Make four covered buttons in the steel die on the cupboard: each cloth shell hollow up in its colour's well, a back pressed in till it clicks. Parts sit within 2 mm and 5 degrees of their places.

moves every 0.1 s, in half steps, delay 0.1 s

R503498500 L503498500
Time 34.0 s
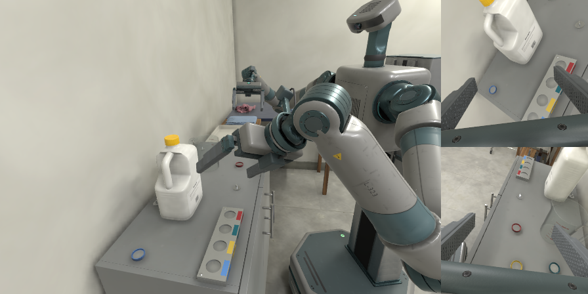C523 R526569533486553416401491511128e591589623 L496564370444563554583539540128e587586323

R503492500 L504500510497504503500
R503480500 L507504523491510508496
R503460500 L510512547484520518500
R503440500 L516520572473530527495
R503424500 L521528597461544538500
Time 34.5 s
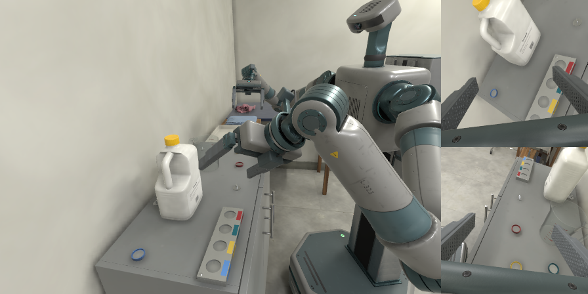C523 R527565533486553416401491511128e589586623 L497566376444563554582548530119e587588324

R503414500 L525534617449558548495
R503420500 L528538629441568557500
R501432501 L528540629437574562495
R503452500 L528540623436576563500
L525540617436578563495
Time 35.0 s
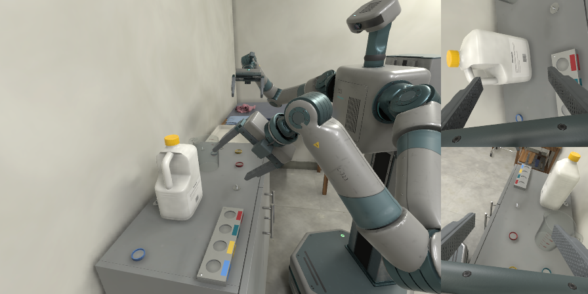C523 R526551533486553417401491511128e583576624 L501573400444563554560575473109e583594329

L524538610434578565500e469522534
L522536607434578565495
L522536602434576565500
L519534599434576565495
L517532593434576565500
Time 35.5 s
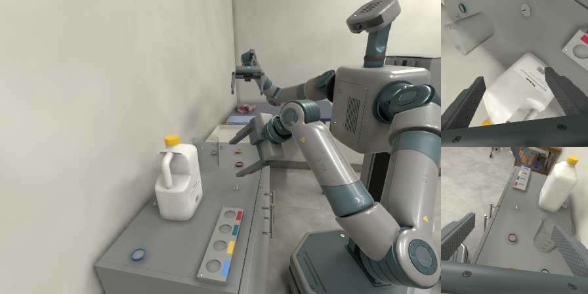C523 R526550533486553416401491511128e582576624 L505581421445564554500564423094e577597335

L512530591434578565495
L511532590436578563500
L510530588436578563496
L510528588436578563500
L508526587434578565495
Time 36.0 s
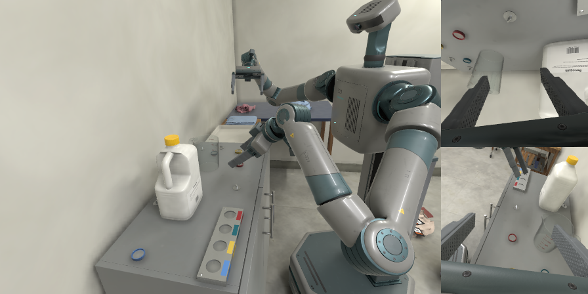C523 R526550533486553416401491511128e582576624 L506587439446564554439514422085e569595341

L508524590434578565500
L507524588434578565495
L507522591434578565500
L507522591436578563496
L507522594437578565500
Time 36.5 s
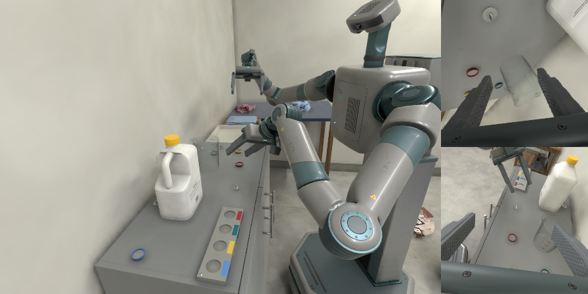C523 R526550534486553416401491511128e582576624 L507592457446565553416455470071e558591349

L505522595437578565495
L507522597437578565500
L508520601434578565496
L510522604434578565500
L510522607434578565496
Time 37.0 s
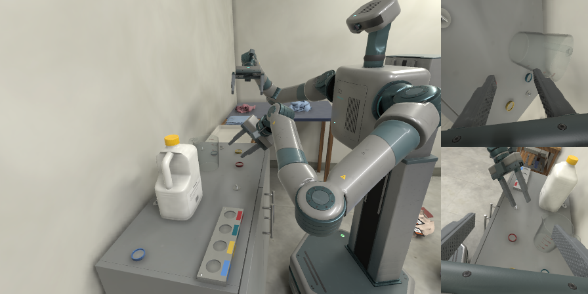C523 R526550534486553416401491511128e582576624 L508597476446565553445425537062e546583361

L513526610436578563500
L514526614436580563496
L515530618436580563500
L518534621436580563500
L521538627436578563500
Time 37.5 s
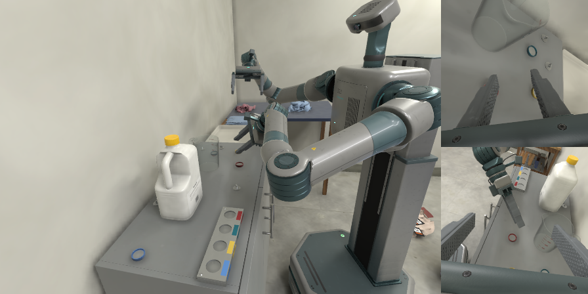C523 R526550534486553416401491511128e582576624 L510604502447566553515446583054e534570381

L525544631437578562500
L525546629442572558500
L524546619449564551500
L519542599460552542500
L517534576470540530500e496478585
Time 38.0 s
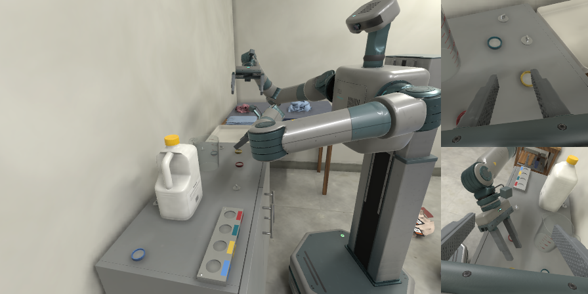C523 R526550534486553416401491511128e582576624 L513612524446566553561488578054e528558407

L512522549481526520500
L507512526
hold
hold
hold
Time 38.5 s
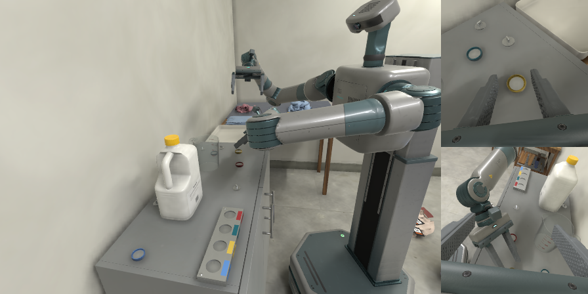C523 R526550534486553416401491511128e582576624 L514615530447566553571500571054e528557414

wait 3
R504496496 L504496496
hold
hold
L504496499
R503496497
hold
hold
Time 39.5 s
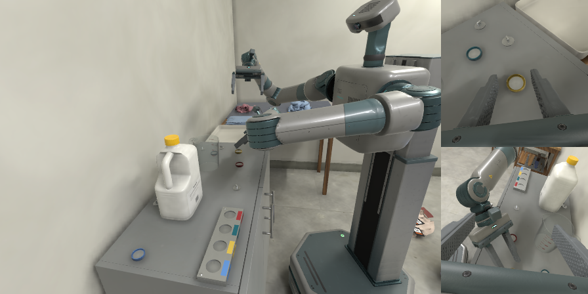C523 R527549533486553416401491511128e582575624 L515615530447566553570500571054e528557414

L496502504
L490510509500500500497
L485522516
L485532516
L488536514
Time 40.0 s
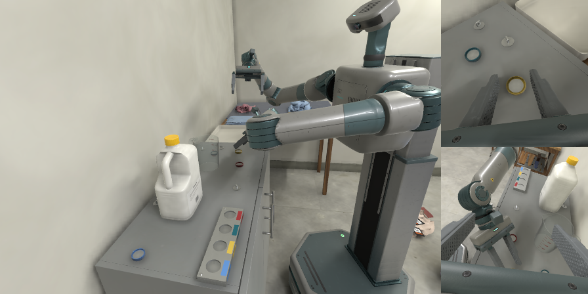C523 R527549533486553416401491511128e582575624 L513618532447566553570500571051e528558416

L493534507
R503498497 L497526503
L500520500
hold
hold
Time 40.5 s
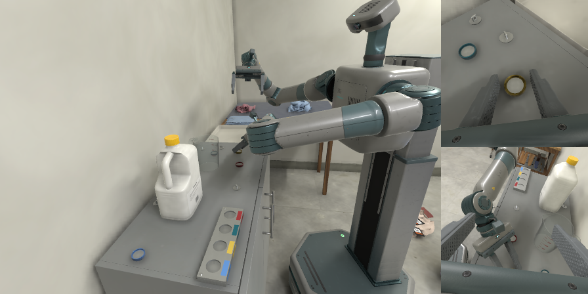C523 R527549533486553416401491511128e582575624 L511623533447566553570500571051e528562417

hold
L501498499500500500484
hold
hold
hold
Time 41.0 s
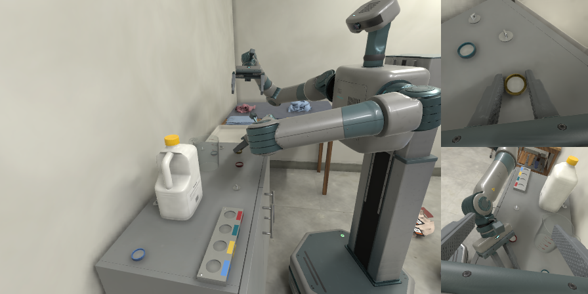C523 R527549533486553416401491511128e582575624 L511624534447566553570500571037e528562417

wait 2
L503482497
L503466497
L502440490500496500500
L501426475500492500500
L496426439500488500500
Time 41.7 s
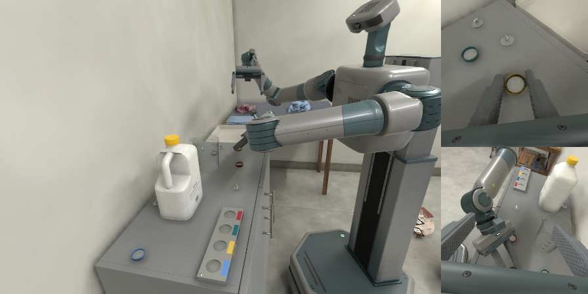C523 R527549533486553416401491511128e582575624 L511617532446566552569500572037e528557416

L492442399500484500500
L488462368500480500500
L487478352500476500500
L488488346500474500500
L488494346500472500500e515508389
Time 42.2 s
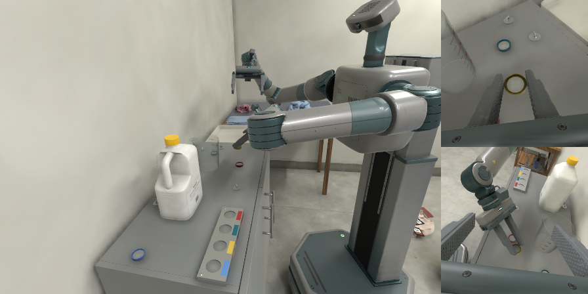C523 R527549533486553416401491511128e582575624 L509609509440566545559500580037e528551398

L489498345500470500500e520508391
L488498344499468501500e522506391
L488498344499468501500
L488498344499468501500
L489500342500466500500
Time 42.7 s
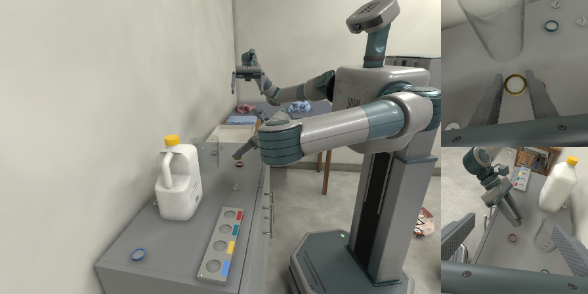C523 R527549533486553416401491511128e582576624 L507609480432566532542500591037e533552377

L489500342500466500500
L489500342500464500500
L488498341499466499500
L489500342499464499500
L489500342500466500500
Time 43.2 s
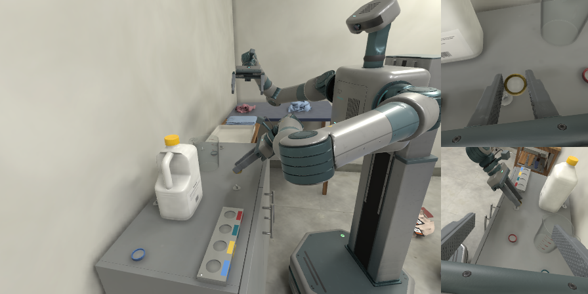C523 R527549533486553416401491511128e582576624 L504609449427566516520500598037e542552355

L488502344499466501500
L489502342499466501500
L488502344499468501500
L489504345500468500500
L489504345500470500500
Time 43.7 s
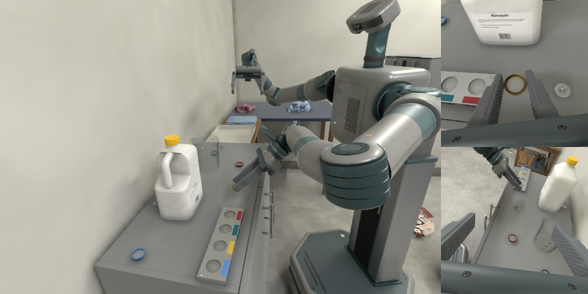C523 R527549533486553416401491511128e582576624 L502609419425566499498500600037e557552336

L491506344500472500500
L491508344500472500500e599494419
L491510347500474500500e597490428
L492510357499476501500
L492510372499482501500
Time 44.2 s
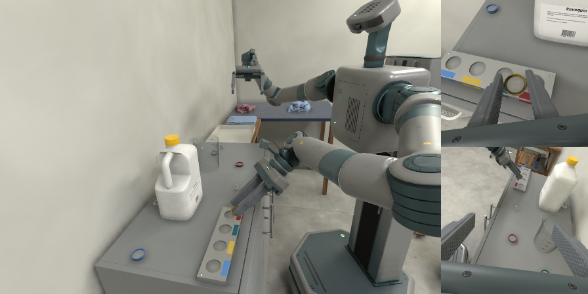C523 R527549533486553416401491511128e582576624 L500611389427566485480500598037e577551320

L494508398500486500500
L497506422500490500500
L498502453
L500500476
hold
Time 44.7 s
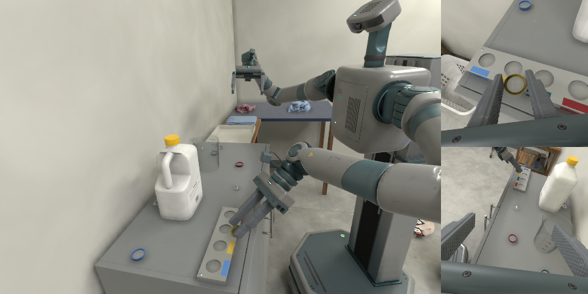C523 R527549533486553416401491511128e582576624 L499613374428566480474500597037e587551314

hold
hold
L490498495
L478500493
L460502488
L451504488
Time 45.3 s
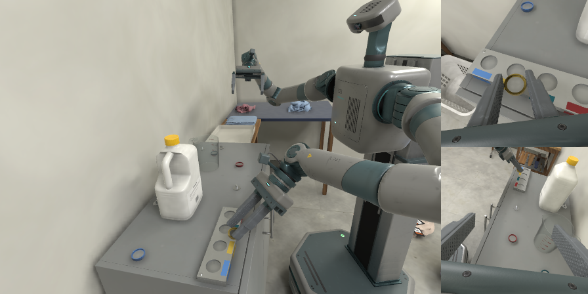C523 R527549533486553416401491511128e582576624 L496613373428566480474500596037e587551315

L450508486
L455512489
L468514491
L479514495
L490516495
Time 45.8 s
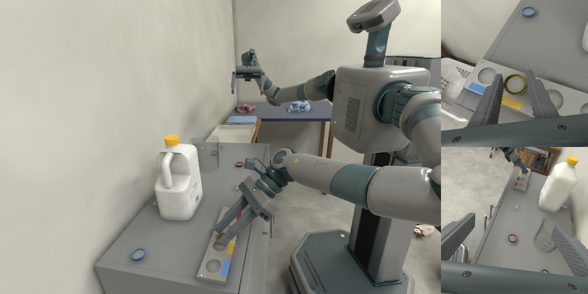C523 R527549533486553416401491511128e582576624 L488615371428566480473500596037e583552316

L497518497
L501518499
L503516500
L501512501
L501510501
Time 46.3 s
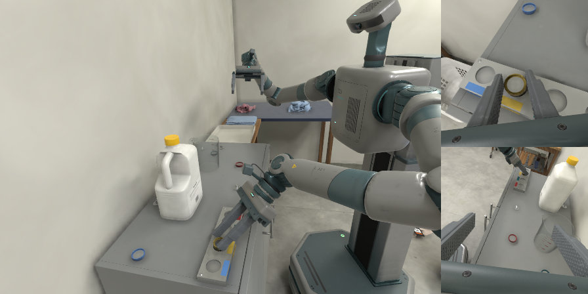C523 R527549533486553416401491511128e582576624 L487619371428566480474500596037e583553317

hold
hold
hold
hold
L501498499500500500512
hold
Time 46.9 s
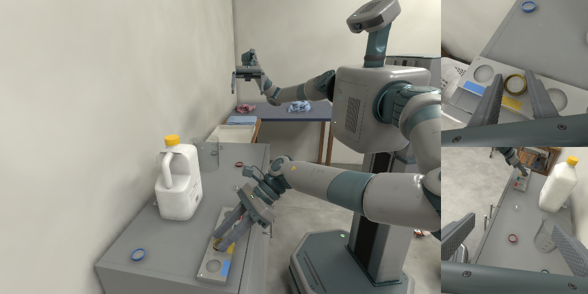C523 R527549533486553416401491511128e582576624 L487620371428566480474500596040e583554317

hold
hold
L503496500
L503482500
L499466499
L482448498500502500500
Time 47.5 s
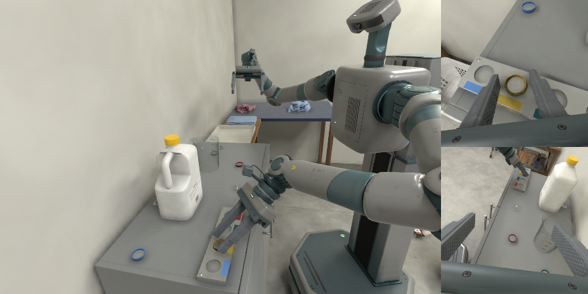C523 R527549533486553416401491511128e582576624 L487618371428566480474500596049e583553317

L458438498500504500500e484464506
L419446500500510503500
L387460500500514503503
L364478499500516503500
L353488498500518503500
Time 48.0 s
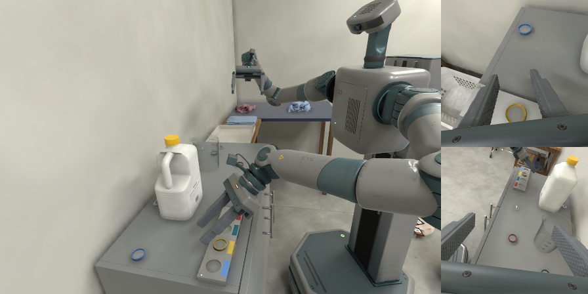C523 R527549533486553416401491511128e582576624 L468609370426566485481500598052e577548320

L350498498500518503500
L351506500500518506500
L363516500500516506500e426504559
L378522500500514506500e432510559
L404526498500510503500
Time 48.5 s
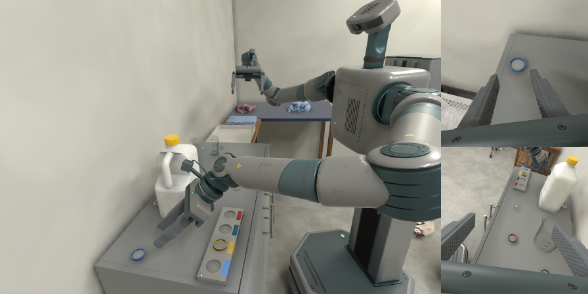C523 R527549533486553416401491511128e582576624 L443612370424565493491500600052e564548330

L431522498500508503500
L460516498
L480510499
hold
hold
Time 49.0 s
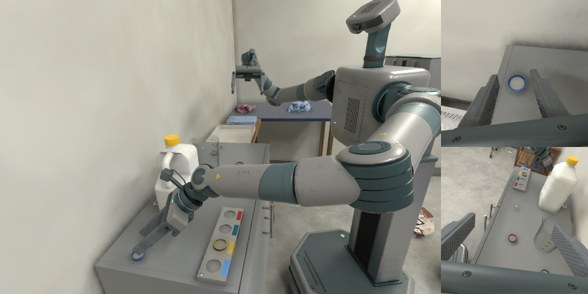C523 R527549533486553416401491511128e582576624 L434615370423564496494500600052e559550334

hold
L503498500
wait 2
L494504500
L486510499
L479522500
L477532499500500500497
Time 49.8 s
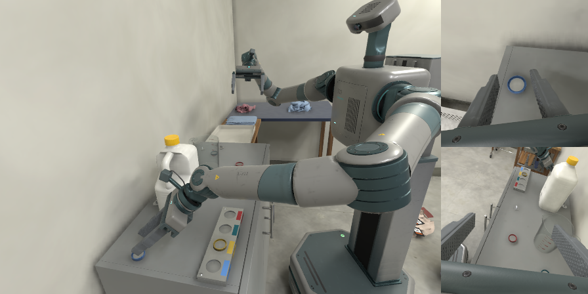C523 R527549533486553416401491511128e582576624 L432616370423564496494500600052e557551336

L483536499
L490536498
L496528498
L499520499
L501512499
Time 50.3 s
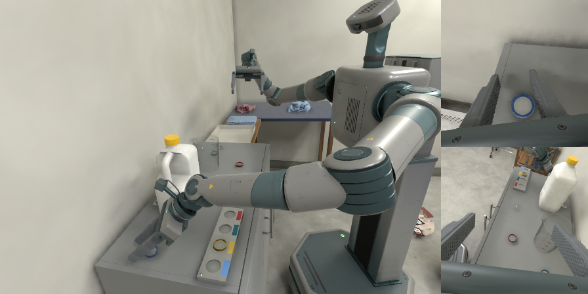C523 R527549533486553416401491511128e582576624 L429622370423564496494500600049e555555339

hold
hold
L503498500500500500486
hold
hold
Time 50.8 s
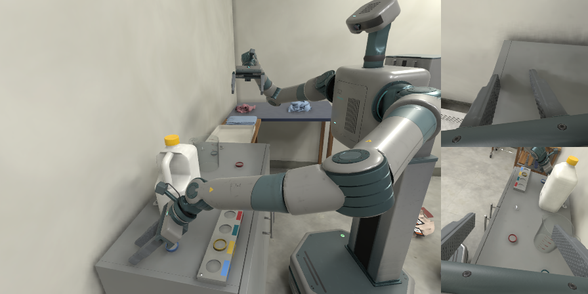C523 R527549533486553416401491511128e582576624 L429624370423564496494500600035e555555339

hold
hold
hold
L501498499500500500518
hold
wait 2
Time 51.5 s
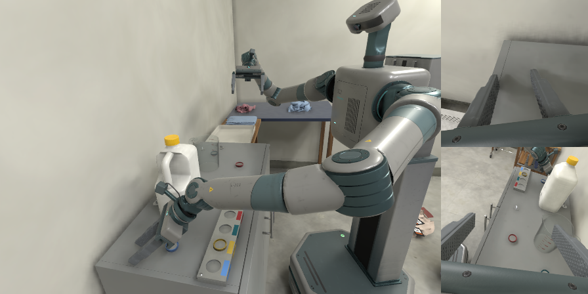C523 R527549533486553416401491511128e582576624 L429624370423564496494500600053e555555339

L503490500
L503478500
L504458499500498500500
L507438499
L524428503500494500500
L552428510500490500500
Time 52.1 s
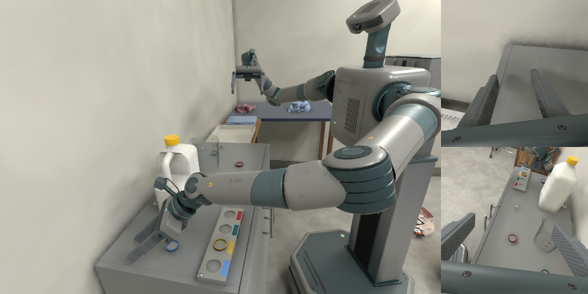C523 R527549533486553416401491511128e582576624 L429618370423564495494500600053e556551337

L580444517501488499500
L604466522501486499500
L609492522500486497500
L604516519500486497500
L586528517
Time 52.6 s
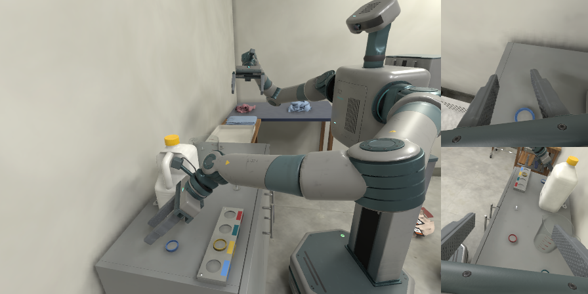C523 R527549533486553416401491511128e582576624 L445609374424565489485500599053e563548330

L565532512501492499500
L543526509
L525516504
hold
hold
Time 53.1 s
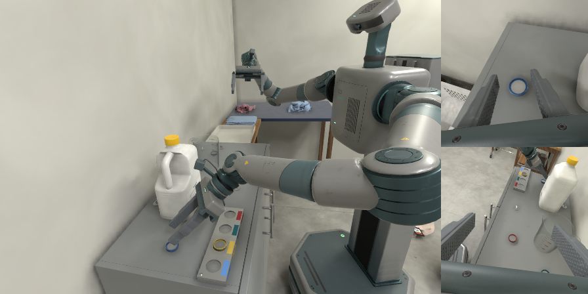C523 R527549533486553416401491511128e582576624 L456615376425565486481500598053e566551328

hold
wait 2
L494504500
L486510499499500501497
L480522499
L480532499e481512517
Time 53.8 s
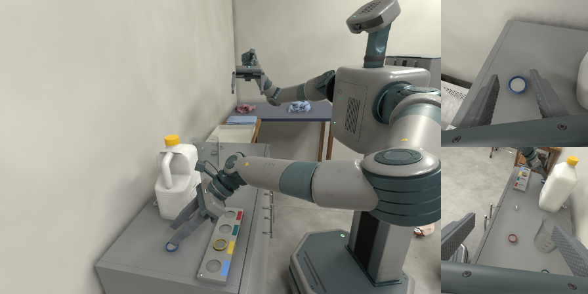C523 R527549533486553416401491511128e582576624 L455616376425565486481500598050e565552329

L486536499
L492536500500500500500
L497528500
L499520499
L501512499
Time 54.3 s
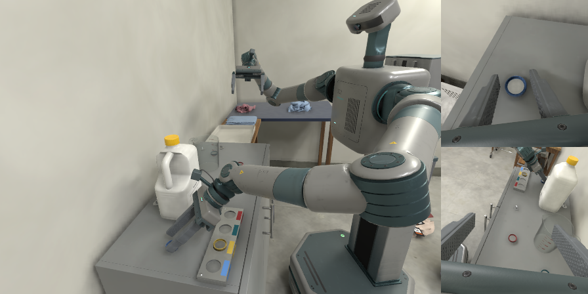C523 R527549533486553416401491511128e582576624 L452623376425565485481500598050e563555331

hold
hold
L501498499500500500485
hold
hold
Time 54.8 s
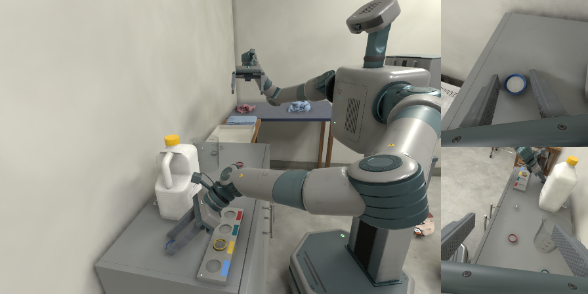C523 R527549533486553416401491511128e582576624 L452624376425565485481500598037e563555331

hold
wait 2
L503484500
L504466499
L509442498500498500500
L520426493500496500500
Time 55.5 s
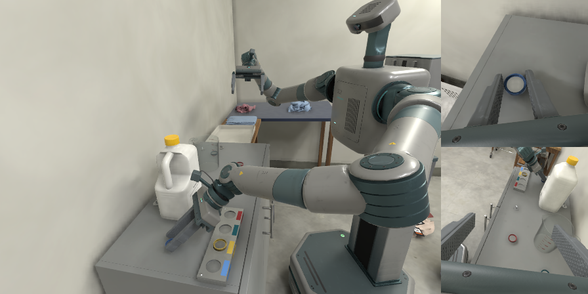C523 R527549533486553416401491511128e582576624 L452620376425565485481500598037e563553330

L549426480500492500500
L582436466500490500500
L610460454500488500500
L626478448500486500500
L632494446500486500500
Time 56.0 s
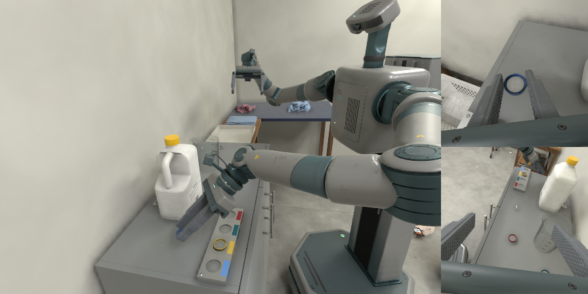C523 R527549533486553416401491511128e582576624 L467609370426565481475500597037e574548322

L632502446500486500500e585498448
L623512451501486499500e580502454
L610518457501488499500
L588520466
L567520472499494499500
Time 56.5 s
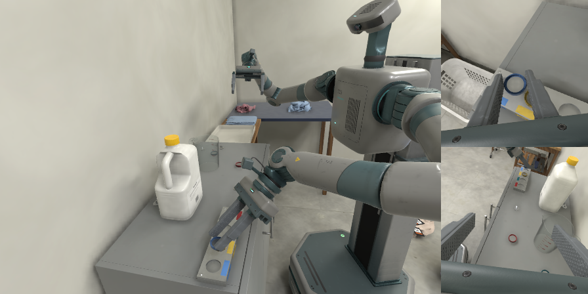C523 R527549533486553416401491511128e582576624 L489611361428565475467500594037e590549313

L542514484
hold
hold
L504498499
hold
hold
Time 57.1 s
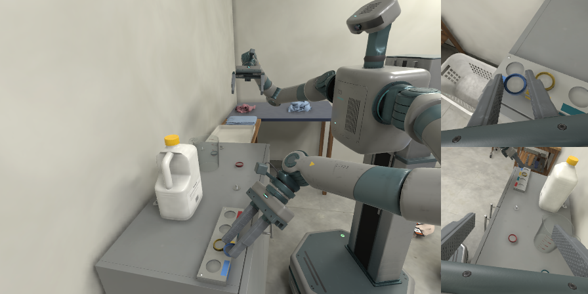C523 R527549533486553416401491511128e582576624 L494613359429565473465501594037e593550311

L490498495
L476500492
L460502485
L451506482
L450510481
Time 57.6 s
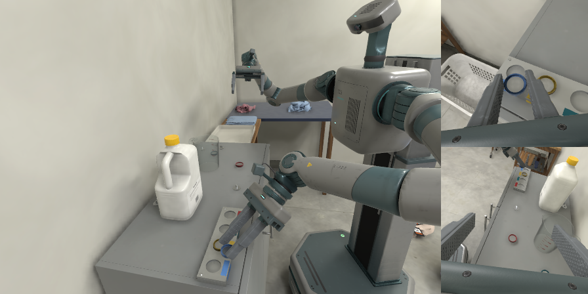C523 R527549533486553416401491511128e582576624 L491613357429565473465501594037e591550312

L455512484501500501500
L469514487
L482514492
L492516497
L499518499
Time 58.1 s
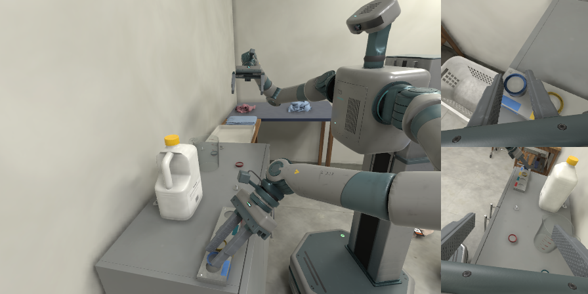C523 R527549533486553416401491511128e582576624 L483616355429565474465500594037e589551313

L500518500
L503516500
L503512500
L503510500
hold
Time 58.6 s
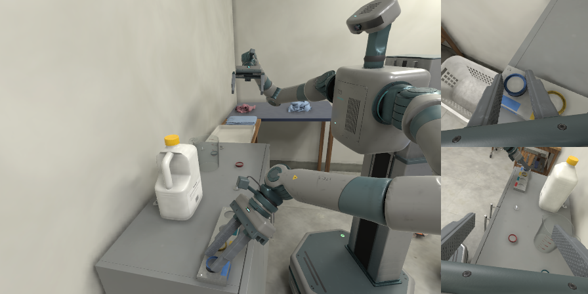C523 R527549533486553416401491511128e582576624 L483619355429565474465500594037e588553314

hold
L501500499
hold
hold
L501498499500500500512
hold
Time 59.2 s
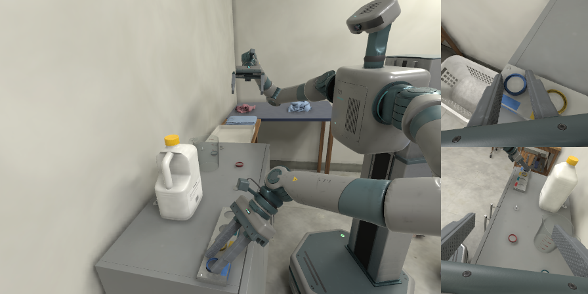C523 R527549533486553416401491511128e582576624 L483620355429565474465500594046e588553314

hold
hold
L501490501
L501476501
L505456512500502500500
L509440527500506500500
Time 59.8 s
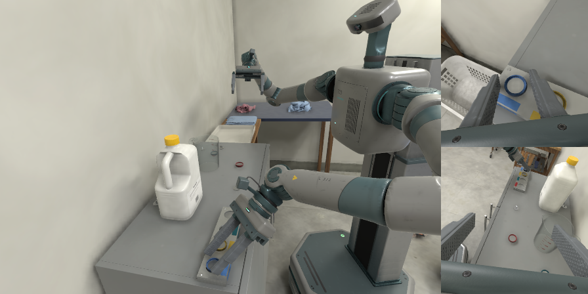C523 R527549533486553416401491511128e582576624 L483618355429565474465500594049e588552314

L517438560500510500500e484470506
L523450597500516500500
L530470629499522499500
L534486645499524499500
L535492652499528499500
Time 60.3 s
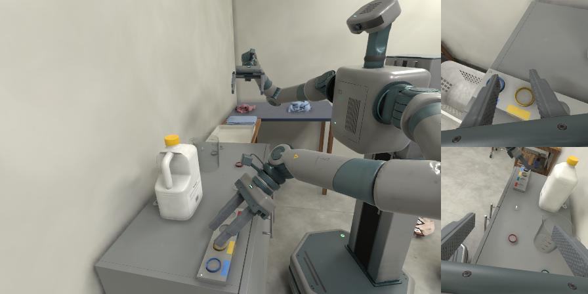C523 R527549533486553416401491511128e582576624 L487609373427565481476500597049e583548317

L536496653501530499500
L538496655501532499500
L538498655501534499500e425500557
L538498655499534499500
L538500655499536499500
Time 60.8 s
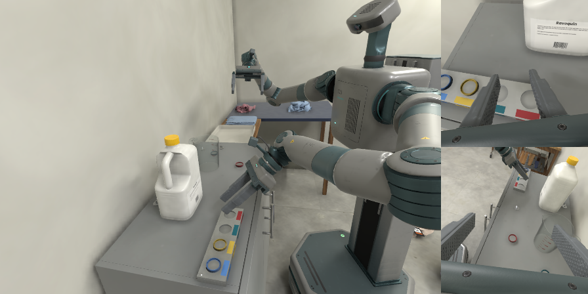C523 R527549533486553416401491511128e582575624 L493609403425566497496501600049e569549326

L538500655500536497503
L538500655501536499500
L538500655501536499500
L538500655501536499500
L539502656500536497500
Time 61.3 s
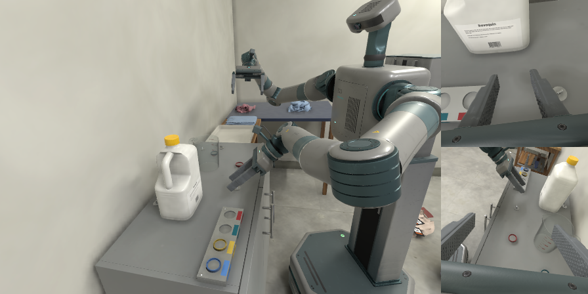C523 R527549533486553416401491511128e582575624 L500609434427567514520501598052e553550341

L540504655500536497500
L539508653501534499500
L539510653501532499500e435510610
L538512652501530499500e439510615
L538514652500530500500
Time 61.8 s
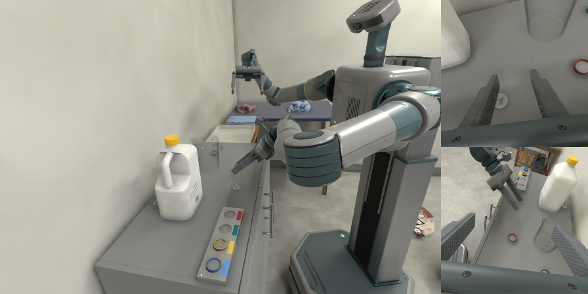C523 R527549533486553416401491511128e582575624 L506611464433568530541500591052e539552361

L537516645500528500500
L534516633500524500500
L530514611501518499500
L524512586501512499500
L517508557501508499500
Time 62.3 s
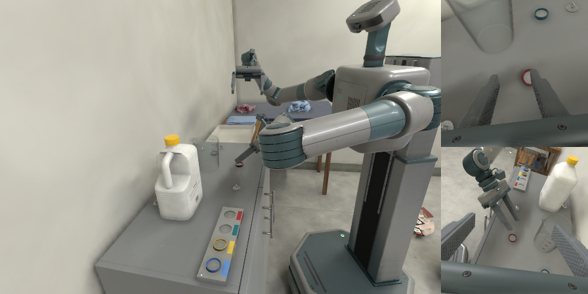C523 R527549533486553416401491511128e582575624 L512614489439568540554500584052e531554382

L511504533
hold
hold
hold
hold
L494504503
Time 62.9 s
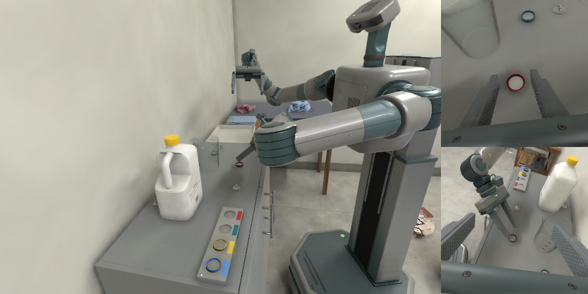C523 R527549533486553416401491511128e582575624 L513615494440568541556500583052e530555386

L488510508
L482522510
L484530512501502501497
L487536509
L493534507
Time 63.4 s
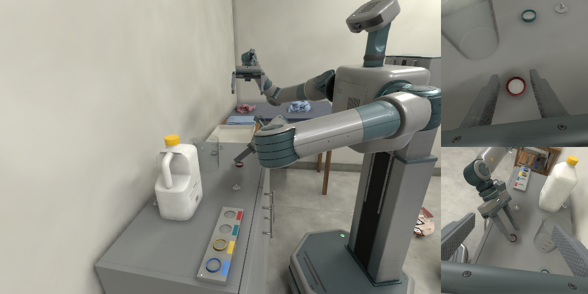C523 R527549533486553416401491511128e582575624 L510619496440568541556500583049e530558387

L497528503
L500520500
hold
hold
L501500499
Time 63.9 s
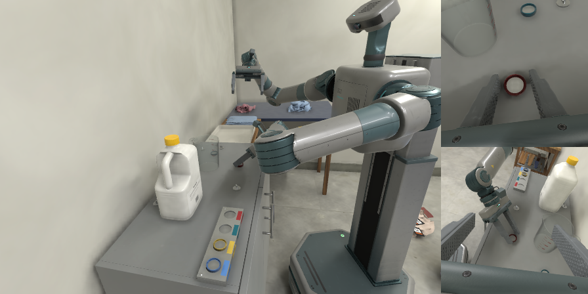C523 R527549533486553416401491511128e582575624 L510624496440568542557500582049e531562387

L501498499500500500486
hold
L501498499
hold
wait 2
L503484497
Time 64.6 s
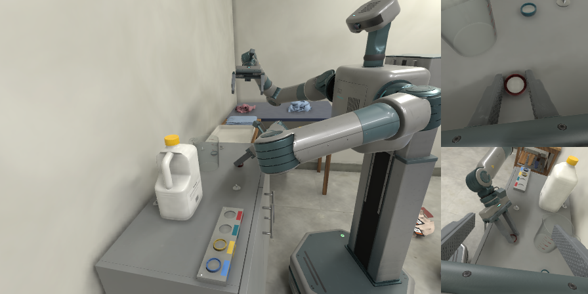C523 R527549533486553416401491511128e582575624 L509624496440568542557500582037e531562387

L502466496
L501440489500498500500
L501424475500496500500
L500426441500494500500
L498440402500494500500
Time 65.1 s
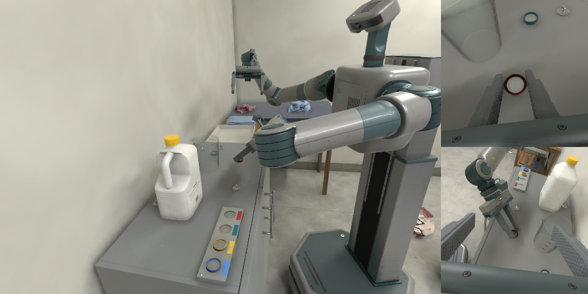C523 R527549533486553416401491511128e582575624 L509614493439568541556500583037e530554385

L496462371500492500500
L497478354500490500500
L499490350500490500500
L496494350500488500500
L496496350499488501500
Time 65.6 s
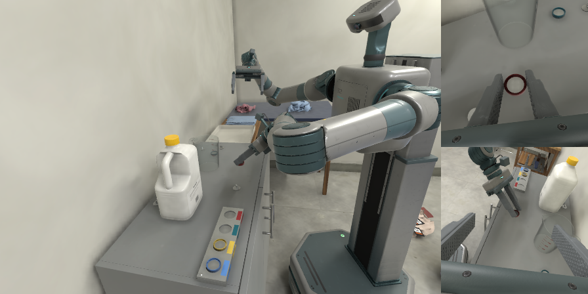C523 R527549533486553416401491511128e582575624 L508609467437568537550500586037e540549359

L498498348500488500500
L496500347500488500500
L496500347500488500500
L498502348500488500500
L498506348500488500500
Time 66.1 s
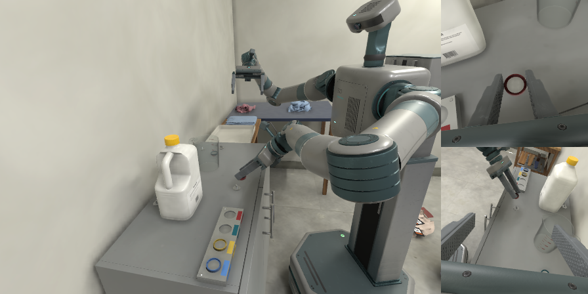C523 R527549533486553416401491511128e583575624 L508609437434568532543500590037e560547333

L498508348499488499500
L497510351500490500500
L496512361499490501500
L498514375
L498512399499494501500
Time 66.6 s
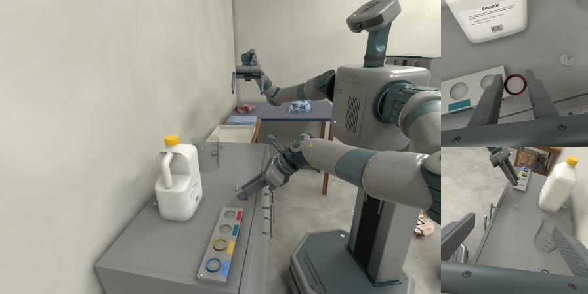C523 R527549533486553416401491511128e583575624 L507611409432568527537500593037e586547315

L499510425
L501506453
hold
L502500490
hold
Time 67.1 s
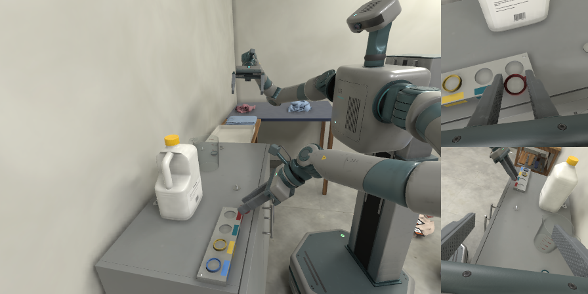C523 R527549533486553416401491511128e582575624 L507613399431568526536500593037e595548311

hold
hold
L488498505
L475500512
L459502518
L451506520
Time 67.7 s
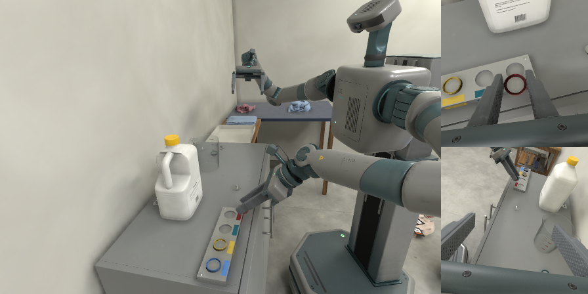C523 R527549533486553416401491511128e582575624 L504613400431568526536501593037e592548312

L451508520
L457512518
L468514513
L481516509
L490516504
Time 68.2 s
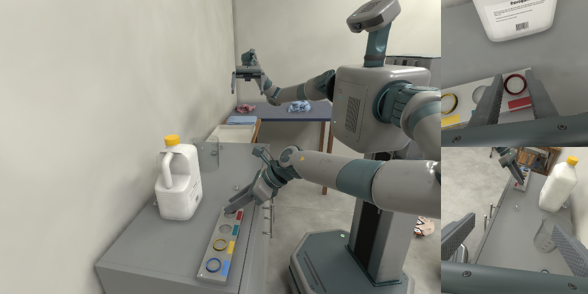C523 R527549533486553416401491511128e582575624 L495616404431568526536501593037e584548316

L499516501
L500516500
L501516499
L501514499
L503510500
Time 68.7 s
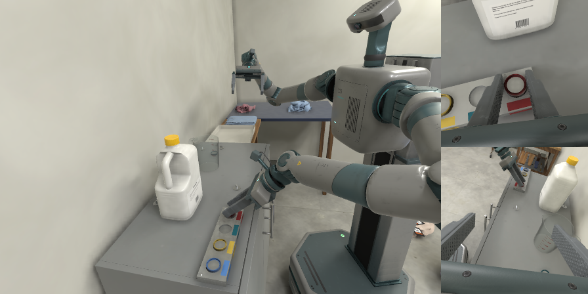C523 R527549533486553416401491511128e583575624 L495619404431568526536501593037e583550316

L503506500501500499500
hold
hold
hold
L501498499500500500512
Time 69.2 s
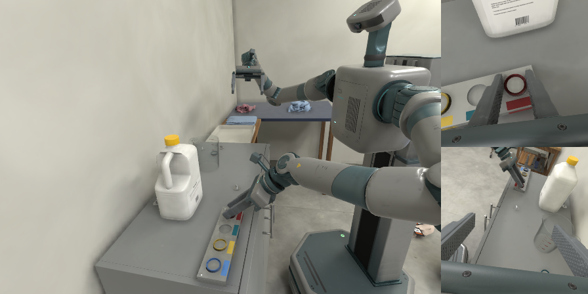C523 R527549533486553416401491511128e583575624 L495620404432568526536500593037e583551316

hold
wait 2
L503496500
L503484500
L504470499
L509450486500496500500
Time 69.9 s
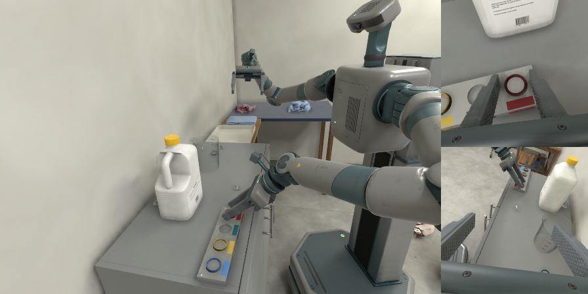C523 R527549533486553416401491511128e583575624 L495619404432568526536500593049e583550316

Re494502497 L520434471500490500500e528462486
L534420448500480500500
L546412431499472499500
L546398429500466497500
L540384437500462497503
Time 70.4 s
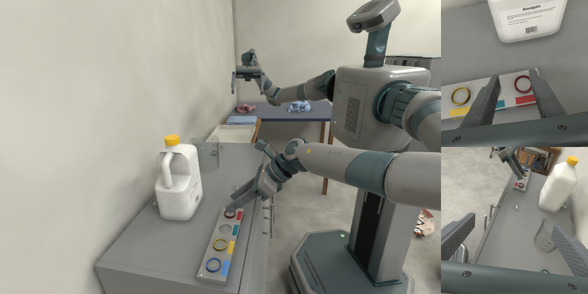C523 R527549533486553416401491511128e582576624 L500606396430568519526500597049e592543312

L531372448500458497500
L528366456500456497500
L526364457499454496500e487426515
L529364455499454496500e486422518
L537372442499452496500e496426514
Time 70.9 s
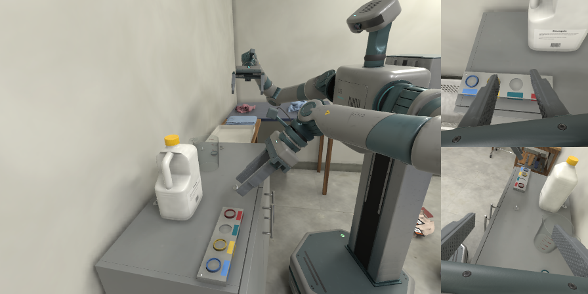C523 R527549533486553416401491511128e582576624 L506582386429570499498499600052e594531312

L547384427500452497500
L560408408500454497500
L569432394500458497500
L572458392499464499500
L567478399499470499500
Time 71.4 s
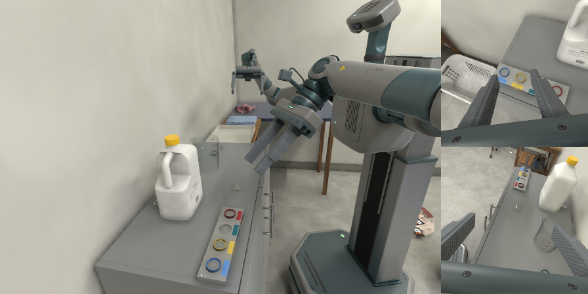C523 R527549533486553416401491511128e582576624 L516562371433571479469499595052e602525310

L554490416499476499500
L541494435499482499500
L526498460
hold
hold
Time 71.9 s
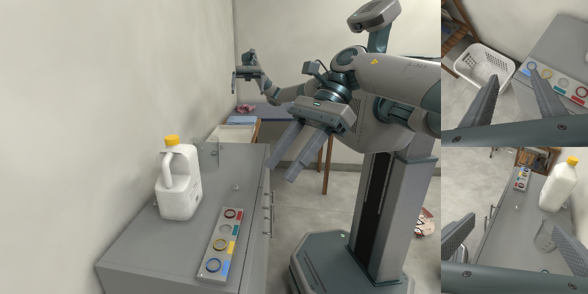C523 R527549533486553416401491511128e582576624 L524561357437572470456500590052e612529307

hold
L503498500
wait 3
R501500499
R496504498501504499500
R485514495503510494500
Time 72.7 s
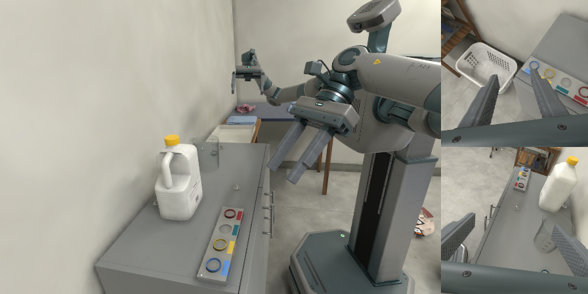C523 R527549533486553416401491511128e582576624 L525561357438572469456500590052e612529307

R469526493508520490500
R455542492511528488500e504484507
R441556494513538485500e507474510
R432568497513546485500e511470512
R426576502513552485500e512468513
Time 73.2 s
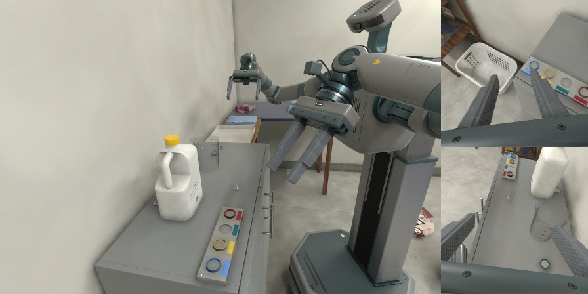C523 R517558532475560424404498529128e583572625 L525561357438572469456500590052e612529307

R423584508513556485500e513466515
R423588516512558489500e516464515
R428588522510558493500e519462515
R435586527509556498500e523464517
R446580530506552500500e521466514
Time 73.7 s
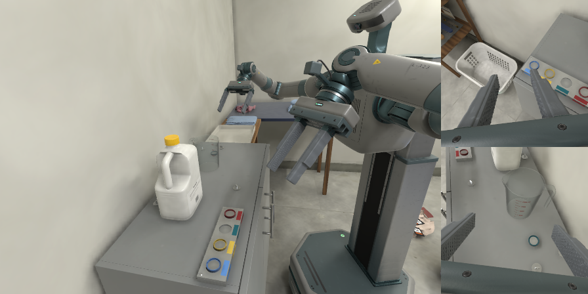C523 R502575534455568442422501562128e586565628 L525561356438572469456500590052e612529307

R457574530503546503500e522466512
R469566528501540504500e522472512
R479556524497534506500e522472510
R488548522497528506500e524480511
R494538517497522506500e519484509
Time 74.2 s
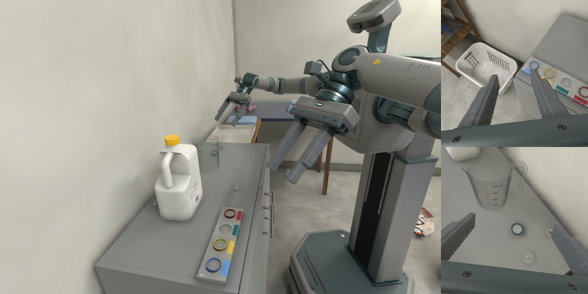C523 R495589539439567458443500582128e591559631 L525561357438572469456500590052e612529307

R498530513497516506500e513486505
R501520507497510503500 Le500498500
hold
hold
hold
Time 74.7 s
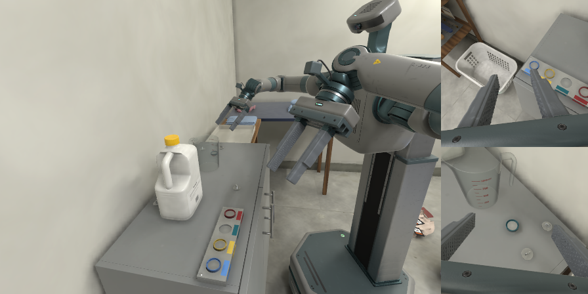C523 R495592541436565460448500585128e593557632 L525561356438572469456500590052e612529307

R503500500
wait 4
R501498501
hold
hold
hold
R497508497500500500490
R492518494500500500460
R481536488500500500468
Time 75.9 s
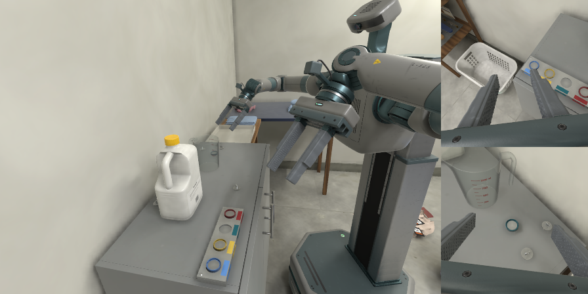C523 R495593541436566460448500585103e593558632 L525561357438572469456500590052e612529307

R473550482500502500464
R463566477
R457576474500502503500
R456578475
R462574475
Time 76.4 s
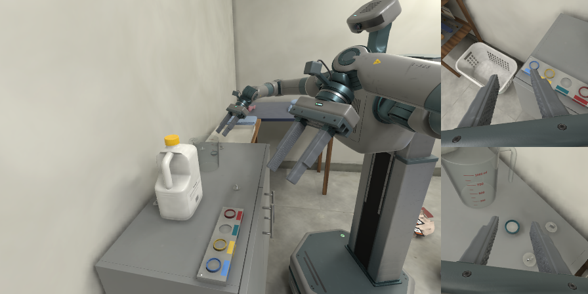C523 R488604537435565461448500586053e586566628 L525561356438572469456500590052e612529307

R468560480
R475544485
R486526491
hold
hold
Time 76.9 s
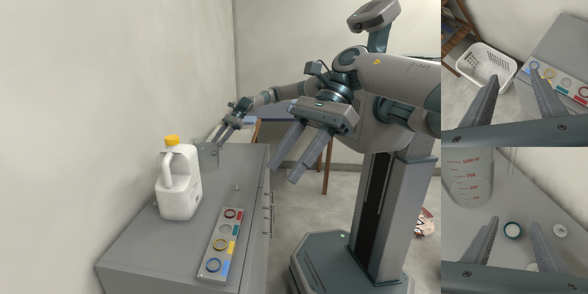C523 R482615533435565461449500586053e582573625 L525561356438572469456500590052e612529307

hold
hold
R495504494
R488510492500500500497
R482522489
R481532488
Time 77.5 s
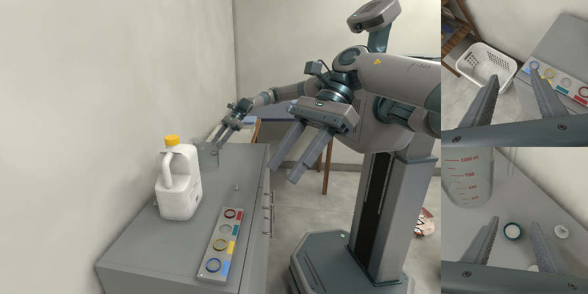C523 R481616533435565461449500586050e580574623 L525561356438572469456500590052e612529307

R486536491
R492534494
R497528497
R499520499
hold
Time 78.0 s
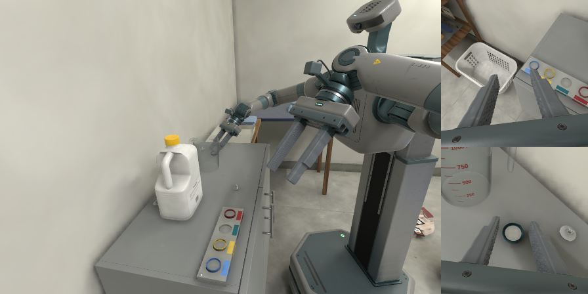C523 R479623531435565461449500586050e579578621 L525561356438572469456500590052e612529307

hold
hold
R503500500500500500485
hold
hold
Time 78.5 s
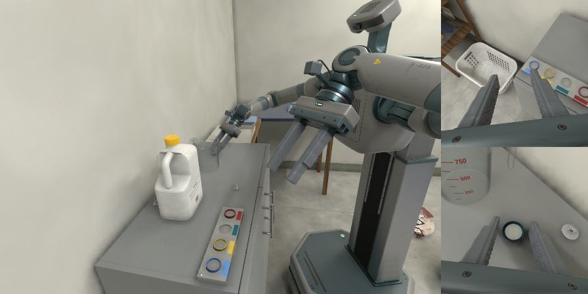C523 R478624531435565461449500586037e579579621 L525561356438572469456500590052e612529307

hold
hold
R501498501
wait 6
R501498501
hold
hold
R501482501
R503466497
R510440493500498500500
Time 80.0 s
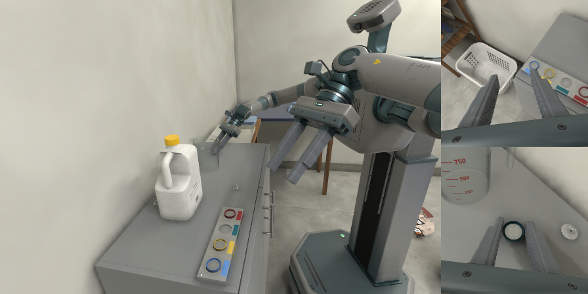C523 R478622531435565461449500586037e579578622 L525561357438572469456500590052e612529307

R524424481
R550426457500496500500
R578440432500494500500e486490496
R595462408500492500500
R600478393500492500500
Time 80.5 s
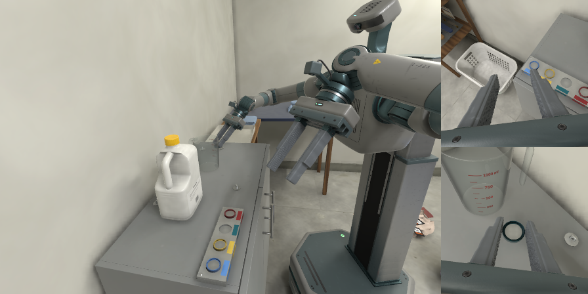C523 R488610523436565459446500584037e577575621 L525561356438572469456500590052e612529307

R594490383500492500500
R583494374500492500500
R566496365500492500500e408562410
R550498358499492499500e396562392
R531498353499490499500e392558374
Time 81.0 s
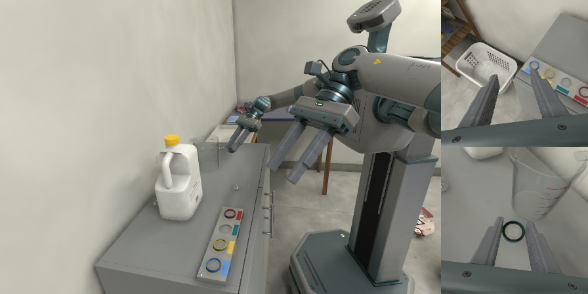C523 R503609498438565456442500581037e563586608 L525561356438572469456500590052e612528307

R517498349500490500500e392554363
R506498349500490500500e398546355
R495496348500490500500e407536350
R488498349500490500500e418528353
R483498351500490500500e428520355
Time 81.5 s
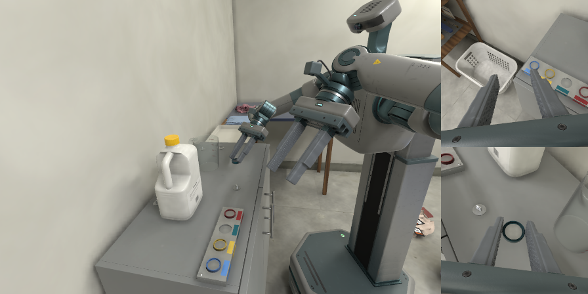C523 R504609469441565452437500577037e543594580 L525561356438572469456500590052e612528307

R482500352500490500500e439514358
R480500350499490501500e448510359
R480500350499490501500e456506362
R482502352499490501500e464504362
R485502352499492501500e471500364
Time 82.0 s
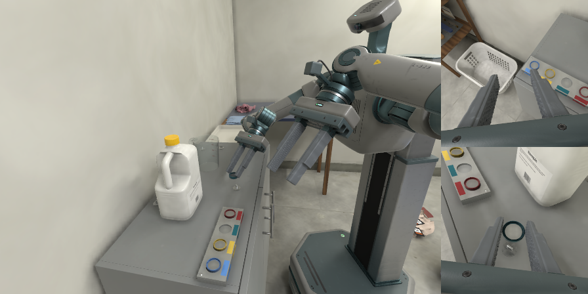C523 R500610439445566449432500573037e533596552 L525561356438572469456500590052e612529307

R487504352499492501500
R492506351499492501500
R496508353500492500500
R501510364
R506510379500494500500
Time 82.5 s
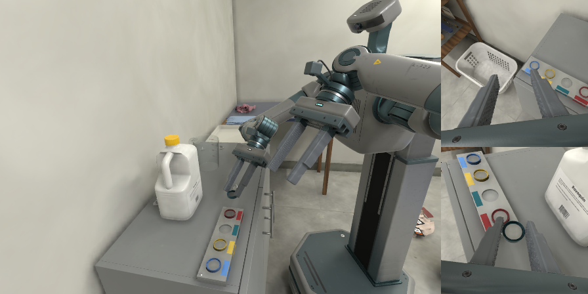C523 R499611410447566446428500570037e530596526 L525561356438572469456500590052e612528307

R508508404
R508506428
R506502456
hold
hold
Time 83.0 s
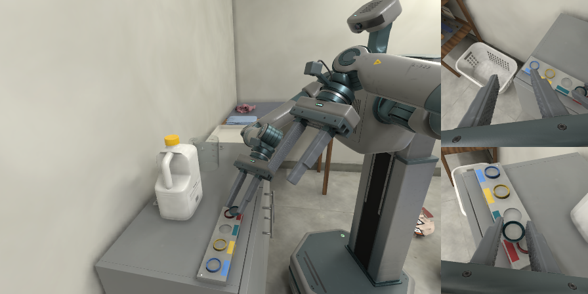C523 R500613395448566445427500568037e531595513 L525561356438572469456500590052e611528307

hold
R501498501
hold
R500498500
R493498493
R482500484
R472500472499500501500
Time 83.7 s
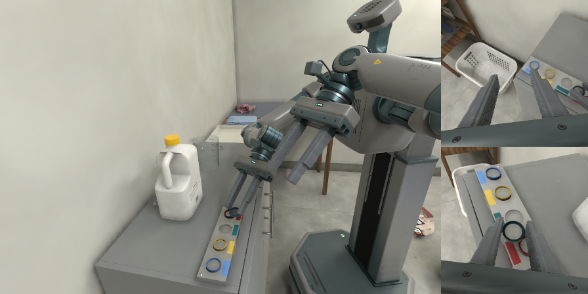C523 R499613394448566445427500568037e531595512 L525561356438572469456500590052e612528307

R465504464
R465508464
R469512469
R479512476
R487514485
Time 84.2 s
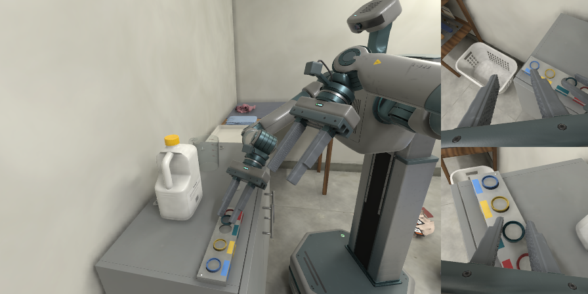C523 R492615387448565445427500568037e532594506 L525561356438572469456500590052e611528307

R493516495
R499516499
R501516501
R501514501
R501512501
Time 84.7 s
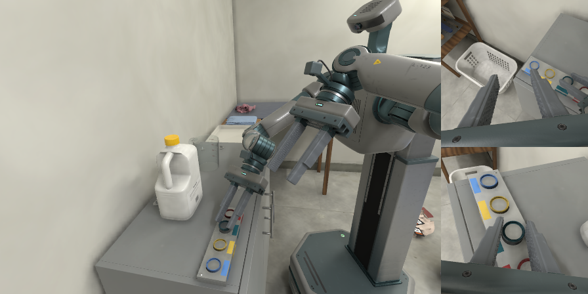C523 R491619386448565445427500568037e533595506 L525561356438572469456500590052e611528307

R501510501
hold
R503502503
hold
hold
hold
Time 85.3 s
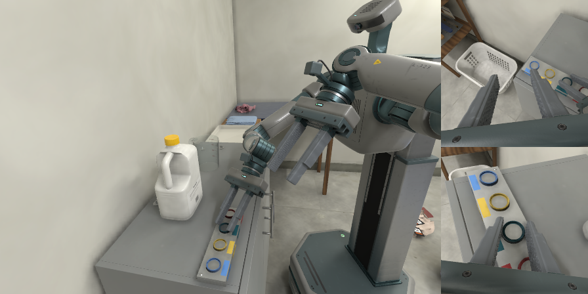C523 R491620386448565445427500568037e533596506 L525561356438572469456500590052e611528307

hold
R503498503
hold
hold
R503498503500500500512
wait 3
R501488501
R501474501
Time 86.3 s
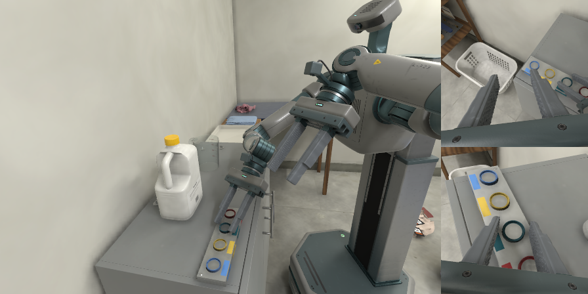C523 R491620386448565445427500568049e533596506 L525561356438572469456500590052e611528307

R503450506e485468498
R508424512500502500500
R513400523500506500500
R521378535500508500500
R526366547500512500500
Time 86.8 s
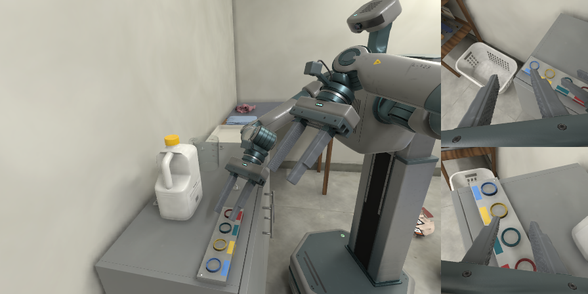C523 R493606389447565446428500570049e529589506 L525561356438572469456500590052e611528307

R531360558500514500500
R532364571500514500500
R533370584500516500500
R530382599500516500500e465408548
R531396612500518500500e463392566
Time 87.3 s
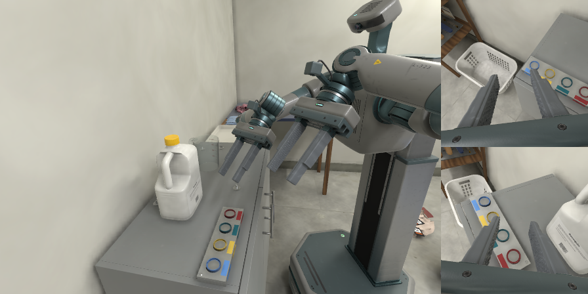C523 R498581402442565451435500576049e524576510 L525561356438572469456500590052e611528307

R528414629500518500500e463380596
R526436641500518500500e472386615
R521454651500520500497e481406625
R516470658500520500500e492416634
R510482661501520499500e502430639
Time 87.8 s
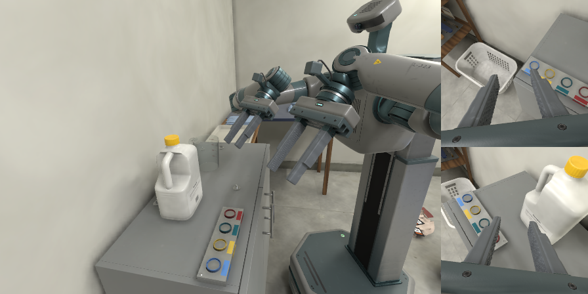C523 R502568428436564458445500584046e518555531 L525561356438572469456500590052e612528307

R506488662501522499500e510442636
R502492663501522499500e519458640
R500496664501522499500e526474639
R495498664501522499500
R492502664501522499500
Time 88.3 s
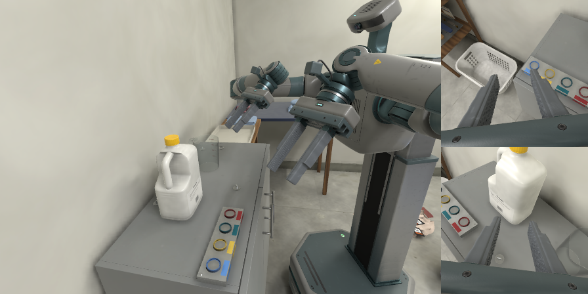C523 R502566460430564467457500590046e522547558 L525561356438572469456500590052e612528307

R488506662500522500500
R484510661500522500500
R478516657500522500497e570520639
R472524657500522500500e580522633
R466534653501520501500e588528630
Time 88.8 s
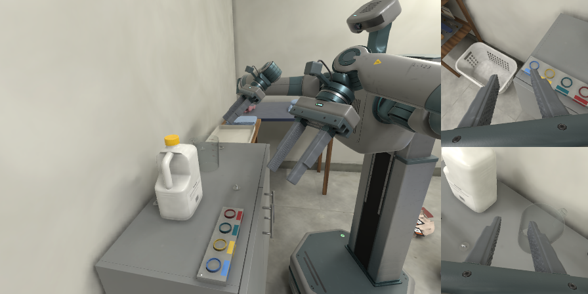C523 R498569490427564477471500596043e533550585 L525561356438572469456500590052e612529307

R460544650501520501500e594532622
R456556642501520501500
R451564636500520500500
R447574629500520500500
R443580622500518500500
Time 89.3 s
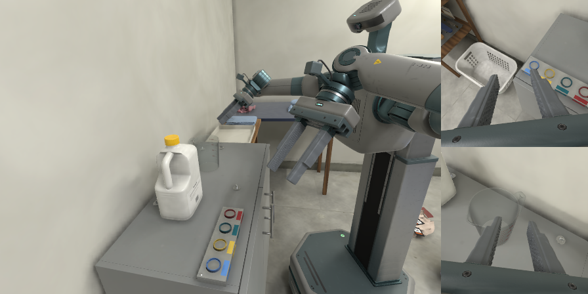C523 R489579518424564487484500599043e552558607 L525561356438572469456500590052e612528307

R440588616501518501500
R438592610501516501500e570530550
R438598605501516501500
R436602599500516500500
R439600590500514500500
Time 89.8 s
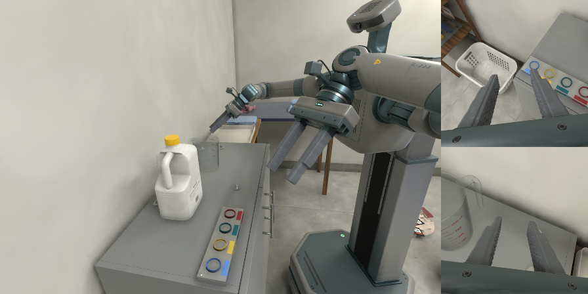C523 R476598539423564496495500600043e565564617 L525561356438572469456500590052e612529307

R441594581499512501500
R451580566500510503500
R461564549
R474544534501506501500
hold
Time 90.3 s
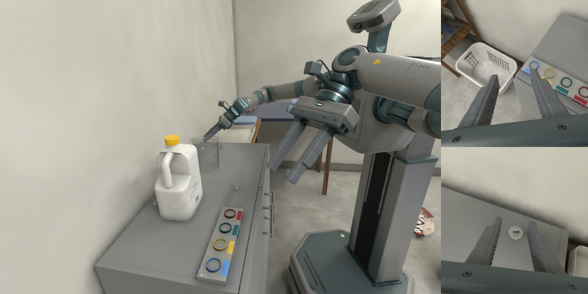C523 R466614551423563501502500600043e569570619 L525561357438572469456500590052e612529307

hold
R500500503500500500500
hold
hold
R501498499
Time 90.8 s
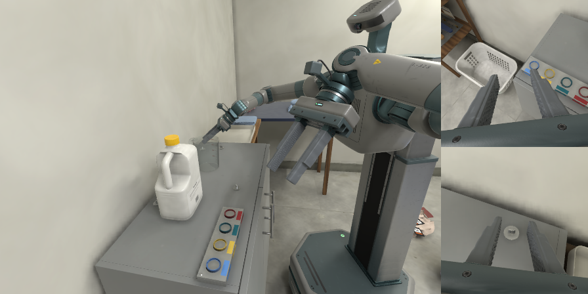C523 R465615552423564502502500600043e569570619 L525561356438572469456500590052e612528307

hold
hold
R502498496
hold
hold
R501498499
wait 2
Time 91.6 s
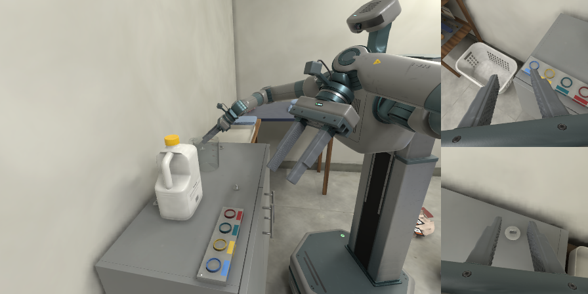C523 R465615552423564502502500600043e569571618 L525561356438572469456500590052e612528307

R493504501500500500497
R486512502
R480524502500500500493
R480534502500500500488e488510489
R484538501
R490536501
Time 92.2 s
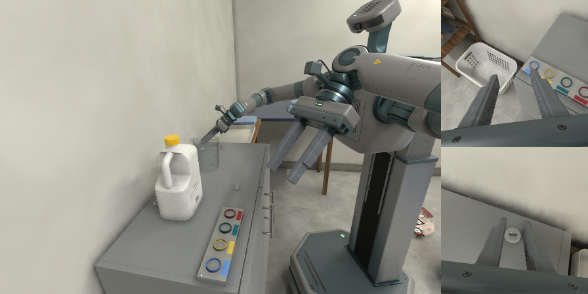C523 R462619552423564502502500600028e567572617 L525561356438572469456500590052e612529307

R496530501
R500522500
R501512501
R503504500499500501497
R501500501500500500497
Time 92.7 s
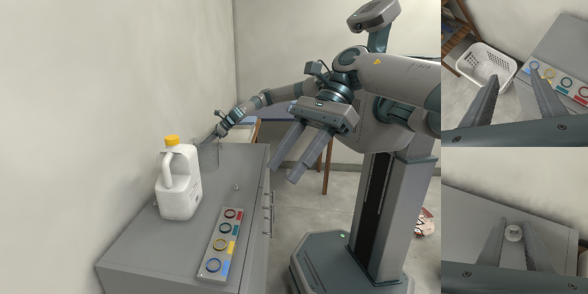C523 R461624552423564502502500600026e567574616 L525561356438572469456500590052e612529307

R501498501500500500475
hold
hold
R501498499
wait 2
R503482500
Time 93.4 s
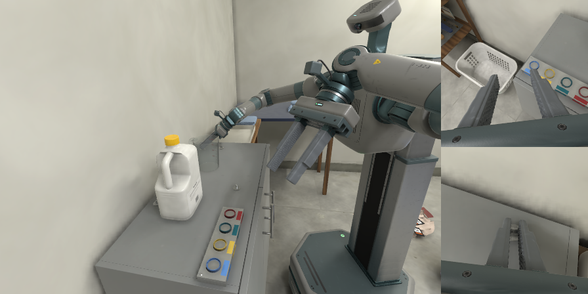C523 R461624552423564502502500600013e567574616 L525561356438572469456500590052e612529307

R503464500
R503436497500498500500
R503412489500496500500
R505386476500492500500
R509368462500488500500e480448499
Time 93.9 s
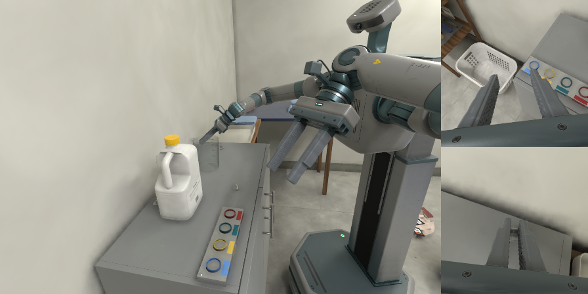C523 R461612550423564500500500600013e566570617 L525561356438572469456500590052e612529307

R514362444500486500500e471448491
R516364426500484500500e458450481
R519378405500482500500e445458466
R523394388500482500500e434464454
R526416371500480500500e426472443
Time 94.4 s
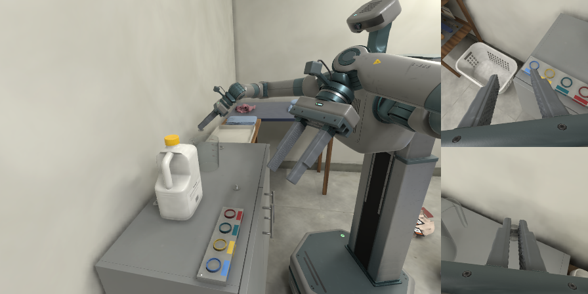C523 R464588536423564492490500599013e559561613 L525561356438572469456500590052e612528307

R530434360500480500500e422480435
R530454351500480500500e419486425
R532468347499478501500e419492414
R535480345499478501500e422498411
R536488343499478501500e425500406
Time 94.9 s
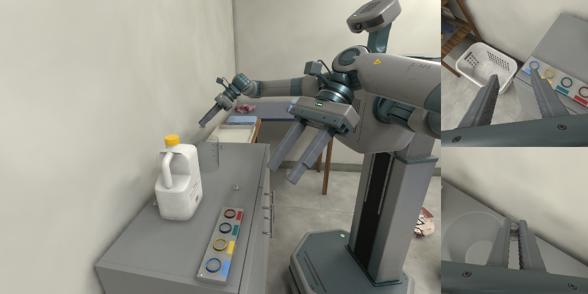C523 R469578507425564482477500597013e543558598 L525561356438572469456500590052e612529307

R536492343500476500500
R536494343500476500500
R537496345500476500500
R537498345499476501500e442504391
R537500345499476501500e446502384
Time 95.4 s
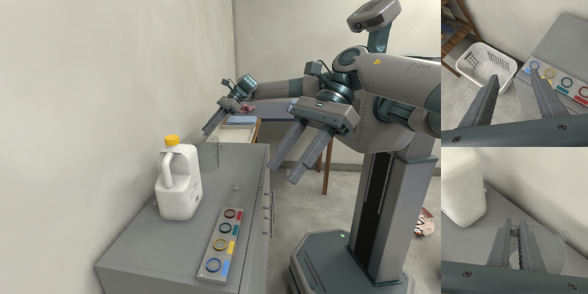C523 R476578477429564471462500592013e530558578 L525561356438572469456500590052e612528307

R537502345499476501500e452504384
R537506345500476500500e456504380
R539510346500476500500e463510382
R537518348500476500500e469510380
R537524348497478500500e476516381
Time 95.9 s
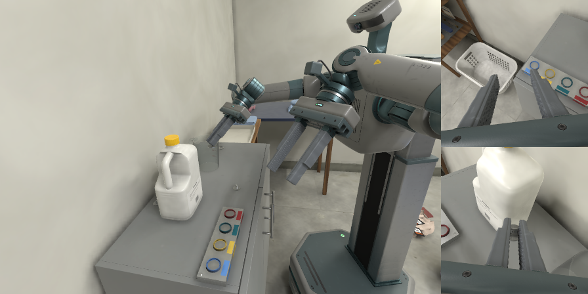C523 R484580443435564459446499584013e522558555 L525561356438572469456500590052e612528307

R534532350497478500500
R533540352497478500500
R531550356499480501500
R530558357500480500500
R528566361500480500500e505538393
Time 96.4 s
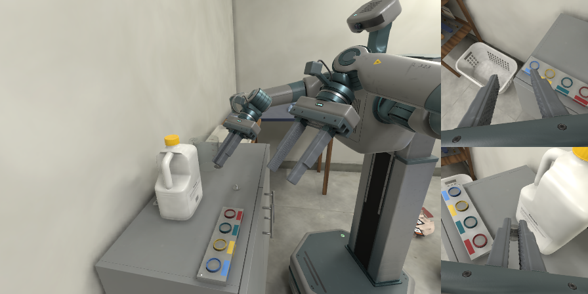C523 R489588417441564451436500577013e519564532 L525561356438572469456500590052e612528307

R525570364499482501500e511540396
R525580370499482501500
R522584375499484501500
R518582386499486501500
R516576402499488501500
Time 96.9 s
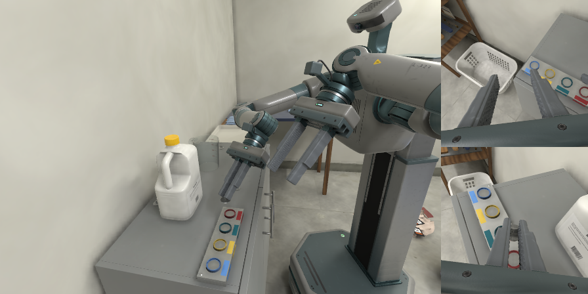C523 R494604391447564444428500569013e523572512 L525561356438572469456500590052e612528307

R512564421499490501500
R510550442
R507530466
R504514486500498500500
hold
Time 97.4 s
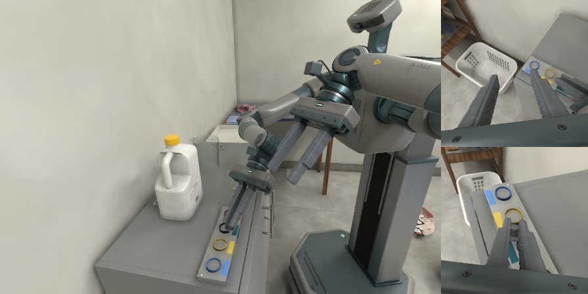C523 R495613379449563442425500566013e526578503 L525561356438572469456500590052e611528307

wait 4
R501496504
R503496506
R503496506
hold
hold
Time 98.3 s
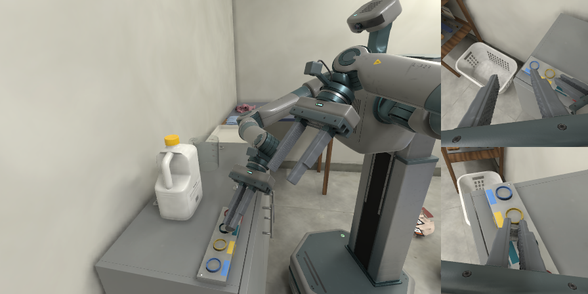C523 R495613380449564442425500566013e526578504 L525561356438572469456500590052e611528307

hold
R493498493
R484498482
R473500470
R466502463
R468504462
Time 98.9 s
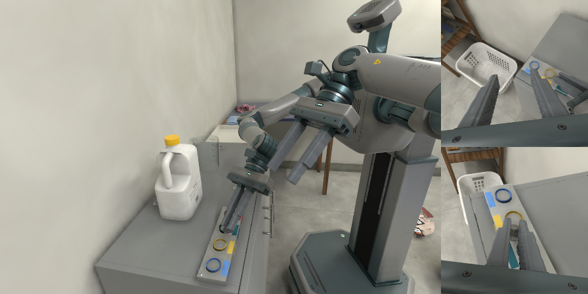C523 R493614377449564442425500566013e527577500 L525561356438572469456500590052e611528307

R472506466e510492464
R479510476e507492472
R487510485e507498481
R493508493
hold
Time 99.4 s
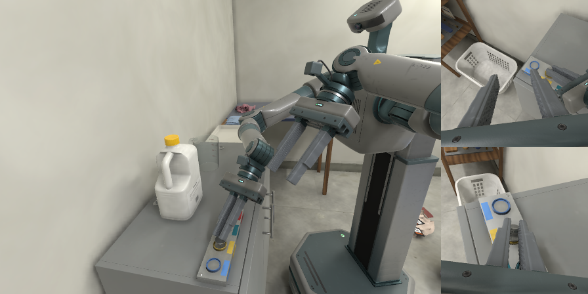C523 R488616371449564442425500566013e528576495 L525561356438572469456500590052e611528307

hold
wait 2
R503500503
R503504503
R501510501
R501512501
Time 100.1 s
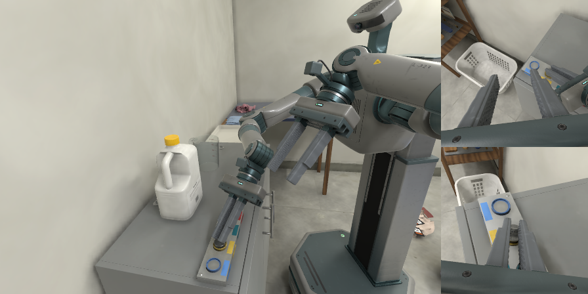C523 R488617370449564442425500566013e529577495 L525561356438572469456500590052e611528307

R501516501
R503518503
R503522503
R503530503
R503538503
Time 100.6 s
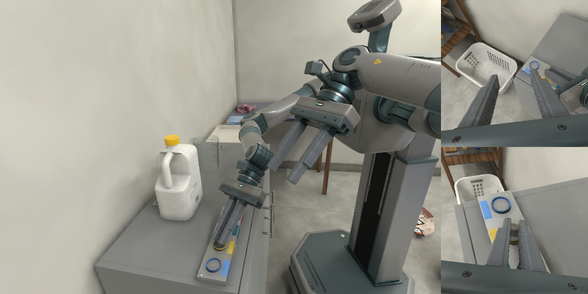C523 R487618370449562441424500566013e529579495 L525560356438572469456500590052e611528307

R503544503
hold
hold
hold
R501528501
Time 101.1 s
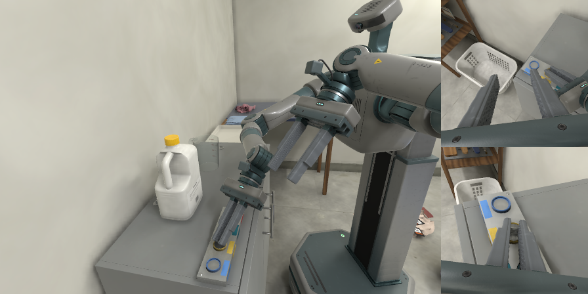C523 R487619370448560440424500566013e530580495 L525560357438572469456500590052e611528307

R501518501
R501508501
R503500503505500493512
hold
R503498503
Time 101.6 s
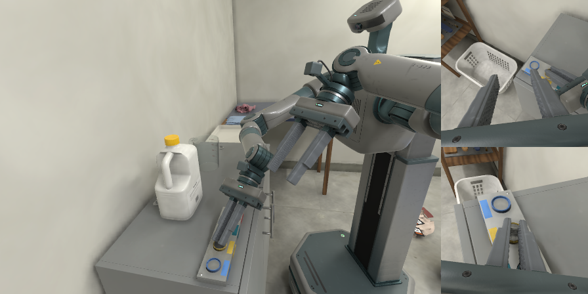C523 R488619370449563441424500565024e529579495 L525561356438572469456500590052e612528307

R503498503501500499500
R503496503
R503484503
R504468507
R507448526500504500500
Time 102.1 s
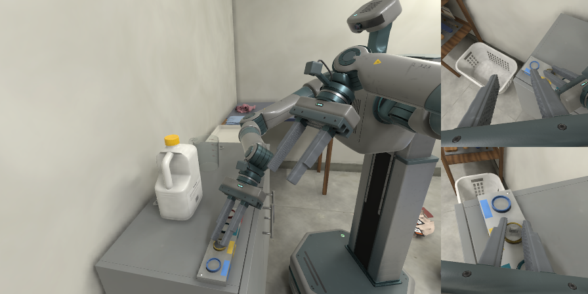C523 R488617370449563441424500566025e529578495 L525561356438572469456500590052e611528307

R513442550501508499504
R523450587503514497500e476478563
R531466620502518496504e475492582
R537482642503522494500e477502597
R541492652503526494505e482510600
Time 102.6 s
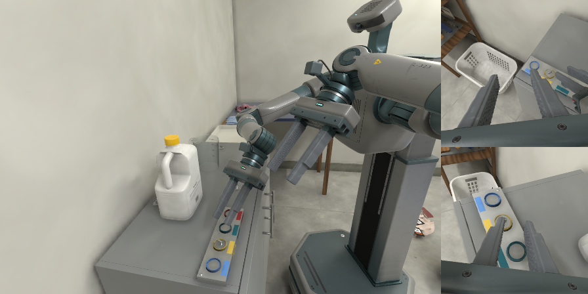C523 R492609386446565447430501572033e524575507 L525561356438572469456500590052e611528307

R540496655503528494500
R542500656506530495503
R542504656506530495500
R542506659506530495500
R540512658505530493500e504516588
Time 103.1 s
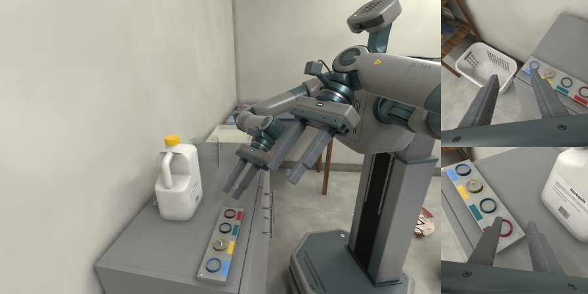C523 R499609416439568459445501584041e523578525 L525561356438572469456500590052e612528307

R540518655505530493500e507518588
R538524643505526493500e510518585
R535526628504520496500e513520580
R529524603503516497500e508502568
R522520578503512497500e500482554
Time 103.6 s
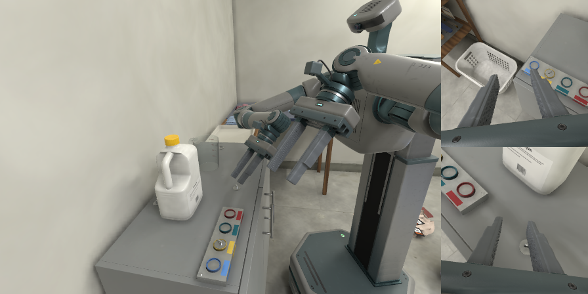C523 R505613443436571470459501591041e524581542 L525561356438572469456500590052e612528307

R515514549e497476532
hold
hold
R503500506
hold
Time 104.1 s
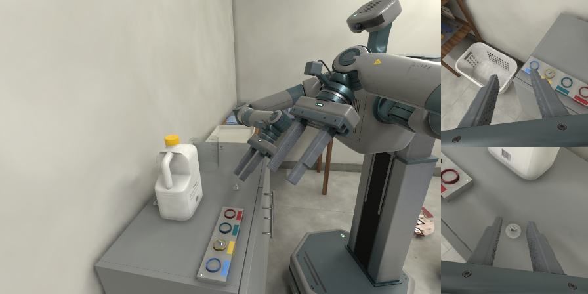C523 R507615449435571473462500593041e524578546 L525561356438572469456500590052e612528307

hold
R494504500
R486512496500500500492
R479524495
R479534495500500500495
R485538498
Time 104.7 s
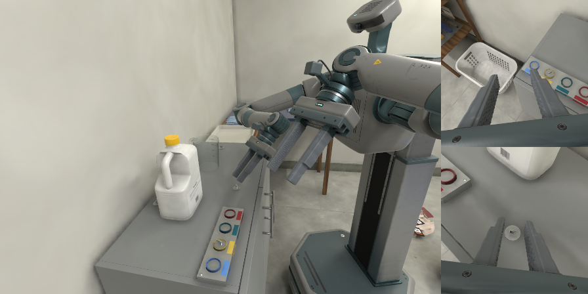C523 R504618448436572474462500593028e524579547 L525561356438572469456500590052e612528307

R490538498
R497530500
R500522500
R501512501
hold
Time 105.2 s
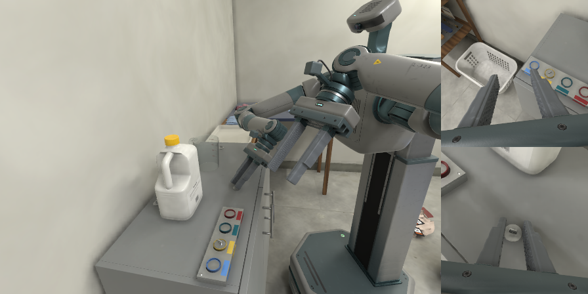C523 R503624447435572474462500593028e526583547 L525561356438572469456500590052e612528307

hold
R501498501500500500472
R501498501
hold
hold
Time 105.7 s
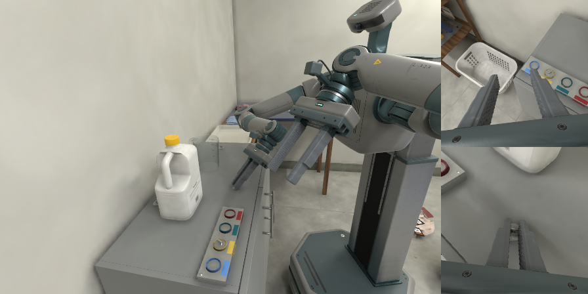C523 R503624447436572474462500593012e526583547 L525561356438572469456500590052e612528307

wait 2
R501482501
R503464500
R502438493499494501500e486458494
R501422477500490500500
R497424440500480500500
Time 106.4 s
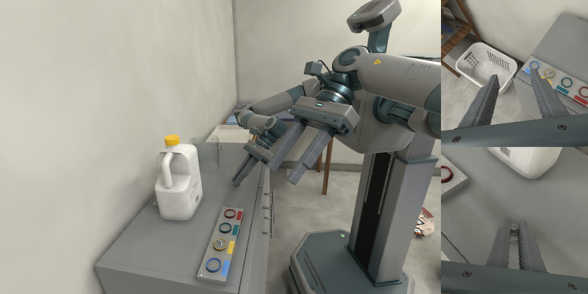C523 R503617446436571472460500592012e524578546 L525561356438572469456500590052e612528307

R495436399500474500500
R492460367500468500500e481464417
R492478348499464501500e488476409
R491492344499462501500e493486409
R493502347499462501500e497490411
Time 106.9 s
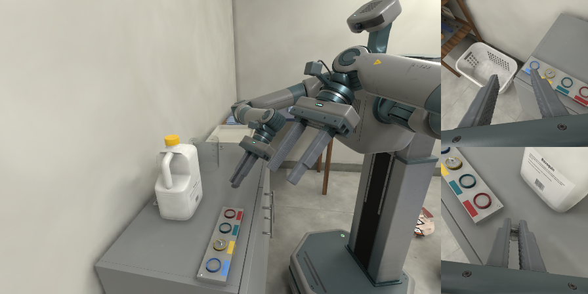C523 R501609422443572460443500582012e521571531 L525561356438572469456500590052e612528307

R493510358499466501500
R494516374499470501500
R495520399497478500500
R497518425497484500500
R498512456
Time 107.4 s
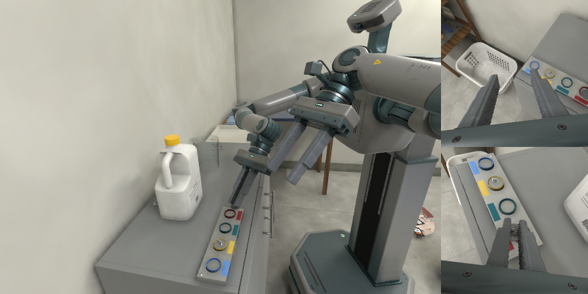C523 R500613398452572450428500570012e522571516 L525561356438572469456500590052e611528307

hold
hold
R503500500
hold
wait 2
R493498493
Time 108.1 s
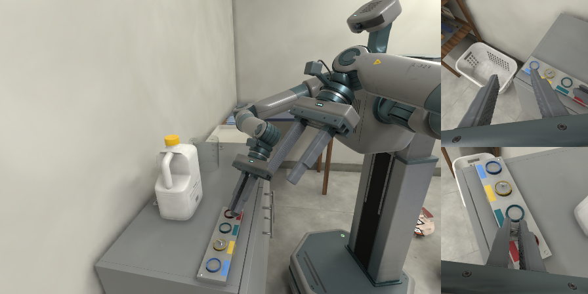C523 R500614395452572449427500568012e522572514 L525561356438572469456500590052e612528307

R484498482
R473500470
R465502464
R465504464
R469506469
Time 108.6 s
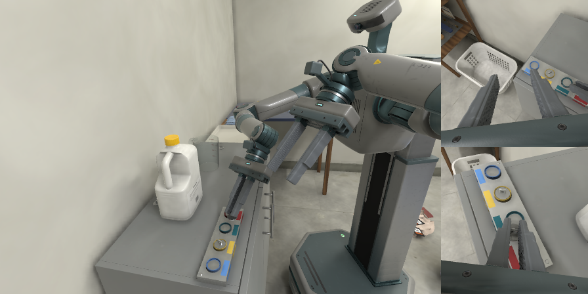C523 R495614390453572449427501568012e523571509 L525561356438572469456500590052e612528307

R477508478
R485510487
R493508493
hold
hold
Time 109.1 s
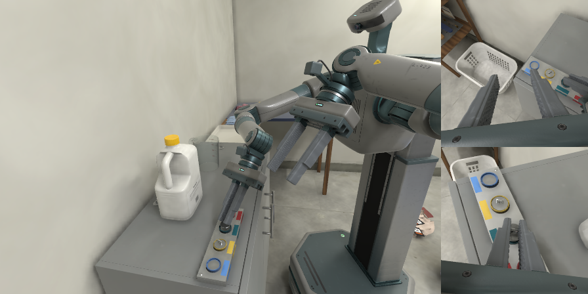C523 R491616386453572449427501568012e524572506 L525561356438572469456500590052e611528307

hold
hold
R501502501501500501500
R501506501
R501510501
R501512501
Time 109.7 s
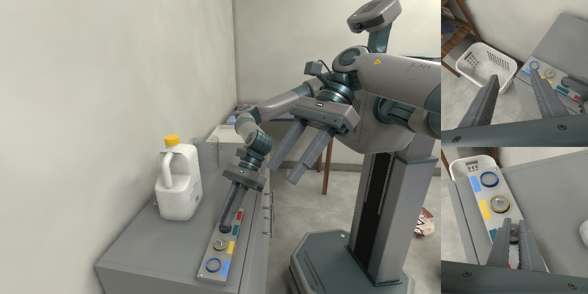C523 R491618386452572449427500568012e524573505 L525561356438572469456500590052e611528307

R501516501
R503518503
R503522503
R503530503
R501536504
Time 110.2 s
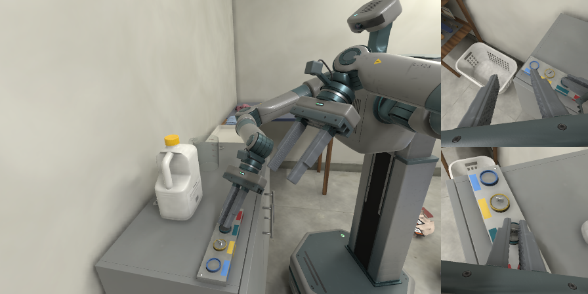C523 R491618386451570448427499568012e525574506 L525560356437572469456500590052e611528307

R501542504
R501542504
hold
hold
hold
R500528503e500496494
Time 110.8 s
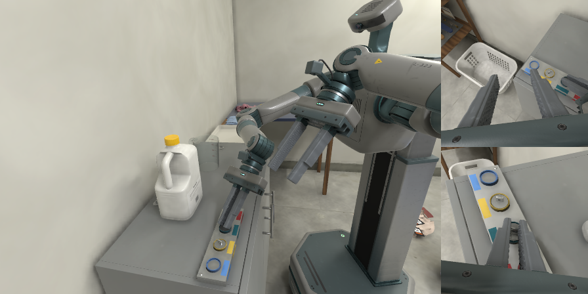C523 R491619386450569447427500568013e525576506 L525560357437572469456500590052e611528307

R503518503
R503510503
R503502503504500496512
R503500503
hold
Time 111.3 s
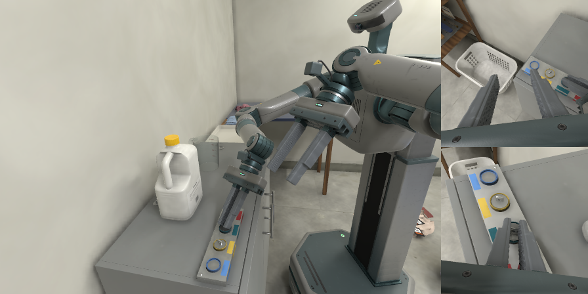C523 R491619386451570448427500569024e524574506 L525561356438572469456500590052e611528307

hold
R501498501
R501484501
R501468507
R499450525500502500500
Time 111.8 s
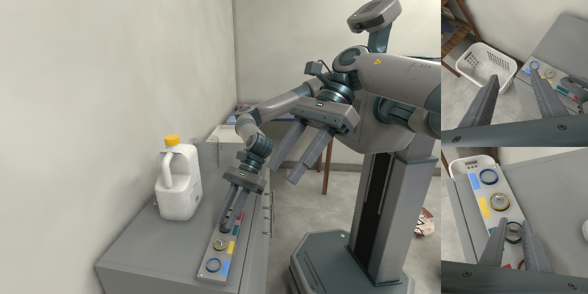C523 R491618386452571449427500568025e524572506 L525561356438572469456500590052e612528307

R496442552500504500500
R493450590500512500500
R493464623500518500503
R493482647500524500500e488498608
R496492657500528500500e493504612
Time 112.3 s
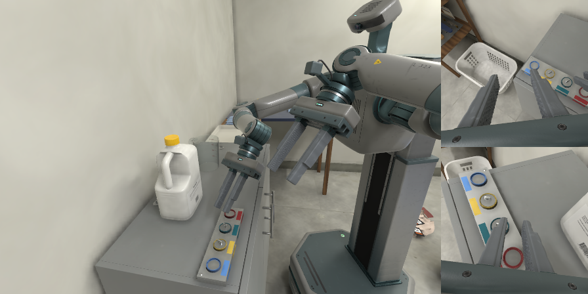C523 R490610400449571452432500573028e521569519 L525561356438572469456500590052e611528307

R502496660500530500500e497502610
R512498659501534499503
R520500660501536499500
R528500659501538499500
R535500660501538499500
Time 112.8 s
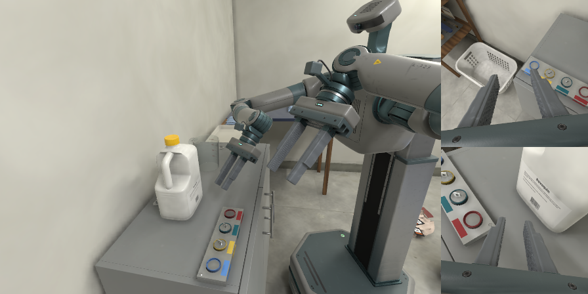C523 R491609430440571464448500586031e521570540 L525561356438572469456500590052e612528307

R537498660500540500504e517510587
R542500659500542500500e519508583
R543500658501542499500e516490580
R546502658501544499500e510456580
R543502658501544499503e507422580
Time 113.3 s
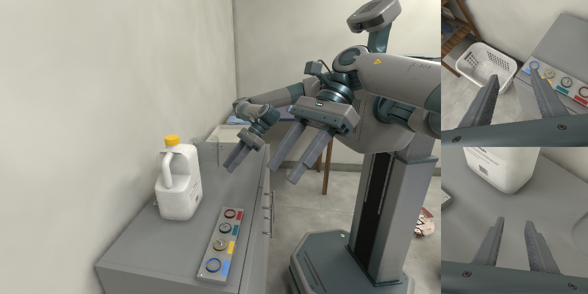C523 R498609461433572480472500596035e524570557 L525561356438572469456500590052e612528307

R540502661501544499500e509398581
R534502663501544499500e516400583
R529504666501544499500e524408586
R521506667501542499503e535422592
R513508666500542497500e547448600
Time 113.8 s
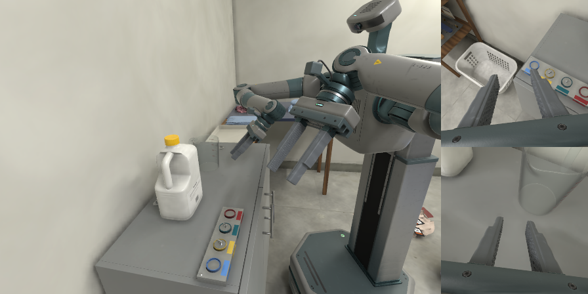C523 R504610491430572500500500600041e528553574 L525561356438572469456500590052e612528307

R506508665500540497500e560476611
R493510663500538497500e571494614
R484510661501536499500e578502613
R470512657501534499500e582496609
R460514652501532499500e583500598
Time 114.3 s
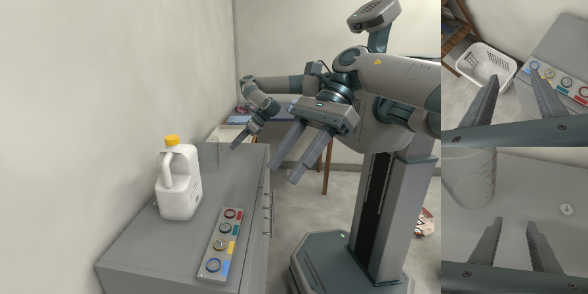C523 R503612523433572518526500597041e541550596 L525561356438572469456500590052e612529307

R453514639500528500500e578498583
R453514621500524500500e566502567
R457512596501518501500e549500548
R465510569501512501500
R477504543
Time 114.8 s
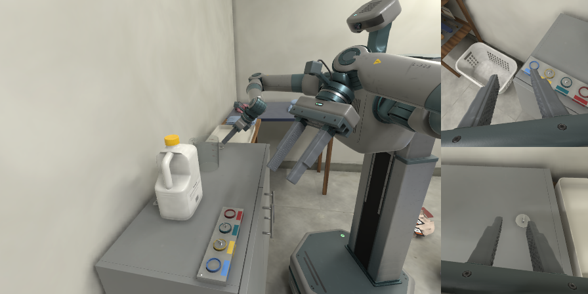C523 R494615547438573529542500591041e553549610 L525561356438572469456500590052e612529307

hold
hold
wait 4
R501498499
R503498497
hold
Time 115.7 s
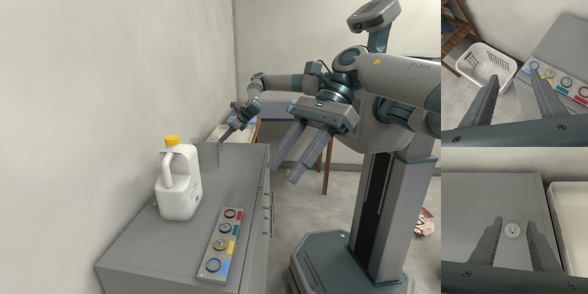C523 R492615551438572530544500590041e555549611 L525561356438572469456500590052e612529307

hold
hold
R494506505
R487512509500500500488
R481526512
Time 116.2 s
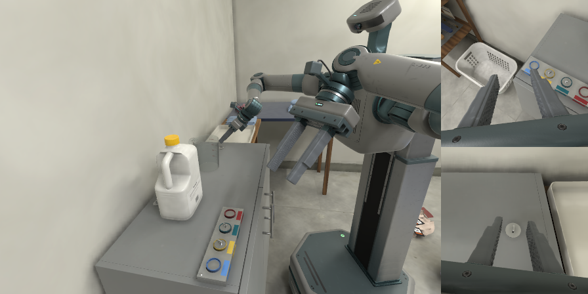C523 R491616551438572530544500590029e555550611 L525561356438572469456500590052e612529307

R481534512500502500493
R487538509
R491536505500500500497
R496530504
R500522503
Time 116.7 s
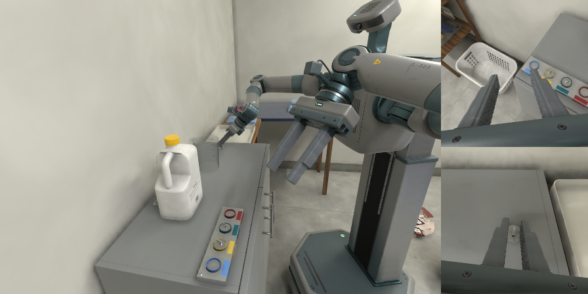C523 R488623552438573531544499590019e554553610 L525561356438572469456500590052e612529307

hold
R501506501
hold
R501500501500500500481
hold
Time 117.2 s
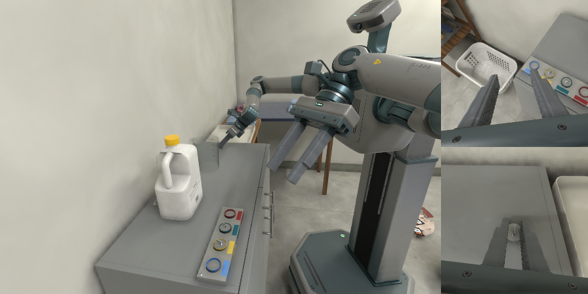C523 R488625553438572531544499590003e555554610 L525561356438572469456500590052e612529307

hold
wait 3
R503482500e497488497
R501466499e499478501
R502438496499496501500e504464504
R502416490499492501500
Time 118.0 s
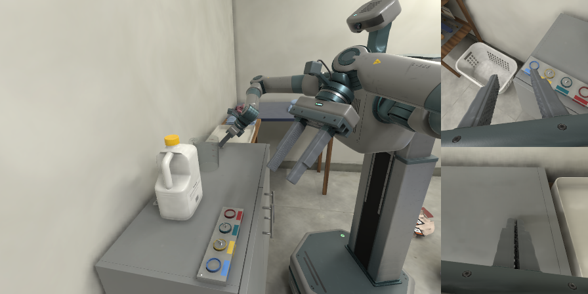C523 R488622553438573531544499590003e555552611 L525561356438572469456500590052e612528307

R504390478500486500500
R506374465500482500500
R507366448500478500500e496432493
R509366435500476500500
R510374416500474500500
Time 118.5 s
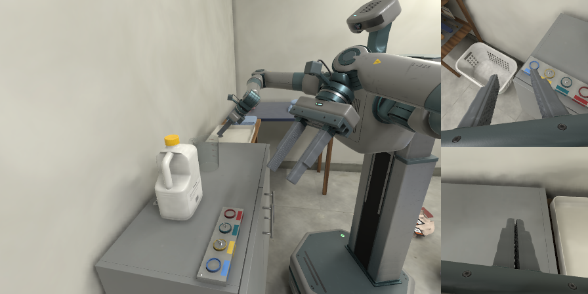C523 R488600547435572524534500594003e556540611 L525561356438572469456500590052e612529307

R512388400500472500500
R514408382500468500500e452444444
R515430368500468500500e442448433
R517450358500466500500e437456425
R519468351500466500500e432466413
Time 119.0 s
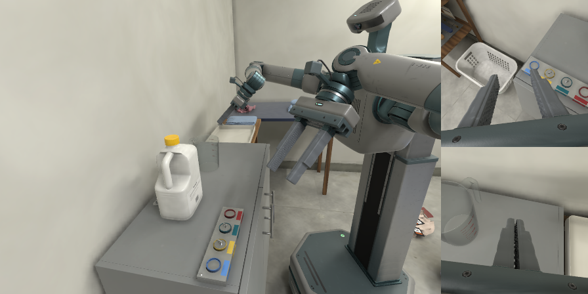C523 R490581526432573511515500599003e547529601 L525561356438572469456500590052e612528307

R519480345500464500500e432474410
R519490345499462499500e435484405
R519496345499462499500e439488406
R519498345499462499500e442494404
R520500344499462501500e445498401
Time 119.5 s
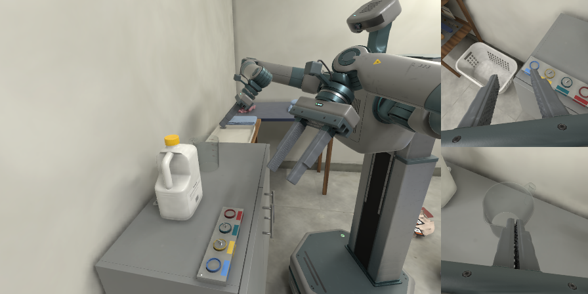C523 R494578496432573494491499600003e534525582 L525561356438572469456500590052e612528307

R520502344499462501500e450500397
R520510344499462501500e453508397
R519516348499464501500e457514399
R520528349497464500500e461522398
R519538354497464500500
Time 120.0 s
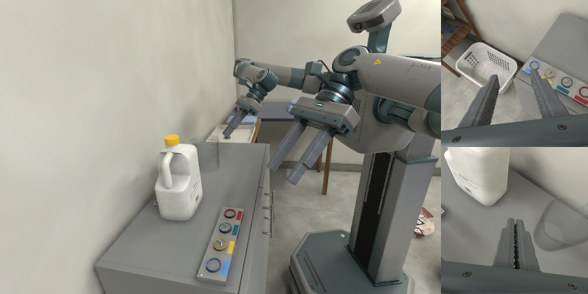C523 R497580465435573478467499594003e525525561 L525561356438572469456500590052e612528307

R520548358499464501500
R518558362499466501500e472546404
R519568366499468501500
R518578371499470501500
R517586376499470499500
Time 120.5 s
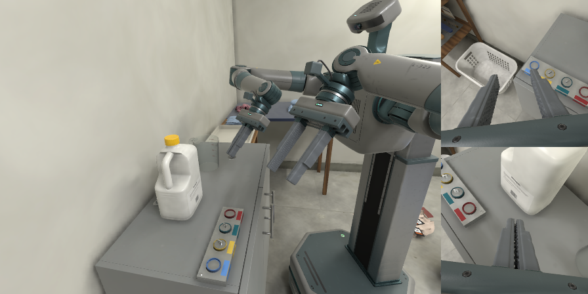C523 R501591437442573463446500584003e519534542 L525561356438572469456500590052e612529307

R516592383500472500500e489572413
R514590399499476501500e492570426
R513584413499480501500e496562433
R510568434497486500500
R510554451500490500500
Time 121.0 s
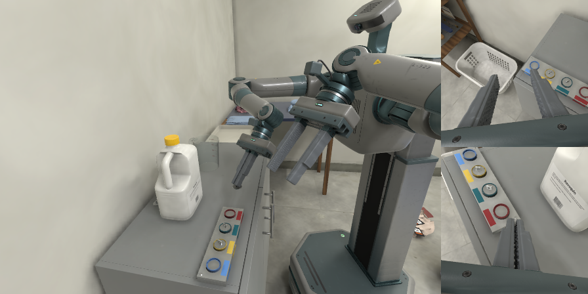C523 R504609414450573454432500574003e518547527 L525561356438572469456500590052e612529307

R506532471499494501500
hold
hold
hold
hold
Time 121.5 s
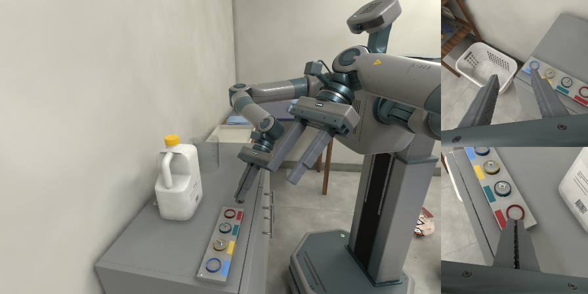C523 R504614410450572452430500572003e518550524 L525561356438572469456500590052e611529307

hold
hold
R501498504
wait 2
R492498494
R481498485
R470500473
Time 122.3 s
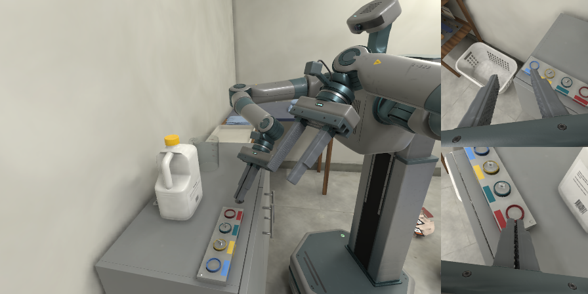C523 R503614410450572452430500572003e518551524 L525561356438572469456500590052e612529307

R463502466
R463506466
R467508470500500500500e503502470
R477510478
R485510487
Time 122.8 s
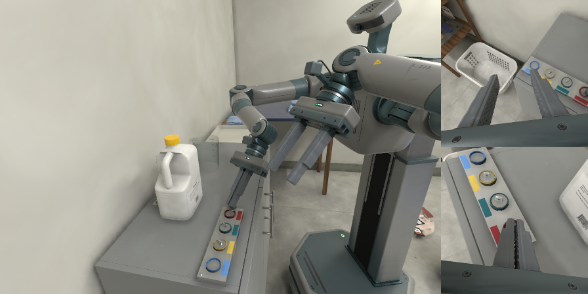C523 R496615403451573452430500572003e519551518 L525561356438572469456500590052e611528307

R493508495
R499504499
hold
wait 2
R503502500
R503506500
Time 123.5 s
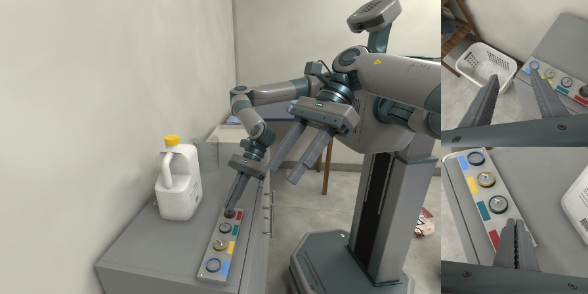C523 R495617402451573452430500572003e519552518 L525561356438572469456500590052e612528307

R503510500
R501512501
R501514501
R501516501
R503520503
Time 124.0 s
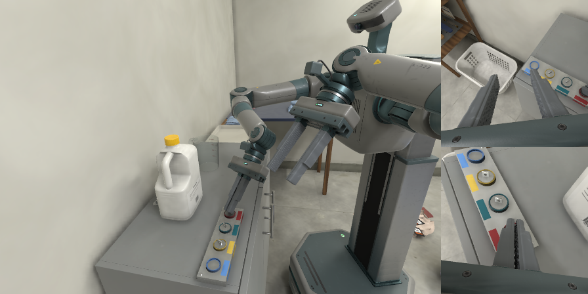C523 R495619402450572452430500572003e519554517 L525561356438572469456500590052e612528307

R503528503
R503534503
R501540501
hold
hold
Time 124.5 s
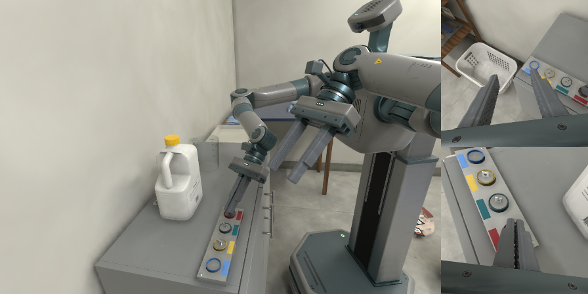C523 R495619402449571451430500572003e519556518 L525560357437572469456500590052e612528307

hold
R503528503
R503518503
R503508503
R503500503505500493512e499482496
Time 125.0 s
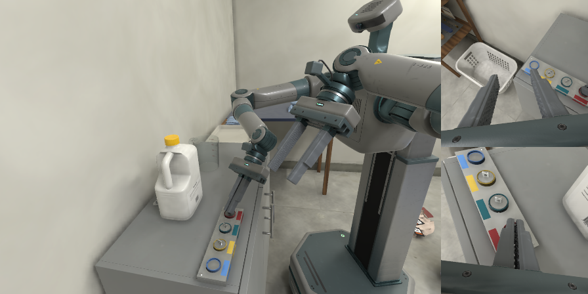C523 R495619402449571451430500572003e519556518 L525561356438572469456500590052e612529307

hold
hold
R501498501
R501496501
R501482501
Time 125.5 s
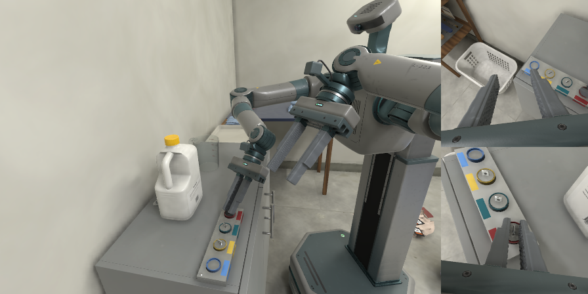C523 R495619402451573452430500572015e519554517 L525561356438572469456500590052e612529307

R501466507
R496450525499500501503
R490440552499502501510
R485430581497504503500e495456578
R482418602498506504510e498444593
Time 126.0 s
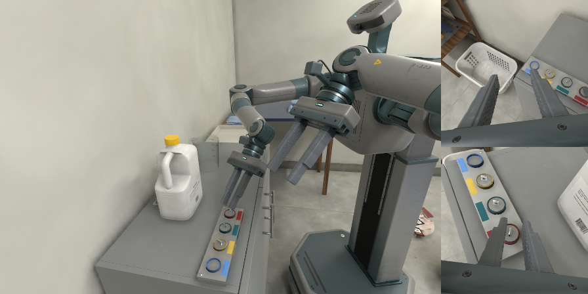C523 R494612406451573452431500572025e518548524 L525561356438572469456500590052e611528307

R486400604498508504500e502432595
R493384593498510504510e507422585
R498368575497510503500e512412567
R498358564497510503510e516408556
R497354556496510504500e520406549
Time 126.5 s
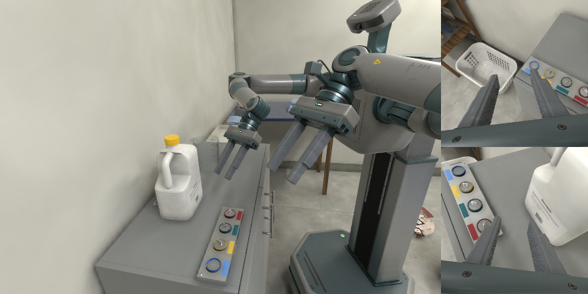C523 R492591424446570454435500576054e519533540 L525561356438572469456500590052e612528307

R495352554497512506510e522410542
R485354552497512506500e525416539
R472358547497512506508e525424537
R443374541497512503500e521440527
R414394530497510503500e515458513
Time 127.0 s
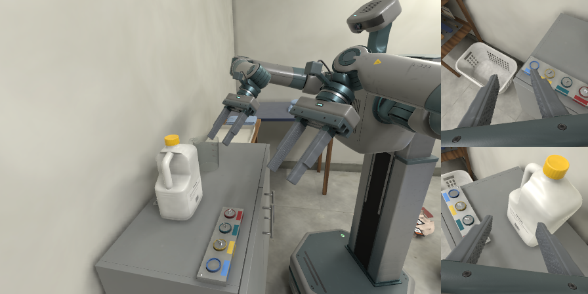C523 R488563433440567456441500581073e524516548 L525561356438572469456500590052e612528307

R385426507497510503500e504482486
R370452485497510506500e493500460
R374476465497508506500e486512437
R389488455497508506503
R412496456
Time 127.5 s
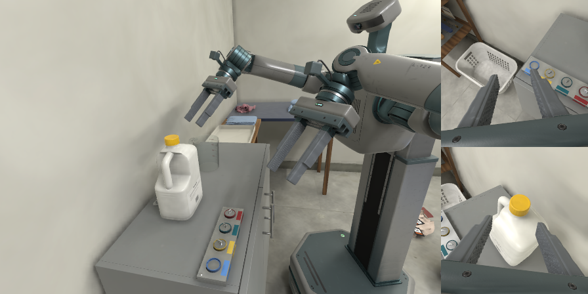C523 R466551432437566459446500584073e524515542 L525561356438572469456500590052e612528307

R435498464
R461498478
R482498489
hold
hold
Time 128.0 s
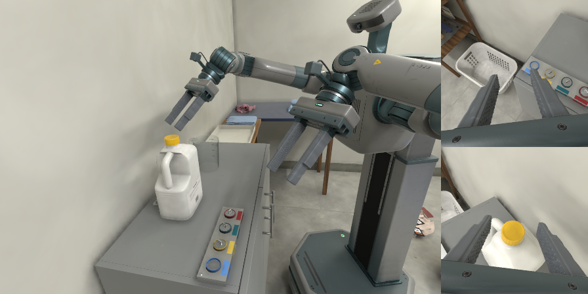C523 R455551426435565460448500585076e523516535 L525561356438572469456500590052e612528307

hold
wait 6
R497508500
R492518497500502500495
R487534495
R487542495500502500494
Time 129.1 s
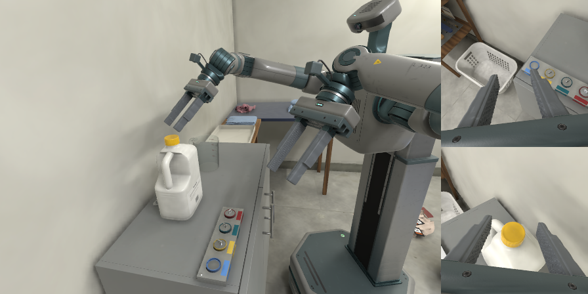C523 R454553426435565460448500585071e522518534 L525561356438572469456500590052e612528307

R492546497
R496542501
R500534503
R500524503
hold
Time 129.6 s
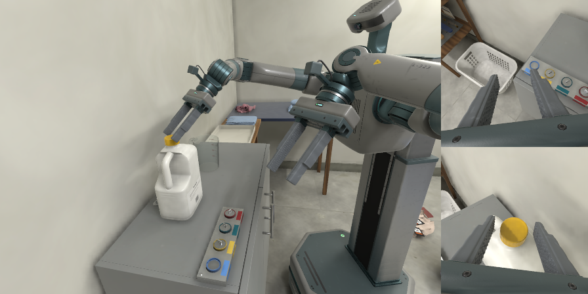C523 R453561425435565461448500586064e521523533 L525561356438572469456500590052e612528307

R501506501
hold
R503498503499500501471
R503498503
hold
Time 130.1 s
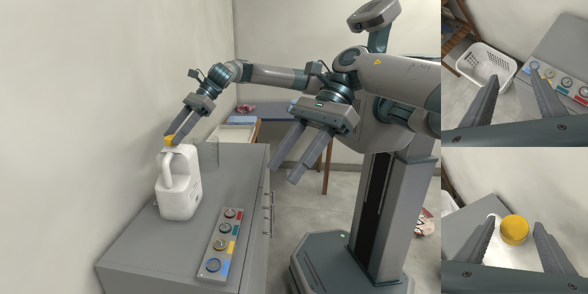C523 R452562425434564460448500586046e521524533 L525561356438572469456500590052e612528307

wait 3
R503492503
R506486503
R507480505
R510472508
R521468514
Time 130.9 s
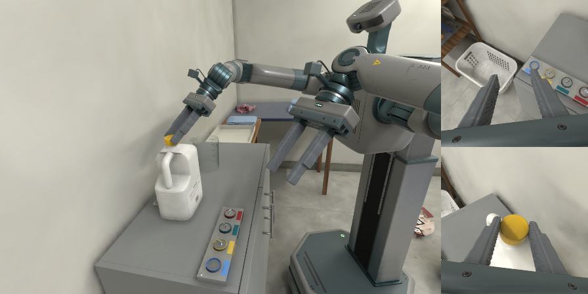C523 R452562425435565461448500586046e521523534 L524561356438572469456500590052e612528307

R530466521e506480522
R544464530e508476533
R553464538499500501500
R564464544
R571464549
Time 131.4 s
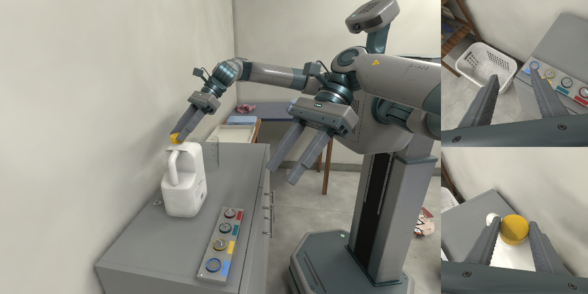C523 R459562430436566461449500586046e522521540 L524561356438572469456500590052e612528307

R581466554
R589452560
R592456563
R593458564e518484565
R588466561e518486559
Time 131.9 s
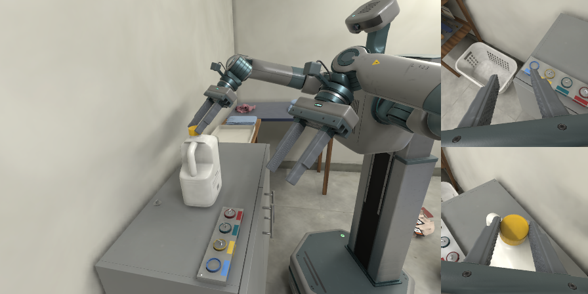C523 R474560440436566461448500586046e524518552 L524561356438572469456500590052e612528307

R581472556e517490555
R573472550e517490549
R564472544e515494543
R556474538e514494536
R548474532e513492532
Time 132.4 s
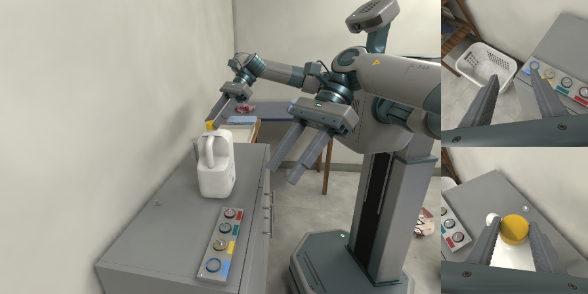C523 R487560450436566461448500586046e527517561 L524561356438572469456500590052e612528307

R538478527e511494527
R531480523e509496519
R523486517e505502514
R518488511e502504509
R514490506e501504504
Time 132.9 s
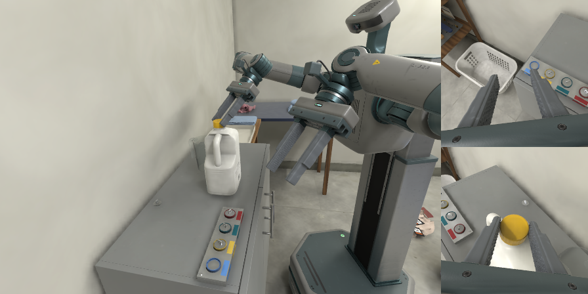C523 R492561453436566462448500586046e528517564 L524561356438572469456500590052e612528307

R513488505e501504504
R510486505e501504504
R510486505e500506503
R507484505495500507500e501504504
Re501504504
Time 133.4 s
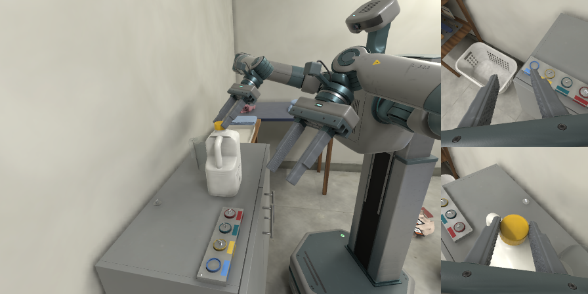C523 R492562454435566461448500586046e528518564 L525561356438572469456500590052e612528307

R506484503497500506500e501502501
Re501502501
Re501500501
Re501500504
Re500504503
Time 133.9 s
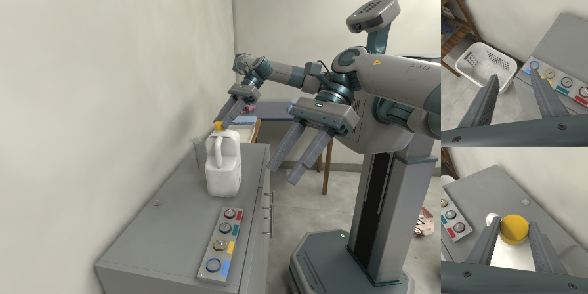C523 R492562453435565461448500586046e528518564 L525561356438572469456500590052e612528307

Re501500501
L503498503
L494502511500502500500
L481508520500504500500
L460516536500508500500
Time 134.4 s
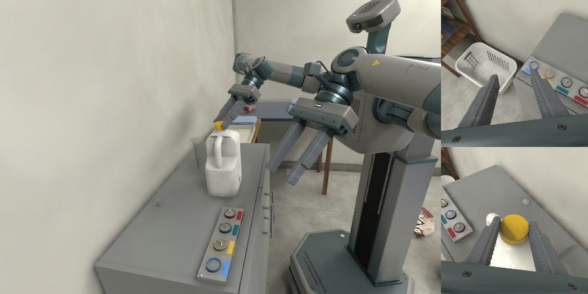C523 R492562453435565461448500586046e528518564 L523562357438572470456500590052e611528308

L441524551500512503500
L420534567500516503500
L406542577500520503497e411488532
L397548586500524503500
L391548588500528506500
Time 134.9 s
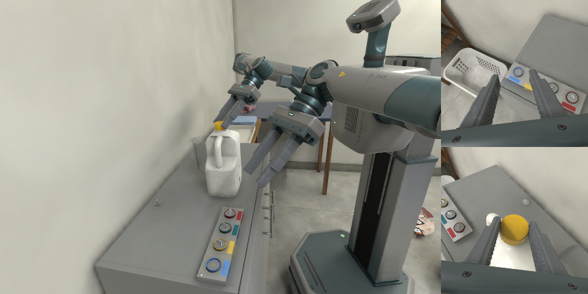C523 R492562453435565461448500586046e528518564 L508569369434572476466500594049e596526313

L391550588500530506500
L391550588501532507500
L390550587501532507500
L388550588501534507497
L390552587500534506500e420522548
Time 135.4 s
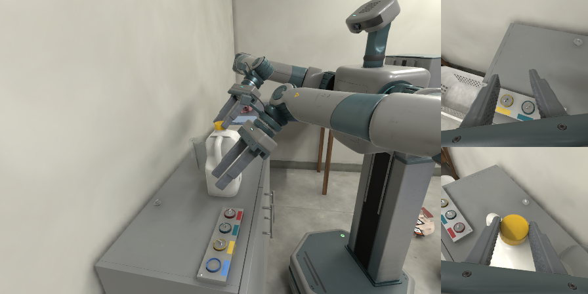C523 R492562453435565461448500586046e528518564 L485579385429569490485499599046e579529320

L390552587500534506500
L391554585500534506500
L392554587501534507497
L394556585501534507500
L395558587501534507500
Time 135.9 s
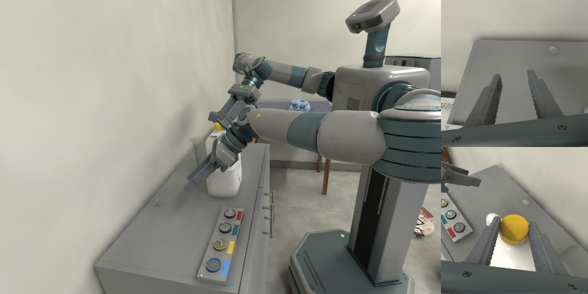C523 R492562453435565461448500586046e528518564 L463591401427568507508499600043e565534330

L398560587500532506500
L399560588500530506500
L402564589500528506500
L406566587500526506500
L418564582501524504500
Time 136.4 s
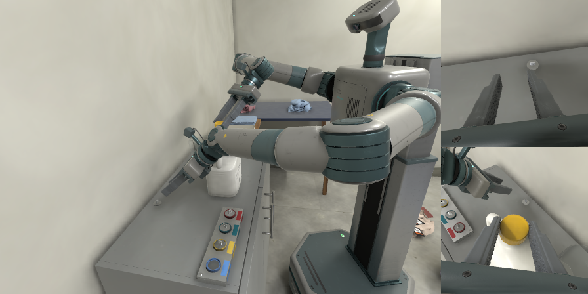C523 R492562453435565461448500586046e528518564 L443604418428566521528499596043e550542344

L430558574501520504500
L447548561501514504500
L462536548501510504500
L479520530
hold
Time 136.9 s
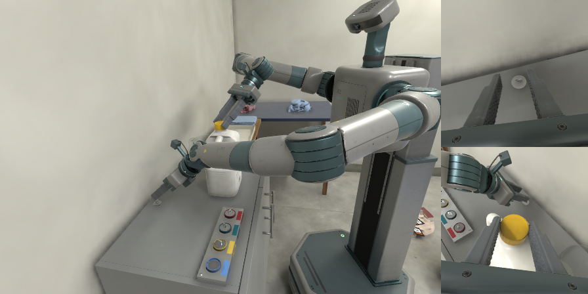C523 R492562454435565461448500586046e528518564 L431615429429565529537499593043e542548356

L500500506
hold
hold
hold
hold
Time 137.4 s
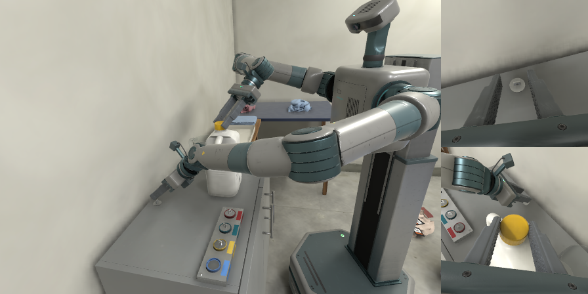C523 R492562454435565461448500586046e528518564 L431615430429564529538499593043e542549356

hold
L506494503
L507494505
hold
hold
hold
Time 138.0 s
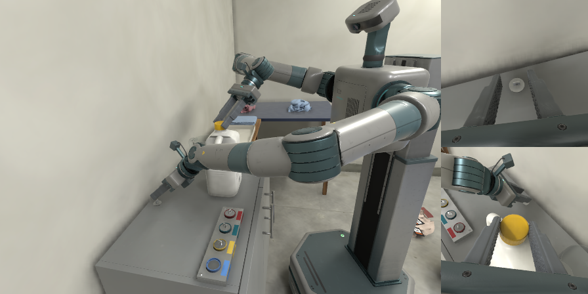C523 R492562454435565461448500586046e528518564 L431615430429564529538499593043e542549356

L497500506499500501497
L490508509499500501490
L482522513
L482532513500500500495
L485536511
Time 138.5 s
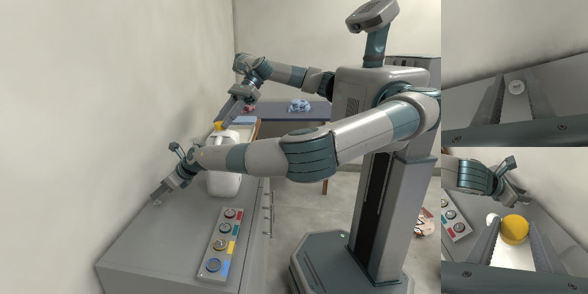C523 R492562454435565461448500586046e528518564 L428618431429564529538500593028e540550360

L493534507
L498528504
L503518503
L504508502
L504502502499500501497
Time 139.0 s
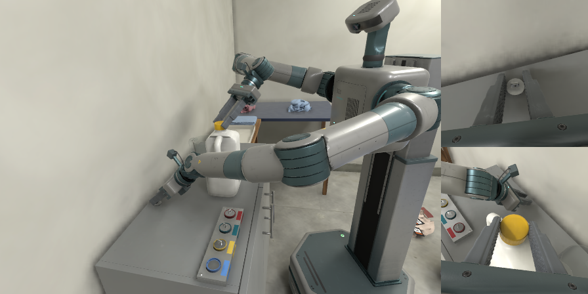C523 R492562454435565461448500586046e528518564 L427624432429564529538500593028e539554362

hold
L504498502500500500473
hold
hold
hold
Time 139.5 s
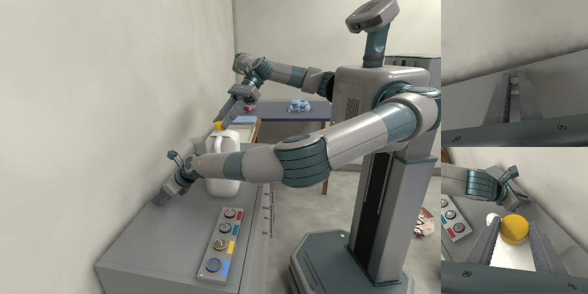C523 R492562454435565461448500586046e528518564 L427624432429564529538500593013e539554362

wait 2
L506482500
L506464500
L507436493500496500500
L515416481499492501500
L531418448500486500500
L550434412500480500500
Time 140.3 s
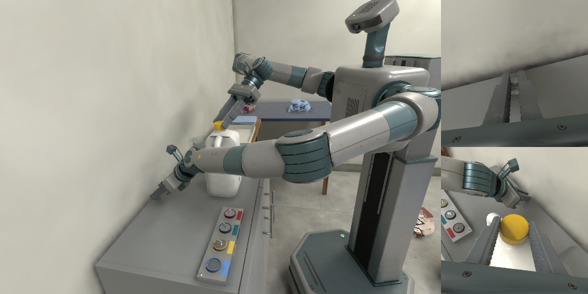C523 R492562454435565461448500586046e528518564 L428616430428564527535500594013e541548358

L565458384500474500500e557478411
L577476371500470500500
L587486373500468500500
L597492377500466500500
R507482505 L606496385500464500500
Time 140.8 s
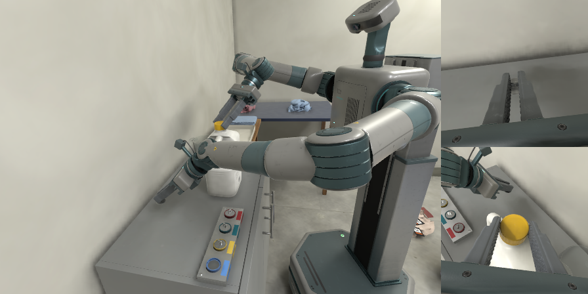C523 R492562453435565461448499586046e528518564 L440609408425564514518500598013e554546340

Re500506503 L614498391500462500500
Re500506503 L620498397500462500500
Re501502504 L624498401500462500500
Re501500501 L627500401499464499500
Re501500501 L627502401499464499500
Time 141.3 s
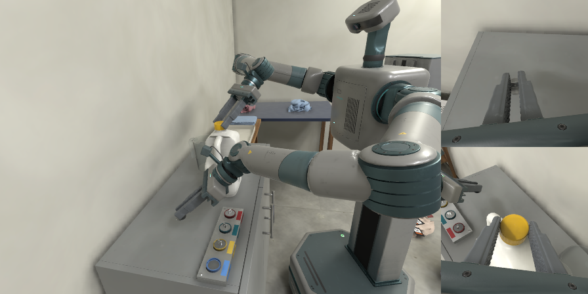C523 R492562454435565461448499586046e528518564 L462609387423564495493499600013e570548325

Re501502504 L627508401499466499500
Re501502504 L622512403497468500500
Re503498503 L612514406499472499500
Re503498503 L598514414499476499500
Re503500506 L579512429500482500500
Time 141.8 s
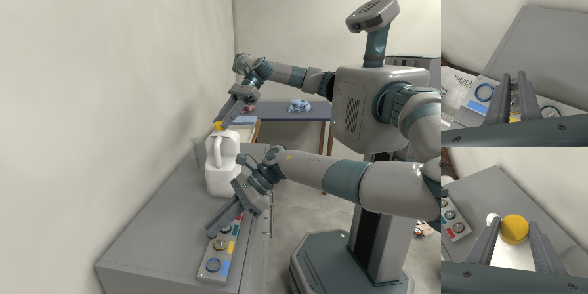C523 R492562453435565461448499586046e528518564 L486611368426564479472500596013e587549315

Re501504504 L561510448500488500500
Re501504504 L538506468
Re501502504
Re501502504
Re501502504
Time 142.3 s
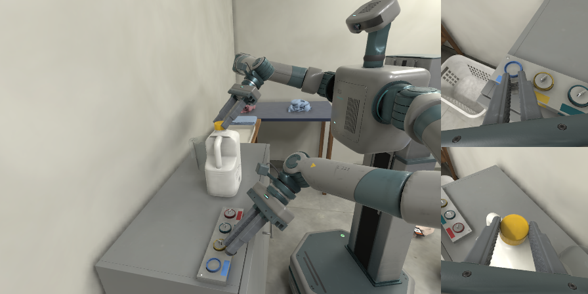C523 R492562454434565461448499586046e528518564 L495613359428564474466500594013e594550311

Re503498503
Re503498503
Re503498503
Re501502504
Re501504504
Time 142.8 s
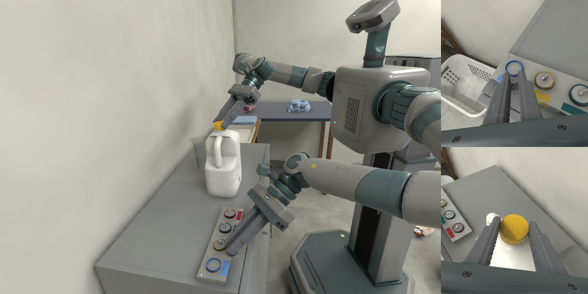C523 R492562454434565461449499586046e528518564 L495613359428564474466500594013e594550311

Re501504504 L501496501
Re503502506 L492496497
Re501504504 L479496492
Re501504504 L464498487
Re501502504 L454500485499498501500
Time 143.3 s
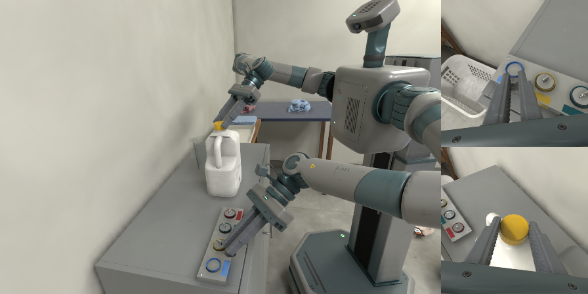C523 R492562454434565461448499586046e528518564 L493614358428564474466500594013e593550311

Re503500506 L453502486
Re503500506 L458504487
Re503500506 L469506490
Re501504504 L481508493
Re501504504
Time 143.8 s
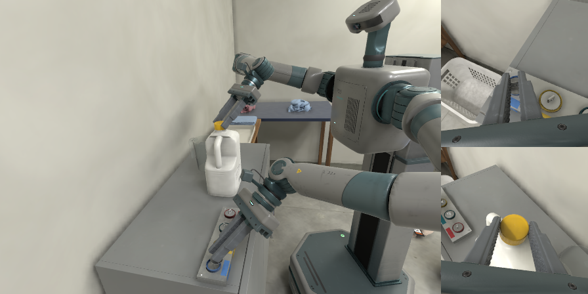C523 R492562454434565461448499586046e528518564 L484615355428564473465500594013e589551313

Re501504504
Re503500506
Re503500506
Re503500506
Re501504504
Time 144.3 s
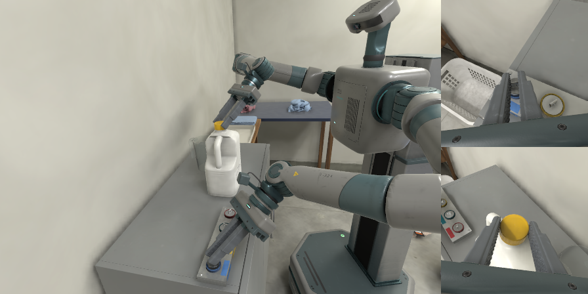C523 R492562454434565461448499586046e528518564 L483616355428564473465500594013e589551313

Re501504504
Re501504504
Re501504504
Re501504504 L503500503
Re503500506 L501504501
Re503500506 L501508501
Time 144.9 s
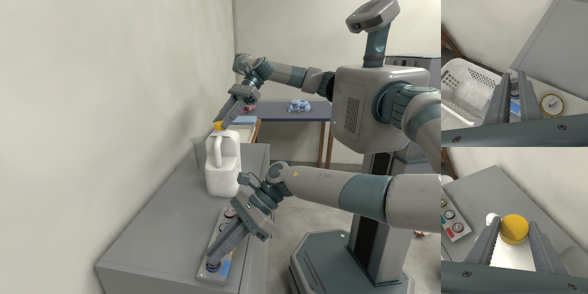C523 R492562454434565461448499586046e528518564 L483616355428564473465500594013e589551314

Re503500506 L504510502
Re501504504 L504512502
Re501504504 L504516502
Re501504504 L504518502
Re503500506 L504526502
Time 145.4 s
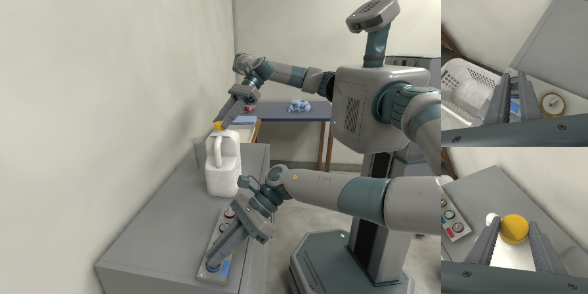C523 R492562454434565461448499586046e528518564 L482618355427563473465500594013e588552314

Re503502506 L504532502
Re503502506 L504538502
Re503502506
Re503498503
Re503496503
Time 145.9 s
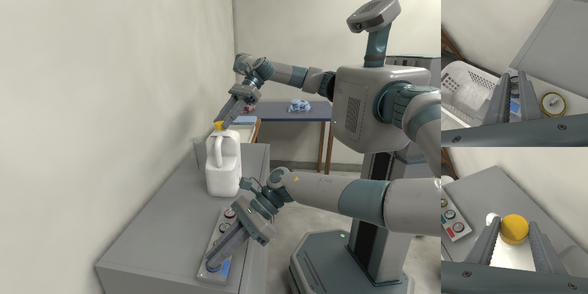C523 R492562454434565461448499586046e528519564 L482619355426561472465500594013e588553314

Re503496503
Re503496503 L506534500503502492500
Re503496503
Re503496503
Re503496503
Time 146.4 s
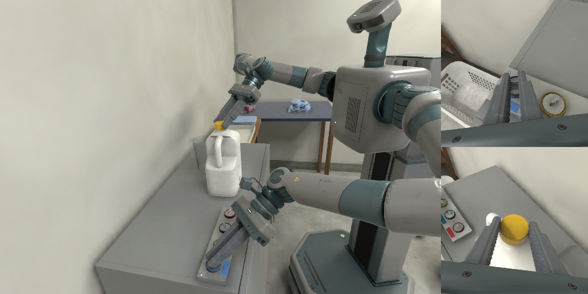C523 R492562454434565461448499586046e528519564 L482619355426561472465500594013e588553314

Re503496503
Re503496503
Re503496503
Re503496503 L506524503
Re503496503 L506514503
Re503498506 L506506503
Re503498506 L506498503502500493512
Re503498506
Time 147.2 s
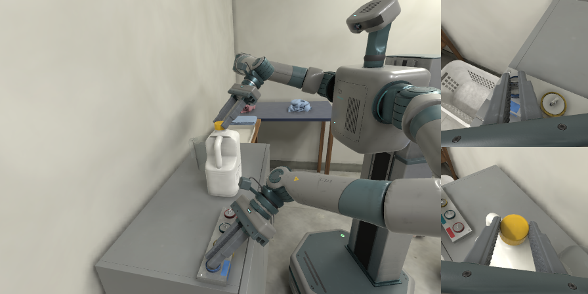C523 R492562454435565461448499586046e528518564 L482619355427563473466500594024e588553314

Re503500506 L504498502
Re503500506
Re503500506 L504494502
R506478503e503498506 L504482502
R506472503e503496503 L507466502500500500509
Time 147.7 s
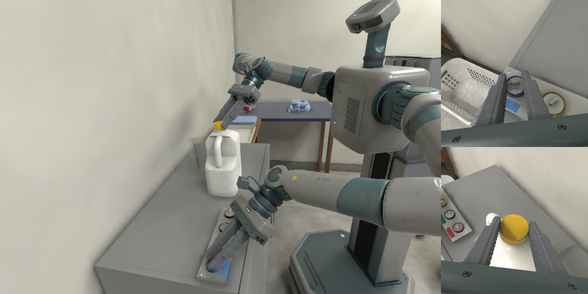C523 R492562454435565461448499586046e528518564 L482619355428564473465500594025e588552314

R504464502e504492504 L511440503
R501458499e504488499 L521420508500500500521
R495454491e502488493 L538400515
R487456485e498492486 L558392523500500500514
R474462477e494498478 L572398526
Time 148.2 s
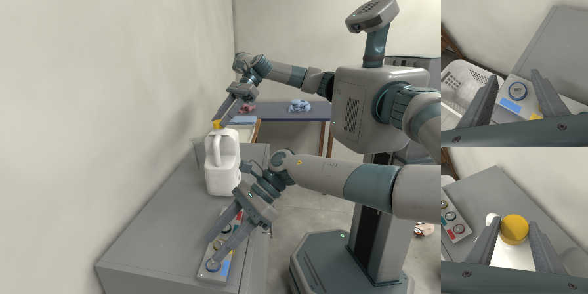C523 R490560452435566461448500586046e528516563 L487604356428564473465500594069e592546312

R463470471494500508500e491504475 L576414528
R454472467e489506467 L568436525
R445474460e488506463 L556452520
R437472454e485506451 L538470515
R433472450e484508444
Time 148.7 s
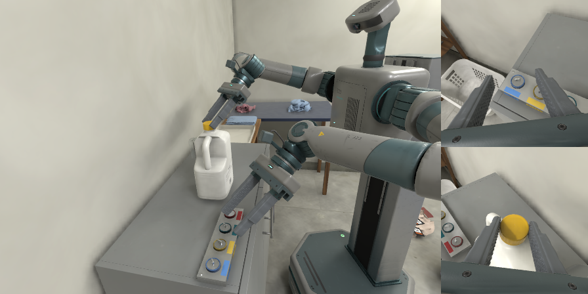C523 R480559445435565461449500586046e526517556 L498592360428564473466500594069e597542310

R429472448e483512440
R428472447e485510438
R432472448e486510437
R437470452e488506436
R445470458e490506441
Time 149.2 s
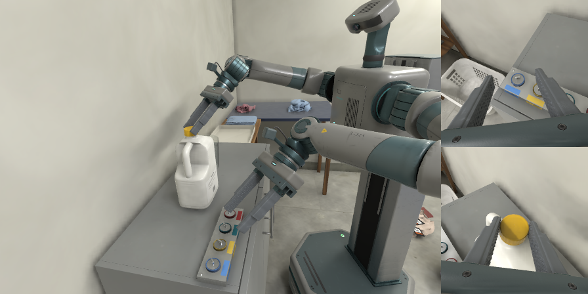C523 R464560434435565461449500586046e523519544 L499592361428564473465500594069e597542310

R454470464e491504446
R462472470e494506457
R470474476e493508460
R478476482e495508467
R485478487e494508470
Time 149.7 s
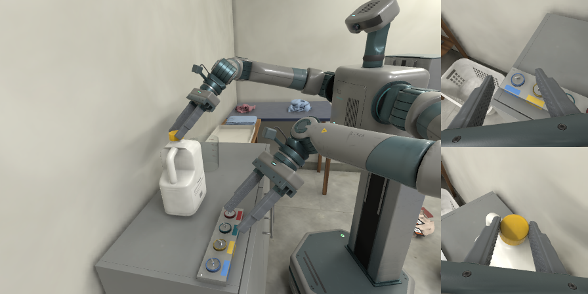C523 R454560426435565461449500586046e521521536 L499592361428564473465500594069e597542310

R493482493e495508480
R500484497e496506487
R506484500e498502491
R508484503e497504494
R510482502e497504494
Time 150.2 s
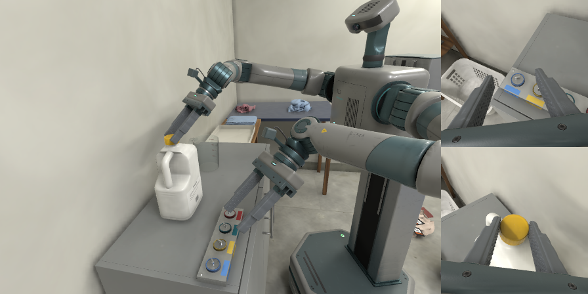C523 R452562425434565461449500586046e521522534 L499592361428564473465500594069e597542310

R510484505e497506497
R508486503e497506497
R507488505e497506497
Re499508496 L503496503
hold
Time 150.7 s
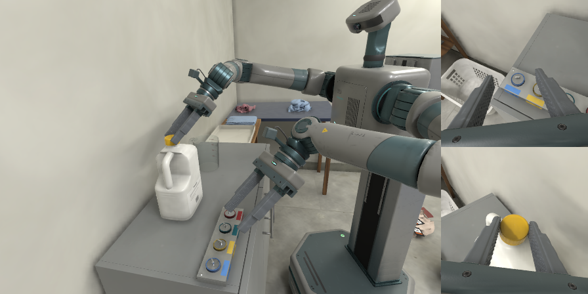C523 R453562425434564461449499586046e521523533 L499591361428564473465500594069e597542310

hold
hold
hold
hold
L503494506
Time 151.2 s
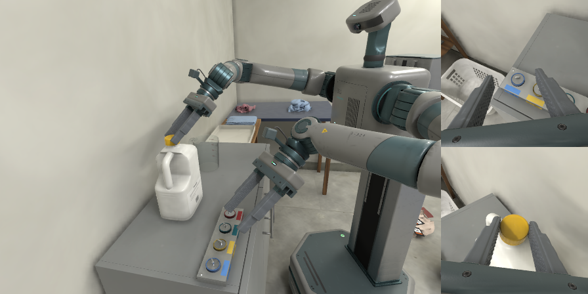C523 R453562425434564461449499586046e521523533 L499592361428564473465500594069e597542310

hold
hold
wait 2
R508480506497500503500
hold
hold
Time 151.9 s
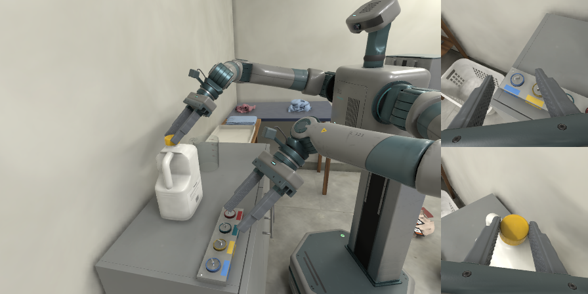C523 R453562425434564461448499586046e521523534 L499592361428564473465500594069e597542310

hold
R506496503500500500529
hold
L504496502
hold
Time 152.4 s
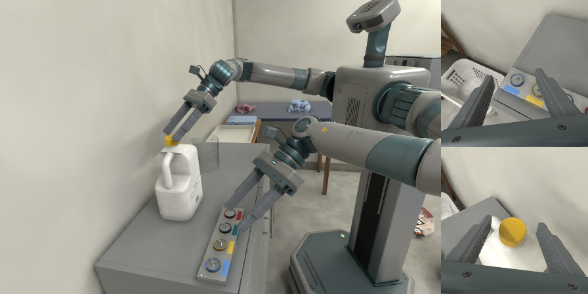C523 R453560425434564461448499586075e521522534 L500591361428564473465500594069e597542310

R500508503
R508494506499500499500
R522476515
R543458526
R563450540
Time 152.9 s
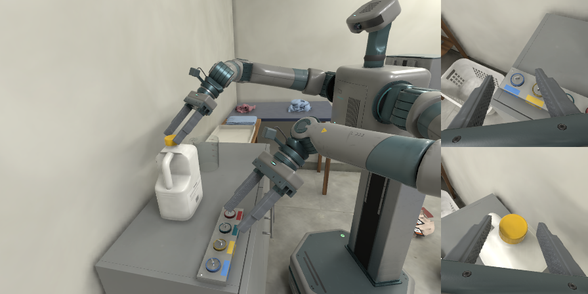C523 R454560426434564460448500586075e521522536 L499591361428564473465500594069e597542310

R587448554
R603454563e521460570
R607464565e522464572
R599476562e521468562
R581488551
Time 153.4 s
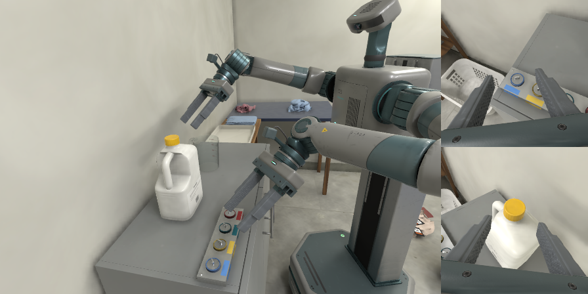C523 R471552436434564460448500586075e525514549 L499591361428564473465500594069e597542310

R559494535
R536498522
R518498511
hold
hold
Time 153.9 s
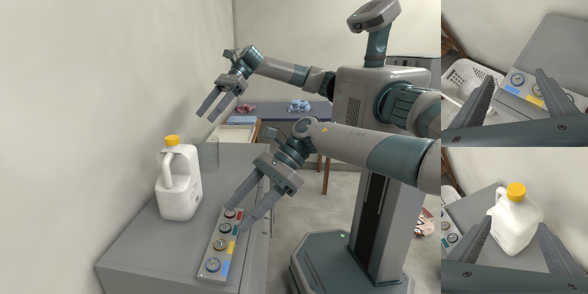C523 R480551441434564460448500586075e526513553 L499591361428564473465500594069e597542310

hold
hold
hold
hold
hold
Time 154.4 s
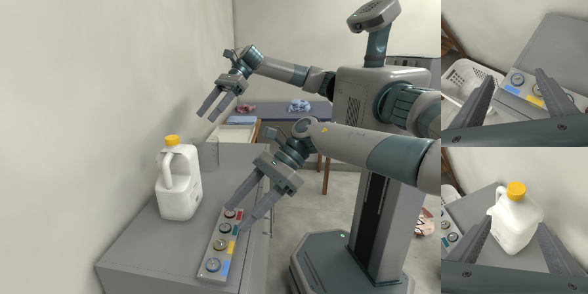C523 R480551442434564460448500586075e526513553 L499591361428564473465500594069e597542310

hold
hold
hold
hold
hold
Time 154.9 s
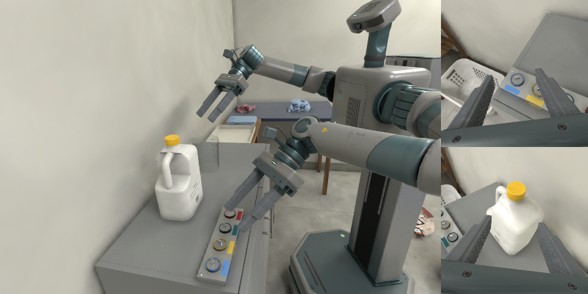C523 R480551442434564460448500586075e526513553 L499591361428564473465500594069e597542310

done
